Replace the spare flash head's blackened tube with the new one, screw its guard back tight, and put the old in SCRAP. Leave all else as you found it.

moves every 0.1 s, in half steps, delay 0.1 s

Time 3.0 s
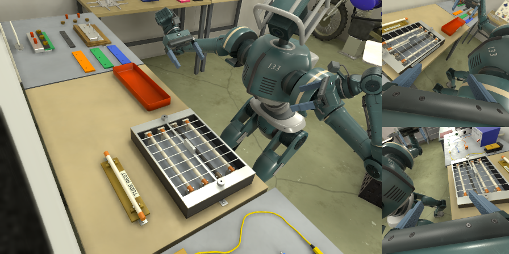C540 R513629500555554437423505437110e496651588 L599621440433562541547491588110e670652401

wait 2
Le483506492
Le472510486
Le469512486
Le470510487
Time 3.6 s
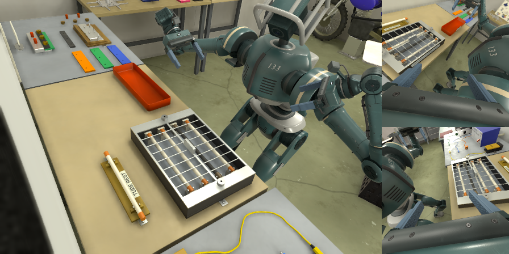C540 R513629500555554437423505437110e496651588 L599621440433562542547491588110e667653399

Le467510487
Le463508486
Le463508486
hold
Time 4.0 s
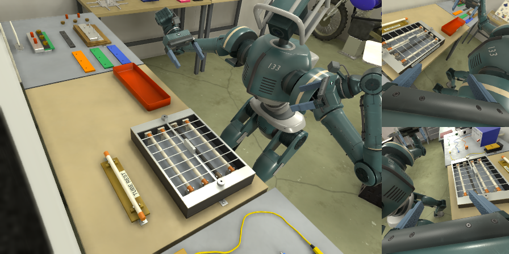C540 R513629500555554437423505437110e496651588 L599621440433562542547491588110e660655397

Le487502496
hold
hold
hold
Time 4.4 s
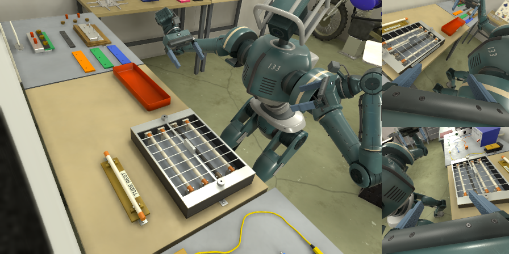C540 R513629500555554437423505437110e496651588 L599621440433562542547491588110e656656395

R507500487508508492460 L500502497492506497460
R516502473518516484460 L501504496486508497460
R528502455530526473460 L500502497490506499460
R534502449538534467460 L500500500497502500460
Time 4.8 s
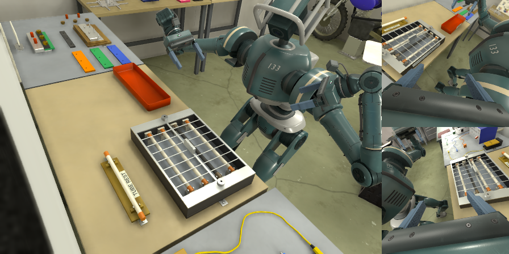C540 R515629496555556437419516444091e495649584 L599622439436565540550495587092e657654395

R525500463528526477463 L500500500500500500462
hold
R500500500
hold
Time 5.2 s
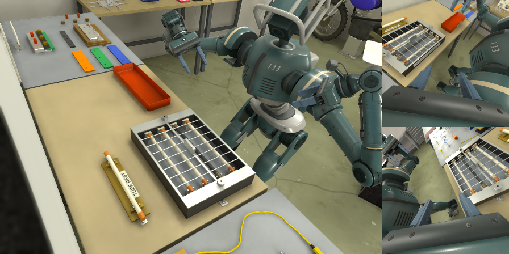C540 R520629490553559439415535460059e493646581 L599622439436565540550496587060e657653395

hold
hold
R506500489508508492500 L493506484492508503500
R514502477517516483500 L486514466482516507500
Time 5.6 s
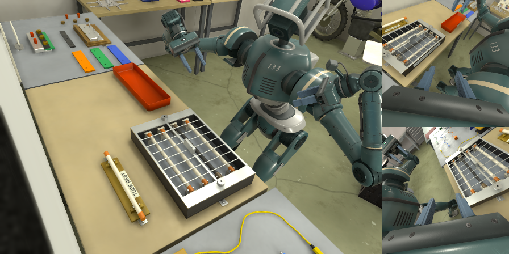C540 R520629490553559439415535460049e493646580 L599622439436566540550496586049e657654395

R524502462530528476500 L476522442472528511500e490522504
R528502452541538470500 L467530425460540514500e511514508
R534502446551548466500 L463536412449550514500e533490510
R533506448557556466500 L462540408443556514500e542468508
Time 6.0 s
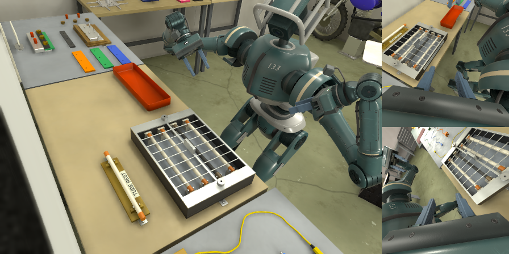C540 R524629483551562441417554484049e491642574 L594626429439569539565516574049e657657396

R530504453559560469500 L465538414441560511500e540448503
R527506456561562473500 L470536419441562506500
R523506463559564480500 L475530426443562500500
R518506467559566486500 L479528434445564496500
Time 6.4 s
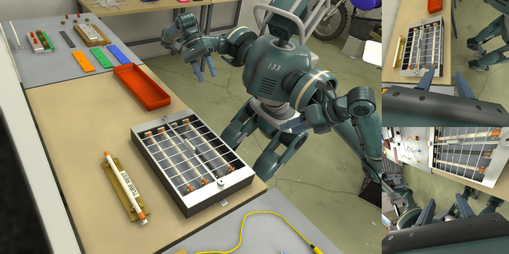C540 R530631473543575451436564541049e489630561 L587634411449579533585543530049e664648396

R516504476558566493500 L483524443448566490500
R511504480555566499500 L489522449452564486500e523324528
R507504487552568504500 L493518456455564480500e489348525
R504506490551570511500 L493516462459568476500
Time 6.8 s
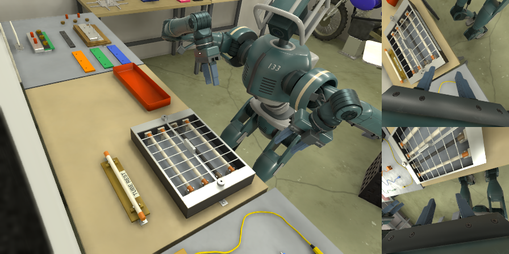C540 R533632468528591468470540587049e491615547 L584640399468592521589537473049e670618399

R503504494545566517500 L496512470465564473500
R503502497540560520500 L500508477470556473500
R500500500528544517500e535448465 L501504484479542479500
R497500500518528513500e530452484 L501502490487528484500
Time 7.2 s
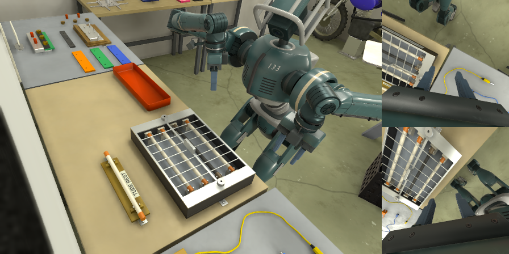C540 R534633466505600494517505598049e501599534 L583642392495600504568507427049e659595402

R499500501510516507500 L501500496493514490500
hold
hold
hold
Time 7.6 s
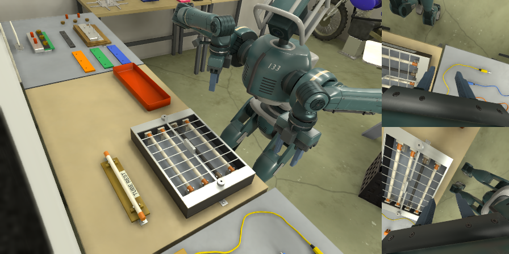C540 R534633466500600500527500596049e503595533 L583643391501600500560499420049e657593403

Le503512494
Le503530483
Le499542476
Le497540477
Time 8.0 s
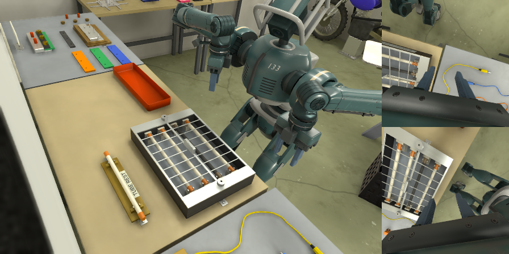C540 R534633466500600500526500596049e503595533 L583642391501600500561500421049e657596401

Le496540479
L500500500500502500500e494538480
Le494536483
Le494532486
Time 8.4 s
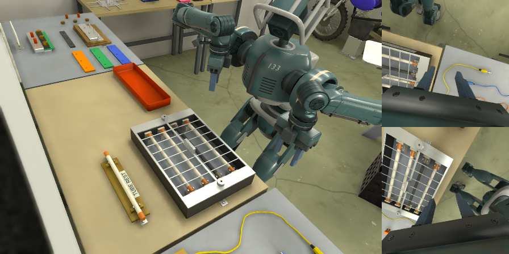C540 R534633466500600500526500596049e503595533 L583643391501600500561500420049e656604396

Le493530487
Le492526489
hold
hold
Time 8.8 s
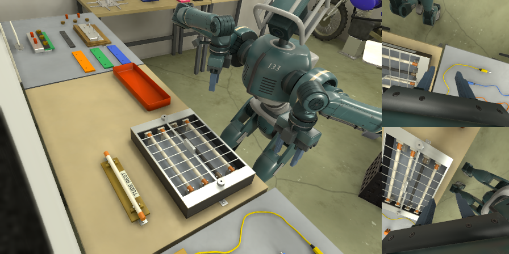C540 R534633466500600500526500596049e503595533 L583643391501600500560500420049e655610394

hold
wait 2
L501500499499498501500
L503498497
L507498496500498500500
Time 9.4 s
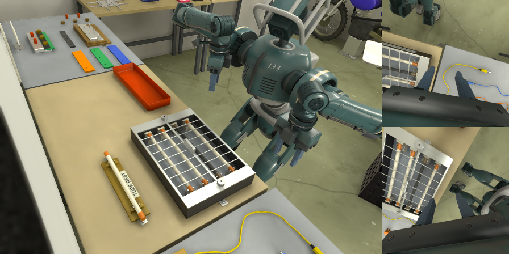C540 R534633466500600500526500596049e503595533 L583643391500600500561500420049e655611394

L508500494500496500500
L511500492e511498506
L514498492500494500500e516496507
L514496492500494500500e514498506
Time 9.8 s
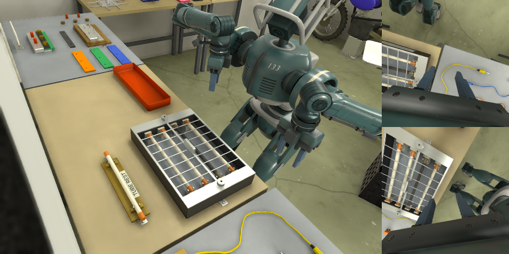C540 R534633466500600500526500596049e503595533 L585643390500600500562500422049e656611394

L517498492500494500500e517502506
L518500490500494503500e518504507
L518500490500492503500e520502508
L520502489501492501500e518504507
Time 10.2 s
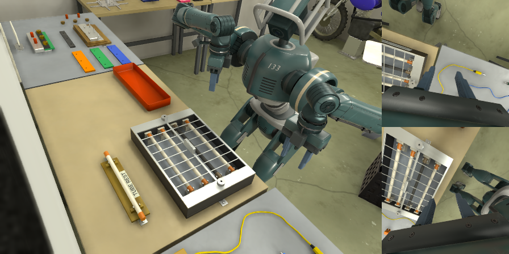C540 R534633466500600500526500596049e503595533 L589642388499600500566500425049e661612396

L521502490501492501500e518508507
L521504490501492501500e521512507
L521504490503492503500e520510508
L520504492503492503500e521514507
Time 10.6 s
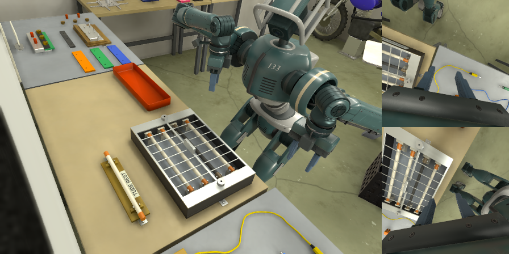C540 R534633466500600500526500596049e503595533 L593643386498600501571502429049e665614397

L518506493504492504500e518514507
L518510493506492503500e517516506
L517512494506492503500e517518506
L514512497506494503500e516520504
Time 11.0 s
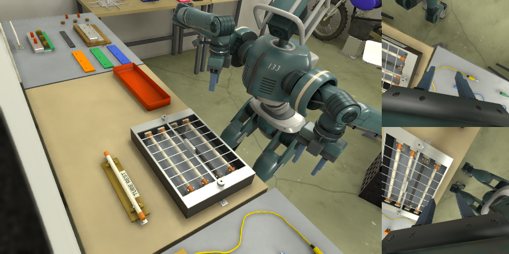C540 R534633466500600500526500596049e503595533 L597644384495600503574506433049e668616398

L510512499507496504500e511520503
L506514500507498504500e510524501
L504514501507498504500e504526499
L500514503507498504500e504524499
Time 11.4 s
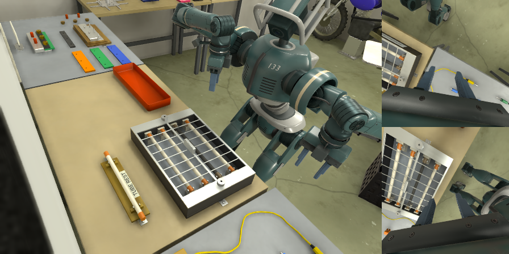C540 R534633466500600500526500596049e503595533 L599647384491599509576512436049e671622399

L496514504507500504500e503524497
L493514507507502504500e497524494
L490514507507504504500e496520493
L486512508504504504500e489518492
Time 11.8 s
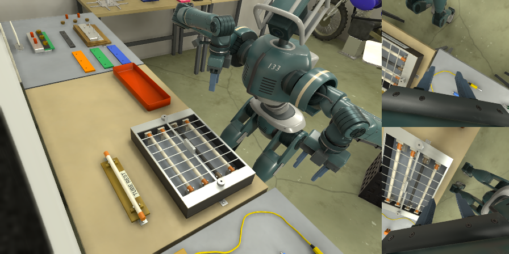C540 R534633466500600500526500596049e503595533 L598650385488598514575518437049e670627398

L483510508504506504500e487518490
L482508510504506501500e484518490
Re499496501 L480506511504506501500e482512490
Re500498503 L477504511501508501500e482506490
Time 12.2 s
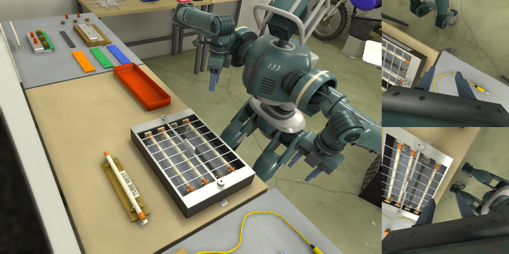C540 R534633466500600500526500597049e503595533 L595652387487598517573521435049e668630397

L476500513500510503500e480506489
Re501498501 L477498511500510500500e477500489
L477498511499508499500e476498487
Re501498501 L479494510496508499500e479492490
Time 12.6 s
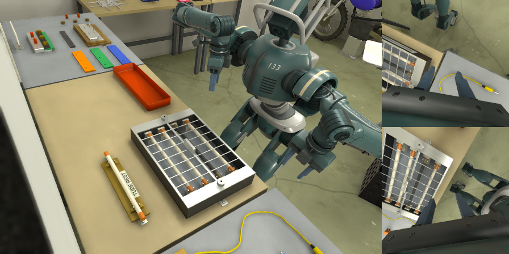C540 R534633466500600500526500596049e503594534 L590652389488597519568522430049e662631394

L482494510496508499500e479490493
Re501498501 L483492508496508499500e482488493
Re499506499 L484492507496506496500e482486493
L486490506494506497500e482482496
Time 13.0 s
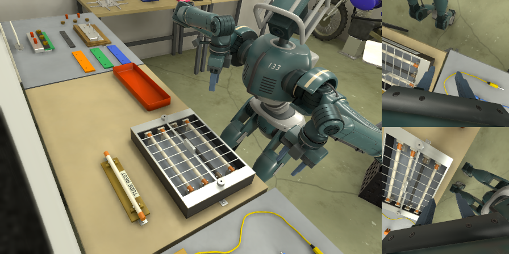C540 R534633466500600500526500596049e503594534 L587651391490598517565519426049e659629392

L487488504494506497500e484482496
L490488504493506496500e484482496
L493490501493504496500e490478499
L494490500493502496500e490480499
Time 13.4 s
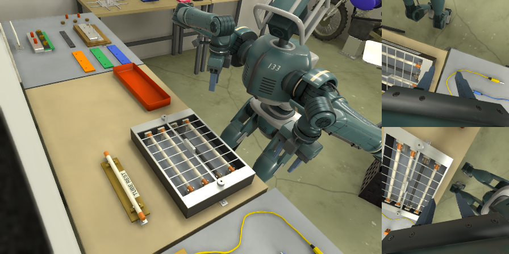C540 R534633466500600500526500596049e503595534 L584649392493599513562514423049e656625391

L494488500493502496500e490482499
L497488500493502496500e492480500
L499488499493502496500e496478501
L501490499494502497500e497478503
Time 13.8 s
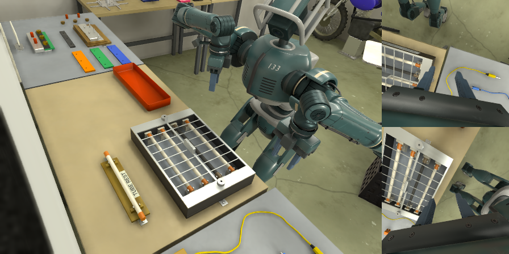C540 R534633466500600500526500596049e503595534 L583646392496600508561508421049e654621391

L500490497494500497500e499486501
L500492497494500497500e499488501
L501492499494500497500e500484503
L501492499496500499500
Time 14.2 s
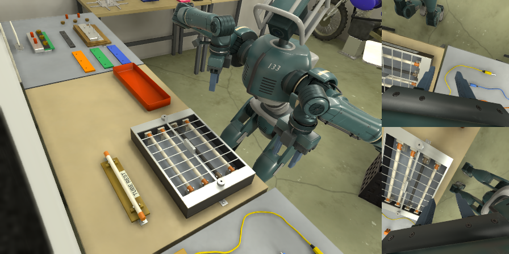C540 R534633466500600500526500596049e503595533 L583644392499600503560504420049e653618392

L501494499496500499500
L501496499
L501496499499500499500
hold
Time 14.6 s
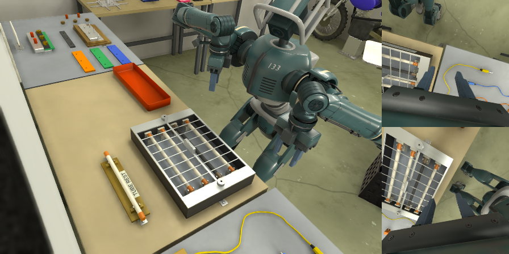C540 R534633466500600500526500596049e503595534 L583643391500600501560501420049e653616392

hold
hold
B505498500
B515492501
B529484501
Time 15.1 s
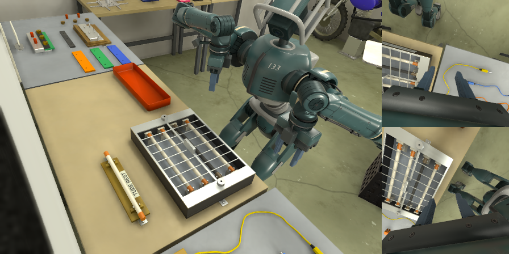C540 R533632466500600500526500596049e500595533 L582643391500600500560500420049e651616391

B541478502
B550474502
B554472502
B553472502
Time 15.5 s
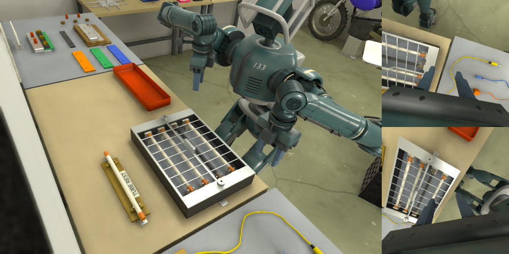C540 R516633464500600500526500597049e485595531 L566643389500600500561500421049e636616390

B547475502
B536480502
B524487501
R503498500 B510495500
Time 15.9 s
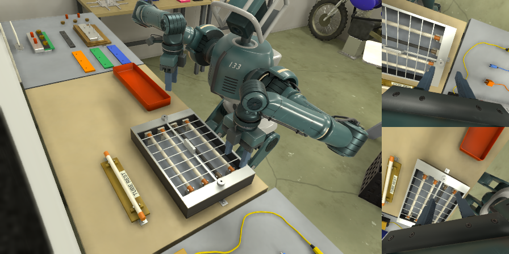C540 R492633461501600500525500597049e460595528 L543643387500600500561500421049e612616388

hold
hold
hold
hold
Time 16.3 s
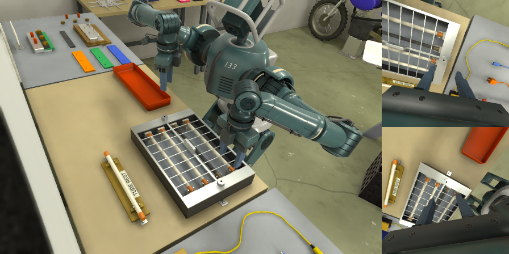C540 R492632461500600500525500597049e460595528 L542643387500600500561500421049e612616388

hold
hold
R499518501500506500486 L500512500500496500486
R499540501500512500500 L497526500500490500500
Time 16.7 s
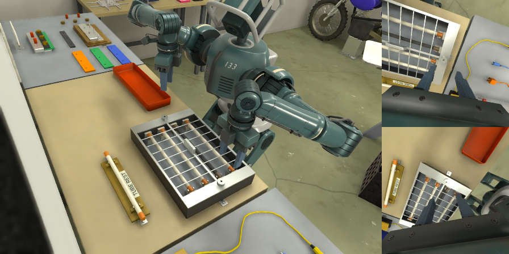C540 R492633461500600500526500597049e460595528 L542643387500600500561500421049e612616388

R497576503500520500500 L496550501500480500500
R496602504500528500500 L494568503500472500500
R494616506500532500500 L493580501500466500500
R496612504500532500500 L493578501500466500500
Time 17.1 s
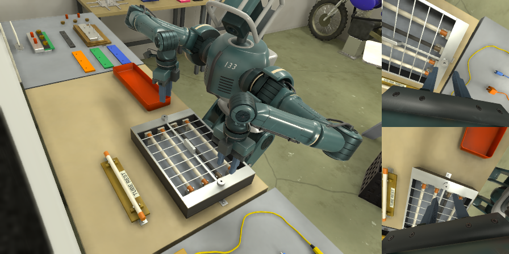C540 R491653462500600500543500590035e456602529 L541656387500600500575500434035e613620388

R499588504501526499500 L494560503500474500500
R499558504501518499500 L496538501500484500500
R499526501500508500500 L499516501
R500508500
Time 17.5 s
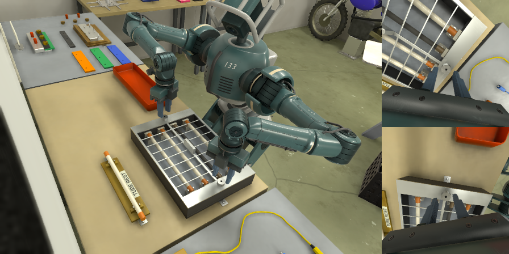C540 R490666463500600500555500583035e454607529 L540665387501600500583500445035e614622388

L500500500
hold
hold
R503508500 L501508499501500501500
R504516499 L504516499
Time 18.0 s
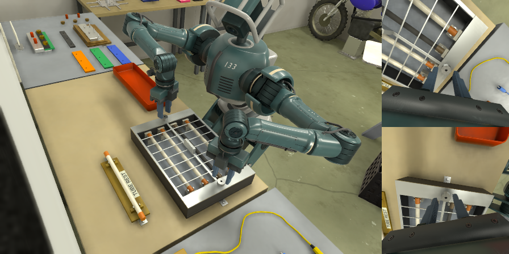C540 R490666463500600500555500583035e454607529 L540665387500600500583500445035e614622388

R504526499 L503524500
R501528499 L500526500
R500524500 L500524500
R500516500 L500516500
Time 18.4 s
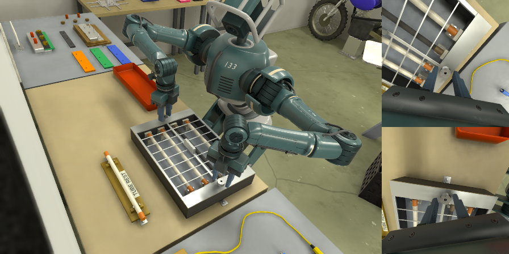C540 R491671463500600500555500583035e453610528 L540670387500600501583500445035e615624388

L500508500
hold
hold
R500500500501500501478 L500500500500500500478
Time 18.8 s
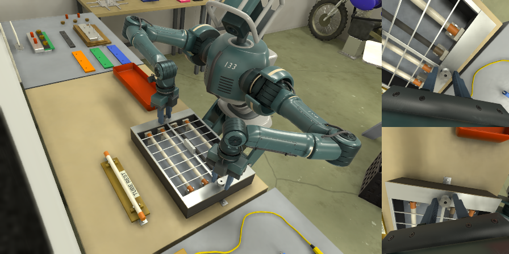C540 R491673463500600500555500583035e453610528 L540672387500600501583500445035e615624388

hold
R500500500500500500500
hold
hold
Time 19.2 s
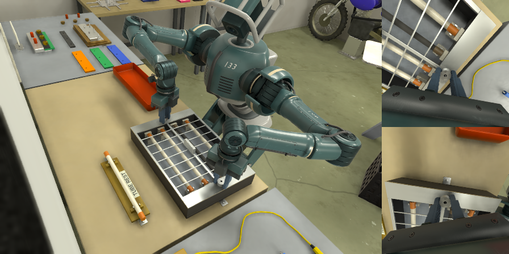C540 R491673463500600501555500583023e453610527 L540672387500600501583500445023e615624388

hold
R500500500500450500500 L500500500500450500500
R500500500499402501500 L500500500500402500500e501494501
R499500499499378501500 L500500500500378500500
R499500499497376500500 L499500501501374499500
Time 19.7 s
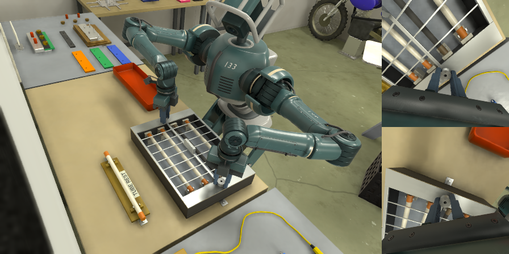C540 R491673463500600501525499597023e453612527 L540672387500600500597500474023e615624388

R499500499497374500500 L499500501501374499500
R499500499497376500500 L499500501503376500500
R499500496497374500500 L499500501503374500500
R499500496497376500500 L499500501501376499500e500496500
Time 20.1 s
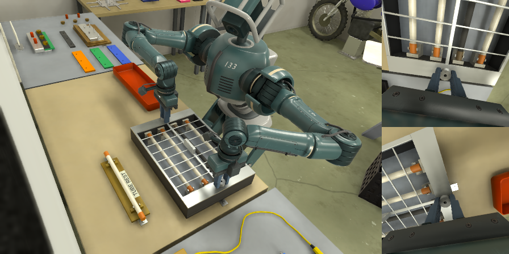C540 R491673463500600501441499581023e452616527 L540672387500600500581500559023e615624388

R499500496497376500500 L499500501501376499500
R499500496497374500500 L499500501503376500500
R501500496497376500500 L497500500503376500500
R501500496499374499500e500508500 L497500500503374500500e499494499
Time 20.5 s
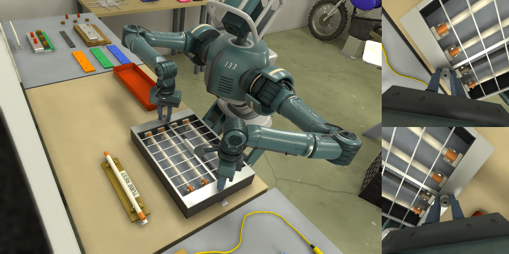C540 R491673463499600501400499505023e452619527 L541672387500600500505500600023e615624388

R501500496499374499500 L497500500503376500500
R501500496499374499500 L497500500501376501500
R503500497499376499500 L499500499501376501500
R503500497499376499500 L499500499501374501500
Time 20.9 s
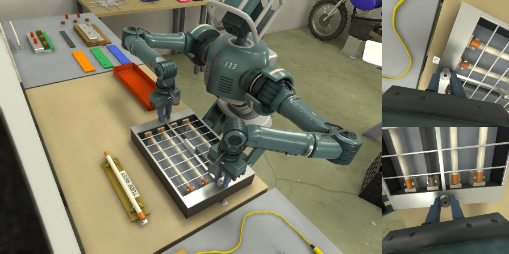C540 R491673463499600501433500426023e451621527 L540672387500600500426500567023e615623388

R503500497499376499500 L499500499501376501500e499494501
R504500499499374499500 L499500499503374500500
R504500499499376499500 L499500499501376501500
R504500499499376499500 L499500499501376501500
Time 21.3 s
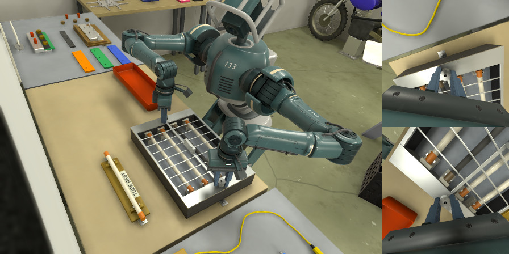C540 R491673463499600500516501401023e451624526 L540672387500600500401500484023e615623388

R503500500499374499500 L499500499500376500500
R503500500500382500500 L500500500500384500500
R504500501500424500500 L500500500500424500500
hold
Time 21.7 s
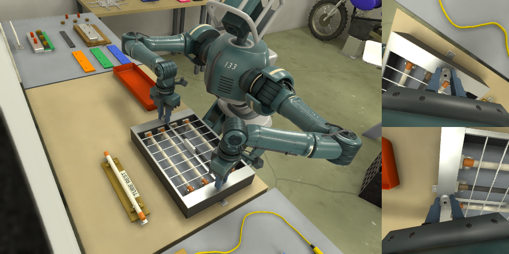C540 R491672462499600500589501455023e451627526 L540672387500600500455500411023e615624388

hold
hold
R501500501501548499510e500490503 L500500500500548500510e501490501
R500500500501598499509 L500500500500598500509
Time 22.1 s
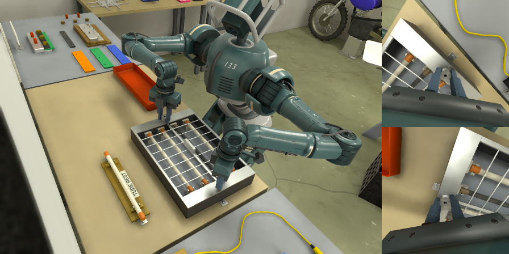C540 R491672462499600500592501460023e451627526 L540672387500600500460500408023e615624388

R500500500501624499500 L500498500500624500500
R500500500500624500500 L500500500500624500500
R500500500500624500500 L500500500500624500500
R500500500500626500500 L500500500499626501500
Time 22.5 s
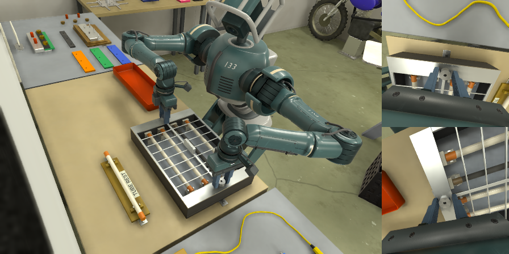C540 R491673462500600501528501404032e451624526 L540672387500600501404500473032e615623388

R500500500500626500500 L500500500499626501500
R500500500500626500500 L500500500499626501500e501496501
R500500500500626500500 L500500500500626500500
R500500500500624500500 L500500500499624501500
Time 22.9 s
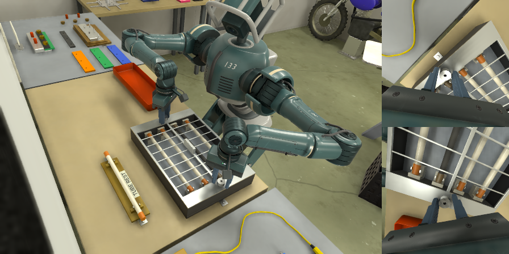C540 R491673462499600500452500412032e451622526 L540672387500600500412500548032e615623388

R500500500501624499500e500482506 L500502500499624501500
R500500500501626499500 L500500500499624501500
R500498500500626500500 L500500500500626500500
R500500500500624500500 L500500500499626499500
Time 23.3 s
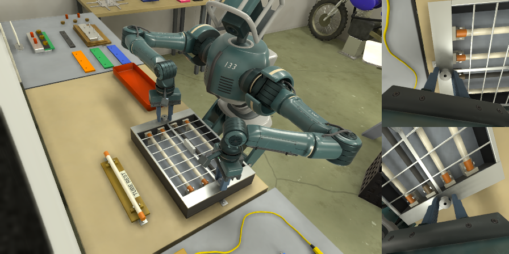C540 R491673462500600501402500482032e452619527 L540672387499600500482499598032e615624388

R500500500500624500500 L500500500499624501500e501496501
R500500500500626500500 L500500500499624501500
R500500500500624500500 L500498500499624501500
R500500500501624499500 L500500500500624500500
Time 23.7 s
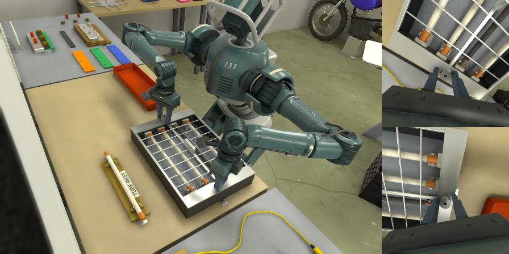C540 R491673463500600500424499565032e452616527 L540672387499600500565500576032e615623388

R500500500501626499500 L500500500500626500500
R501500499500624500500 L500500500500624500500
R501500499500624500500 L500500500499624501500e501494501
R500498500501608499487 L500500500499608501487
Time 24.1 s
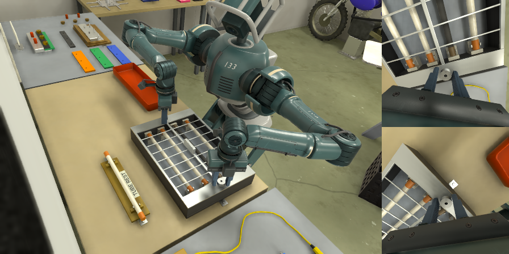C540 R491673462500600500513500599032e453612528 L540672387500600501599500487032e615624388

R500500500500528500500 L500500500500528500500
R500500500500436500500 L500500500501436499500
R499500499500386500500 L500500500501386499500
R499500499499372501500 L500500500500374500500
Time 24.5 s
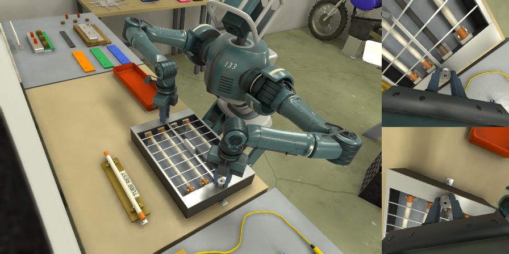C540 R491672463500600501526499596023e453612528 L540672387500600501597500474023e615624388

R497500497497370500493e497514500 L500500500500374500493
R497500497497374500504 L500500500501376499504
R499500496497376500500 L500500500501376499500e500496500
R499500496497374500500 L500500500501374499500
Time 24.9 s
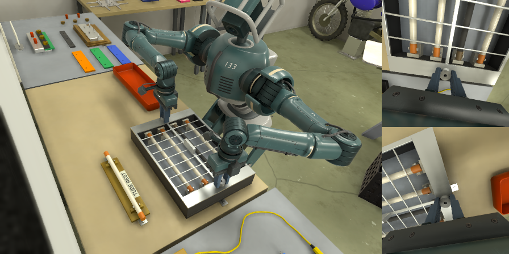C540 R491672463500600501441499581023e452615527 L540672387500600500581500559023e615624388

R499500496497374500500 L500500500501376499500
R499500496497374500500 L500502500503376500500
R499500496497374500500 L499502501503376500500e499494501
R499500496497374500500 L500502500501376499500
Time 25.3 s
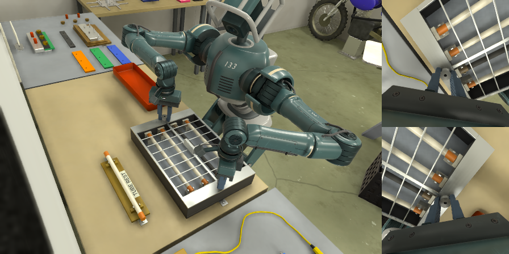C540 R491672463500600501400499505023e452619527 L540671387500600500505500600023e615624388

R499500496499374499500 L500500500501374499500
R500500497499372499500 L500500500503374500500
R500500497497374500500 L500500500503374500500
R500500497497374500500e499508501 L500500500503376500500
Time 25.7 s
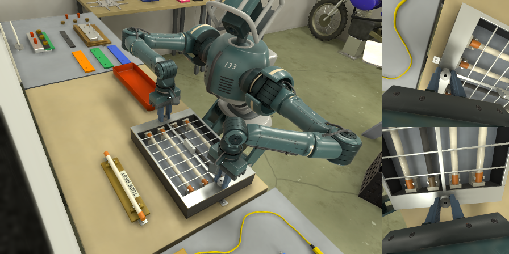C540 R491672463500600501433500426023e451622527 L540671387500600500426500567023e615623388

R500500497497374500500 L499500499503374500500
R500500497499376499500 L499502499501376499500e500494500
R500500497499374499500 L500500500501374499500
R500500497497376500500 L500500500500376500500
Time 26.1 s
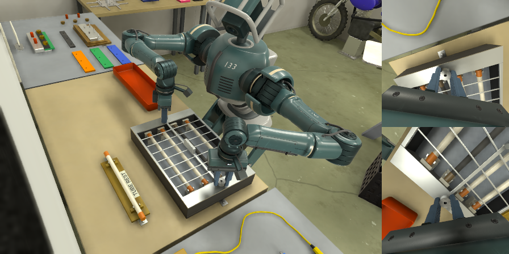C540 R491672463500600501516501401023e451624526 L540671387500600500401500484023e615623388

R499500499497376500500 L500500500501376499500
R499500499497384500500 L500500500501384499500
R499500499500422500500 L500500500501422499500e500496500
R499500499500468500500
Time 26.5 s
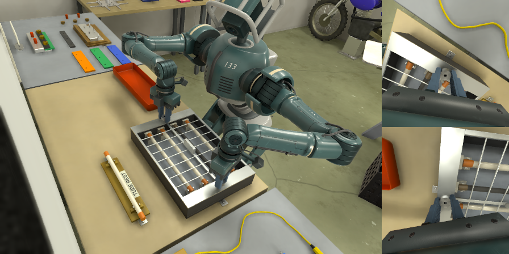C540 R491672463500600500585500448023e451626526 L540671387500600500448500415023e615623388

hold
hold
R499500499500550500510 L500502500500550500510
R499500499500600500509 L500502500500598500509
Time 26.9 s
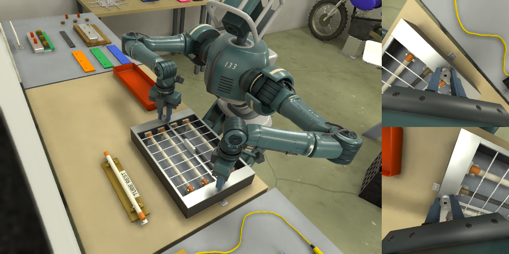C540 R491672463500600501591500459023e451626526 L540671387500600500458500409024e615623388

R500500500500626500500 L500500500500622500500
R500500500500626500500e500484503 L500500500500624500500e501494501
R500502500500626500500 L500500500500626500500
R500500500500622500500 L499498499499624501500
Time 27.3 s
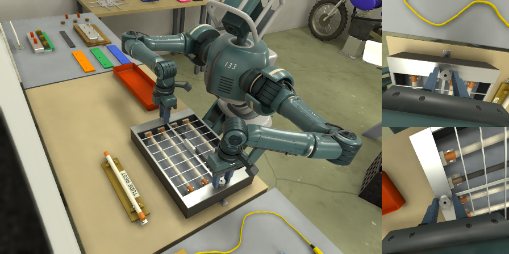C540 R491672462500600500537500407032e451625526 L540672387500600501407500463032e615623388

R501500501501622499500 L500500500499624501500
R500500500501624499500 L500500500499624501500
R500500500500626500500 L500500500500624500500
R500500500500626500500 L500500500500626500500
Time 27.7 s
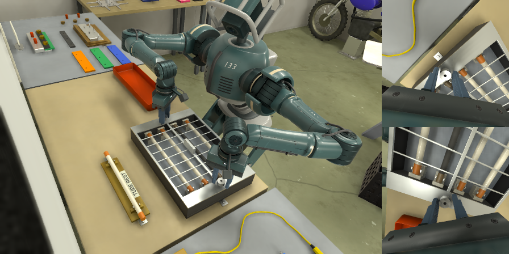C540 R491672463500600501452501412032e451622526 L540671387499600500412499548032e615623388

R500500500500624500500 L500500500499624501500e501496501
R500500500500624500500 L500500500499624501500
R500500500500624500500 L500500500499624501500
R500500500500626500500e501480504 L500500500500626500500
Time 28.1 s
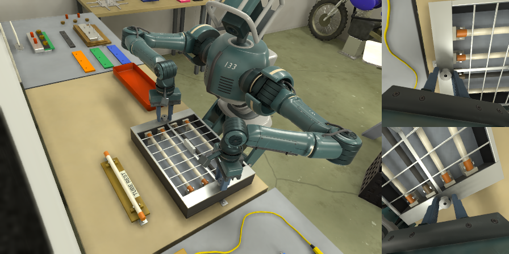C540 R491672462500600500402500482032e451620527 L540671387500600501482499598032e615623388

R500500500501624499500 L500500500499624501500
R500498500501624499500 L500500500499626501500
R500500500500626500500 L500500500499626501500
R500500500500626500500 L500500500500626500500e500496500
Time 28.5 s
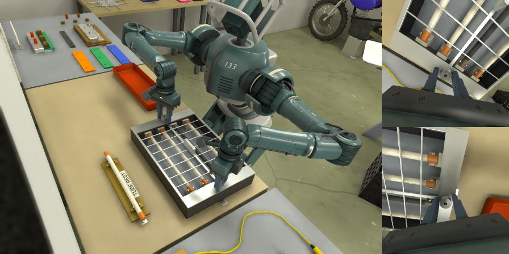C540 R491672463500600501424500565032e452617527 L540671387499600501565500576032e615624388

R500500500500624500500 L500500500499624499500
R500500500501624499500 L500500500499624501500
R501500499501626499500 L500502500499626501500
R501498499500608500487 L500500500499608501487
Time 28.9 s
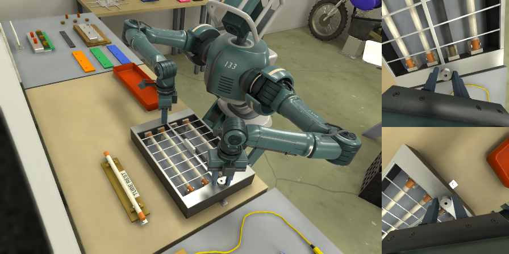C540 R491672463500600500514500599032e453613528 L540671387499600501599501486032e615624388

R500500500500526500500 L500500500500526500500
R500500500500436500500 L500500500501436499500e501492501
R497500497500386500500 L500500500501384499493
R497500497499374501493e496514501 L500500500501376499500
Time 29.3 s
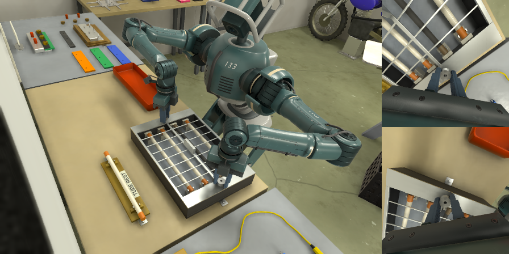C540 R491672463500600501526499597023e453613528 L540672387500600500597501475023e615624388

R497500497497372500500 L499500501501376499500
R497500497497374500500 L499500501501376499500
R497500497497374500500 L499500501501374499500
R499500496497372500500 L499500501501374499500
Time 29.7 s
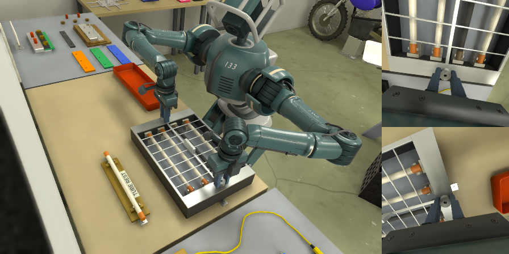C540 R491672463500600501442499581023e452616527 L540671387500600500581500559023e615624388

R499500496497372500500 L499500501503376500500e501494501
R499500496497372500500 L499500501503376500500
R499500496497374500500 L497500500503376500500
R499500496497374500500 L497500500501376499500
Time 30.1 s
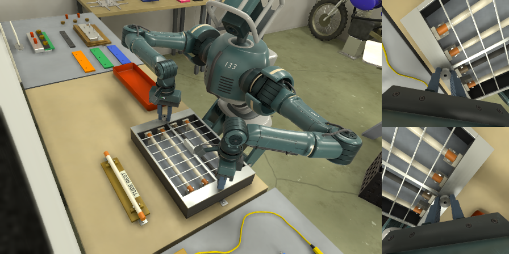C540 R491672463499600501400499506023e452619527 L541671387500600500505500600023e615623388

R499500496499372499500e500510497 L497500500501374499500
R500500494499372499500 L499500499501374501500
R501500496499374499500 L499500499501376501500
R501500496499372499500 L499500499501376501500e501496501
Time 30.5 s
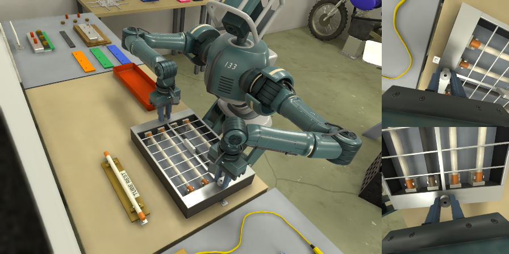C540 R491672463499600501441500419023e451622526 L540671387500600500419500558023e615624388

R500500497499372499500 L499500499501374501500
R500500497499372499500 L499500499503374500500
R500500497499374499500 L499500499503376500500
R501500499499374499500 L499500499500376500500
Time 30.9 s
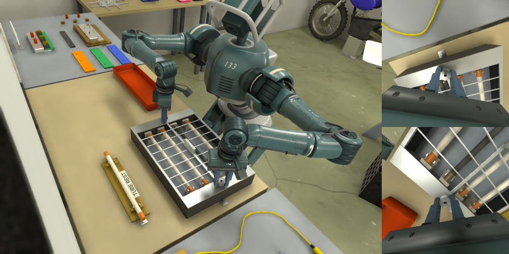C540 R491672463499600501516501401023e451624526 L540671387500600500401500484023e615623388

R501500499499376499500 L500500500500376500500e499494501
R501500499499384499500 L500500500501384499500
R500500500500426500500 L500500500501424499500
R500500500500470500500
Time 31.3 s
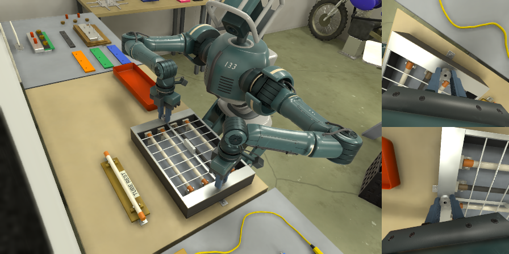C540 R491672463499600500586501449023e451626526 L540671387500600500448500414023e615623388

hold
L500500500500500500500
hold
hold
R500502500500550500510 L500500500500550500510
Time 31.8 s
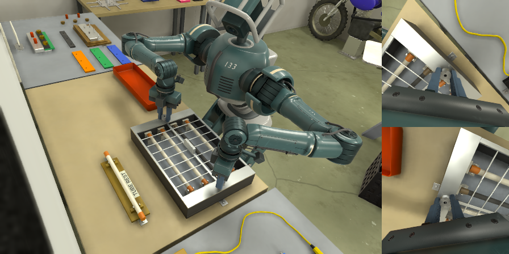C540 R491672462499600500592501460023e451627526 L540671387500600500460500408023e615623388

R500500500500600500509e500486503 L500500500500598500509
R500500500500622497500 L500500500500622500500
R500500500500624497500 L500500500500624500500
R500500500500626500500 L500500500499626501500e501496501
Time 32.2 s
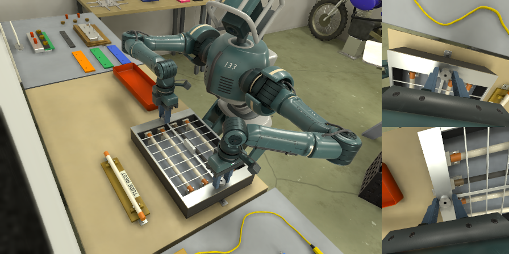C540 R491672463500600500548500412032e451625526 L540671387500600501412500452032e615623388

R500500500501626501500 L500500500499626501500
R500500500500624500500 L500498500499626501500
R500502500501624499500 L500500500500624500500
R500500500501624499500 L500500500500624500500
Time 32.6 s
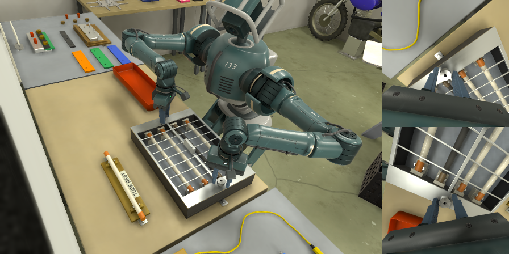C540 R491672463500600500462500407032e451623526 L540671387500600500408500539032e615623388

R500498500500624500500 L500502500499624501500
R500498500500624500500 L500500500499624501500e501496501
R500500500500626500500 L500500500499624501500
R500502500500626500500 L500498500499626501500
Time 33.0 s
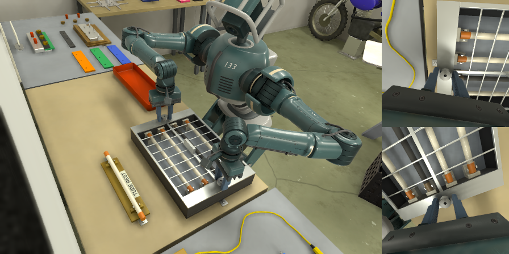C540 R491672463500600500404500471032e451621527 L540671387500600500471500596032e615623388

R500500500500624500500e501480504 L500500500500626500500
R500500500501626499500 L500500500500626500500
R500500500501624499500 L500500500499624501500
R500500500500624500500 L500502500499624501500
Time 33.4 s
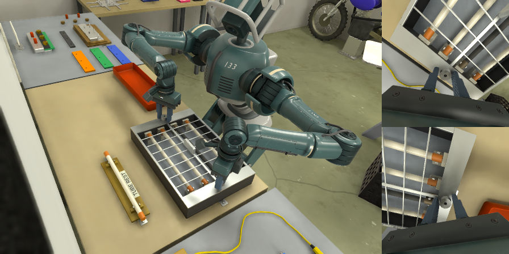C540 R491672463500600500418500557032e452617527 L540671387500600501557500582032e615623388

R501500499500624500500 L500500500497624500500e500498500
R500500500500624500500 L500500500499624499500
R500500500501624499500 L500500500500624500500
R500500500501626499500 L500500500500626500500
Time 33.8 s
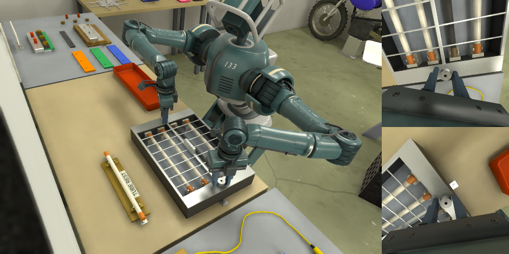C540 R491672463499600500491500600032e452614528 L540671387500600500600500508032e615624388

R500498500501608499487 L501500499499608501487
R500498500500528500500 L500500500500528500500e501494501
R500500500500436500500 L500500500501436499500
R500500497499386501500e497510500 L500500500501386499493
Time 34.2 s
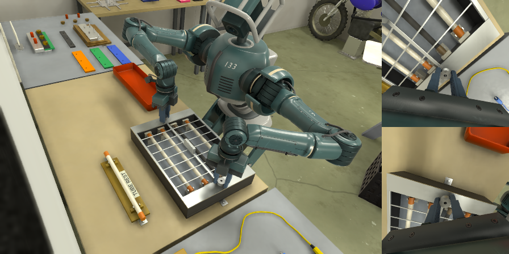C540 R491672463500600501526499597023e453613528 L540671387500600500597500474023e615623388

R500500497499374501493 L500500500500374500500
R500500497499372501500 L500500500500374500500
R500500497497374500500 L500500500501376499500
R500500497497372500500 L500500500503374500500
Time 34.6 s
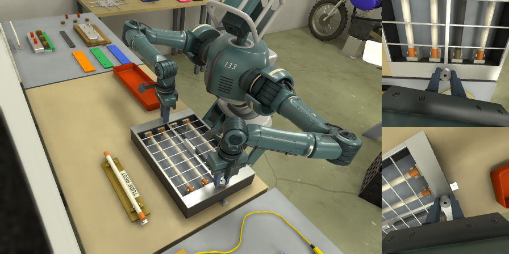C540 R491672463500600501441499581023e452616527 L540671387500600500581500559023e615624388

R499500496497374500500 L500500500503376500500e499494501
R499500496497374500500 L500500500501376499500
R499500496497376500500 L500500500501376499500
R500500497497374500500 L500500500501374499500
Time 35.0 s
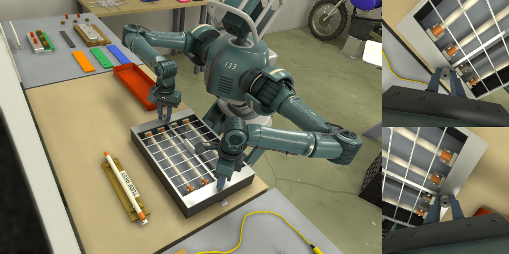C540 R491672463500600501401500516023e452618527 L540671387500600500516500599023e615623388

R500500497497374500500 L500500500501376499500
R500500497499376499500 L500500500503376500500e501494501
R500500497499374499500 L500500500503374500500
R500500497497374500500 L500500500503374500500
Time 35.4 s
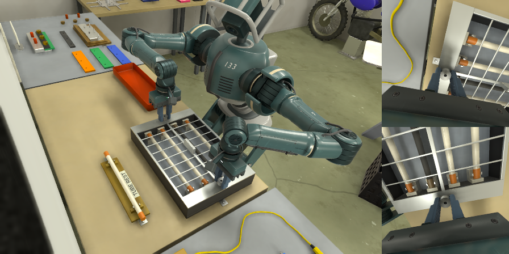C540 R491672463500600501425500434023e451621527 L540671387500600500434500575023e615623388

R500500497497374500500e499508501 L500500500501374499500
R500500497499374499500 L500500500501374499500
R500502497499374499500 L500500500501376501500
R500502497497374500500 L500500500501376499500
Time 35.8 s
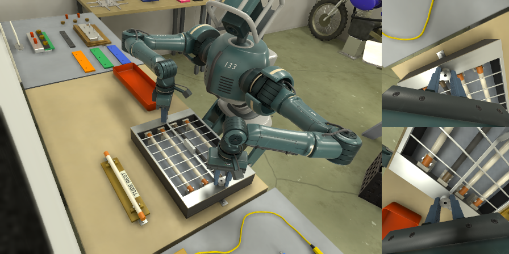C540 R491672463500600501504501400023e451623526 L540671387500600500400500496023e615623388

R499502499497374500500 L500500500501374499500e500496500
R499502499497374500500 L500500500501374499500
R499502499499382501500 L500500500501382499500
R499502499500424500500 L500500500501424501500
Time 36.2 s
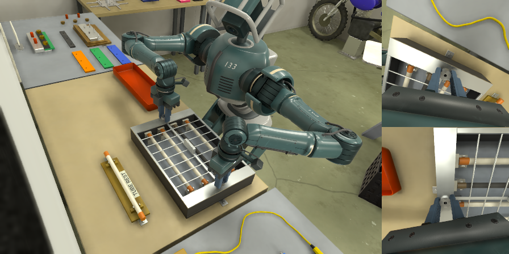C540 R491672463500600500580500440023e451626526 L540671387500600500440500420023e615623388

R499502499500470500500 L500500500501470501500
hold
hold
R499502499500550500510 L500500500500550500510
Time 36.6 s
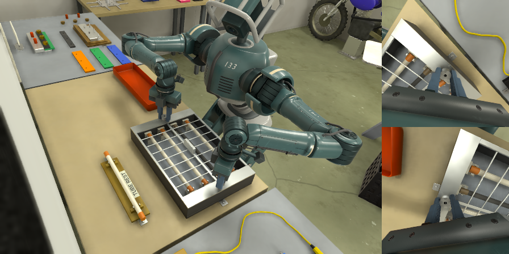C540 R491672463500600501592500460023e451626526 L540671387499600500460500408023e615623388

R499502499500600500509 L500500500500598500509e499492501
R499500499500624500500e500486503 L500500500500622500500
R500498500500626500500 L499498499499624501500
R500500500500626500500 L500500500499626501500
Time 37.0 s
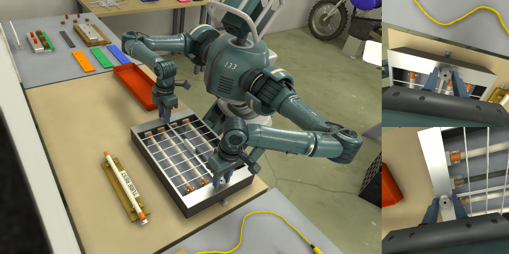C540 R491672462500600501548501412032e451625526 L540671387500600500412500452032e616622388

R500500500500624500500 L500502500500626500500
R500500500500624500500 L500500500500624500500
R501500501500624500500 L500500500499626501500
R501500501501624499500 L500500500499624501500
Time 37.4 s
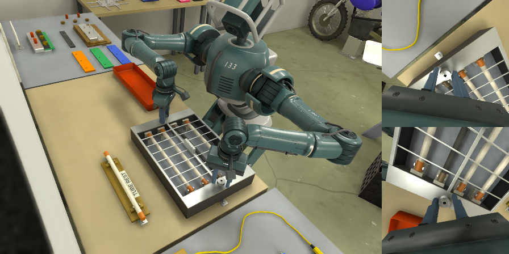C540 R491672462499600500462500408032e451623526 L540671387500600501408500538032e615623388

R500500500501624499500 L500500500499624501500
R499500499500624500500e501482504 L500500500499624501500e500496500
R500500500500624500500 L500500500499624501500
R500500500500624500500 L500500500499624501500
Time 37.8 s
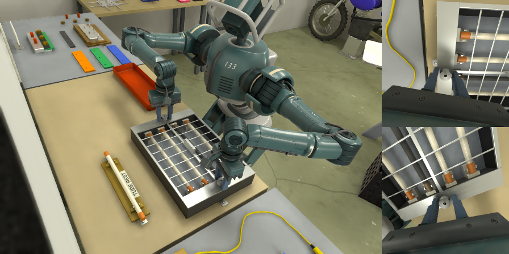C540 R491672462500600501404500471032e451621527 L540671387500600501471499596032e615624388

R500500500500626500500 L500500500499626499500
R500500500500626500500 L500500500499626499500
R500500500500626500500 L500500500500626500500
R500498500501624499500 L500500500499624501500e501498501
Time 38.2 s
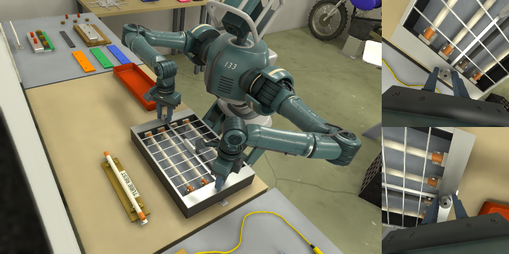C540 R491672463500600500424500565032e452617527 L540671387500600500566500576032e615624388

R501500499501624499500 L500500500499624501500
R501500499500624500500 L500500500499624501500
R500500500500626500500e504476504 L500500500500626500500
R500500500501624499500 L500500500500624500500
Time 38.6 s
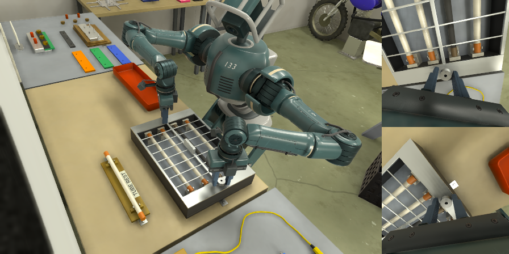C540 R491672462500600500491500600032e452615527 L540671387499600500600500508032e615624388

R500500500501610499487 L500500500500610500487e500498500
R500500500500526500500 L500500500500526500500
R500500500499434501500 L500500500500434500500
R499500499499384501493 L500500500500386500500
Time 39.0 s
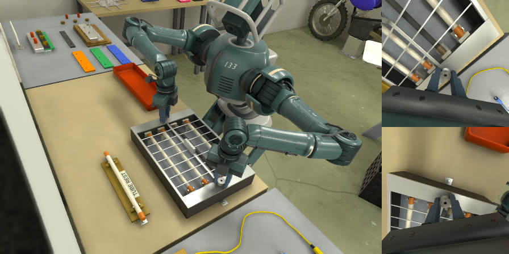C540 R491672463500600501535500594023e453611528 L540671387500600500594501466023e615624388

R499500499499376501500 L500500500501378499493e501492501
R497500497499374501500 L499500501501376499500
R497500497497376500500 L499500501501374499500
R499500496497376500500 L499500501501376499500
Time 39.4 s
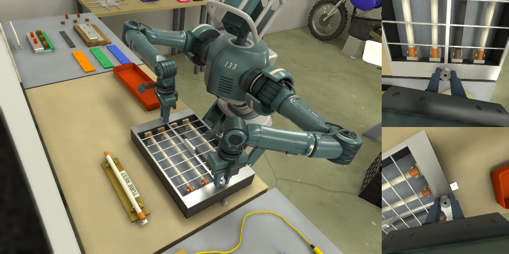C540 R491672463500600501450499586023e452615527 L540671387500600500587500550023e615623388

R499500496497376500500 L499500501501376499500
R499500496497374500500 L499500501501376501500
R499500496497374500500 L499500501501374501500
R499500496497374500500 L499500501503374500500e501494501
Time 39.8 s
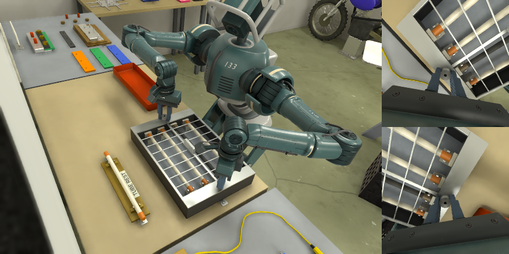C540 R491672463500600501401499517023e452619527 L541671387500600500517500599023e615624388

R499500496497374500500 L497500500503374500500
R499500496497374500500 L497500500503376500500
R500500497499374499500e499504501 L499500499503376500500
R500500497499376499500 L499500499503376500500
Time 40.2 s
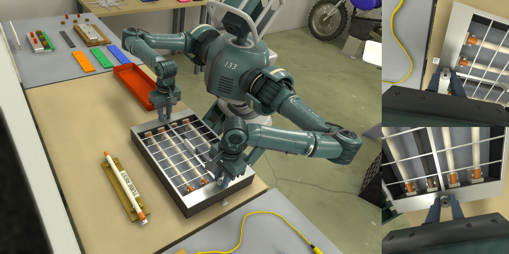C540 R491672463499600501425500434023e451622527 L540671387500600500434500575023e615623388

R500500497499374499500 L499500499501372501500
R499500499499376499500 L500502500500376500500
R499500499497376500500 L500500500501376499500
R499498499499374501500 L500500500501376499500e499490501
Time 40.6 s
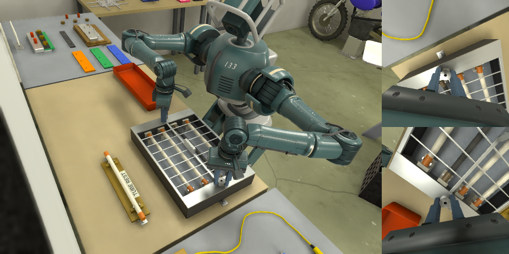C540 R491672463500600500505500400023e451623526 L540671387500600500400500496023e615623388

R499498499499376501500 L500498500501376499500
R499496499499376501500 L500496500500376500500
R499496499499384501500 L500496500501384499500
R500498500500424500500 L500498500501424499500
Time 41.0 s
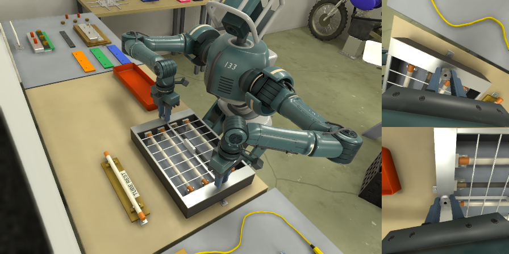C540 R491671463500600500580500440023e451626526 L540670387500600500440500420023e615622388

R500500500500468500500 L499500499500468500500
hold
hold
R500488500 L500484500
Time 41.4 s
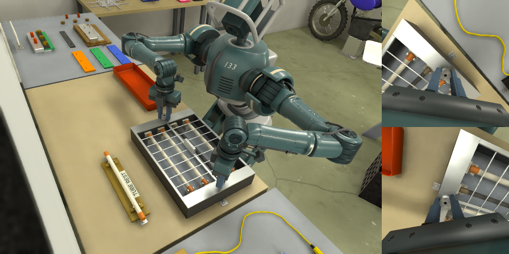C540 R491671463500600500592500461023e451627526 L540670387500600500460500408023e615622388

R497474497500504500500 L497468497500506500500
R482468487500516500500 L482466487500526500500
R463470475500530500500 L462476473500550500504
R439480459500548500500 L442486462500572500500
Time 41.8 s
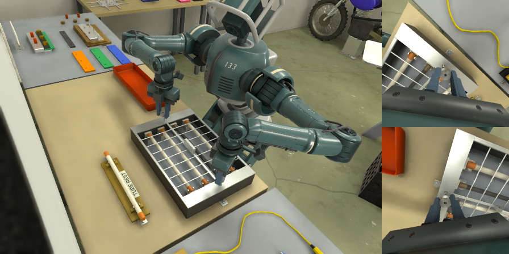C540 R488666461500600500589500454024e451624526 L538665385500600500449500414024e613621388

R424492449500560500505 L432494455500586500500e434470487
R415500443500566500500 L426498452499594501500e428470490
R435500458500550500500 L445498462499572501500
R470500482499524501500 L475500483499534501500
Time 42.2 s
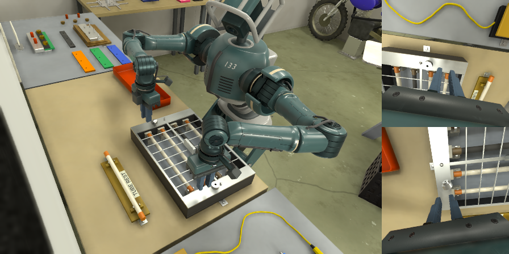C540 R473664450501600501562500422019e453622523 L524663376500600501409500458017e600615385

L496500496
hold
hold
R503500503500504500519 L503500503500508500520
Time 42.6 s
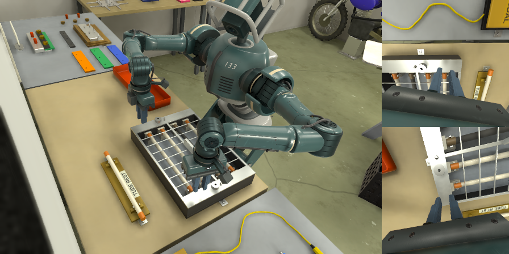C540 R471664449500600500558500418019e453622522 L522664375500600501406500465017e597614385

R508502506500512500500 L510500507500520500500
R518502510500522500500 L521502513500538500500
R527504516501530499500 L530504518500554500500
R535504521501540499500 L535506524500572500500
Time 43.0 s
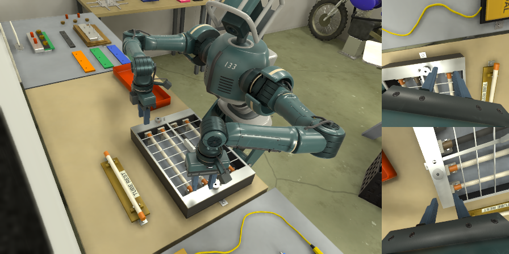C540 R474665451500600500548500413038e453622522 L525664377500600501401500484037e599615385

R540506525500548500500 L541506527500580500500
R537506523500546500500 L540506525499576499500
R533504518501538499500 L534506523499566499500
R521502513501526499500 L523504517500548500500
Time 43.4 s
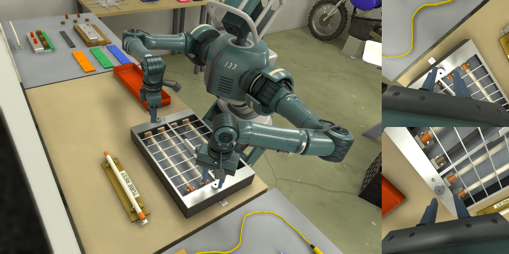C540 R481666456500600500519500402038e452622524 L533665382500600500407500537037e607619386

R513502507500516500500 L514502508500530500500
R506500503500508500500 L507500504500514500500
R501500501
hold
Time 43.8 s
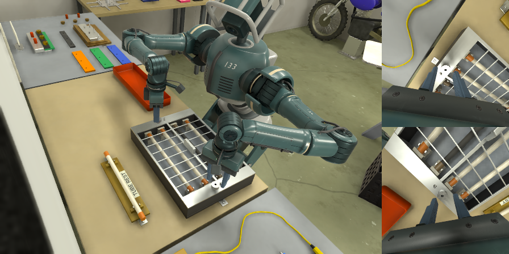C540 R484666457500600500508500400038e452622525 L536665384500600500416500554037e610621386

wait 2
R504512507 L500512500
R507522513 L499526499
R506532511 L499532499
R501532504 L500530500e504500501
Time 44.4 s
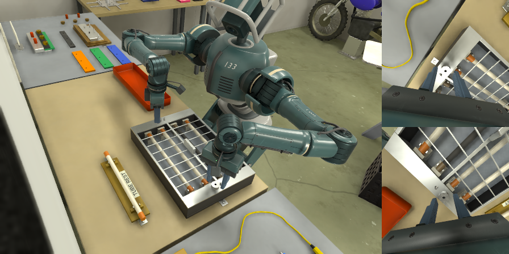C540 R485668458500600500509500400038e451623526 L536668384500600500415500553037e610621386

R501522501 L501520501
L500506500
hold
R500500500500500500476 L500500500501500501476
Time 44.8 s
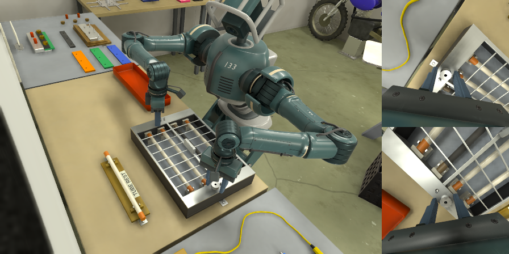C540 R485672459500600500509500400038e451625526 L536672384500600500416500554037e611621387

L500500500
L500500500500500500500
hold
hold
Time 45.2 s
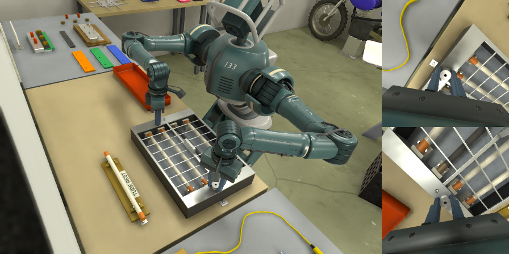C540 R485672459500600500509500400023e451625526 L536672384500600500416500554023e611622387

hold
R500486500 L500484500
R497472497 L496470499
R483464489 L482464487
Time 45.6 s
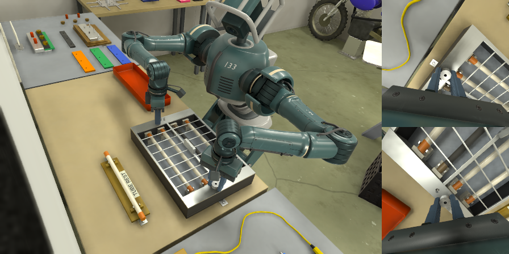C540 R485671459500600500509500400023e451625526 L536670384500600500416500554023e611621387

R465468476 L463468475
R442480462 L441480460
R425490448 L424490449
R418498443 L415498443
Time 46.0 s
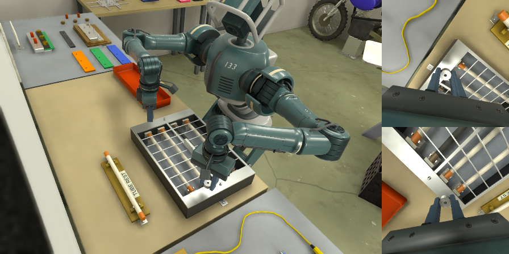C540 R476665453500600501509501400023e452622524 L527664378500600501416500554023e603617385

R417500442 L415498443e409478497
R415506443 L415502443e407480503
R422518448 L421514446
R441548460 L438544458
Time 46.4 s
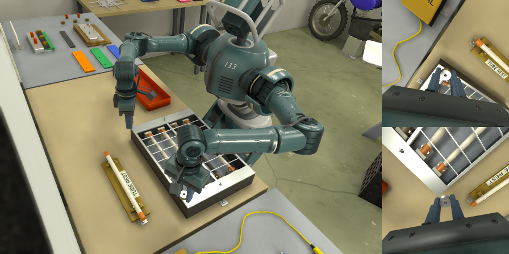C540 R459666441501600501509501400023e456622517 L509665366500600501416500554023e584613385

R463574475 L459572473
R483586489 L480584486
R494578494 L494580494
R500556500 L501558499
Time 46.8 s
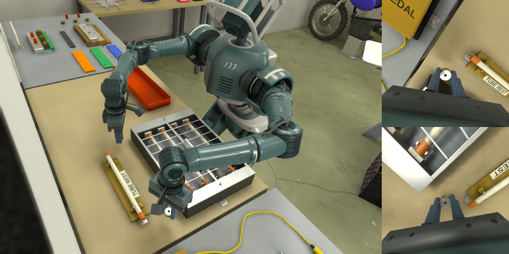C540 R452680437500600501509501400023e459628511 L502679361500600501416500554023e573617385

R500536500 L501538501
R500522500 L500522500
R500518500 L500518500
L500510500
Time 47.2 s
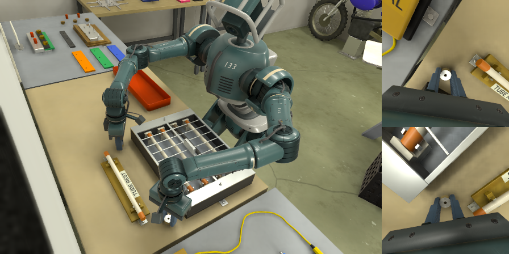C540 R452687436500600500509500400023e458633512 L502687361500600500416500554023e573621384

hold
hold
R499500499500500500500
hold
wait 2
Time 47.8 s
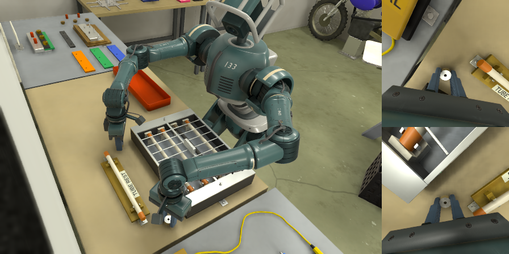C540 R452687436500600500509500400023e459633512 L502687361500600500416500554023e573622384

R500502500500500500513 L500502500500500500513
hold
R500500500
hold
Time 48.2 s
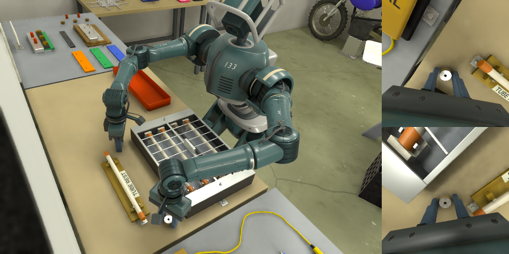C540 R452688436500600500509500400036e458633512 L502688361500600500416500554036e573622384

hold
R501490501 L500490500
R501478501 L500474500
R503446500499500499500 L500444500
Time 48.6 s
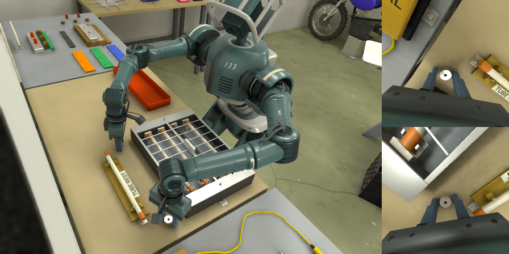C540 R452686437500600500509500400036e458632512 L502685361500600500416500554036e573621384

R504414499499502499494 L501418499
R525400497496510490500 L508402503500512506500
R557408494490524479500 L518402507500526511500
R589438490484538467500 L534426514500546520500
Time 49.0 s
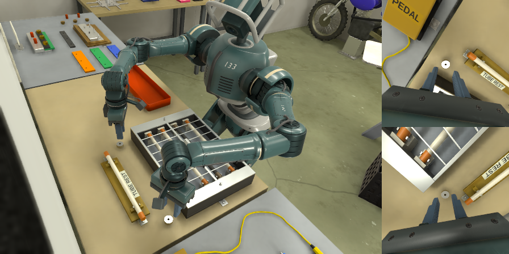C540 R456670436504600498504498400030e459625512 L503669362497600500419498558036e575616385

R612468484480550458500 L547456518500566531500
R626492482480556452500 L557478523500578537500
R627498480479558451500 L559484523500580537500
R626498482477558452500 L559486525500582537500
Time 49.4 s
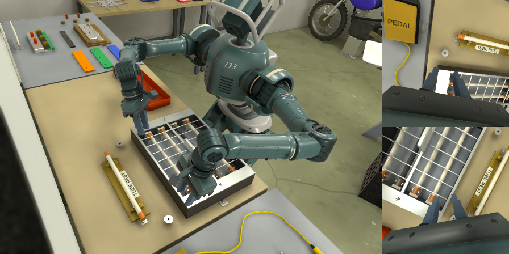C540 R479663433529593478466488407030e455628517 L513660365477597506456484588036e594618384

R622496480477556452500 L559488528500582537500
R617496482477554452500 L562488528500582537500
R612496482479552453500 L564486530500582537500
R586496487483542463500 L565484528500582537500
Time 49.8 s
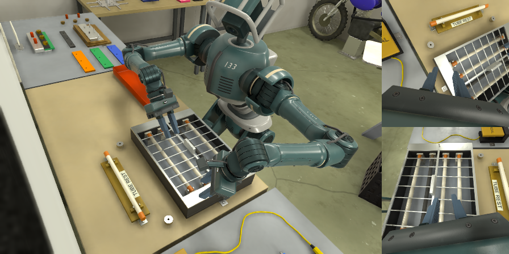C540 R504662429542575449429492430030e452639524 L526657371460588525517481597036e613625387

R559496492489528475500 L565486528499582538500
R530498496494514486500 L562488525499576535500
R513500499 L554488523499566530500
L542490517500550523500
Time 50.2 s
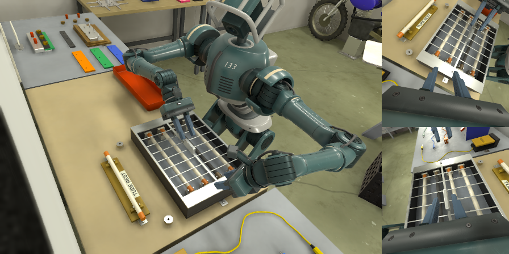C540 R515662427543564436417500444030e452644525 L539654377459578547569493572036e622629391

R500500500500500500500 L525494511500534514500
L514498506501518507500
hold
L500500500500500500500
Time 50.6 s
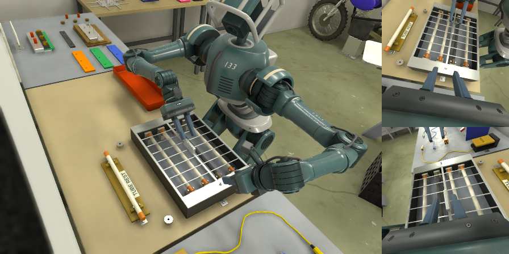C540 R515662427543564436417500444030e452644525 L544653379462574556583500556036e624629391

L500500500
hold
R503508494
R507518487501500501500
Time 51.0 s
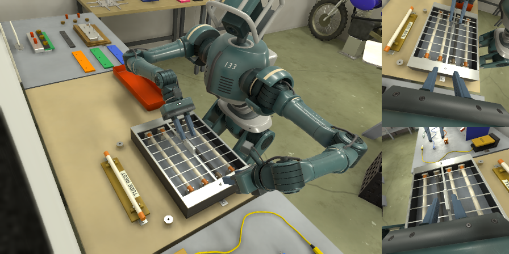C540 R515662427543564436417500444030e452644525 L544653379462574556583500556036e624629391

R510528482
R510532482
R507532487
R506526492
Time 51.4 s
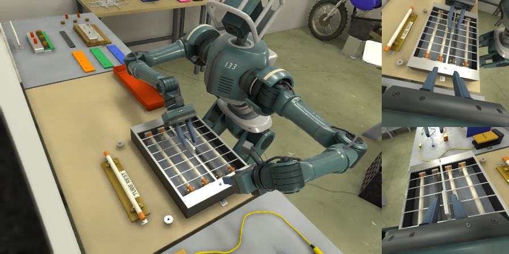C540 R517667424543565437417500444030e454646522 L544653379462574556583500556036e624629391

R504518496
hold
hold
R500498500500500500470
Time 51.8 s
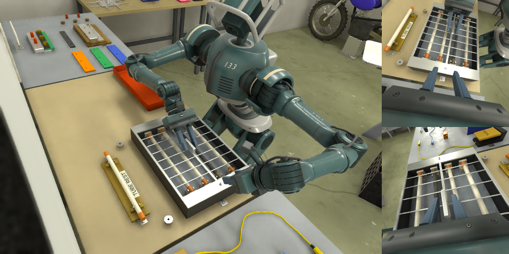C540 R518670423543565437417500444030e455648521 L544653379462574556583500556036e624629391

hold
R500500500
hold
hold
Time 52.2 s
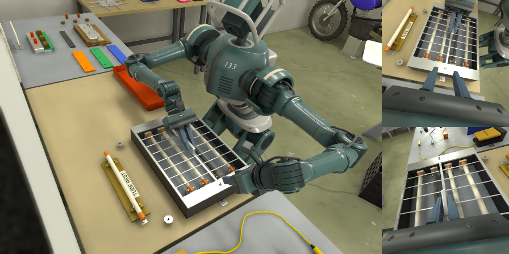C540 R518670423543565437417500444011e455648521 L544653379462574556583500556036e624629391

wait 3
R500492500
R500482500
R500468500
R496464501
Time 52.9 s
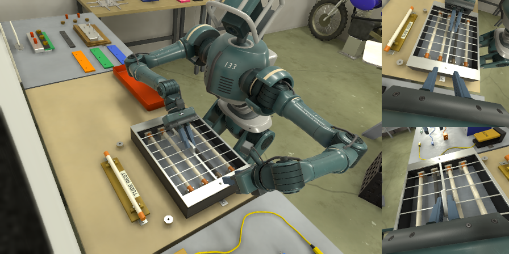C540 R518667423543565437417500444011e455647521 L544653379462574556583500556036e624629391

R480460511
R459458521
R431472538
R409488548
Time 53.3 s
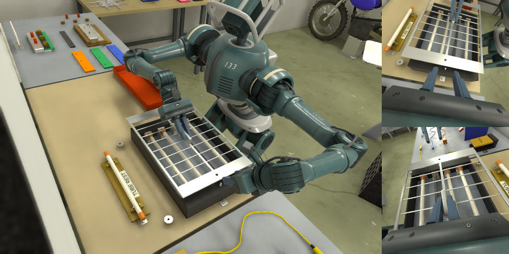C540 R512660426543565437417500444011e453644524 L544653379462574556583500556036e624629391

R395500554
R397500555 L499502501500500500496
R397500555 L494506514
R398500554 L486510531
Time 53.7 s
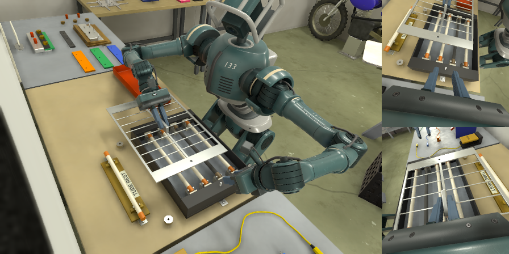C540 R491660437543565437417500443011e448645540 L544653379462574556583500556032e624629391

R397500552 L475518559
R397500552 L463524582
R398498554 L458530596
R397498555 L456530600
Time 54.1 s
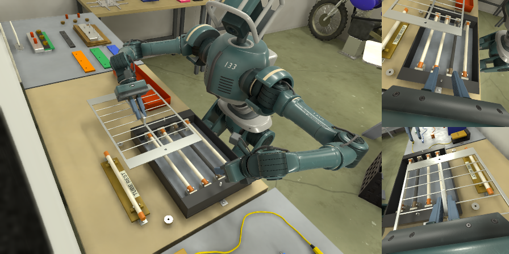C540 R470660448543565437418500443011e447647554 L538657392462574555583500556032e626630392

R397500555 L456532600
R397502555 L455532599
R395506554 L455532599
R398512554e499498513 L459528592e467488484
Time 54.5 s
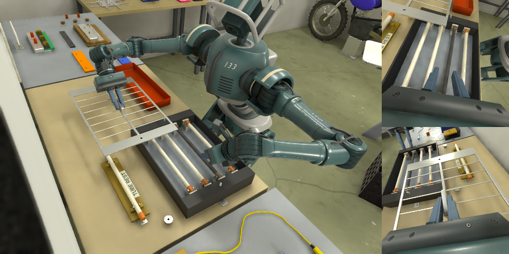C540 R445660461544564437418501443011e447646563 L527665416463574555583500556032e622630391

R400518552499502501500e500492514 L470520569
R402526552 L480512545
R404532551 L490508524
R411536547
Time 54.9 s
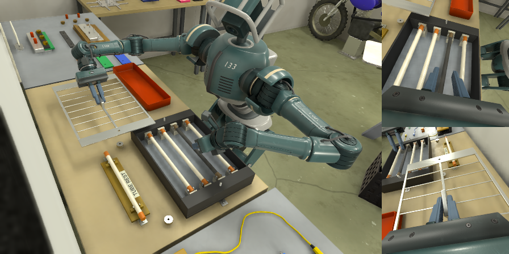C540 R427664471543564437417500444011e447646565 L523668426462574555583500556032e619628389

R432530534
R459520521
R482510510
hold
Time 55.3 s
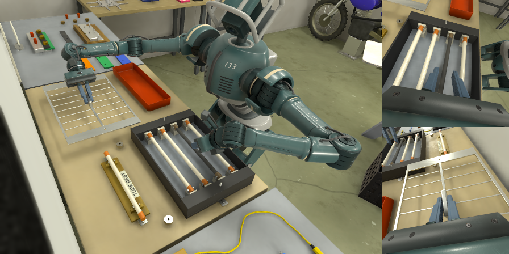C540 R415670477543564437417500444011e447646562 L522668426462574555583500556032e618628389

hold
hold
hold
L497514503
L496528507
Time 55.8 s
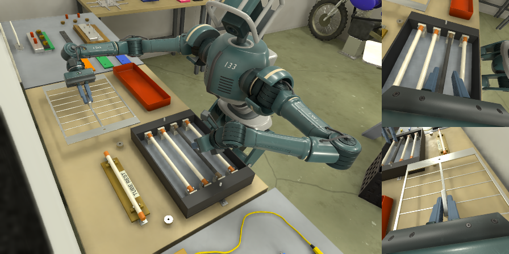C540 R415670477543564437417500444011e447646562 L522668426462574555583500556032e618628389

L493536510501502499500
L493536510
L493532507
L496526507
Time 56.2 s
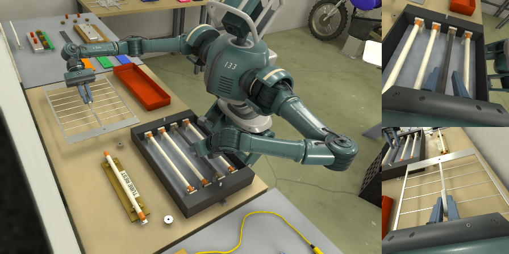C540 R415670477543564437417500444011e447646562 L521676428463574556583499555032e615629387

L499516504
hold
hold
L500498500500500500468
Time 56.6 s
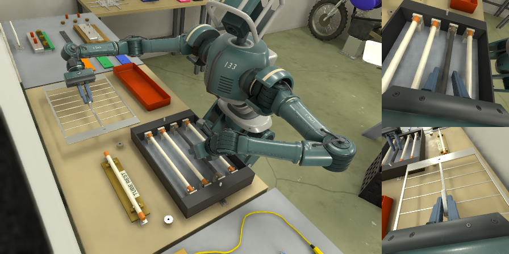C540 R415670477543564437417500444011e447646562 L520678429463574556583499555032e615629387

hold
hold
hold
hold
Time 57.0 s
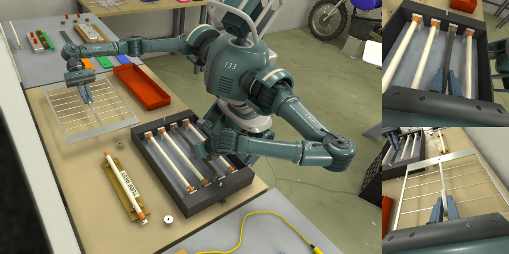C540 R415670477543564437417500444011e447646562 L521678429463574556583499555013e615629387

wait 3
L499492499
L499486499
L499476499
L501472499
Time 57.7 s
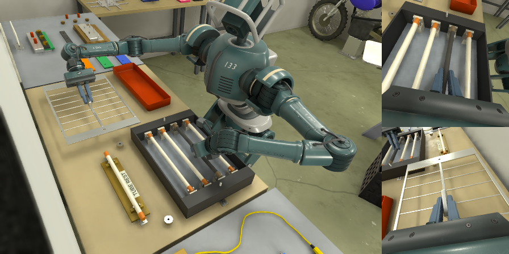C540 R415670477543564437417500444011e447646562 L520676429463574556583499555012e615629387

L501458501
L496448507
L477454537500498500500
L459470569
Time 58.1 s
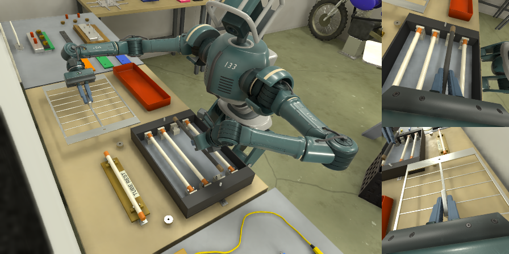C540 R415670477543564437417500444011e447646562 L520668430463574556583499556012e615628387

L445486592
L439496598500498500500e397466482
L438500602e383460490
L438500605500496500500e374456501
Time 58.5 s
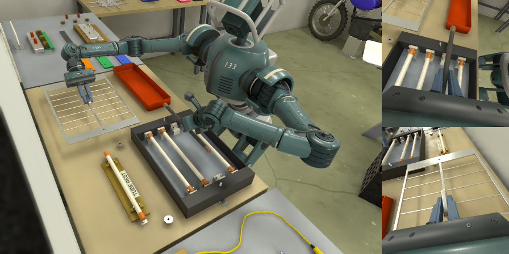C540 R415670477543564437417500444011e447646562 L508665449463575555582499557012e598623384

L438500605e371456513
L436500603
L436500600501498501500
L436500600501496501500
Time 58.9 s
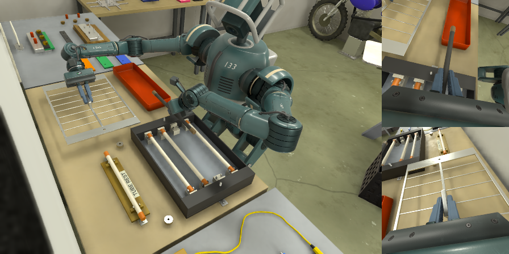C540 R415670477543564437417500444011e447646562 L495665470462575555582499558012e571613386

L436500603
L435500602499496501500e387464576
L434500603e394468586
L434500603e404478591
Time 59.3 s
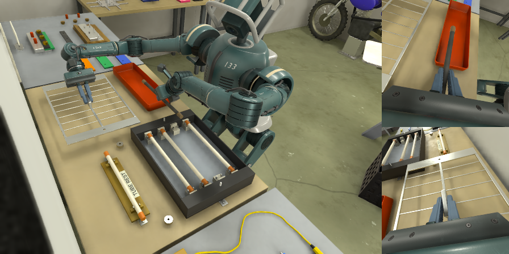C540 R415670477543564437417500444011e447646562 L480665494460575553580500560012e541605403

L434500603501498501500
L434500600501496501500
L434504600
L434510600
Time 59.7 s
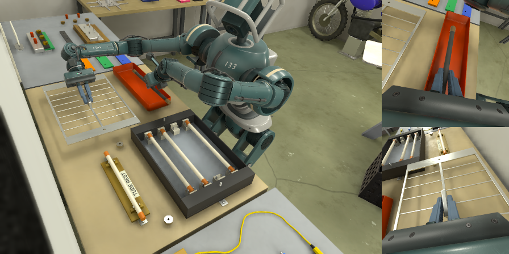C540 R415670477543564437417500444011e447646562 L469665513460574553579499561012e528604418

L435522596
L439532589500498503500e453530598
L452530568
L469522542
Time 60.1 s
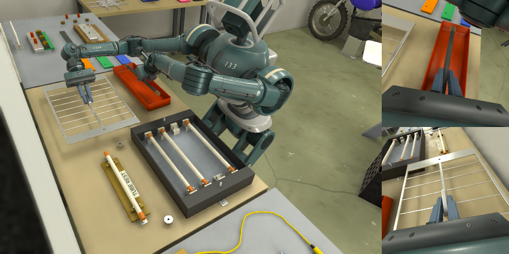C540 R415670477543564437417500444011e447645562 L456670533459574553579499561012e516610438

L483512517
hold
hold
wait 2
L501514507500502500500
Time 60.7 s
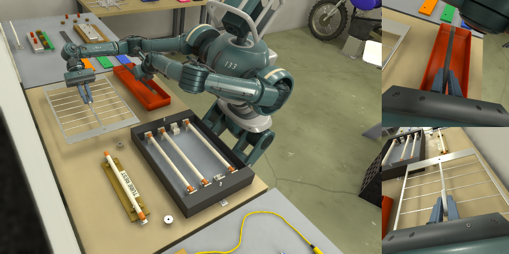C540 R415670477543564437417500444011e447645562 L453672536459574553579500562012e513613445

L503532514500504500500
L503548514
L501554504
L501544501
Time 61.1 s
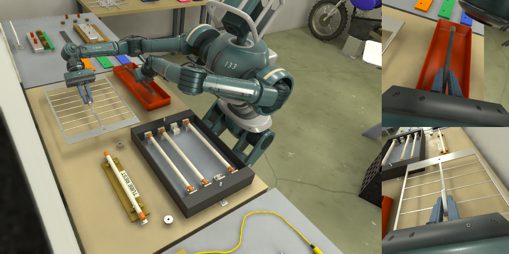C540 R415670477543564437417500444011e447646562 L454678539460574554580500560012e512616447

L501528499
L500512500
hold
hold
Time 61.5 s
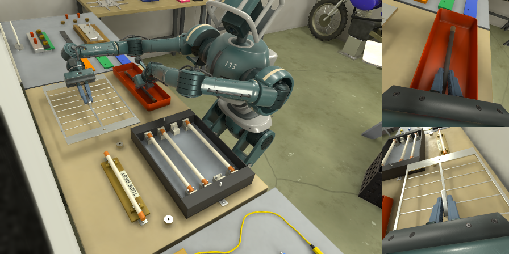C540 R415670477543564437417500444011e447645562 L454685539459574554580500560012e512619447

L500504500499500499519
hold
hold
hold
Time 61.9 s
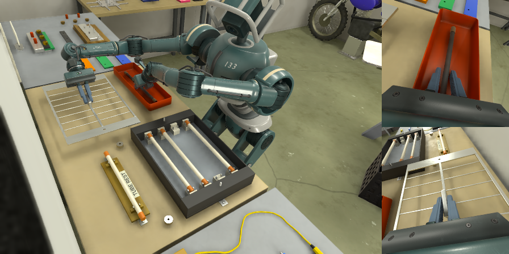C540 R415670477543564437417500444011e447645562 L454685539460574554580500560027e512619448

hold
hold
L501494499
L501478499
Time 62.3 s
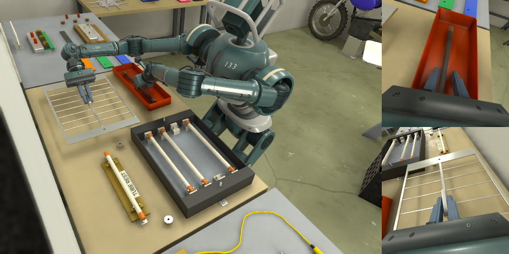C540 R415670477543564437417500444011e447646562 L454685539460574553580500560031e512619448

L501446499
R500498500 L500414494
L500406472
L504424436500502500500
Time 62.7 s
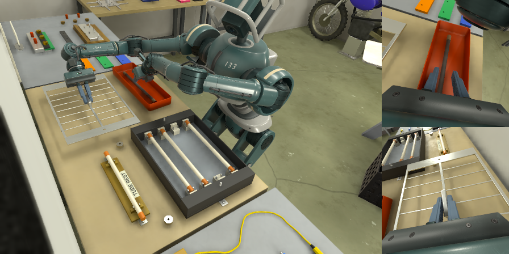C540 R415670477543564437417500444011e447645562 L454670536460574553580500561031e514612444

L507454405
L507480388
L507496383500502500500
L508500381
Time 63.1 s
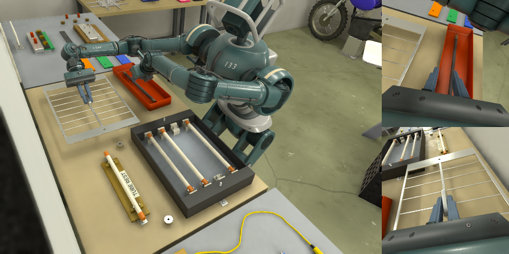C540 R415670477543564437417500444011e447645562 L455664517460574554580500560031e519611430

L508500381500502500500e551516415
L508500381
L507500383500502500500
L507498383
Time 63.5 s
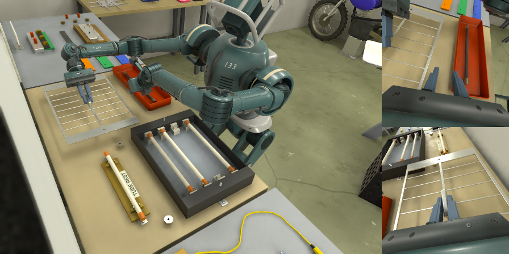C540 R415670477543564437417500444011e447646562 L457664493460574554581500559031e529614411

L507500383500502497500
L507500383
L507500383500502500500
L507500383
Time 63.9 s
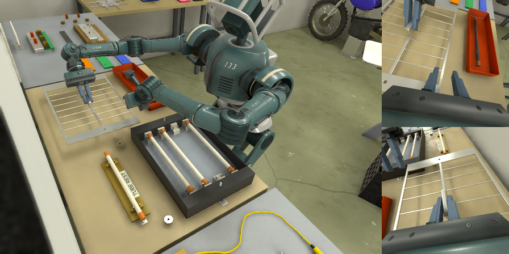C540 R415670477543564437417500444011e447646562 L459664468462574555581499558031e541621398

L507500380
L506500381500502500500
L507498380e537508480
L508500381
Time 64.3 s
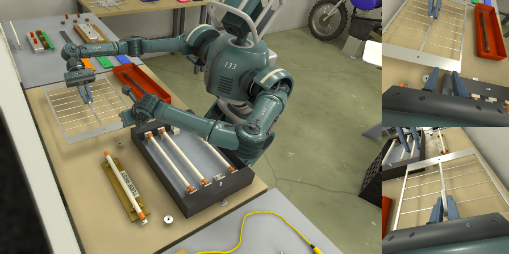C540 R415670477543564437417500444011e447646562 L460664443462574556582499557031e552626391

L507502380497502500500
L506508381
L504514383
L506522384500500500500
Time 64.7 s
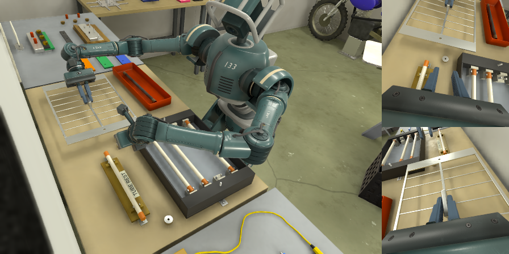C540 R415670477543564437417500444011e447646562 L462665418463575555583500556031e557628388

L507528385
L507530388
L504526405
L501520431
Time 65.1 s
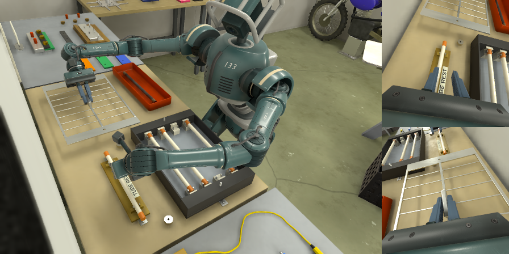C540 R415670477543564437417500444011e447646562 L464670394463574556583499556031e555632389

L501512462
hold
hold
L500500500
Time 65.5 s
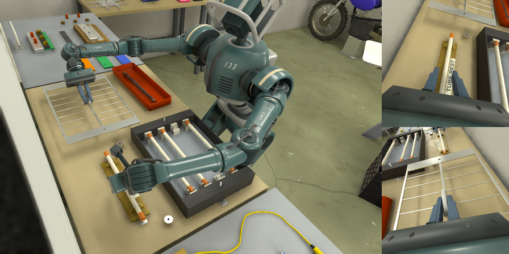C540 R415670477543564437417500444011e447646562 L464673387463574556583499556031e551633391

hold
hold
L499514504
L496526510
L496536513501500501500
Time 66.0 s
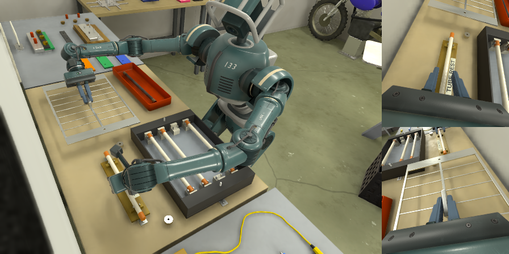C540 R415670477543564437417500444011e447646562 L464674388463575555583499556031e551633391

L496536513
L496534510
L494526508
L496516504
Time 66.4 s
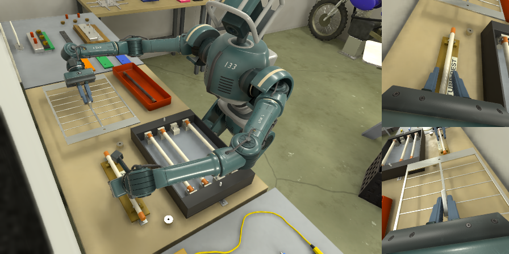C540 R415670477543564437417500444011e447646562 L463681390463574556583500556031e552637391

hold
hold
L500500500499500501468
hold
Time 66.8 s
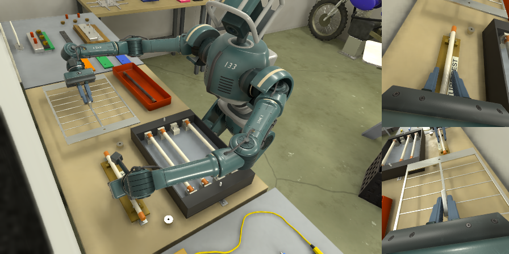C540 R415670477543564437417500444011e447646562 L462683391462574556583500556030e551638391

hold
hold
hold
L499498499
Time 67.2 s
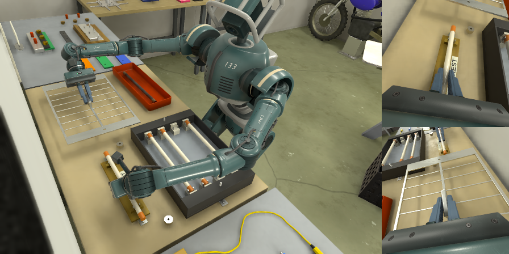C540 R415670477543564437417500444011e447646562 L463683391463574556583500556013e552638391

hold
hold
L499486499
L499470499
L499444499500500500500
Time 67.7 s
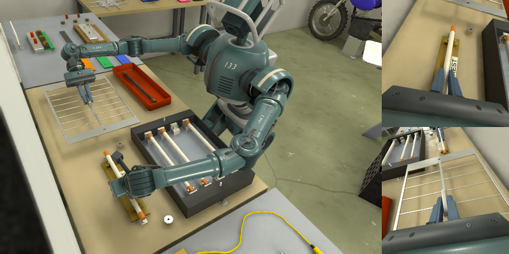C540 R415670477543564437417500444011e447646562 L463682391462574556583500556012e552638391

L507430504
L534434523e549466476
L565450542e591476460
L589474558e613488463
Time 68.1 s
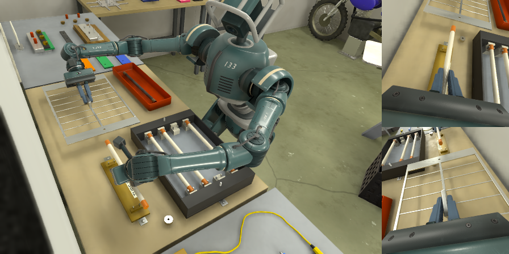C540 R415670477543564437417500444011e447645562 L467669393462575555583500556012e556632389

R500500500 L599494565e617500470
L605500571e616502480
L603500569e609502490
L605502571e603500499
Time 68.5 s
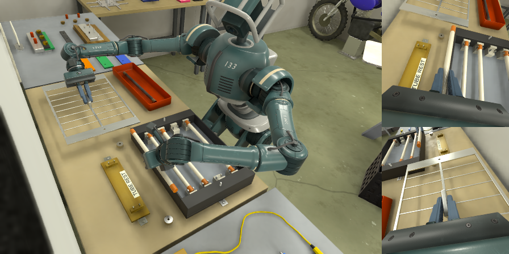C540 R415670477543564437417500444011e447645562 L489666408462574555583501556012e585631382

L603502569501500499500e599498506
L603502569
L598504566
L582514557
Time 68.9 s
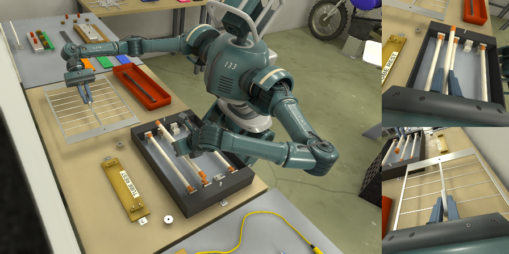C540 R415670477543564437417500444011e447646562 L507667421462575555583501556012e601630383

L559524540
L541530527
L525528517
L513518510501500499500
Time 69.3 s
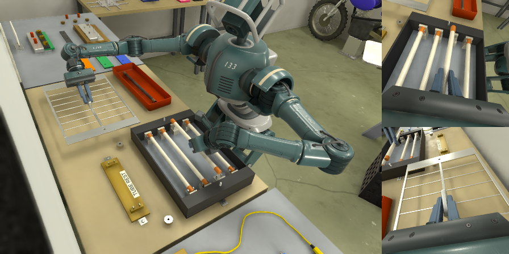C540 R415670477543564437417500444011e447646562 L519671428462574555583500556012e613631387

hold
hold
L501500499
hold
hold
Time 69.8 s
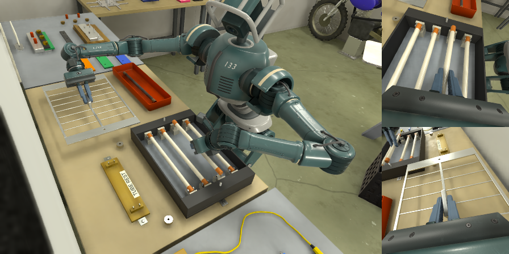C540 R415670477543564437417500444011e447646562 L520673429463574555583500556012e615632387

hold
L500502500
L503506500500502500500
L503510500
L503512500
L500512500
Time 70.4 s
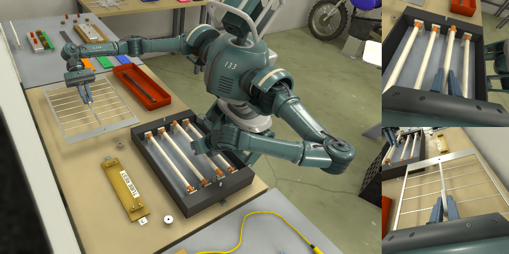C540 R415670477543564437417500444011e447646562 L520674429463574556583500555012e615632387

L500512500
L500510500
L500508500
L500504500
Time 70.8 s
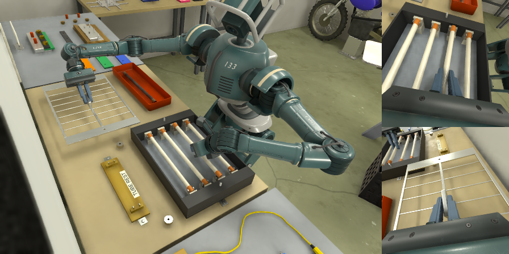C540 R415670477543564437417500444011e447646562 L520677429463574556583500556012e615633387

hold
hold
L500504500
L500510500
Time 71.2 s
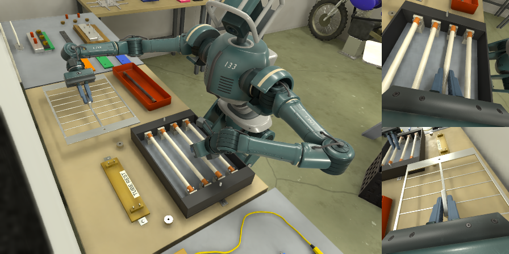C540 R415670477543564437417500444011e447646562 L520677429463574556583499556012e615633387

L500514500
L500516500
L501518499
L501522499
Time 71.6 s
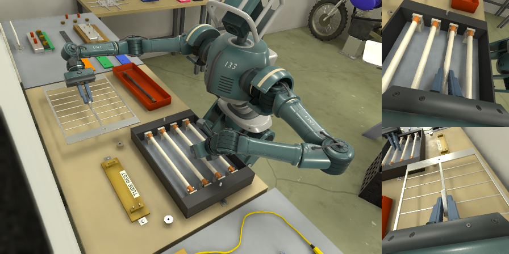C540 R415670478543564437417500444011e447645562 L520679429463574556583500556012e615633387

hold
hold
L500516500
L501510499
L501504499
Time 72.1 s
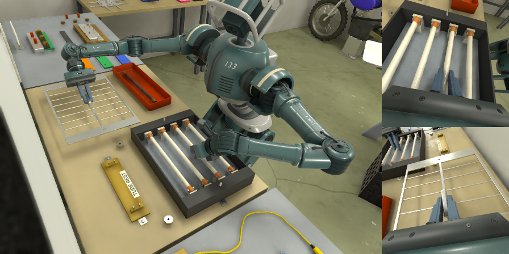C540 R415670478543564437417500444011e447646562 L520679429462574556583500556012e615633388

L500500500
hold
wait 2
L499498499
hold
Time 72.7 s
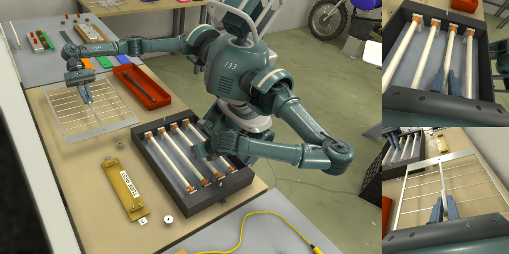C540 R415670477543564437417500444011e447646562 L521679429463574556583500556012e615633388

L499496499
hold
hold
L500500500500500500500
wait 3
L500500500500500500521
hold
hold
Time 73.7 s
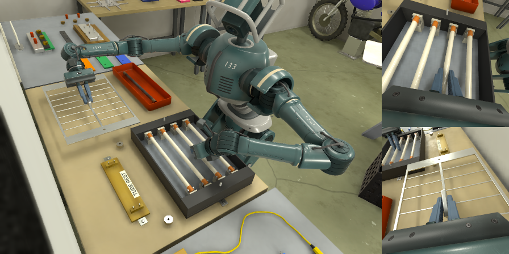C540 R415670477543564437417500444011e447646562 L521679429463574556583500556017e615633387

hold
hold
hold
R500492500 L500496500
R500476500 L500486500
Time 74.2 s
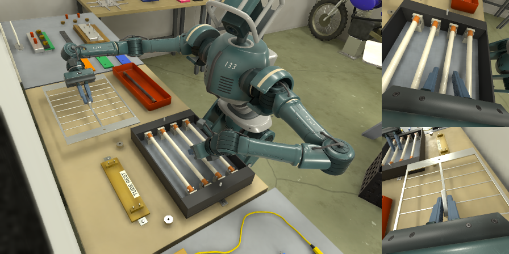C540 R415670477543564437417500444011e447646562 L521679429463574556583500556033e615633387

R508460494 L501472499
R531448483 L503454497
R558450470 L501436496
R583470456 L501422493499500499500
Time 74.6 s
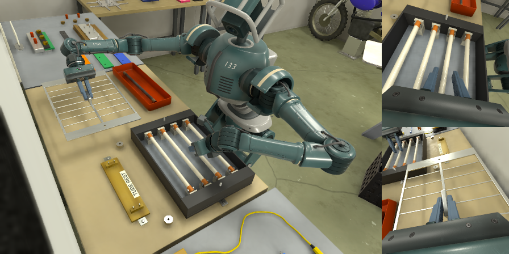C540 R419662475543564437417500444011e447643563 L521671429463574556583500556033e616632388

R600492448 L500422486499494496500
R609502442 L494428472500482492500
R607500443 L487444456500466486500
R607500443 L480470438500452477500
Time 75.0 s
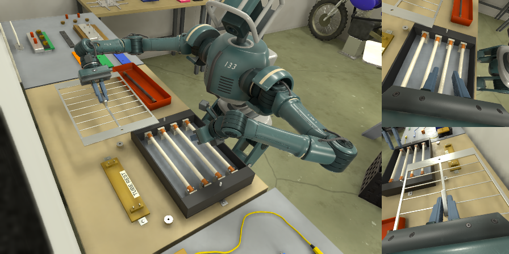C540 R439660464542565437417500444011e447646564 L520656424461576552578497563033e614629387

R607498443 L473492425501442473500
R607500443501498499500 L472504421501438470500
R607500443 L473506419500436472500
R607498443 L473506419499434470500e469484492
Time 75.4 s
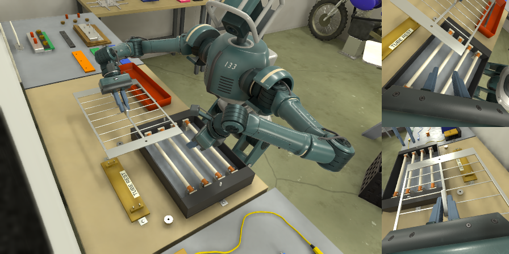C540 R459660454543565437417500444011e447647560 L516654411458582539550485585033e611628386

R607498443 L476506419499436470500e466480492
R607500443 L477504421500436472500
R607500443 L477506421500436472500
R606498445e508488426 L477506424500436472500
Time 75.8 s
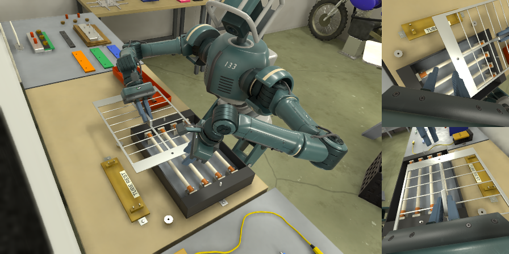C540 R481660442543565437417500444011e447646548 L511655394463591520502479598033e603625384

R606498445e513484422 L477504424499436470500
R605500446 L479504422499436470500
R596502449 L480504424500438472500
R576508460 L482504428499440473500
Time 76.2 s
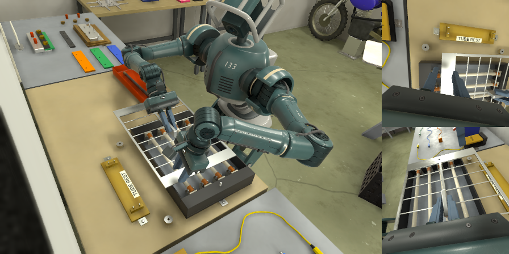C540 R503660431543565437417500444011e450643532 L506656378478597506455484588033e591621383

R555514470 L483502435499444476500
R535518482 L486502446499454479500
R524516487 L489502458500466483500
L493502473499478490500
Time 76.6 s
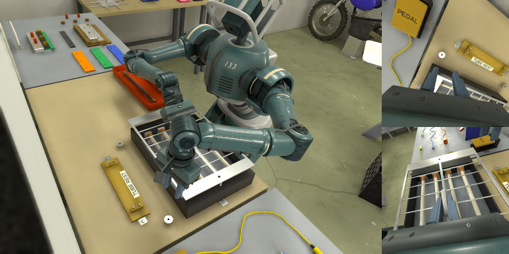C540 R517663424543565437417500444011e454644521 L502657364496600501421496561033e574617385

L496500484499486496500
hold
hold
hold
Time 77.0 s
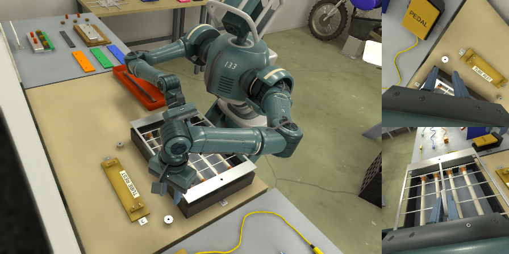C540 R518664423543565437417500444011e455644520 L502657361499600500415499553033e572617385

R501502501
R501506501
R500510500
R500510500
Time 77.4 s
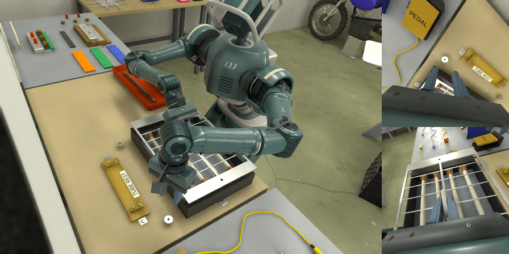C540 R518665423543565437417500444011e455645521 L502657361499600500416499554033e572617385

R500512500
R500512500
R500512500
R500512500
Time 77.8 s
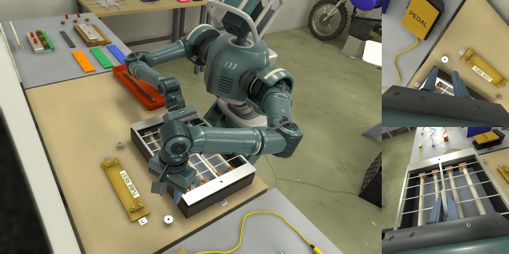C540 R518667423543565437417500444011e455646521 L502657361499600500416499554033e572617385

R500512500
R500510500
R500510500
R500510500
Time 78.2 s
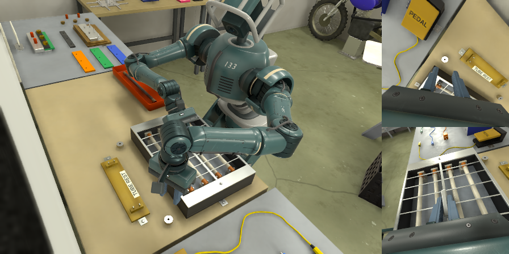C540 R518670423543565437417500444011e455647521 L502657361499600500416499554033e572617385

hold
hold
R500504503501500499524
hold
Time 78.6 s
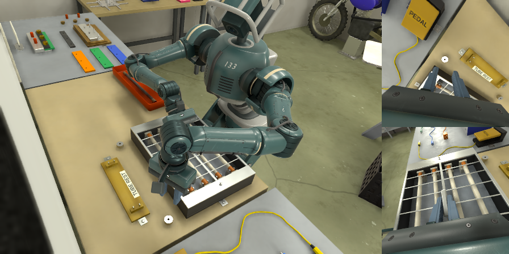C540 R518671423543565437417500444016e455648521 L502657361499600500416499554033e572617385

R500500500500500500500
hold
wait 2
R500496500
R499484501
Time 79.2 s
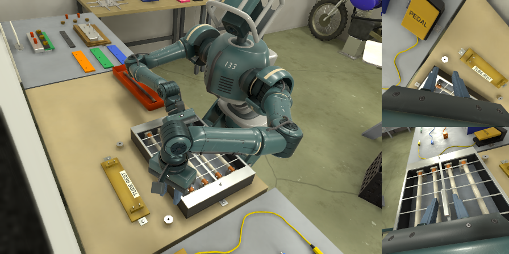C540 R518671423543565437417500444035e455648521 L502657361499600500416499554033e572617385

R494466506
R486442511501496504500
R470430516506490508500
R439450518510476521500
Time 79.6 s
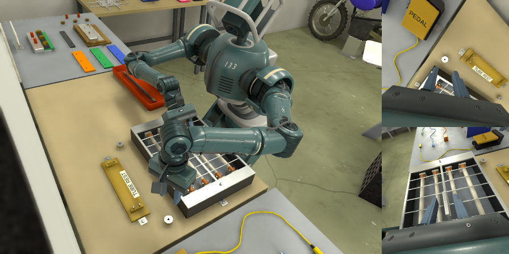C540 R516664424543565438418500443035e454645522 L502657361499600500416499554033e572617385

R411482521516460533500
R394504521520450540500
R388510521520446542500 L500502500500500500503
R388514521520446542500 L500506500
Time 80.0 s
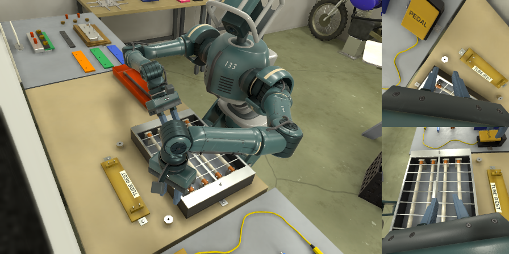C540 R500658428541579455435491425035e453635522 L502657361499600500416499554033e572617385

R385516521521448544500 L500514500
R384516520520448545500 L500524500
R383516518520448545500 L500534500
R381516520520448545500 L500546500
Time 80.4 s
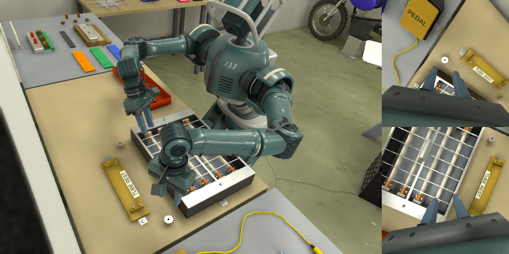C540 R476661433527594481471489405035e456627516 L502660361499600500416499554036e572618385

R393520517518452541500 L500552500
R421534511513466530500 L499546499
R452550506507480518500 L500538500
R479550501503490508500 L500526500
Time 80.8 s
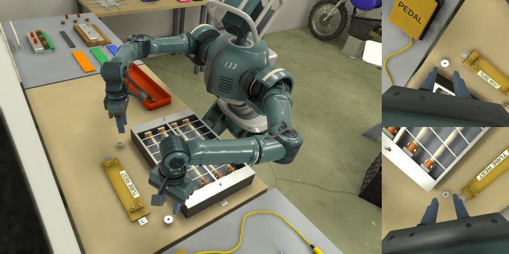C540 R455665436504600499505499400035e459622511 L502669361499600500416499554036e573622384

R494538500501496504500 L500516500
R500520500 L500506500
R501508499
L500500500
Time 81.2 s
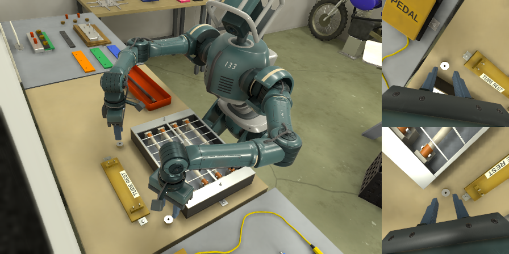C540 R452673437500600501509500400035e459625511 L502673361499600500416499554036e574624384

hold
R500500500
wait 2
R499518501 L501518501501500499500
R497538500500502500500 L503536500
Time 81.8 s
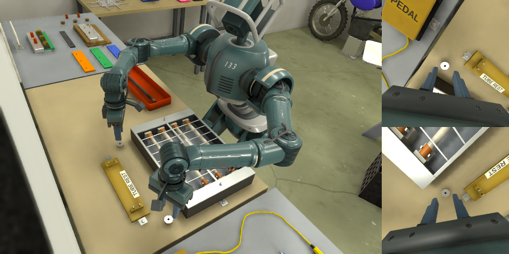C540 R453673436500600500509500400035e459625511 L502673361499600500416499554036e573624384

R497552500 L503550500500500497500
R499552499 L501552499
R499546501 L501548501
R500538500 L500538500e503510500
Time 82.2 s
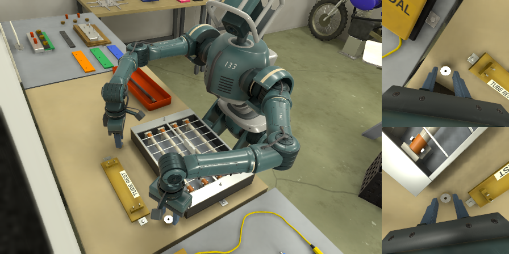C540 R452684436500600500509500400035e459630512 L502683361501600500416500554036e573627384

R500522500 L500522500
R500508500
hold
R500500500500500500482 L500498500500500500480
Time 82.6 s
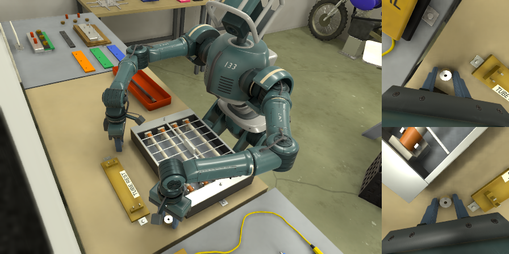C540 R452687436500600500509500400035e458633512 L502687361501600500416501554036e573629384

R500500500
hold
L500500500
hold
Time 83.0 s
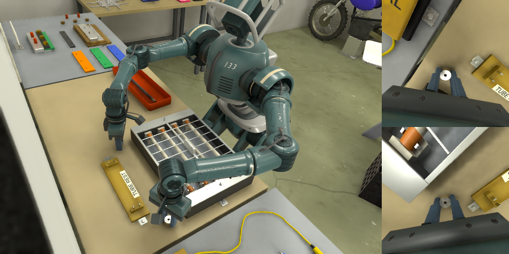C540 R452687436500600500509500400023e458633512 L502687361501600500416501554023e573629384

hold
R500500500499500501490
L500500500500500500490
R500500500500500500500
hold
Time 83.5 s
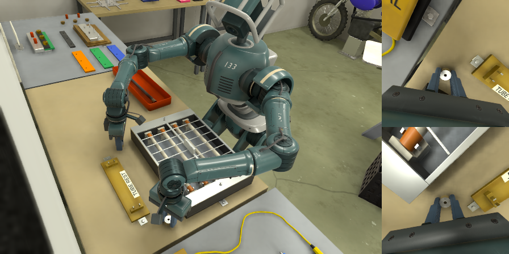C540 R452687436500600500509500400023e458633512 L502687361501600500416501554023e573629384

hold
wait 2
R500488500 L500484500
R500472500 L500462500
R500444500 L500428500
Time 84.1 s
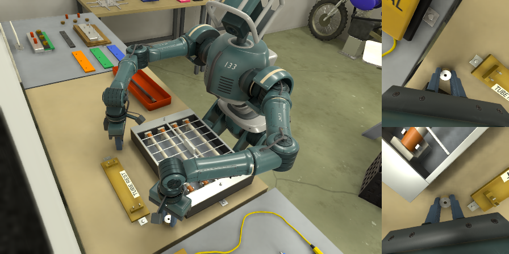C540 R452686436500600500509500400023e458632512 L502685361501600500416500554023e573628384

R501424501 L504406501500496500500
R507412504500496500500 L514400511500480500500
R517412511500486500500 L530416521500460500500
R538434527500466500500 L549452533500434500500
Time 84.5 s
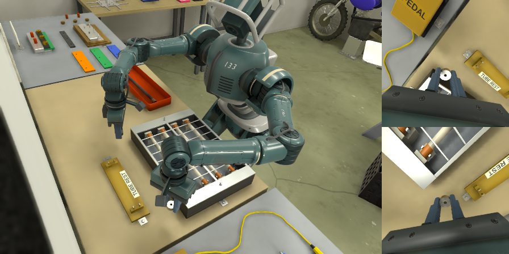C540 R453671437500600500511500401023e459625512 L504667363500600500411500546023e574622384

R561462541500448500500 L564482541501416499500e569490496
R575484549500438500500 L569498547501406499500
R582494554500434500500 L571500548501404499500
R583502555501430499500 L571500548501404499500
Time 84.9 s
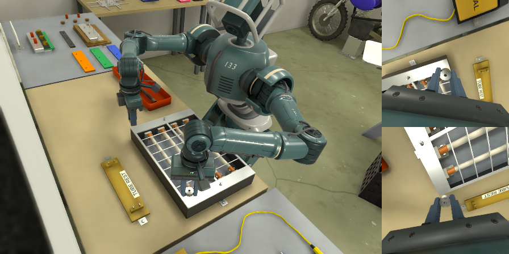C540 R466663446499600499546500411023e455621519 L517663371500600500401500488023e588620383

R583504555501430499500 L569500547500404500500
R581502552501434499500 L569500547500406500500
R575504549500438500500 L568502545503408500500
R559510540500454500500 L557506540503424500500
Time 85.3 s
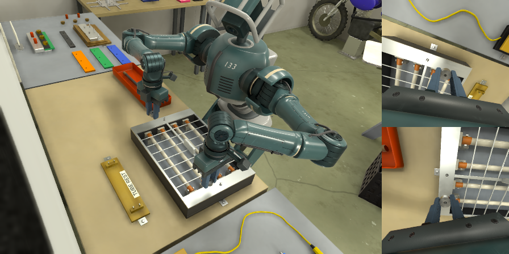C540 R482663457500600500582500443023e452622525 L531662381500600499430500428023e603622384

R542518528501470499500 L545512531501442499500
R524522516501486499500 L530520521501468499500
R514522508 L518524513500486500500
R507514504 L510516507
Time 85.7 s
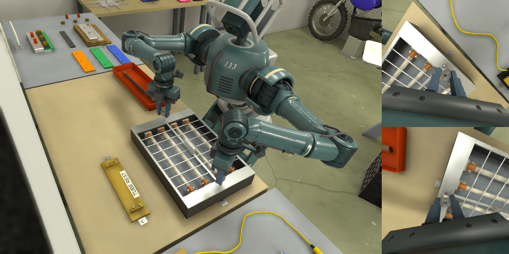C540 R490667462500600500592500460023e451624526 L540665386501600500459501409023e612625387

hold
hold
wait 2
L500504500
R501504499500498500500 L497508500
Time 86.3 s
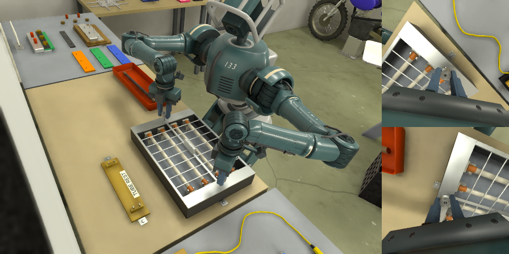C540 R491668462500600500591500459023e451625526 L540667387500600500460500408023e614626387

R503506500 L497512500
R501510501 L500512500
R500510500 L500512500501500501500
R500512500 L500512500
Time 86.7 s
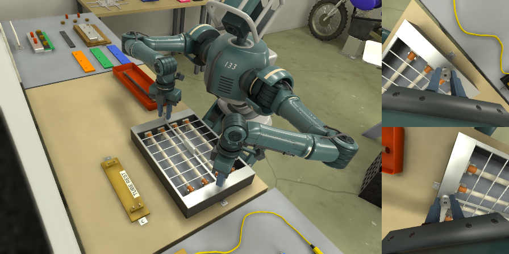C540 R491669462500600500592500460023e451626526 L540669387500600500460500408023e614626387

R500512500 L500512500
R500510500 L500510500
hold
hold
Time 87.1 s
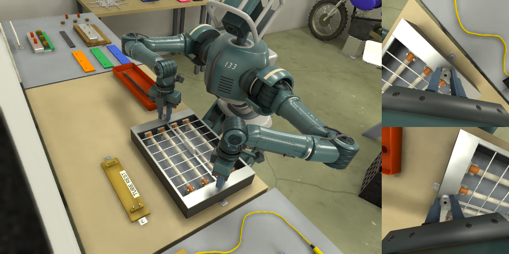C540 R491672463500600500592500460023e451627526 L540671387500600501460501408023e615627387

R501500499501550499504 L500502500500550500504
R501500499501598499500 L500502500500600500500
R501500499501622499500 L500502500499622501500e499498501
R501500499501624499500 L500502500499624501500
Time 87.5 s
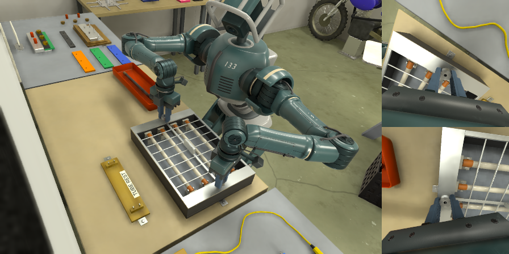C540 R491672463500600500566500425023e451626526 L540671387501600501424501435023e614627387

R500500497501626499500 L500502500499626501500
R500500497500624500500e500484503 L500502500500624500500
R500500497500624500500 L500502500501624501500
R501500496500624500500 L499502501501624501500
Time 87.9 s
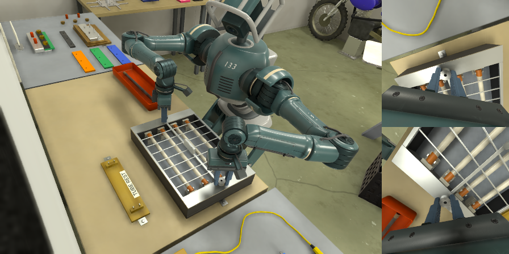C540 R491672463500600500494500400023e451625526 L540671387501600500400501507023e614627387

R501500496501626499500 L499502501501624501500
R501500496501624499500 L500502500501624501500e500494503
R500500494500624500500 L500502500501624501500
R500500494500626500500 L500502500501626501500
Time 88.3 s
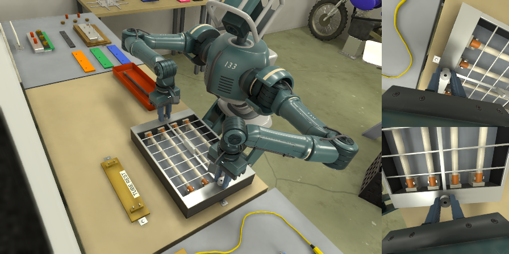C540 R491672463500600501419500441023e451622527 L541671387501600500441500581023e614627387

R500500494500626500500 L500502500501626501500
R499500496500626500500 L499502501501626501500
R499500496499626499500e503480503 L499502501501626501500
R499500496500626500500 L500502500501624501500
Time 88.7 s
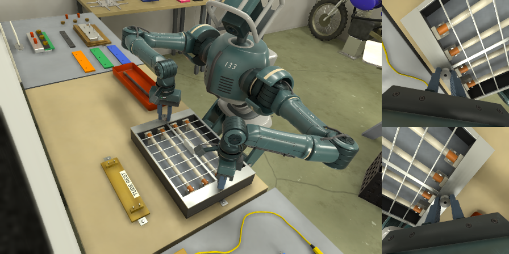C540 R491672463500600501407500536023e451619527 L541671387501600500537500593023e615627387

R499500496500626500500 L500502500501624501500
R499500496500626500500 L500502500501626501500e500494503
R499500496500626500500 L500502500500626500500
R499500496500626500500 L500502500500624500500
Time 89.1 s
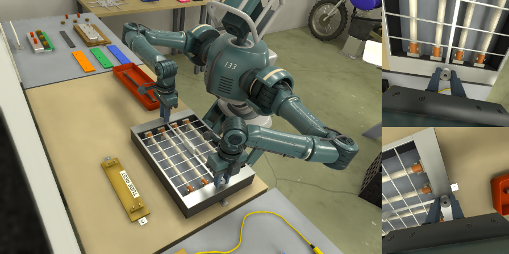C540 R491672463500600501459499591023e452616527 L540671387500600500592500540023e615627387

R497500497501626499500 L500502500500624500500
R497500497501618499500 L500502500500616500500
R497500497500576500500 L500502500500576500500
R499500499500530500500
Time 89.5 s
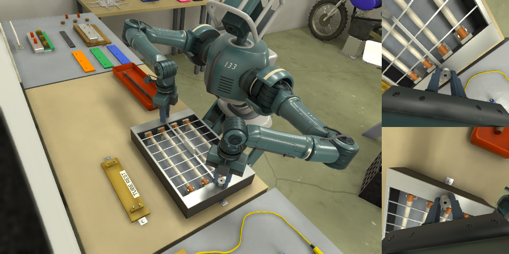C540 R491672463500600500543499590023e453613528 L540671387500600500590500456023e615627387

R499500499500506500500 L500502500500506500500
hold
hold
R499500499500450500510 L500502500501450499510
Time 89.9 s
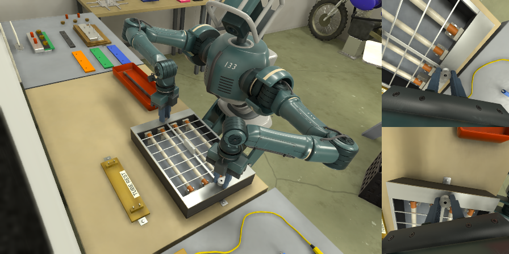C540 R491672463500600500555500583023e453612528 L540671387500600500583500444023e615627387

R497500497499402501509 L500502500501400499509
R499500499499378501500 L500500500500376500500
R500500500500376500500 L500500500499376501500e503494503
R501502501500374500500 L500500500500376500500
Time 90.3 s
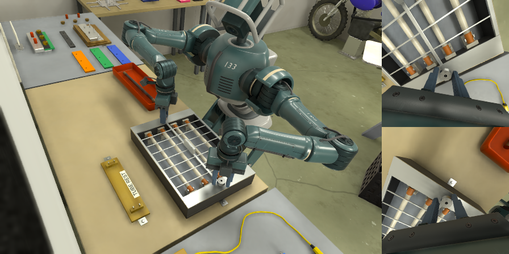C540 R491672462500600500503500600032e452615527 L540672387501600501600499497032e614628387

R500500500499376501500 L500500500500376500500
R500502500499376501500 L500500500500376500500
R500500500499376501500 L500500500500376500500
R500500500500374500500 L500500500500376500500
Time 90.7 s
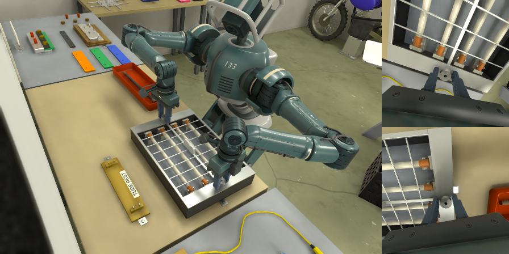C540 R491672462500600500425500566032e452618527 L540672387500600500566500575032e615627387

R500500500500376500500 L500500500500376500500
R500500500499376499500 L500500500500374500500
R500500500499376499500e499506501 L500500500501374499500e499494501
R499500501499376501500 L500500500501376499500
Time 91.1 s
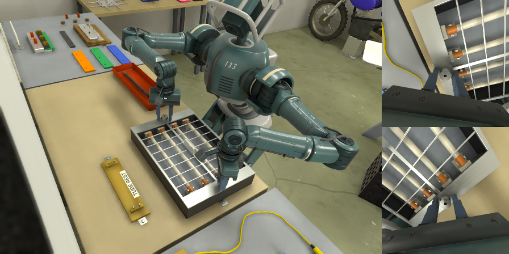C540 R491672462500600500402500482032e451622527 L540672387500600500483500598032e615628387

R500500500499374501500 L499498499500376500500
R500500500499376501500 L500500500500376500500
R499500499500376500500 L500500500500376500500
R500500500500376500500 L500500500501376499500
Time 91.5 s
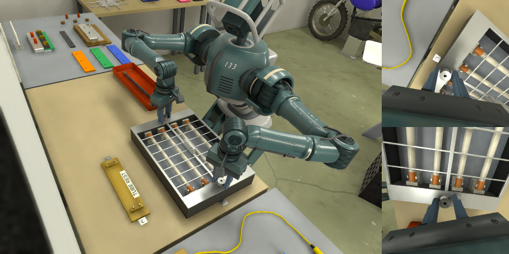C540 R491672462500600500451500413032e451623526 L540671387500600501413500549032e615627387

R500500500500374500500 L500500500501374499500
R500500500499374501500 L500500500500374500500e499496501
R500502500499376501500 L500500500499376499500
R501502501500376500500 L500500500500376500500
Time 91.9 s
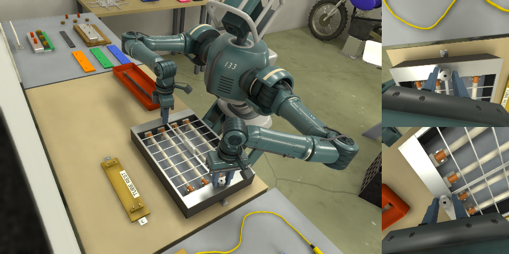C540 R491672462500600500537500407032e451626526 L540672387500600501407500463032e615627387

R500500500500392500487 L500502500501392499487
R500498500500472500500 L500500500500472500500
R500500500500564500500 L500500500500564500500
R500500500501614499493 L500500500500614500493e501496501
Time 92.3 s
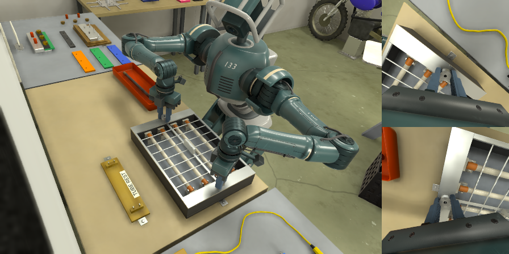C540 R491672462500600500580500441023e451627526 L540672387500600500440501420023e615627387

R500500500501624499500e500486503 L500500500500626500500
R501500499501626499500 L500500500500626500500
R501500499500624500500 L500500500501624501500
R501500499500624500500 L499500501501624501500
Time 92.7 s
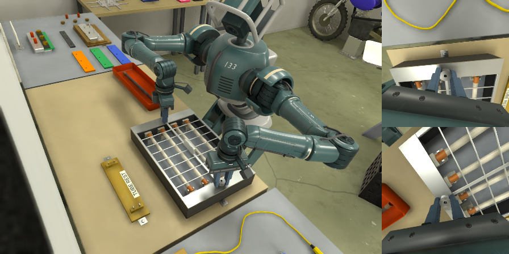C540 R491672463500600500516500401023e451625526 L540672387501600500401501485023e614627387

R503500497501626499500 L499500501500626503500
R501500496501626499500 L500500500500626503500e500494503
R501500496501624499500 L500500500501624501500
R501500496500624500500 L500500500501624501500
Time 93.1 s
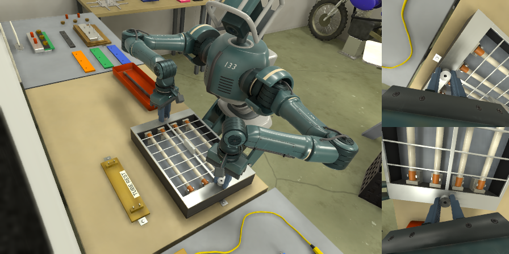C540 R491672463500600501434501425023e451623527 L540672387501600500425500567023e615627387

R500500494500626500500 L500500500501626501500
R500500494500626500500 L500500500501626501500
R500500494500626500500 L500500500501624501500
R499500493500626500500e503482500 L500500500501626501500
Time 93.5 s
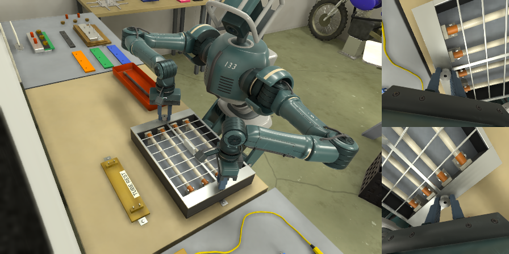C540 R491672463500600501401500515023e451620527 L540672387501600500516500599023e614627387

R499500493500624500500 L500500500501624501500
R497500494500626500500 L500500500501626501500
R497500494500626500500 L500500500501626501500e503494503
R497500494500624500500 L500500500500624500500
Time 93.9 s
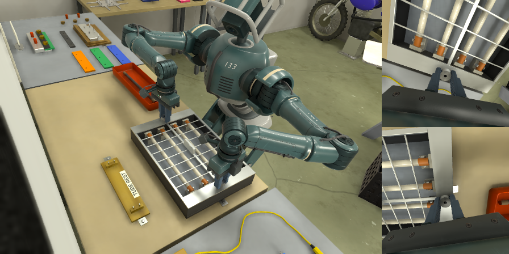C540 R491672463500600501449499586023e452617527 L540672387500600500587499550023e615627387

R497500494500626500500 L500500500500624500500
R496500496500626500500 L500500500500624500500
R496500496500618500500 L500500500500618500500
R497500497500574500500 L500500500500574500500
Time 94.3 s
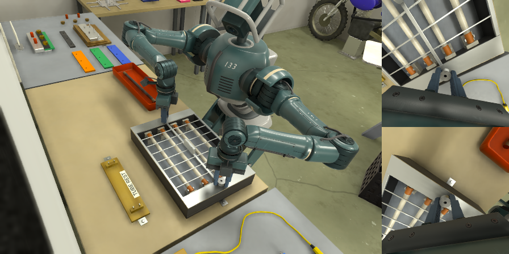C540 R491672463500600500525500597023e452615528 L540672387501600500597500475023e615627387

R497500497500530500500 L500498500500530500500
hold
hold
hold
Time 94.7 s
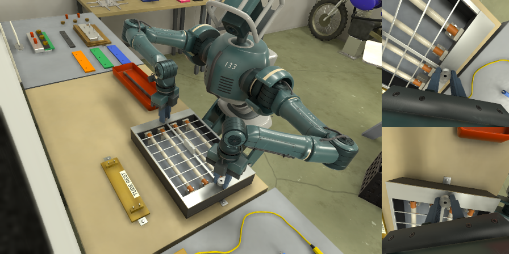C540 R491672463500600500555500583023e453613528 L540672387501600500583500444023e614627387

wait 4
R500500500
hold
hold
hold
R499500499500450500510 L500496500500450500510
R497500497500402500509 L500496500500402500509
R496500499500378500500 L500500500500378500500
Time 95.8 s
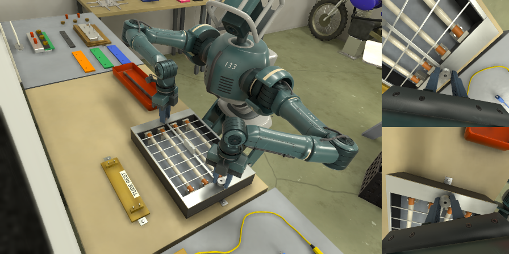C540 R491672463500600500535500594023e452614528 L540671387500600500593500464032e615627387

R497500497499374501500 L499502499500376500500
R497500497499376501500 L500502500500376500500
R500500500500374500500 L500500500500376500500
R499500501500376500500 L500500500500376500500
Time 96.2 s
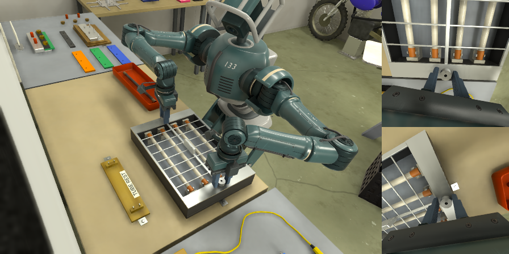C540 R491672462500600500450500587032e452618527 L540671387500600500587500549032e614628387

R500500500499374501500 L500500500501374499500e499494501
R500502500499374501500 L500500500501374499500
R500500500500374500500 L500500500500374500500
R500500500499376499500 L500500500500376500500
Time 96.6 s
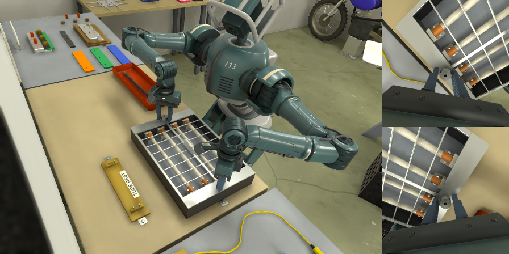C540 R491672462500600500401500516032e451621527 L540671387501600501516499599032e614627387

R500500500499376499500 L500500500500374500500
R500500500499374501500e499504501 L500500500500374500500
R500500500499374501500 L500500500500374500500
R500500500499376501500 L500500500500376500500
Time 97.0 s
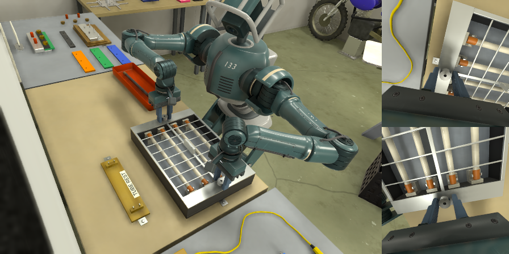C540 R491672462500600500426500433032e451623527 L540671387500600501434500575032e615628387

R500500500500376500500 L500500500501376499500e501496501
R500500500500376500500 L500500500501376499500
R500500500500374500500 L500500500500374500500
R500500500499374501500 L500500500499376499500
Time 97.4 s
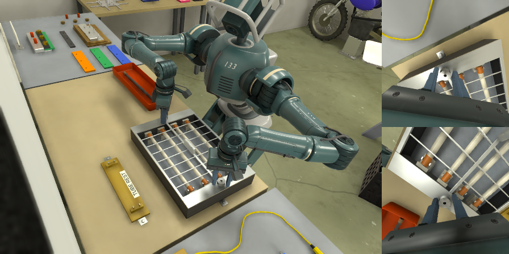C540 R491672462500600501516500401032e451626526 L540671387500600501401500484032e615627387

R500500500499376501500 L500500500500376500500
R500500500500376500500 L500500500501374499500e499494501
R500500500500392500487 L500500500501390499487
R500500500500472500500 L500498500500474500500
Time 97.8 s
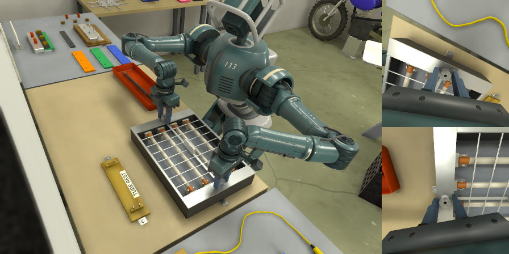C540 R491672462500600500580500440032e451627526 L540671387500600501440501420032e615627387

R500500500500562500500 L500500500500564500500
R500500500501614499500 L500500500500614500493
R500500500501624499500 L500500500500624500500
R501500499500626500491e500484503 L500500500500626500500
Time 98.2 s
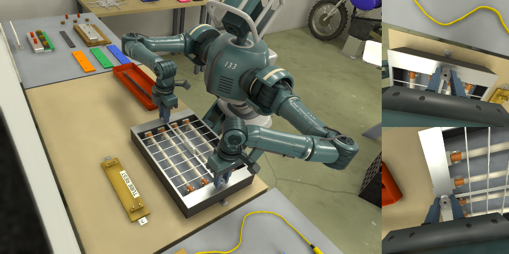C540 R491672463500600501538501407024e451627526 L540671387501600501407501463023e614627387

R501500499500624500500 L500500500499624501500
R501500499500626500500 L499500499500626503500e500494503
R500500497500626500504 L499502499501626501500
R501500496501626499500 L499500499501624501500
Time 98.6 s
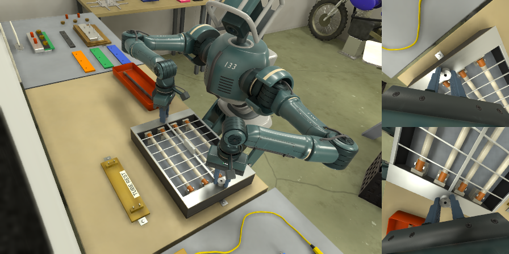C540 R491672463500600500462500407023e451624527 L540671387501600500408501538023e614627387

R501500496501626499500 L499500499500624503500
R501500496500624500500 L499500499500626503500
R500500494500626500500 L497500500501626501500
R500500494500624500500 L497500500501624501500
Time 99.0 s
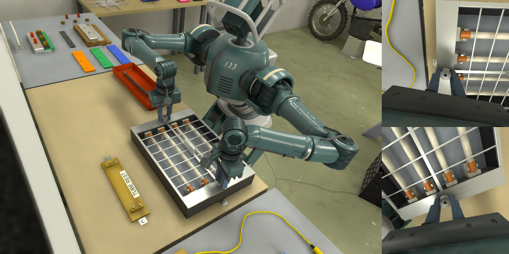C540 R491672463500600501404500471023e451622527 L541671387501600500472500596023e615627387

R500500494500626500500 L497500500501626501500
R500500494500626500500 L497502500501626501500e501496501
R499500496500624500500 L499502501501624501500
R497500494500624500500 L499500501501624501500
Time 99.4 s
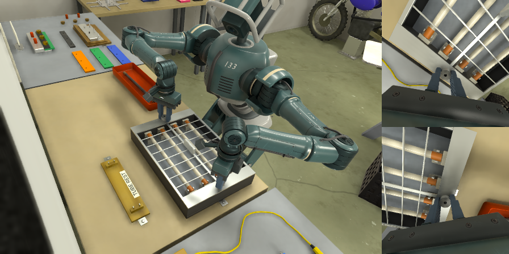C540 R491672463500600501417500556023e451620527 L541671387501600500556499583023e614628387

R497500494500624500500 L499500501501624501500
R497500494500626500500 L499500501501626501500
R497500494500626500500e504476501 L499500501501626501500
R497500497500626500500 L499500501501624501500
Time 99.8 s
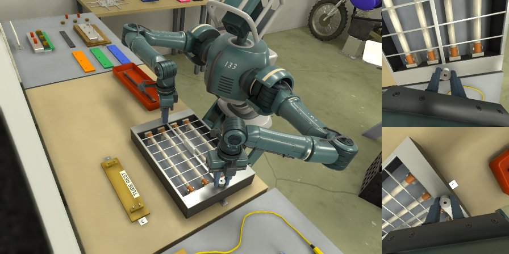C540 R491672463500600500491500600023e452618527 L540671387501600500600499508023e614628387

R497500497500618500500 L499500501501616501500
R497500497500576500500 L499500501501576501500
L499500501500532500500
hold
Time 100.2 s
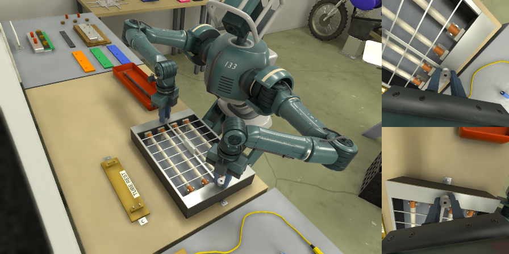C540 R491672463500600500555500584023e452614528 L540671387500600500584500445023e614628387

hold
R500500500500500500500
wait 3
R499500499500450500510 L500500500500450500510
R499500499500400500509 L499500501500400500509
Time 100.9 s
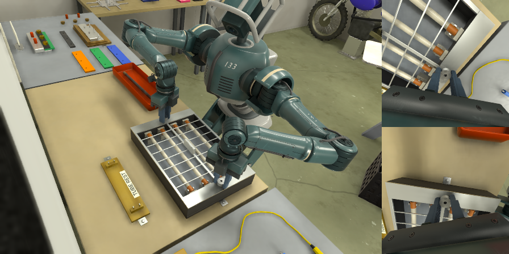C540 R491672463500600500553500585023e452614528 L540671387500600500584500446023e614628387

R497500497500378500500 L500502500500376500500
R499500499499376501500 L500502500500376500500
R500500500499376501500 L500500500500376500500
R501500501499374501500 L500500500500374500500
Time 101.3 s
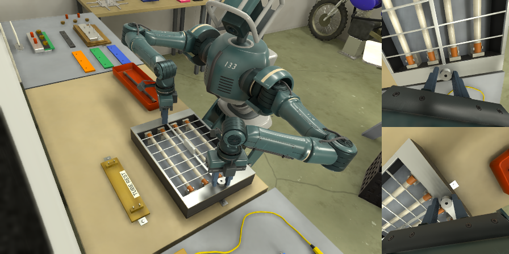C540 R491672462500600500471500596032e452617527 L540672387500600500596500528032e614629387

R500500500499374501500 L500500500500374500500
R500500500499376501500 L500500500500376500500e503494503
R499502501500376500500 L500500500500376500500
R499500501500376500500 L500498500500374500500
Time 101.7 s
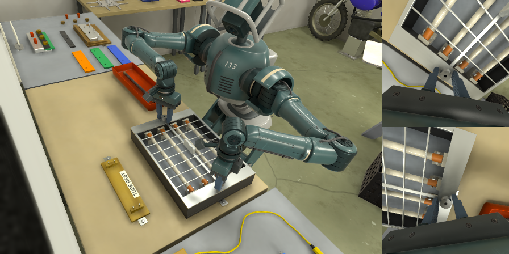C540 R491672462500600500407500537032e451620527 L540672387501600500538500593032e614629387

R500500500500376500500 L500500500500376500500
R500500500499374501500 L500500500500374500500
R500500500499376501500 L500500500500376500500
R500500500499376499500 L500500500500376500500
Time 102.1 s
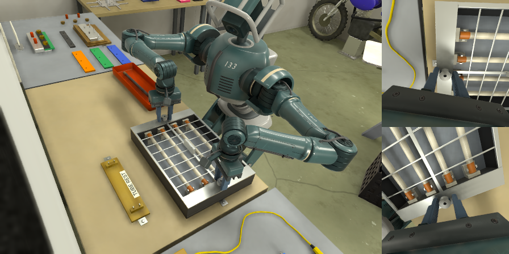C540 R491672463500600500418500442032e451624526 L540672387500600500443500582032e614629387

R500500500500374500500e499506501 L500500500500374500500
R500500500499376501500 L500500500500374500500e503494503
R500500500499374501500 L501500501500374500500
R500500500500374500500 L500500500501376499500
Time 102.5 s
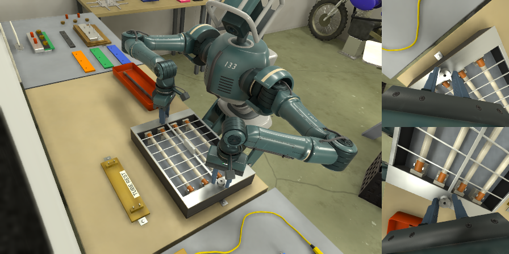C540 R491672462500600500483500401032e451625526 L540672387500600500401500517032e614628387

R500500500500376500500 L500500500501378499500
R500500500500376500500 L500500500500376500500
R500500500500376500500 L500500500500376500500
R500500500500390500487 L500500500500390500487
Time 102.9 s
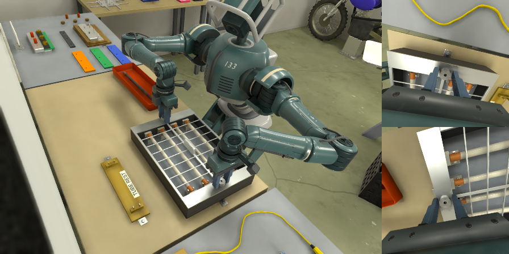C540 R491672463500600501565500424032e451627526 L540672387500600500424500435032e614628387

R500500500500474500500 L500500500500472500500
R500502500500564500500 L500500500500564500500
R500500500500614500492 L500500500500614500493e501496501
R500500500500624500500 L500500500500624500500
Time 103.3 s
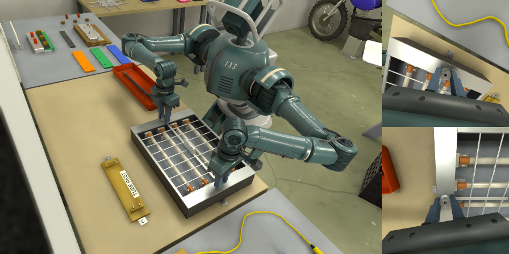C540 R491672463500600500566500425023e451627526 L540672387500600501425501434023e614629387

R501500499500626500500 L500500500500626500500
R501500499501624499504e500486503 L499500499500624500500
R501500499501624499500 L499500499500624500500e499498501
R503500497501624499500 L499500499500624503500
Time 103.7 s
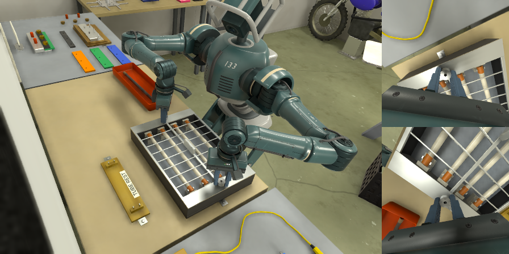C540 R491672463500600500483500401023e451625527 L540672387501600501402501517023e614629387

R501500496501624499500 L499500499500624503500
R501500496501624499500 L499500499501624501500
R501500496500624500500 L497500500501624501500
R500500494500624500500 L497500500500624503500
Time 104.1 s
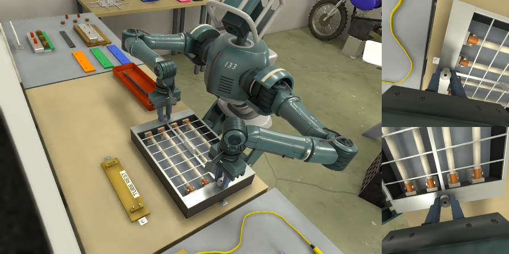C540 R491672463500600501413500451023e451623527 L541672387501600501451500587023e614629387

R500500494500624500500 L497500500500624503500
R500500494500626500500 L497500500501626501500e503494503
R500500494500626500500 L497500500501626501500
R499500493500626500500 L497500500501626501500
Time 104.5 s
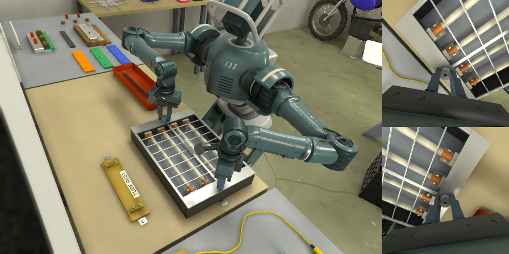C540 R491672463500600501407500536023e451621527 L541672387501600500537500593023e614629387

R497500494500624500500 L497500500501624501500
R497500494500624500500 L499500501501624501500
R497500494500626500500 L499500501501626501500
R496500496500626500500e503478503 L499500501501624501500
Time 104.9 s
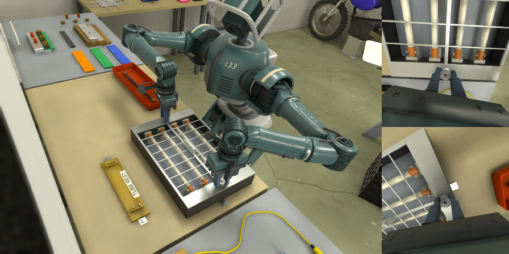C540 R491672463500600501469499595023e452619527 L541672387501600500595499530023e614629387

R496500496500626500500 L499500501501626501500
R497500497500618500500 L499500501501618501500
R497500497500578500500 L499500501500578500500
hold
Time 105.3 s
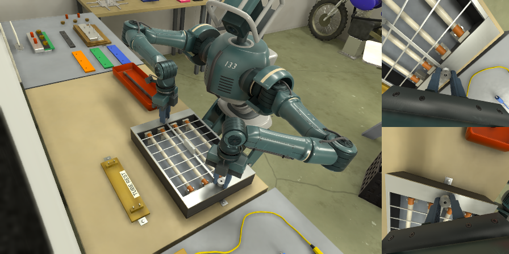C540 R491673463500600500550500586023e452615527 L540672387500600500586500449023e614629387

hold
hold
R497500497500450500510 L500500503500450500510
R497500497500402500509 L500500503500402500509
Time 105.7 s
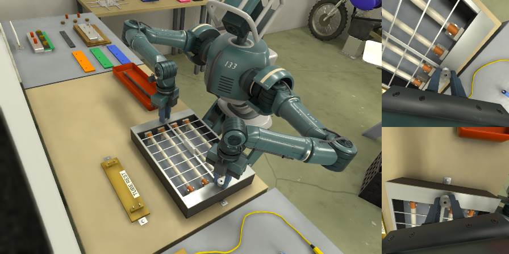C540 R491673463500600500553500585023e452614528 L540672387500600500584500446025e614629387

R499500499500376500500 L500500500500376500500e503494503
R499500501499374501500 L500500497500374500500
R500500500499376501500 L500500500500376500500
R500502500499376501500 L500502500500376500500
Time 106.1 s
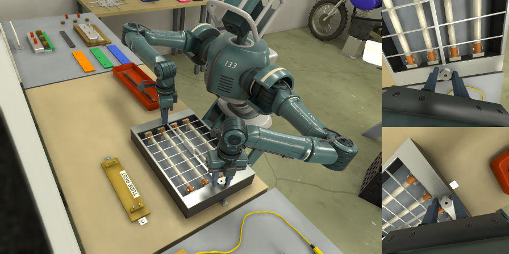C540 R491673462500600500460500592032e452618527 L540672387500600500592499540032e614628387

R500500500500376500500 L500500500500376500500
R500500500500374500500 L500500500500374500500
R500500500499374501500 L500500500500374500500
R500500500497376500500 L500500500500376500500
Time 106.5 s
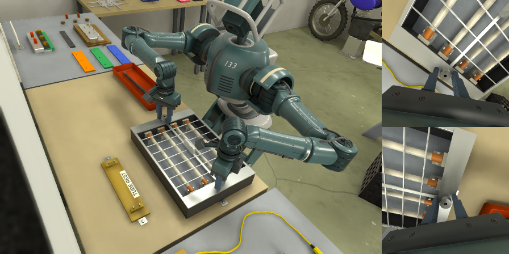C540 R491673462500600501407500537032e451620527 L540672387500600500537500593032e614629387

R500500500499376499500e499508504 L500500500500376500500e501494501
R499500501500374500500 L500500500500374500500
R500500500499376501500 L500498500500374500500
R500500500499374501500 L500500500501374499500
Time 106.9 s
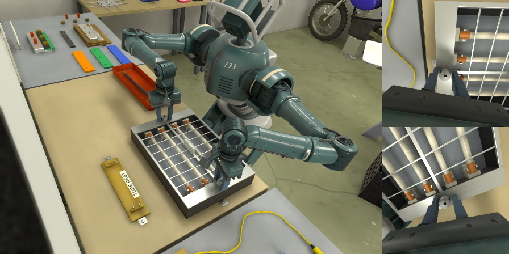C540 R491672462500600500413500451032e451622527 L540672387500600500452500588032e614628387

R500500500499376501500 L500502500501376499500
R500500500500376500500 L500500500500376500500
R500500500500374500500 L500500500500376500500
R500500500500376500500 L500500500500376500500
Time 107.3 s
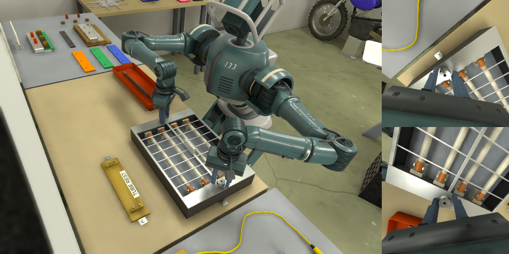C540 R491672462500600500493500400032e451625526 L540672387500600501400500507032e614629387

R500500500499374501500 L500500500500374500500e503494503
R500502500499376501500 L500500500500376500500
R500500500500376500500 L500500500501376499500
R500500500500392500482 L500500500501392499482
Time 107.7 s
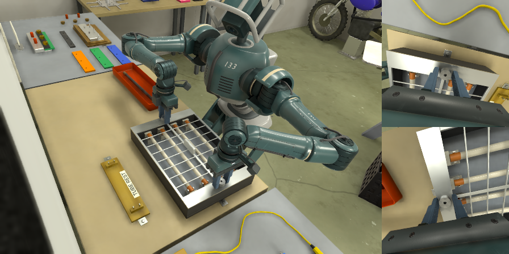C540 R491673462500600500573500432032e451627526 L540672387500600501431500427032e615628387

R500500500500472500500 L500500500500472500500
R500500500500562500500 L500500500500562500500
R500500500501612499500 L500500500500610500500
R500500500501622499500 L500500500500620500500
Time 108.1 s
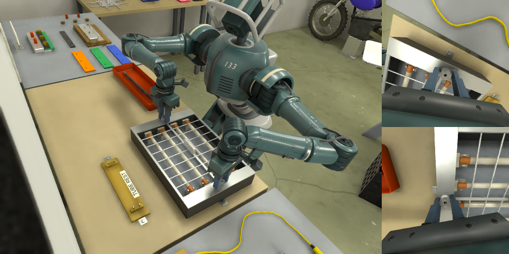C540 R491673462500600500567500425023e451627526 L540672387500600501425501434031e614628387

R501500499501622499500e500486503 L501500499499624501500e501496501
R501500499500622500500 L499500499499624501500
R501500499500622500500 L499500499499622501500
R503500497501624499500 L499500499500622503500
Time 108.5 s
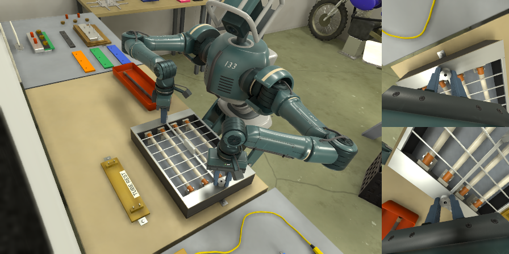C540 R491673463500600500486500401023e451625527 L540672387501600501401501515024e614628387

R503500497501622499500 L499500499500622503500
R501500496501622499500 L499500499500624503500
R501500496501622499500 L497500500500622503500
R500500494500622500500 L497500500501622501500e501496501
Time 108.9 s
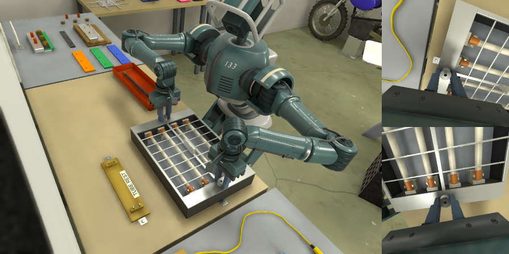C540 R491673463500600501415500447023e451624527 L541672387501600500448500585024e614629387

R500500494500624500500 L497500500501624501500
R500500494499620499500 L497500500501620501500
R499500493499610499500 L497500500501608501500
R499500493500596500500 L497500500501596501500
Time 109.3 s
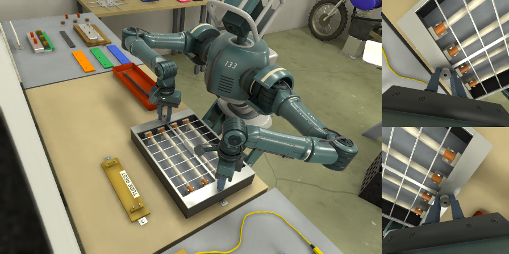C540 R491673463500600501405500530023e451622527 L541672387501600500531500595024e614628387

R497500494500590500500 L497500500501590501500
R497500494499588499500e501484504 L497500503501588501500
R497500494500588500500 L497500503501588501500e500496503
R497500494500590500500 L497500503501590501500
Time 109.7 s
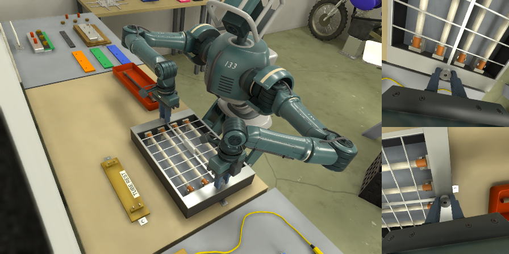C540 R491673463500600501448499585023e452618527 L541672387500600500585500552024e614629387

R497500494500590500500 L499500501500590500500
R496500496500586500500 L500500500500586500500
R496500496500564500500 L499500499500564500500
R496500496500544500500 L499500499500544500500
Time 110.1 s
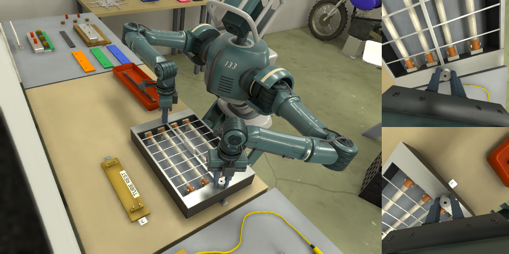C540 R491673463500600501501499600023e452617527 L540672387500600500600500498023e614629387

R497500497499536501500 L499500499500534500500
R500500500500500500500 L500500500500500500500
hold
hold
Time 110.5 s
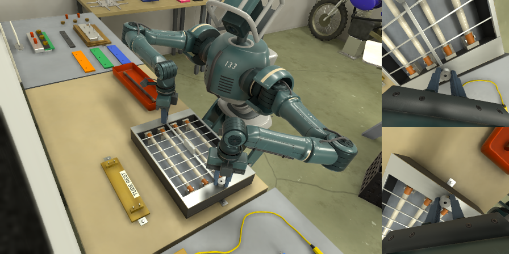C540 R491673463500600501509499600023e452616527 L540672387500600500599500490023e614629387

hold
hold
R499500499500498500522 L499500499500498500522
hold
hold
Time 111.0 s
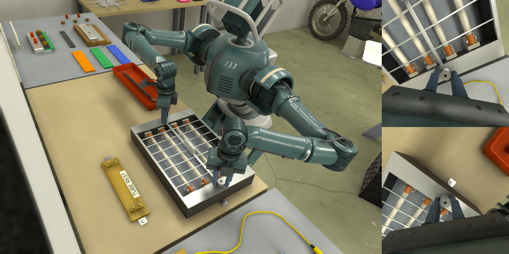C540 R491673463500600501508499600028e452616527 L540672387500600500600500491032e614629387

hold
hold
R501490501 L501490501
R501476501 L501472501
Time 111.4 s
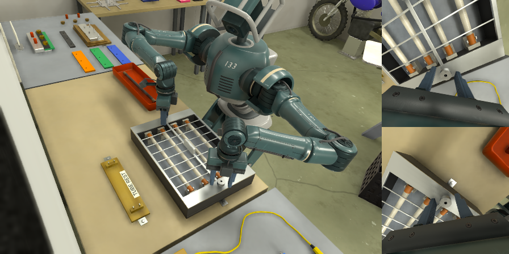C540 R491673463500600501507499600045e452616527 L540672387500600500600500491045e614629387

R499452501499494501500 L500450500503492503500
R496432501496486504500 L500432497506480506500
R493436504487464513500 L500436494513456513500
R489456506479440521500 L501458493520432523500
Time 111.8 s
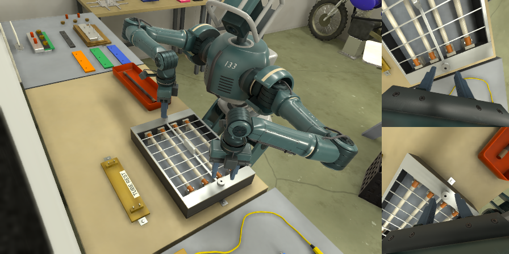C540 R491662463498600499500501600045e453612528 L540661387497600503600503501045e614627387

R486474506475424528500 L501476490525414528500
R486478506473418530500 L500480489527410530500
R486480506473416530500 L500480486528410528500
R487480507473416530500 L500480486528410528500
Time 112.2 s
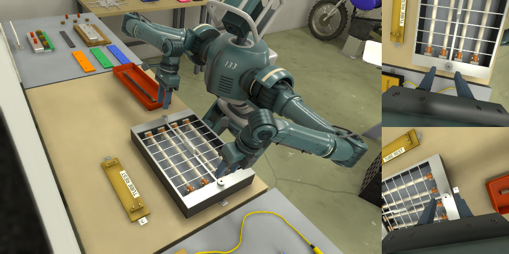C540 R488656464486596476447513584045e451610536 L541655385473596511579516559045e623628391

R489478506473416530500 L500480483527410530500
R492476506472416528500e487524581 L501478482525410528500e554514540
R494480506473422527500 L503478480527414527500
R496482507477432525500 L501480482524422524500
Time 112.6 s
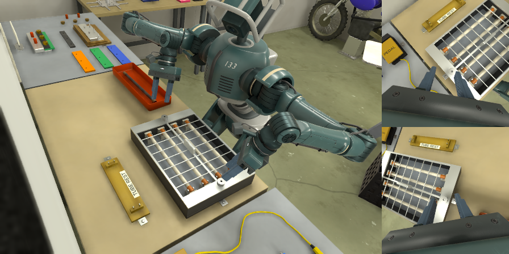C540 R486651465490586450407510536045e447614551 L541651381449586503524511596045e635630399

R497486506483446520500 L503488486518440518500
R497490503487464513500 L503492492513460513500
R499496501494480506500 L501494493506478508500
hold
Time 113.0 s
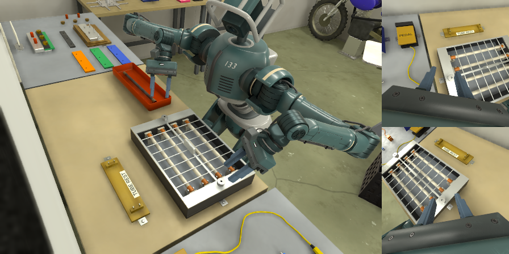C540 R485649466500579438400500501045e447620563 L541648378439579490484500599045e642632404

hold
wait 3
L500502500
hold
hold
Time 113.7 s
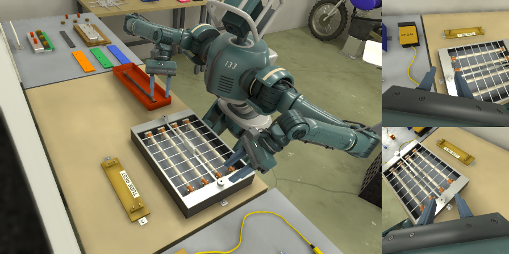C540 R485649466500579439400500500045e447620563 L541648378439579490484500599045e642632405

hold
hold
hold
hold
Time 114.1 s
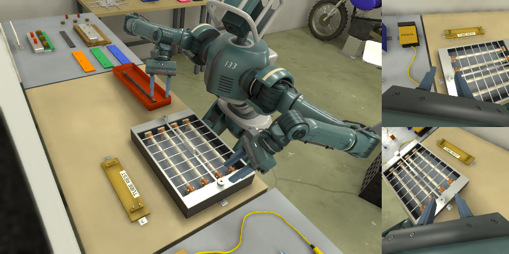C540 R485649466500579439400500500045e447620563 L541648378439579490484500599045e642632405

hold
hold
hold
hold
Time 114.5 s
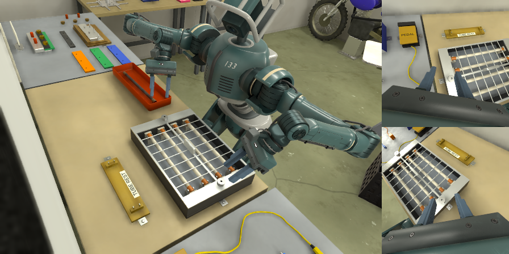C540 R485649466500579439400500500045e447620563 L541648378439579490484500599045e642632405

done
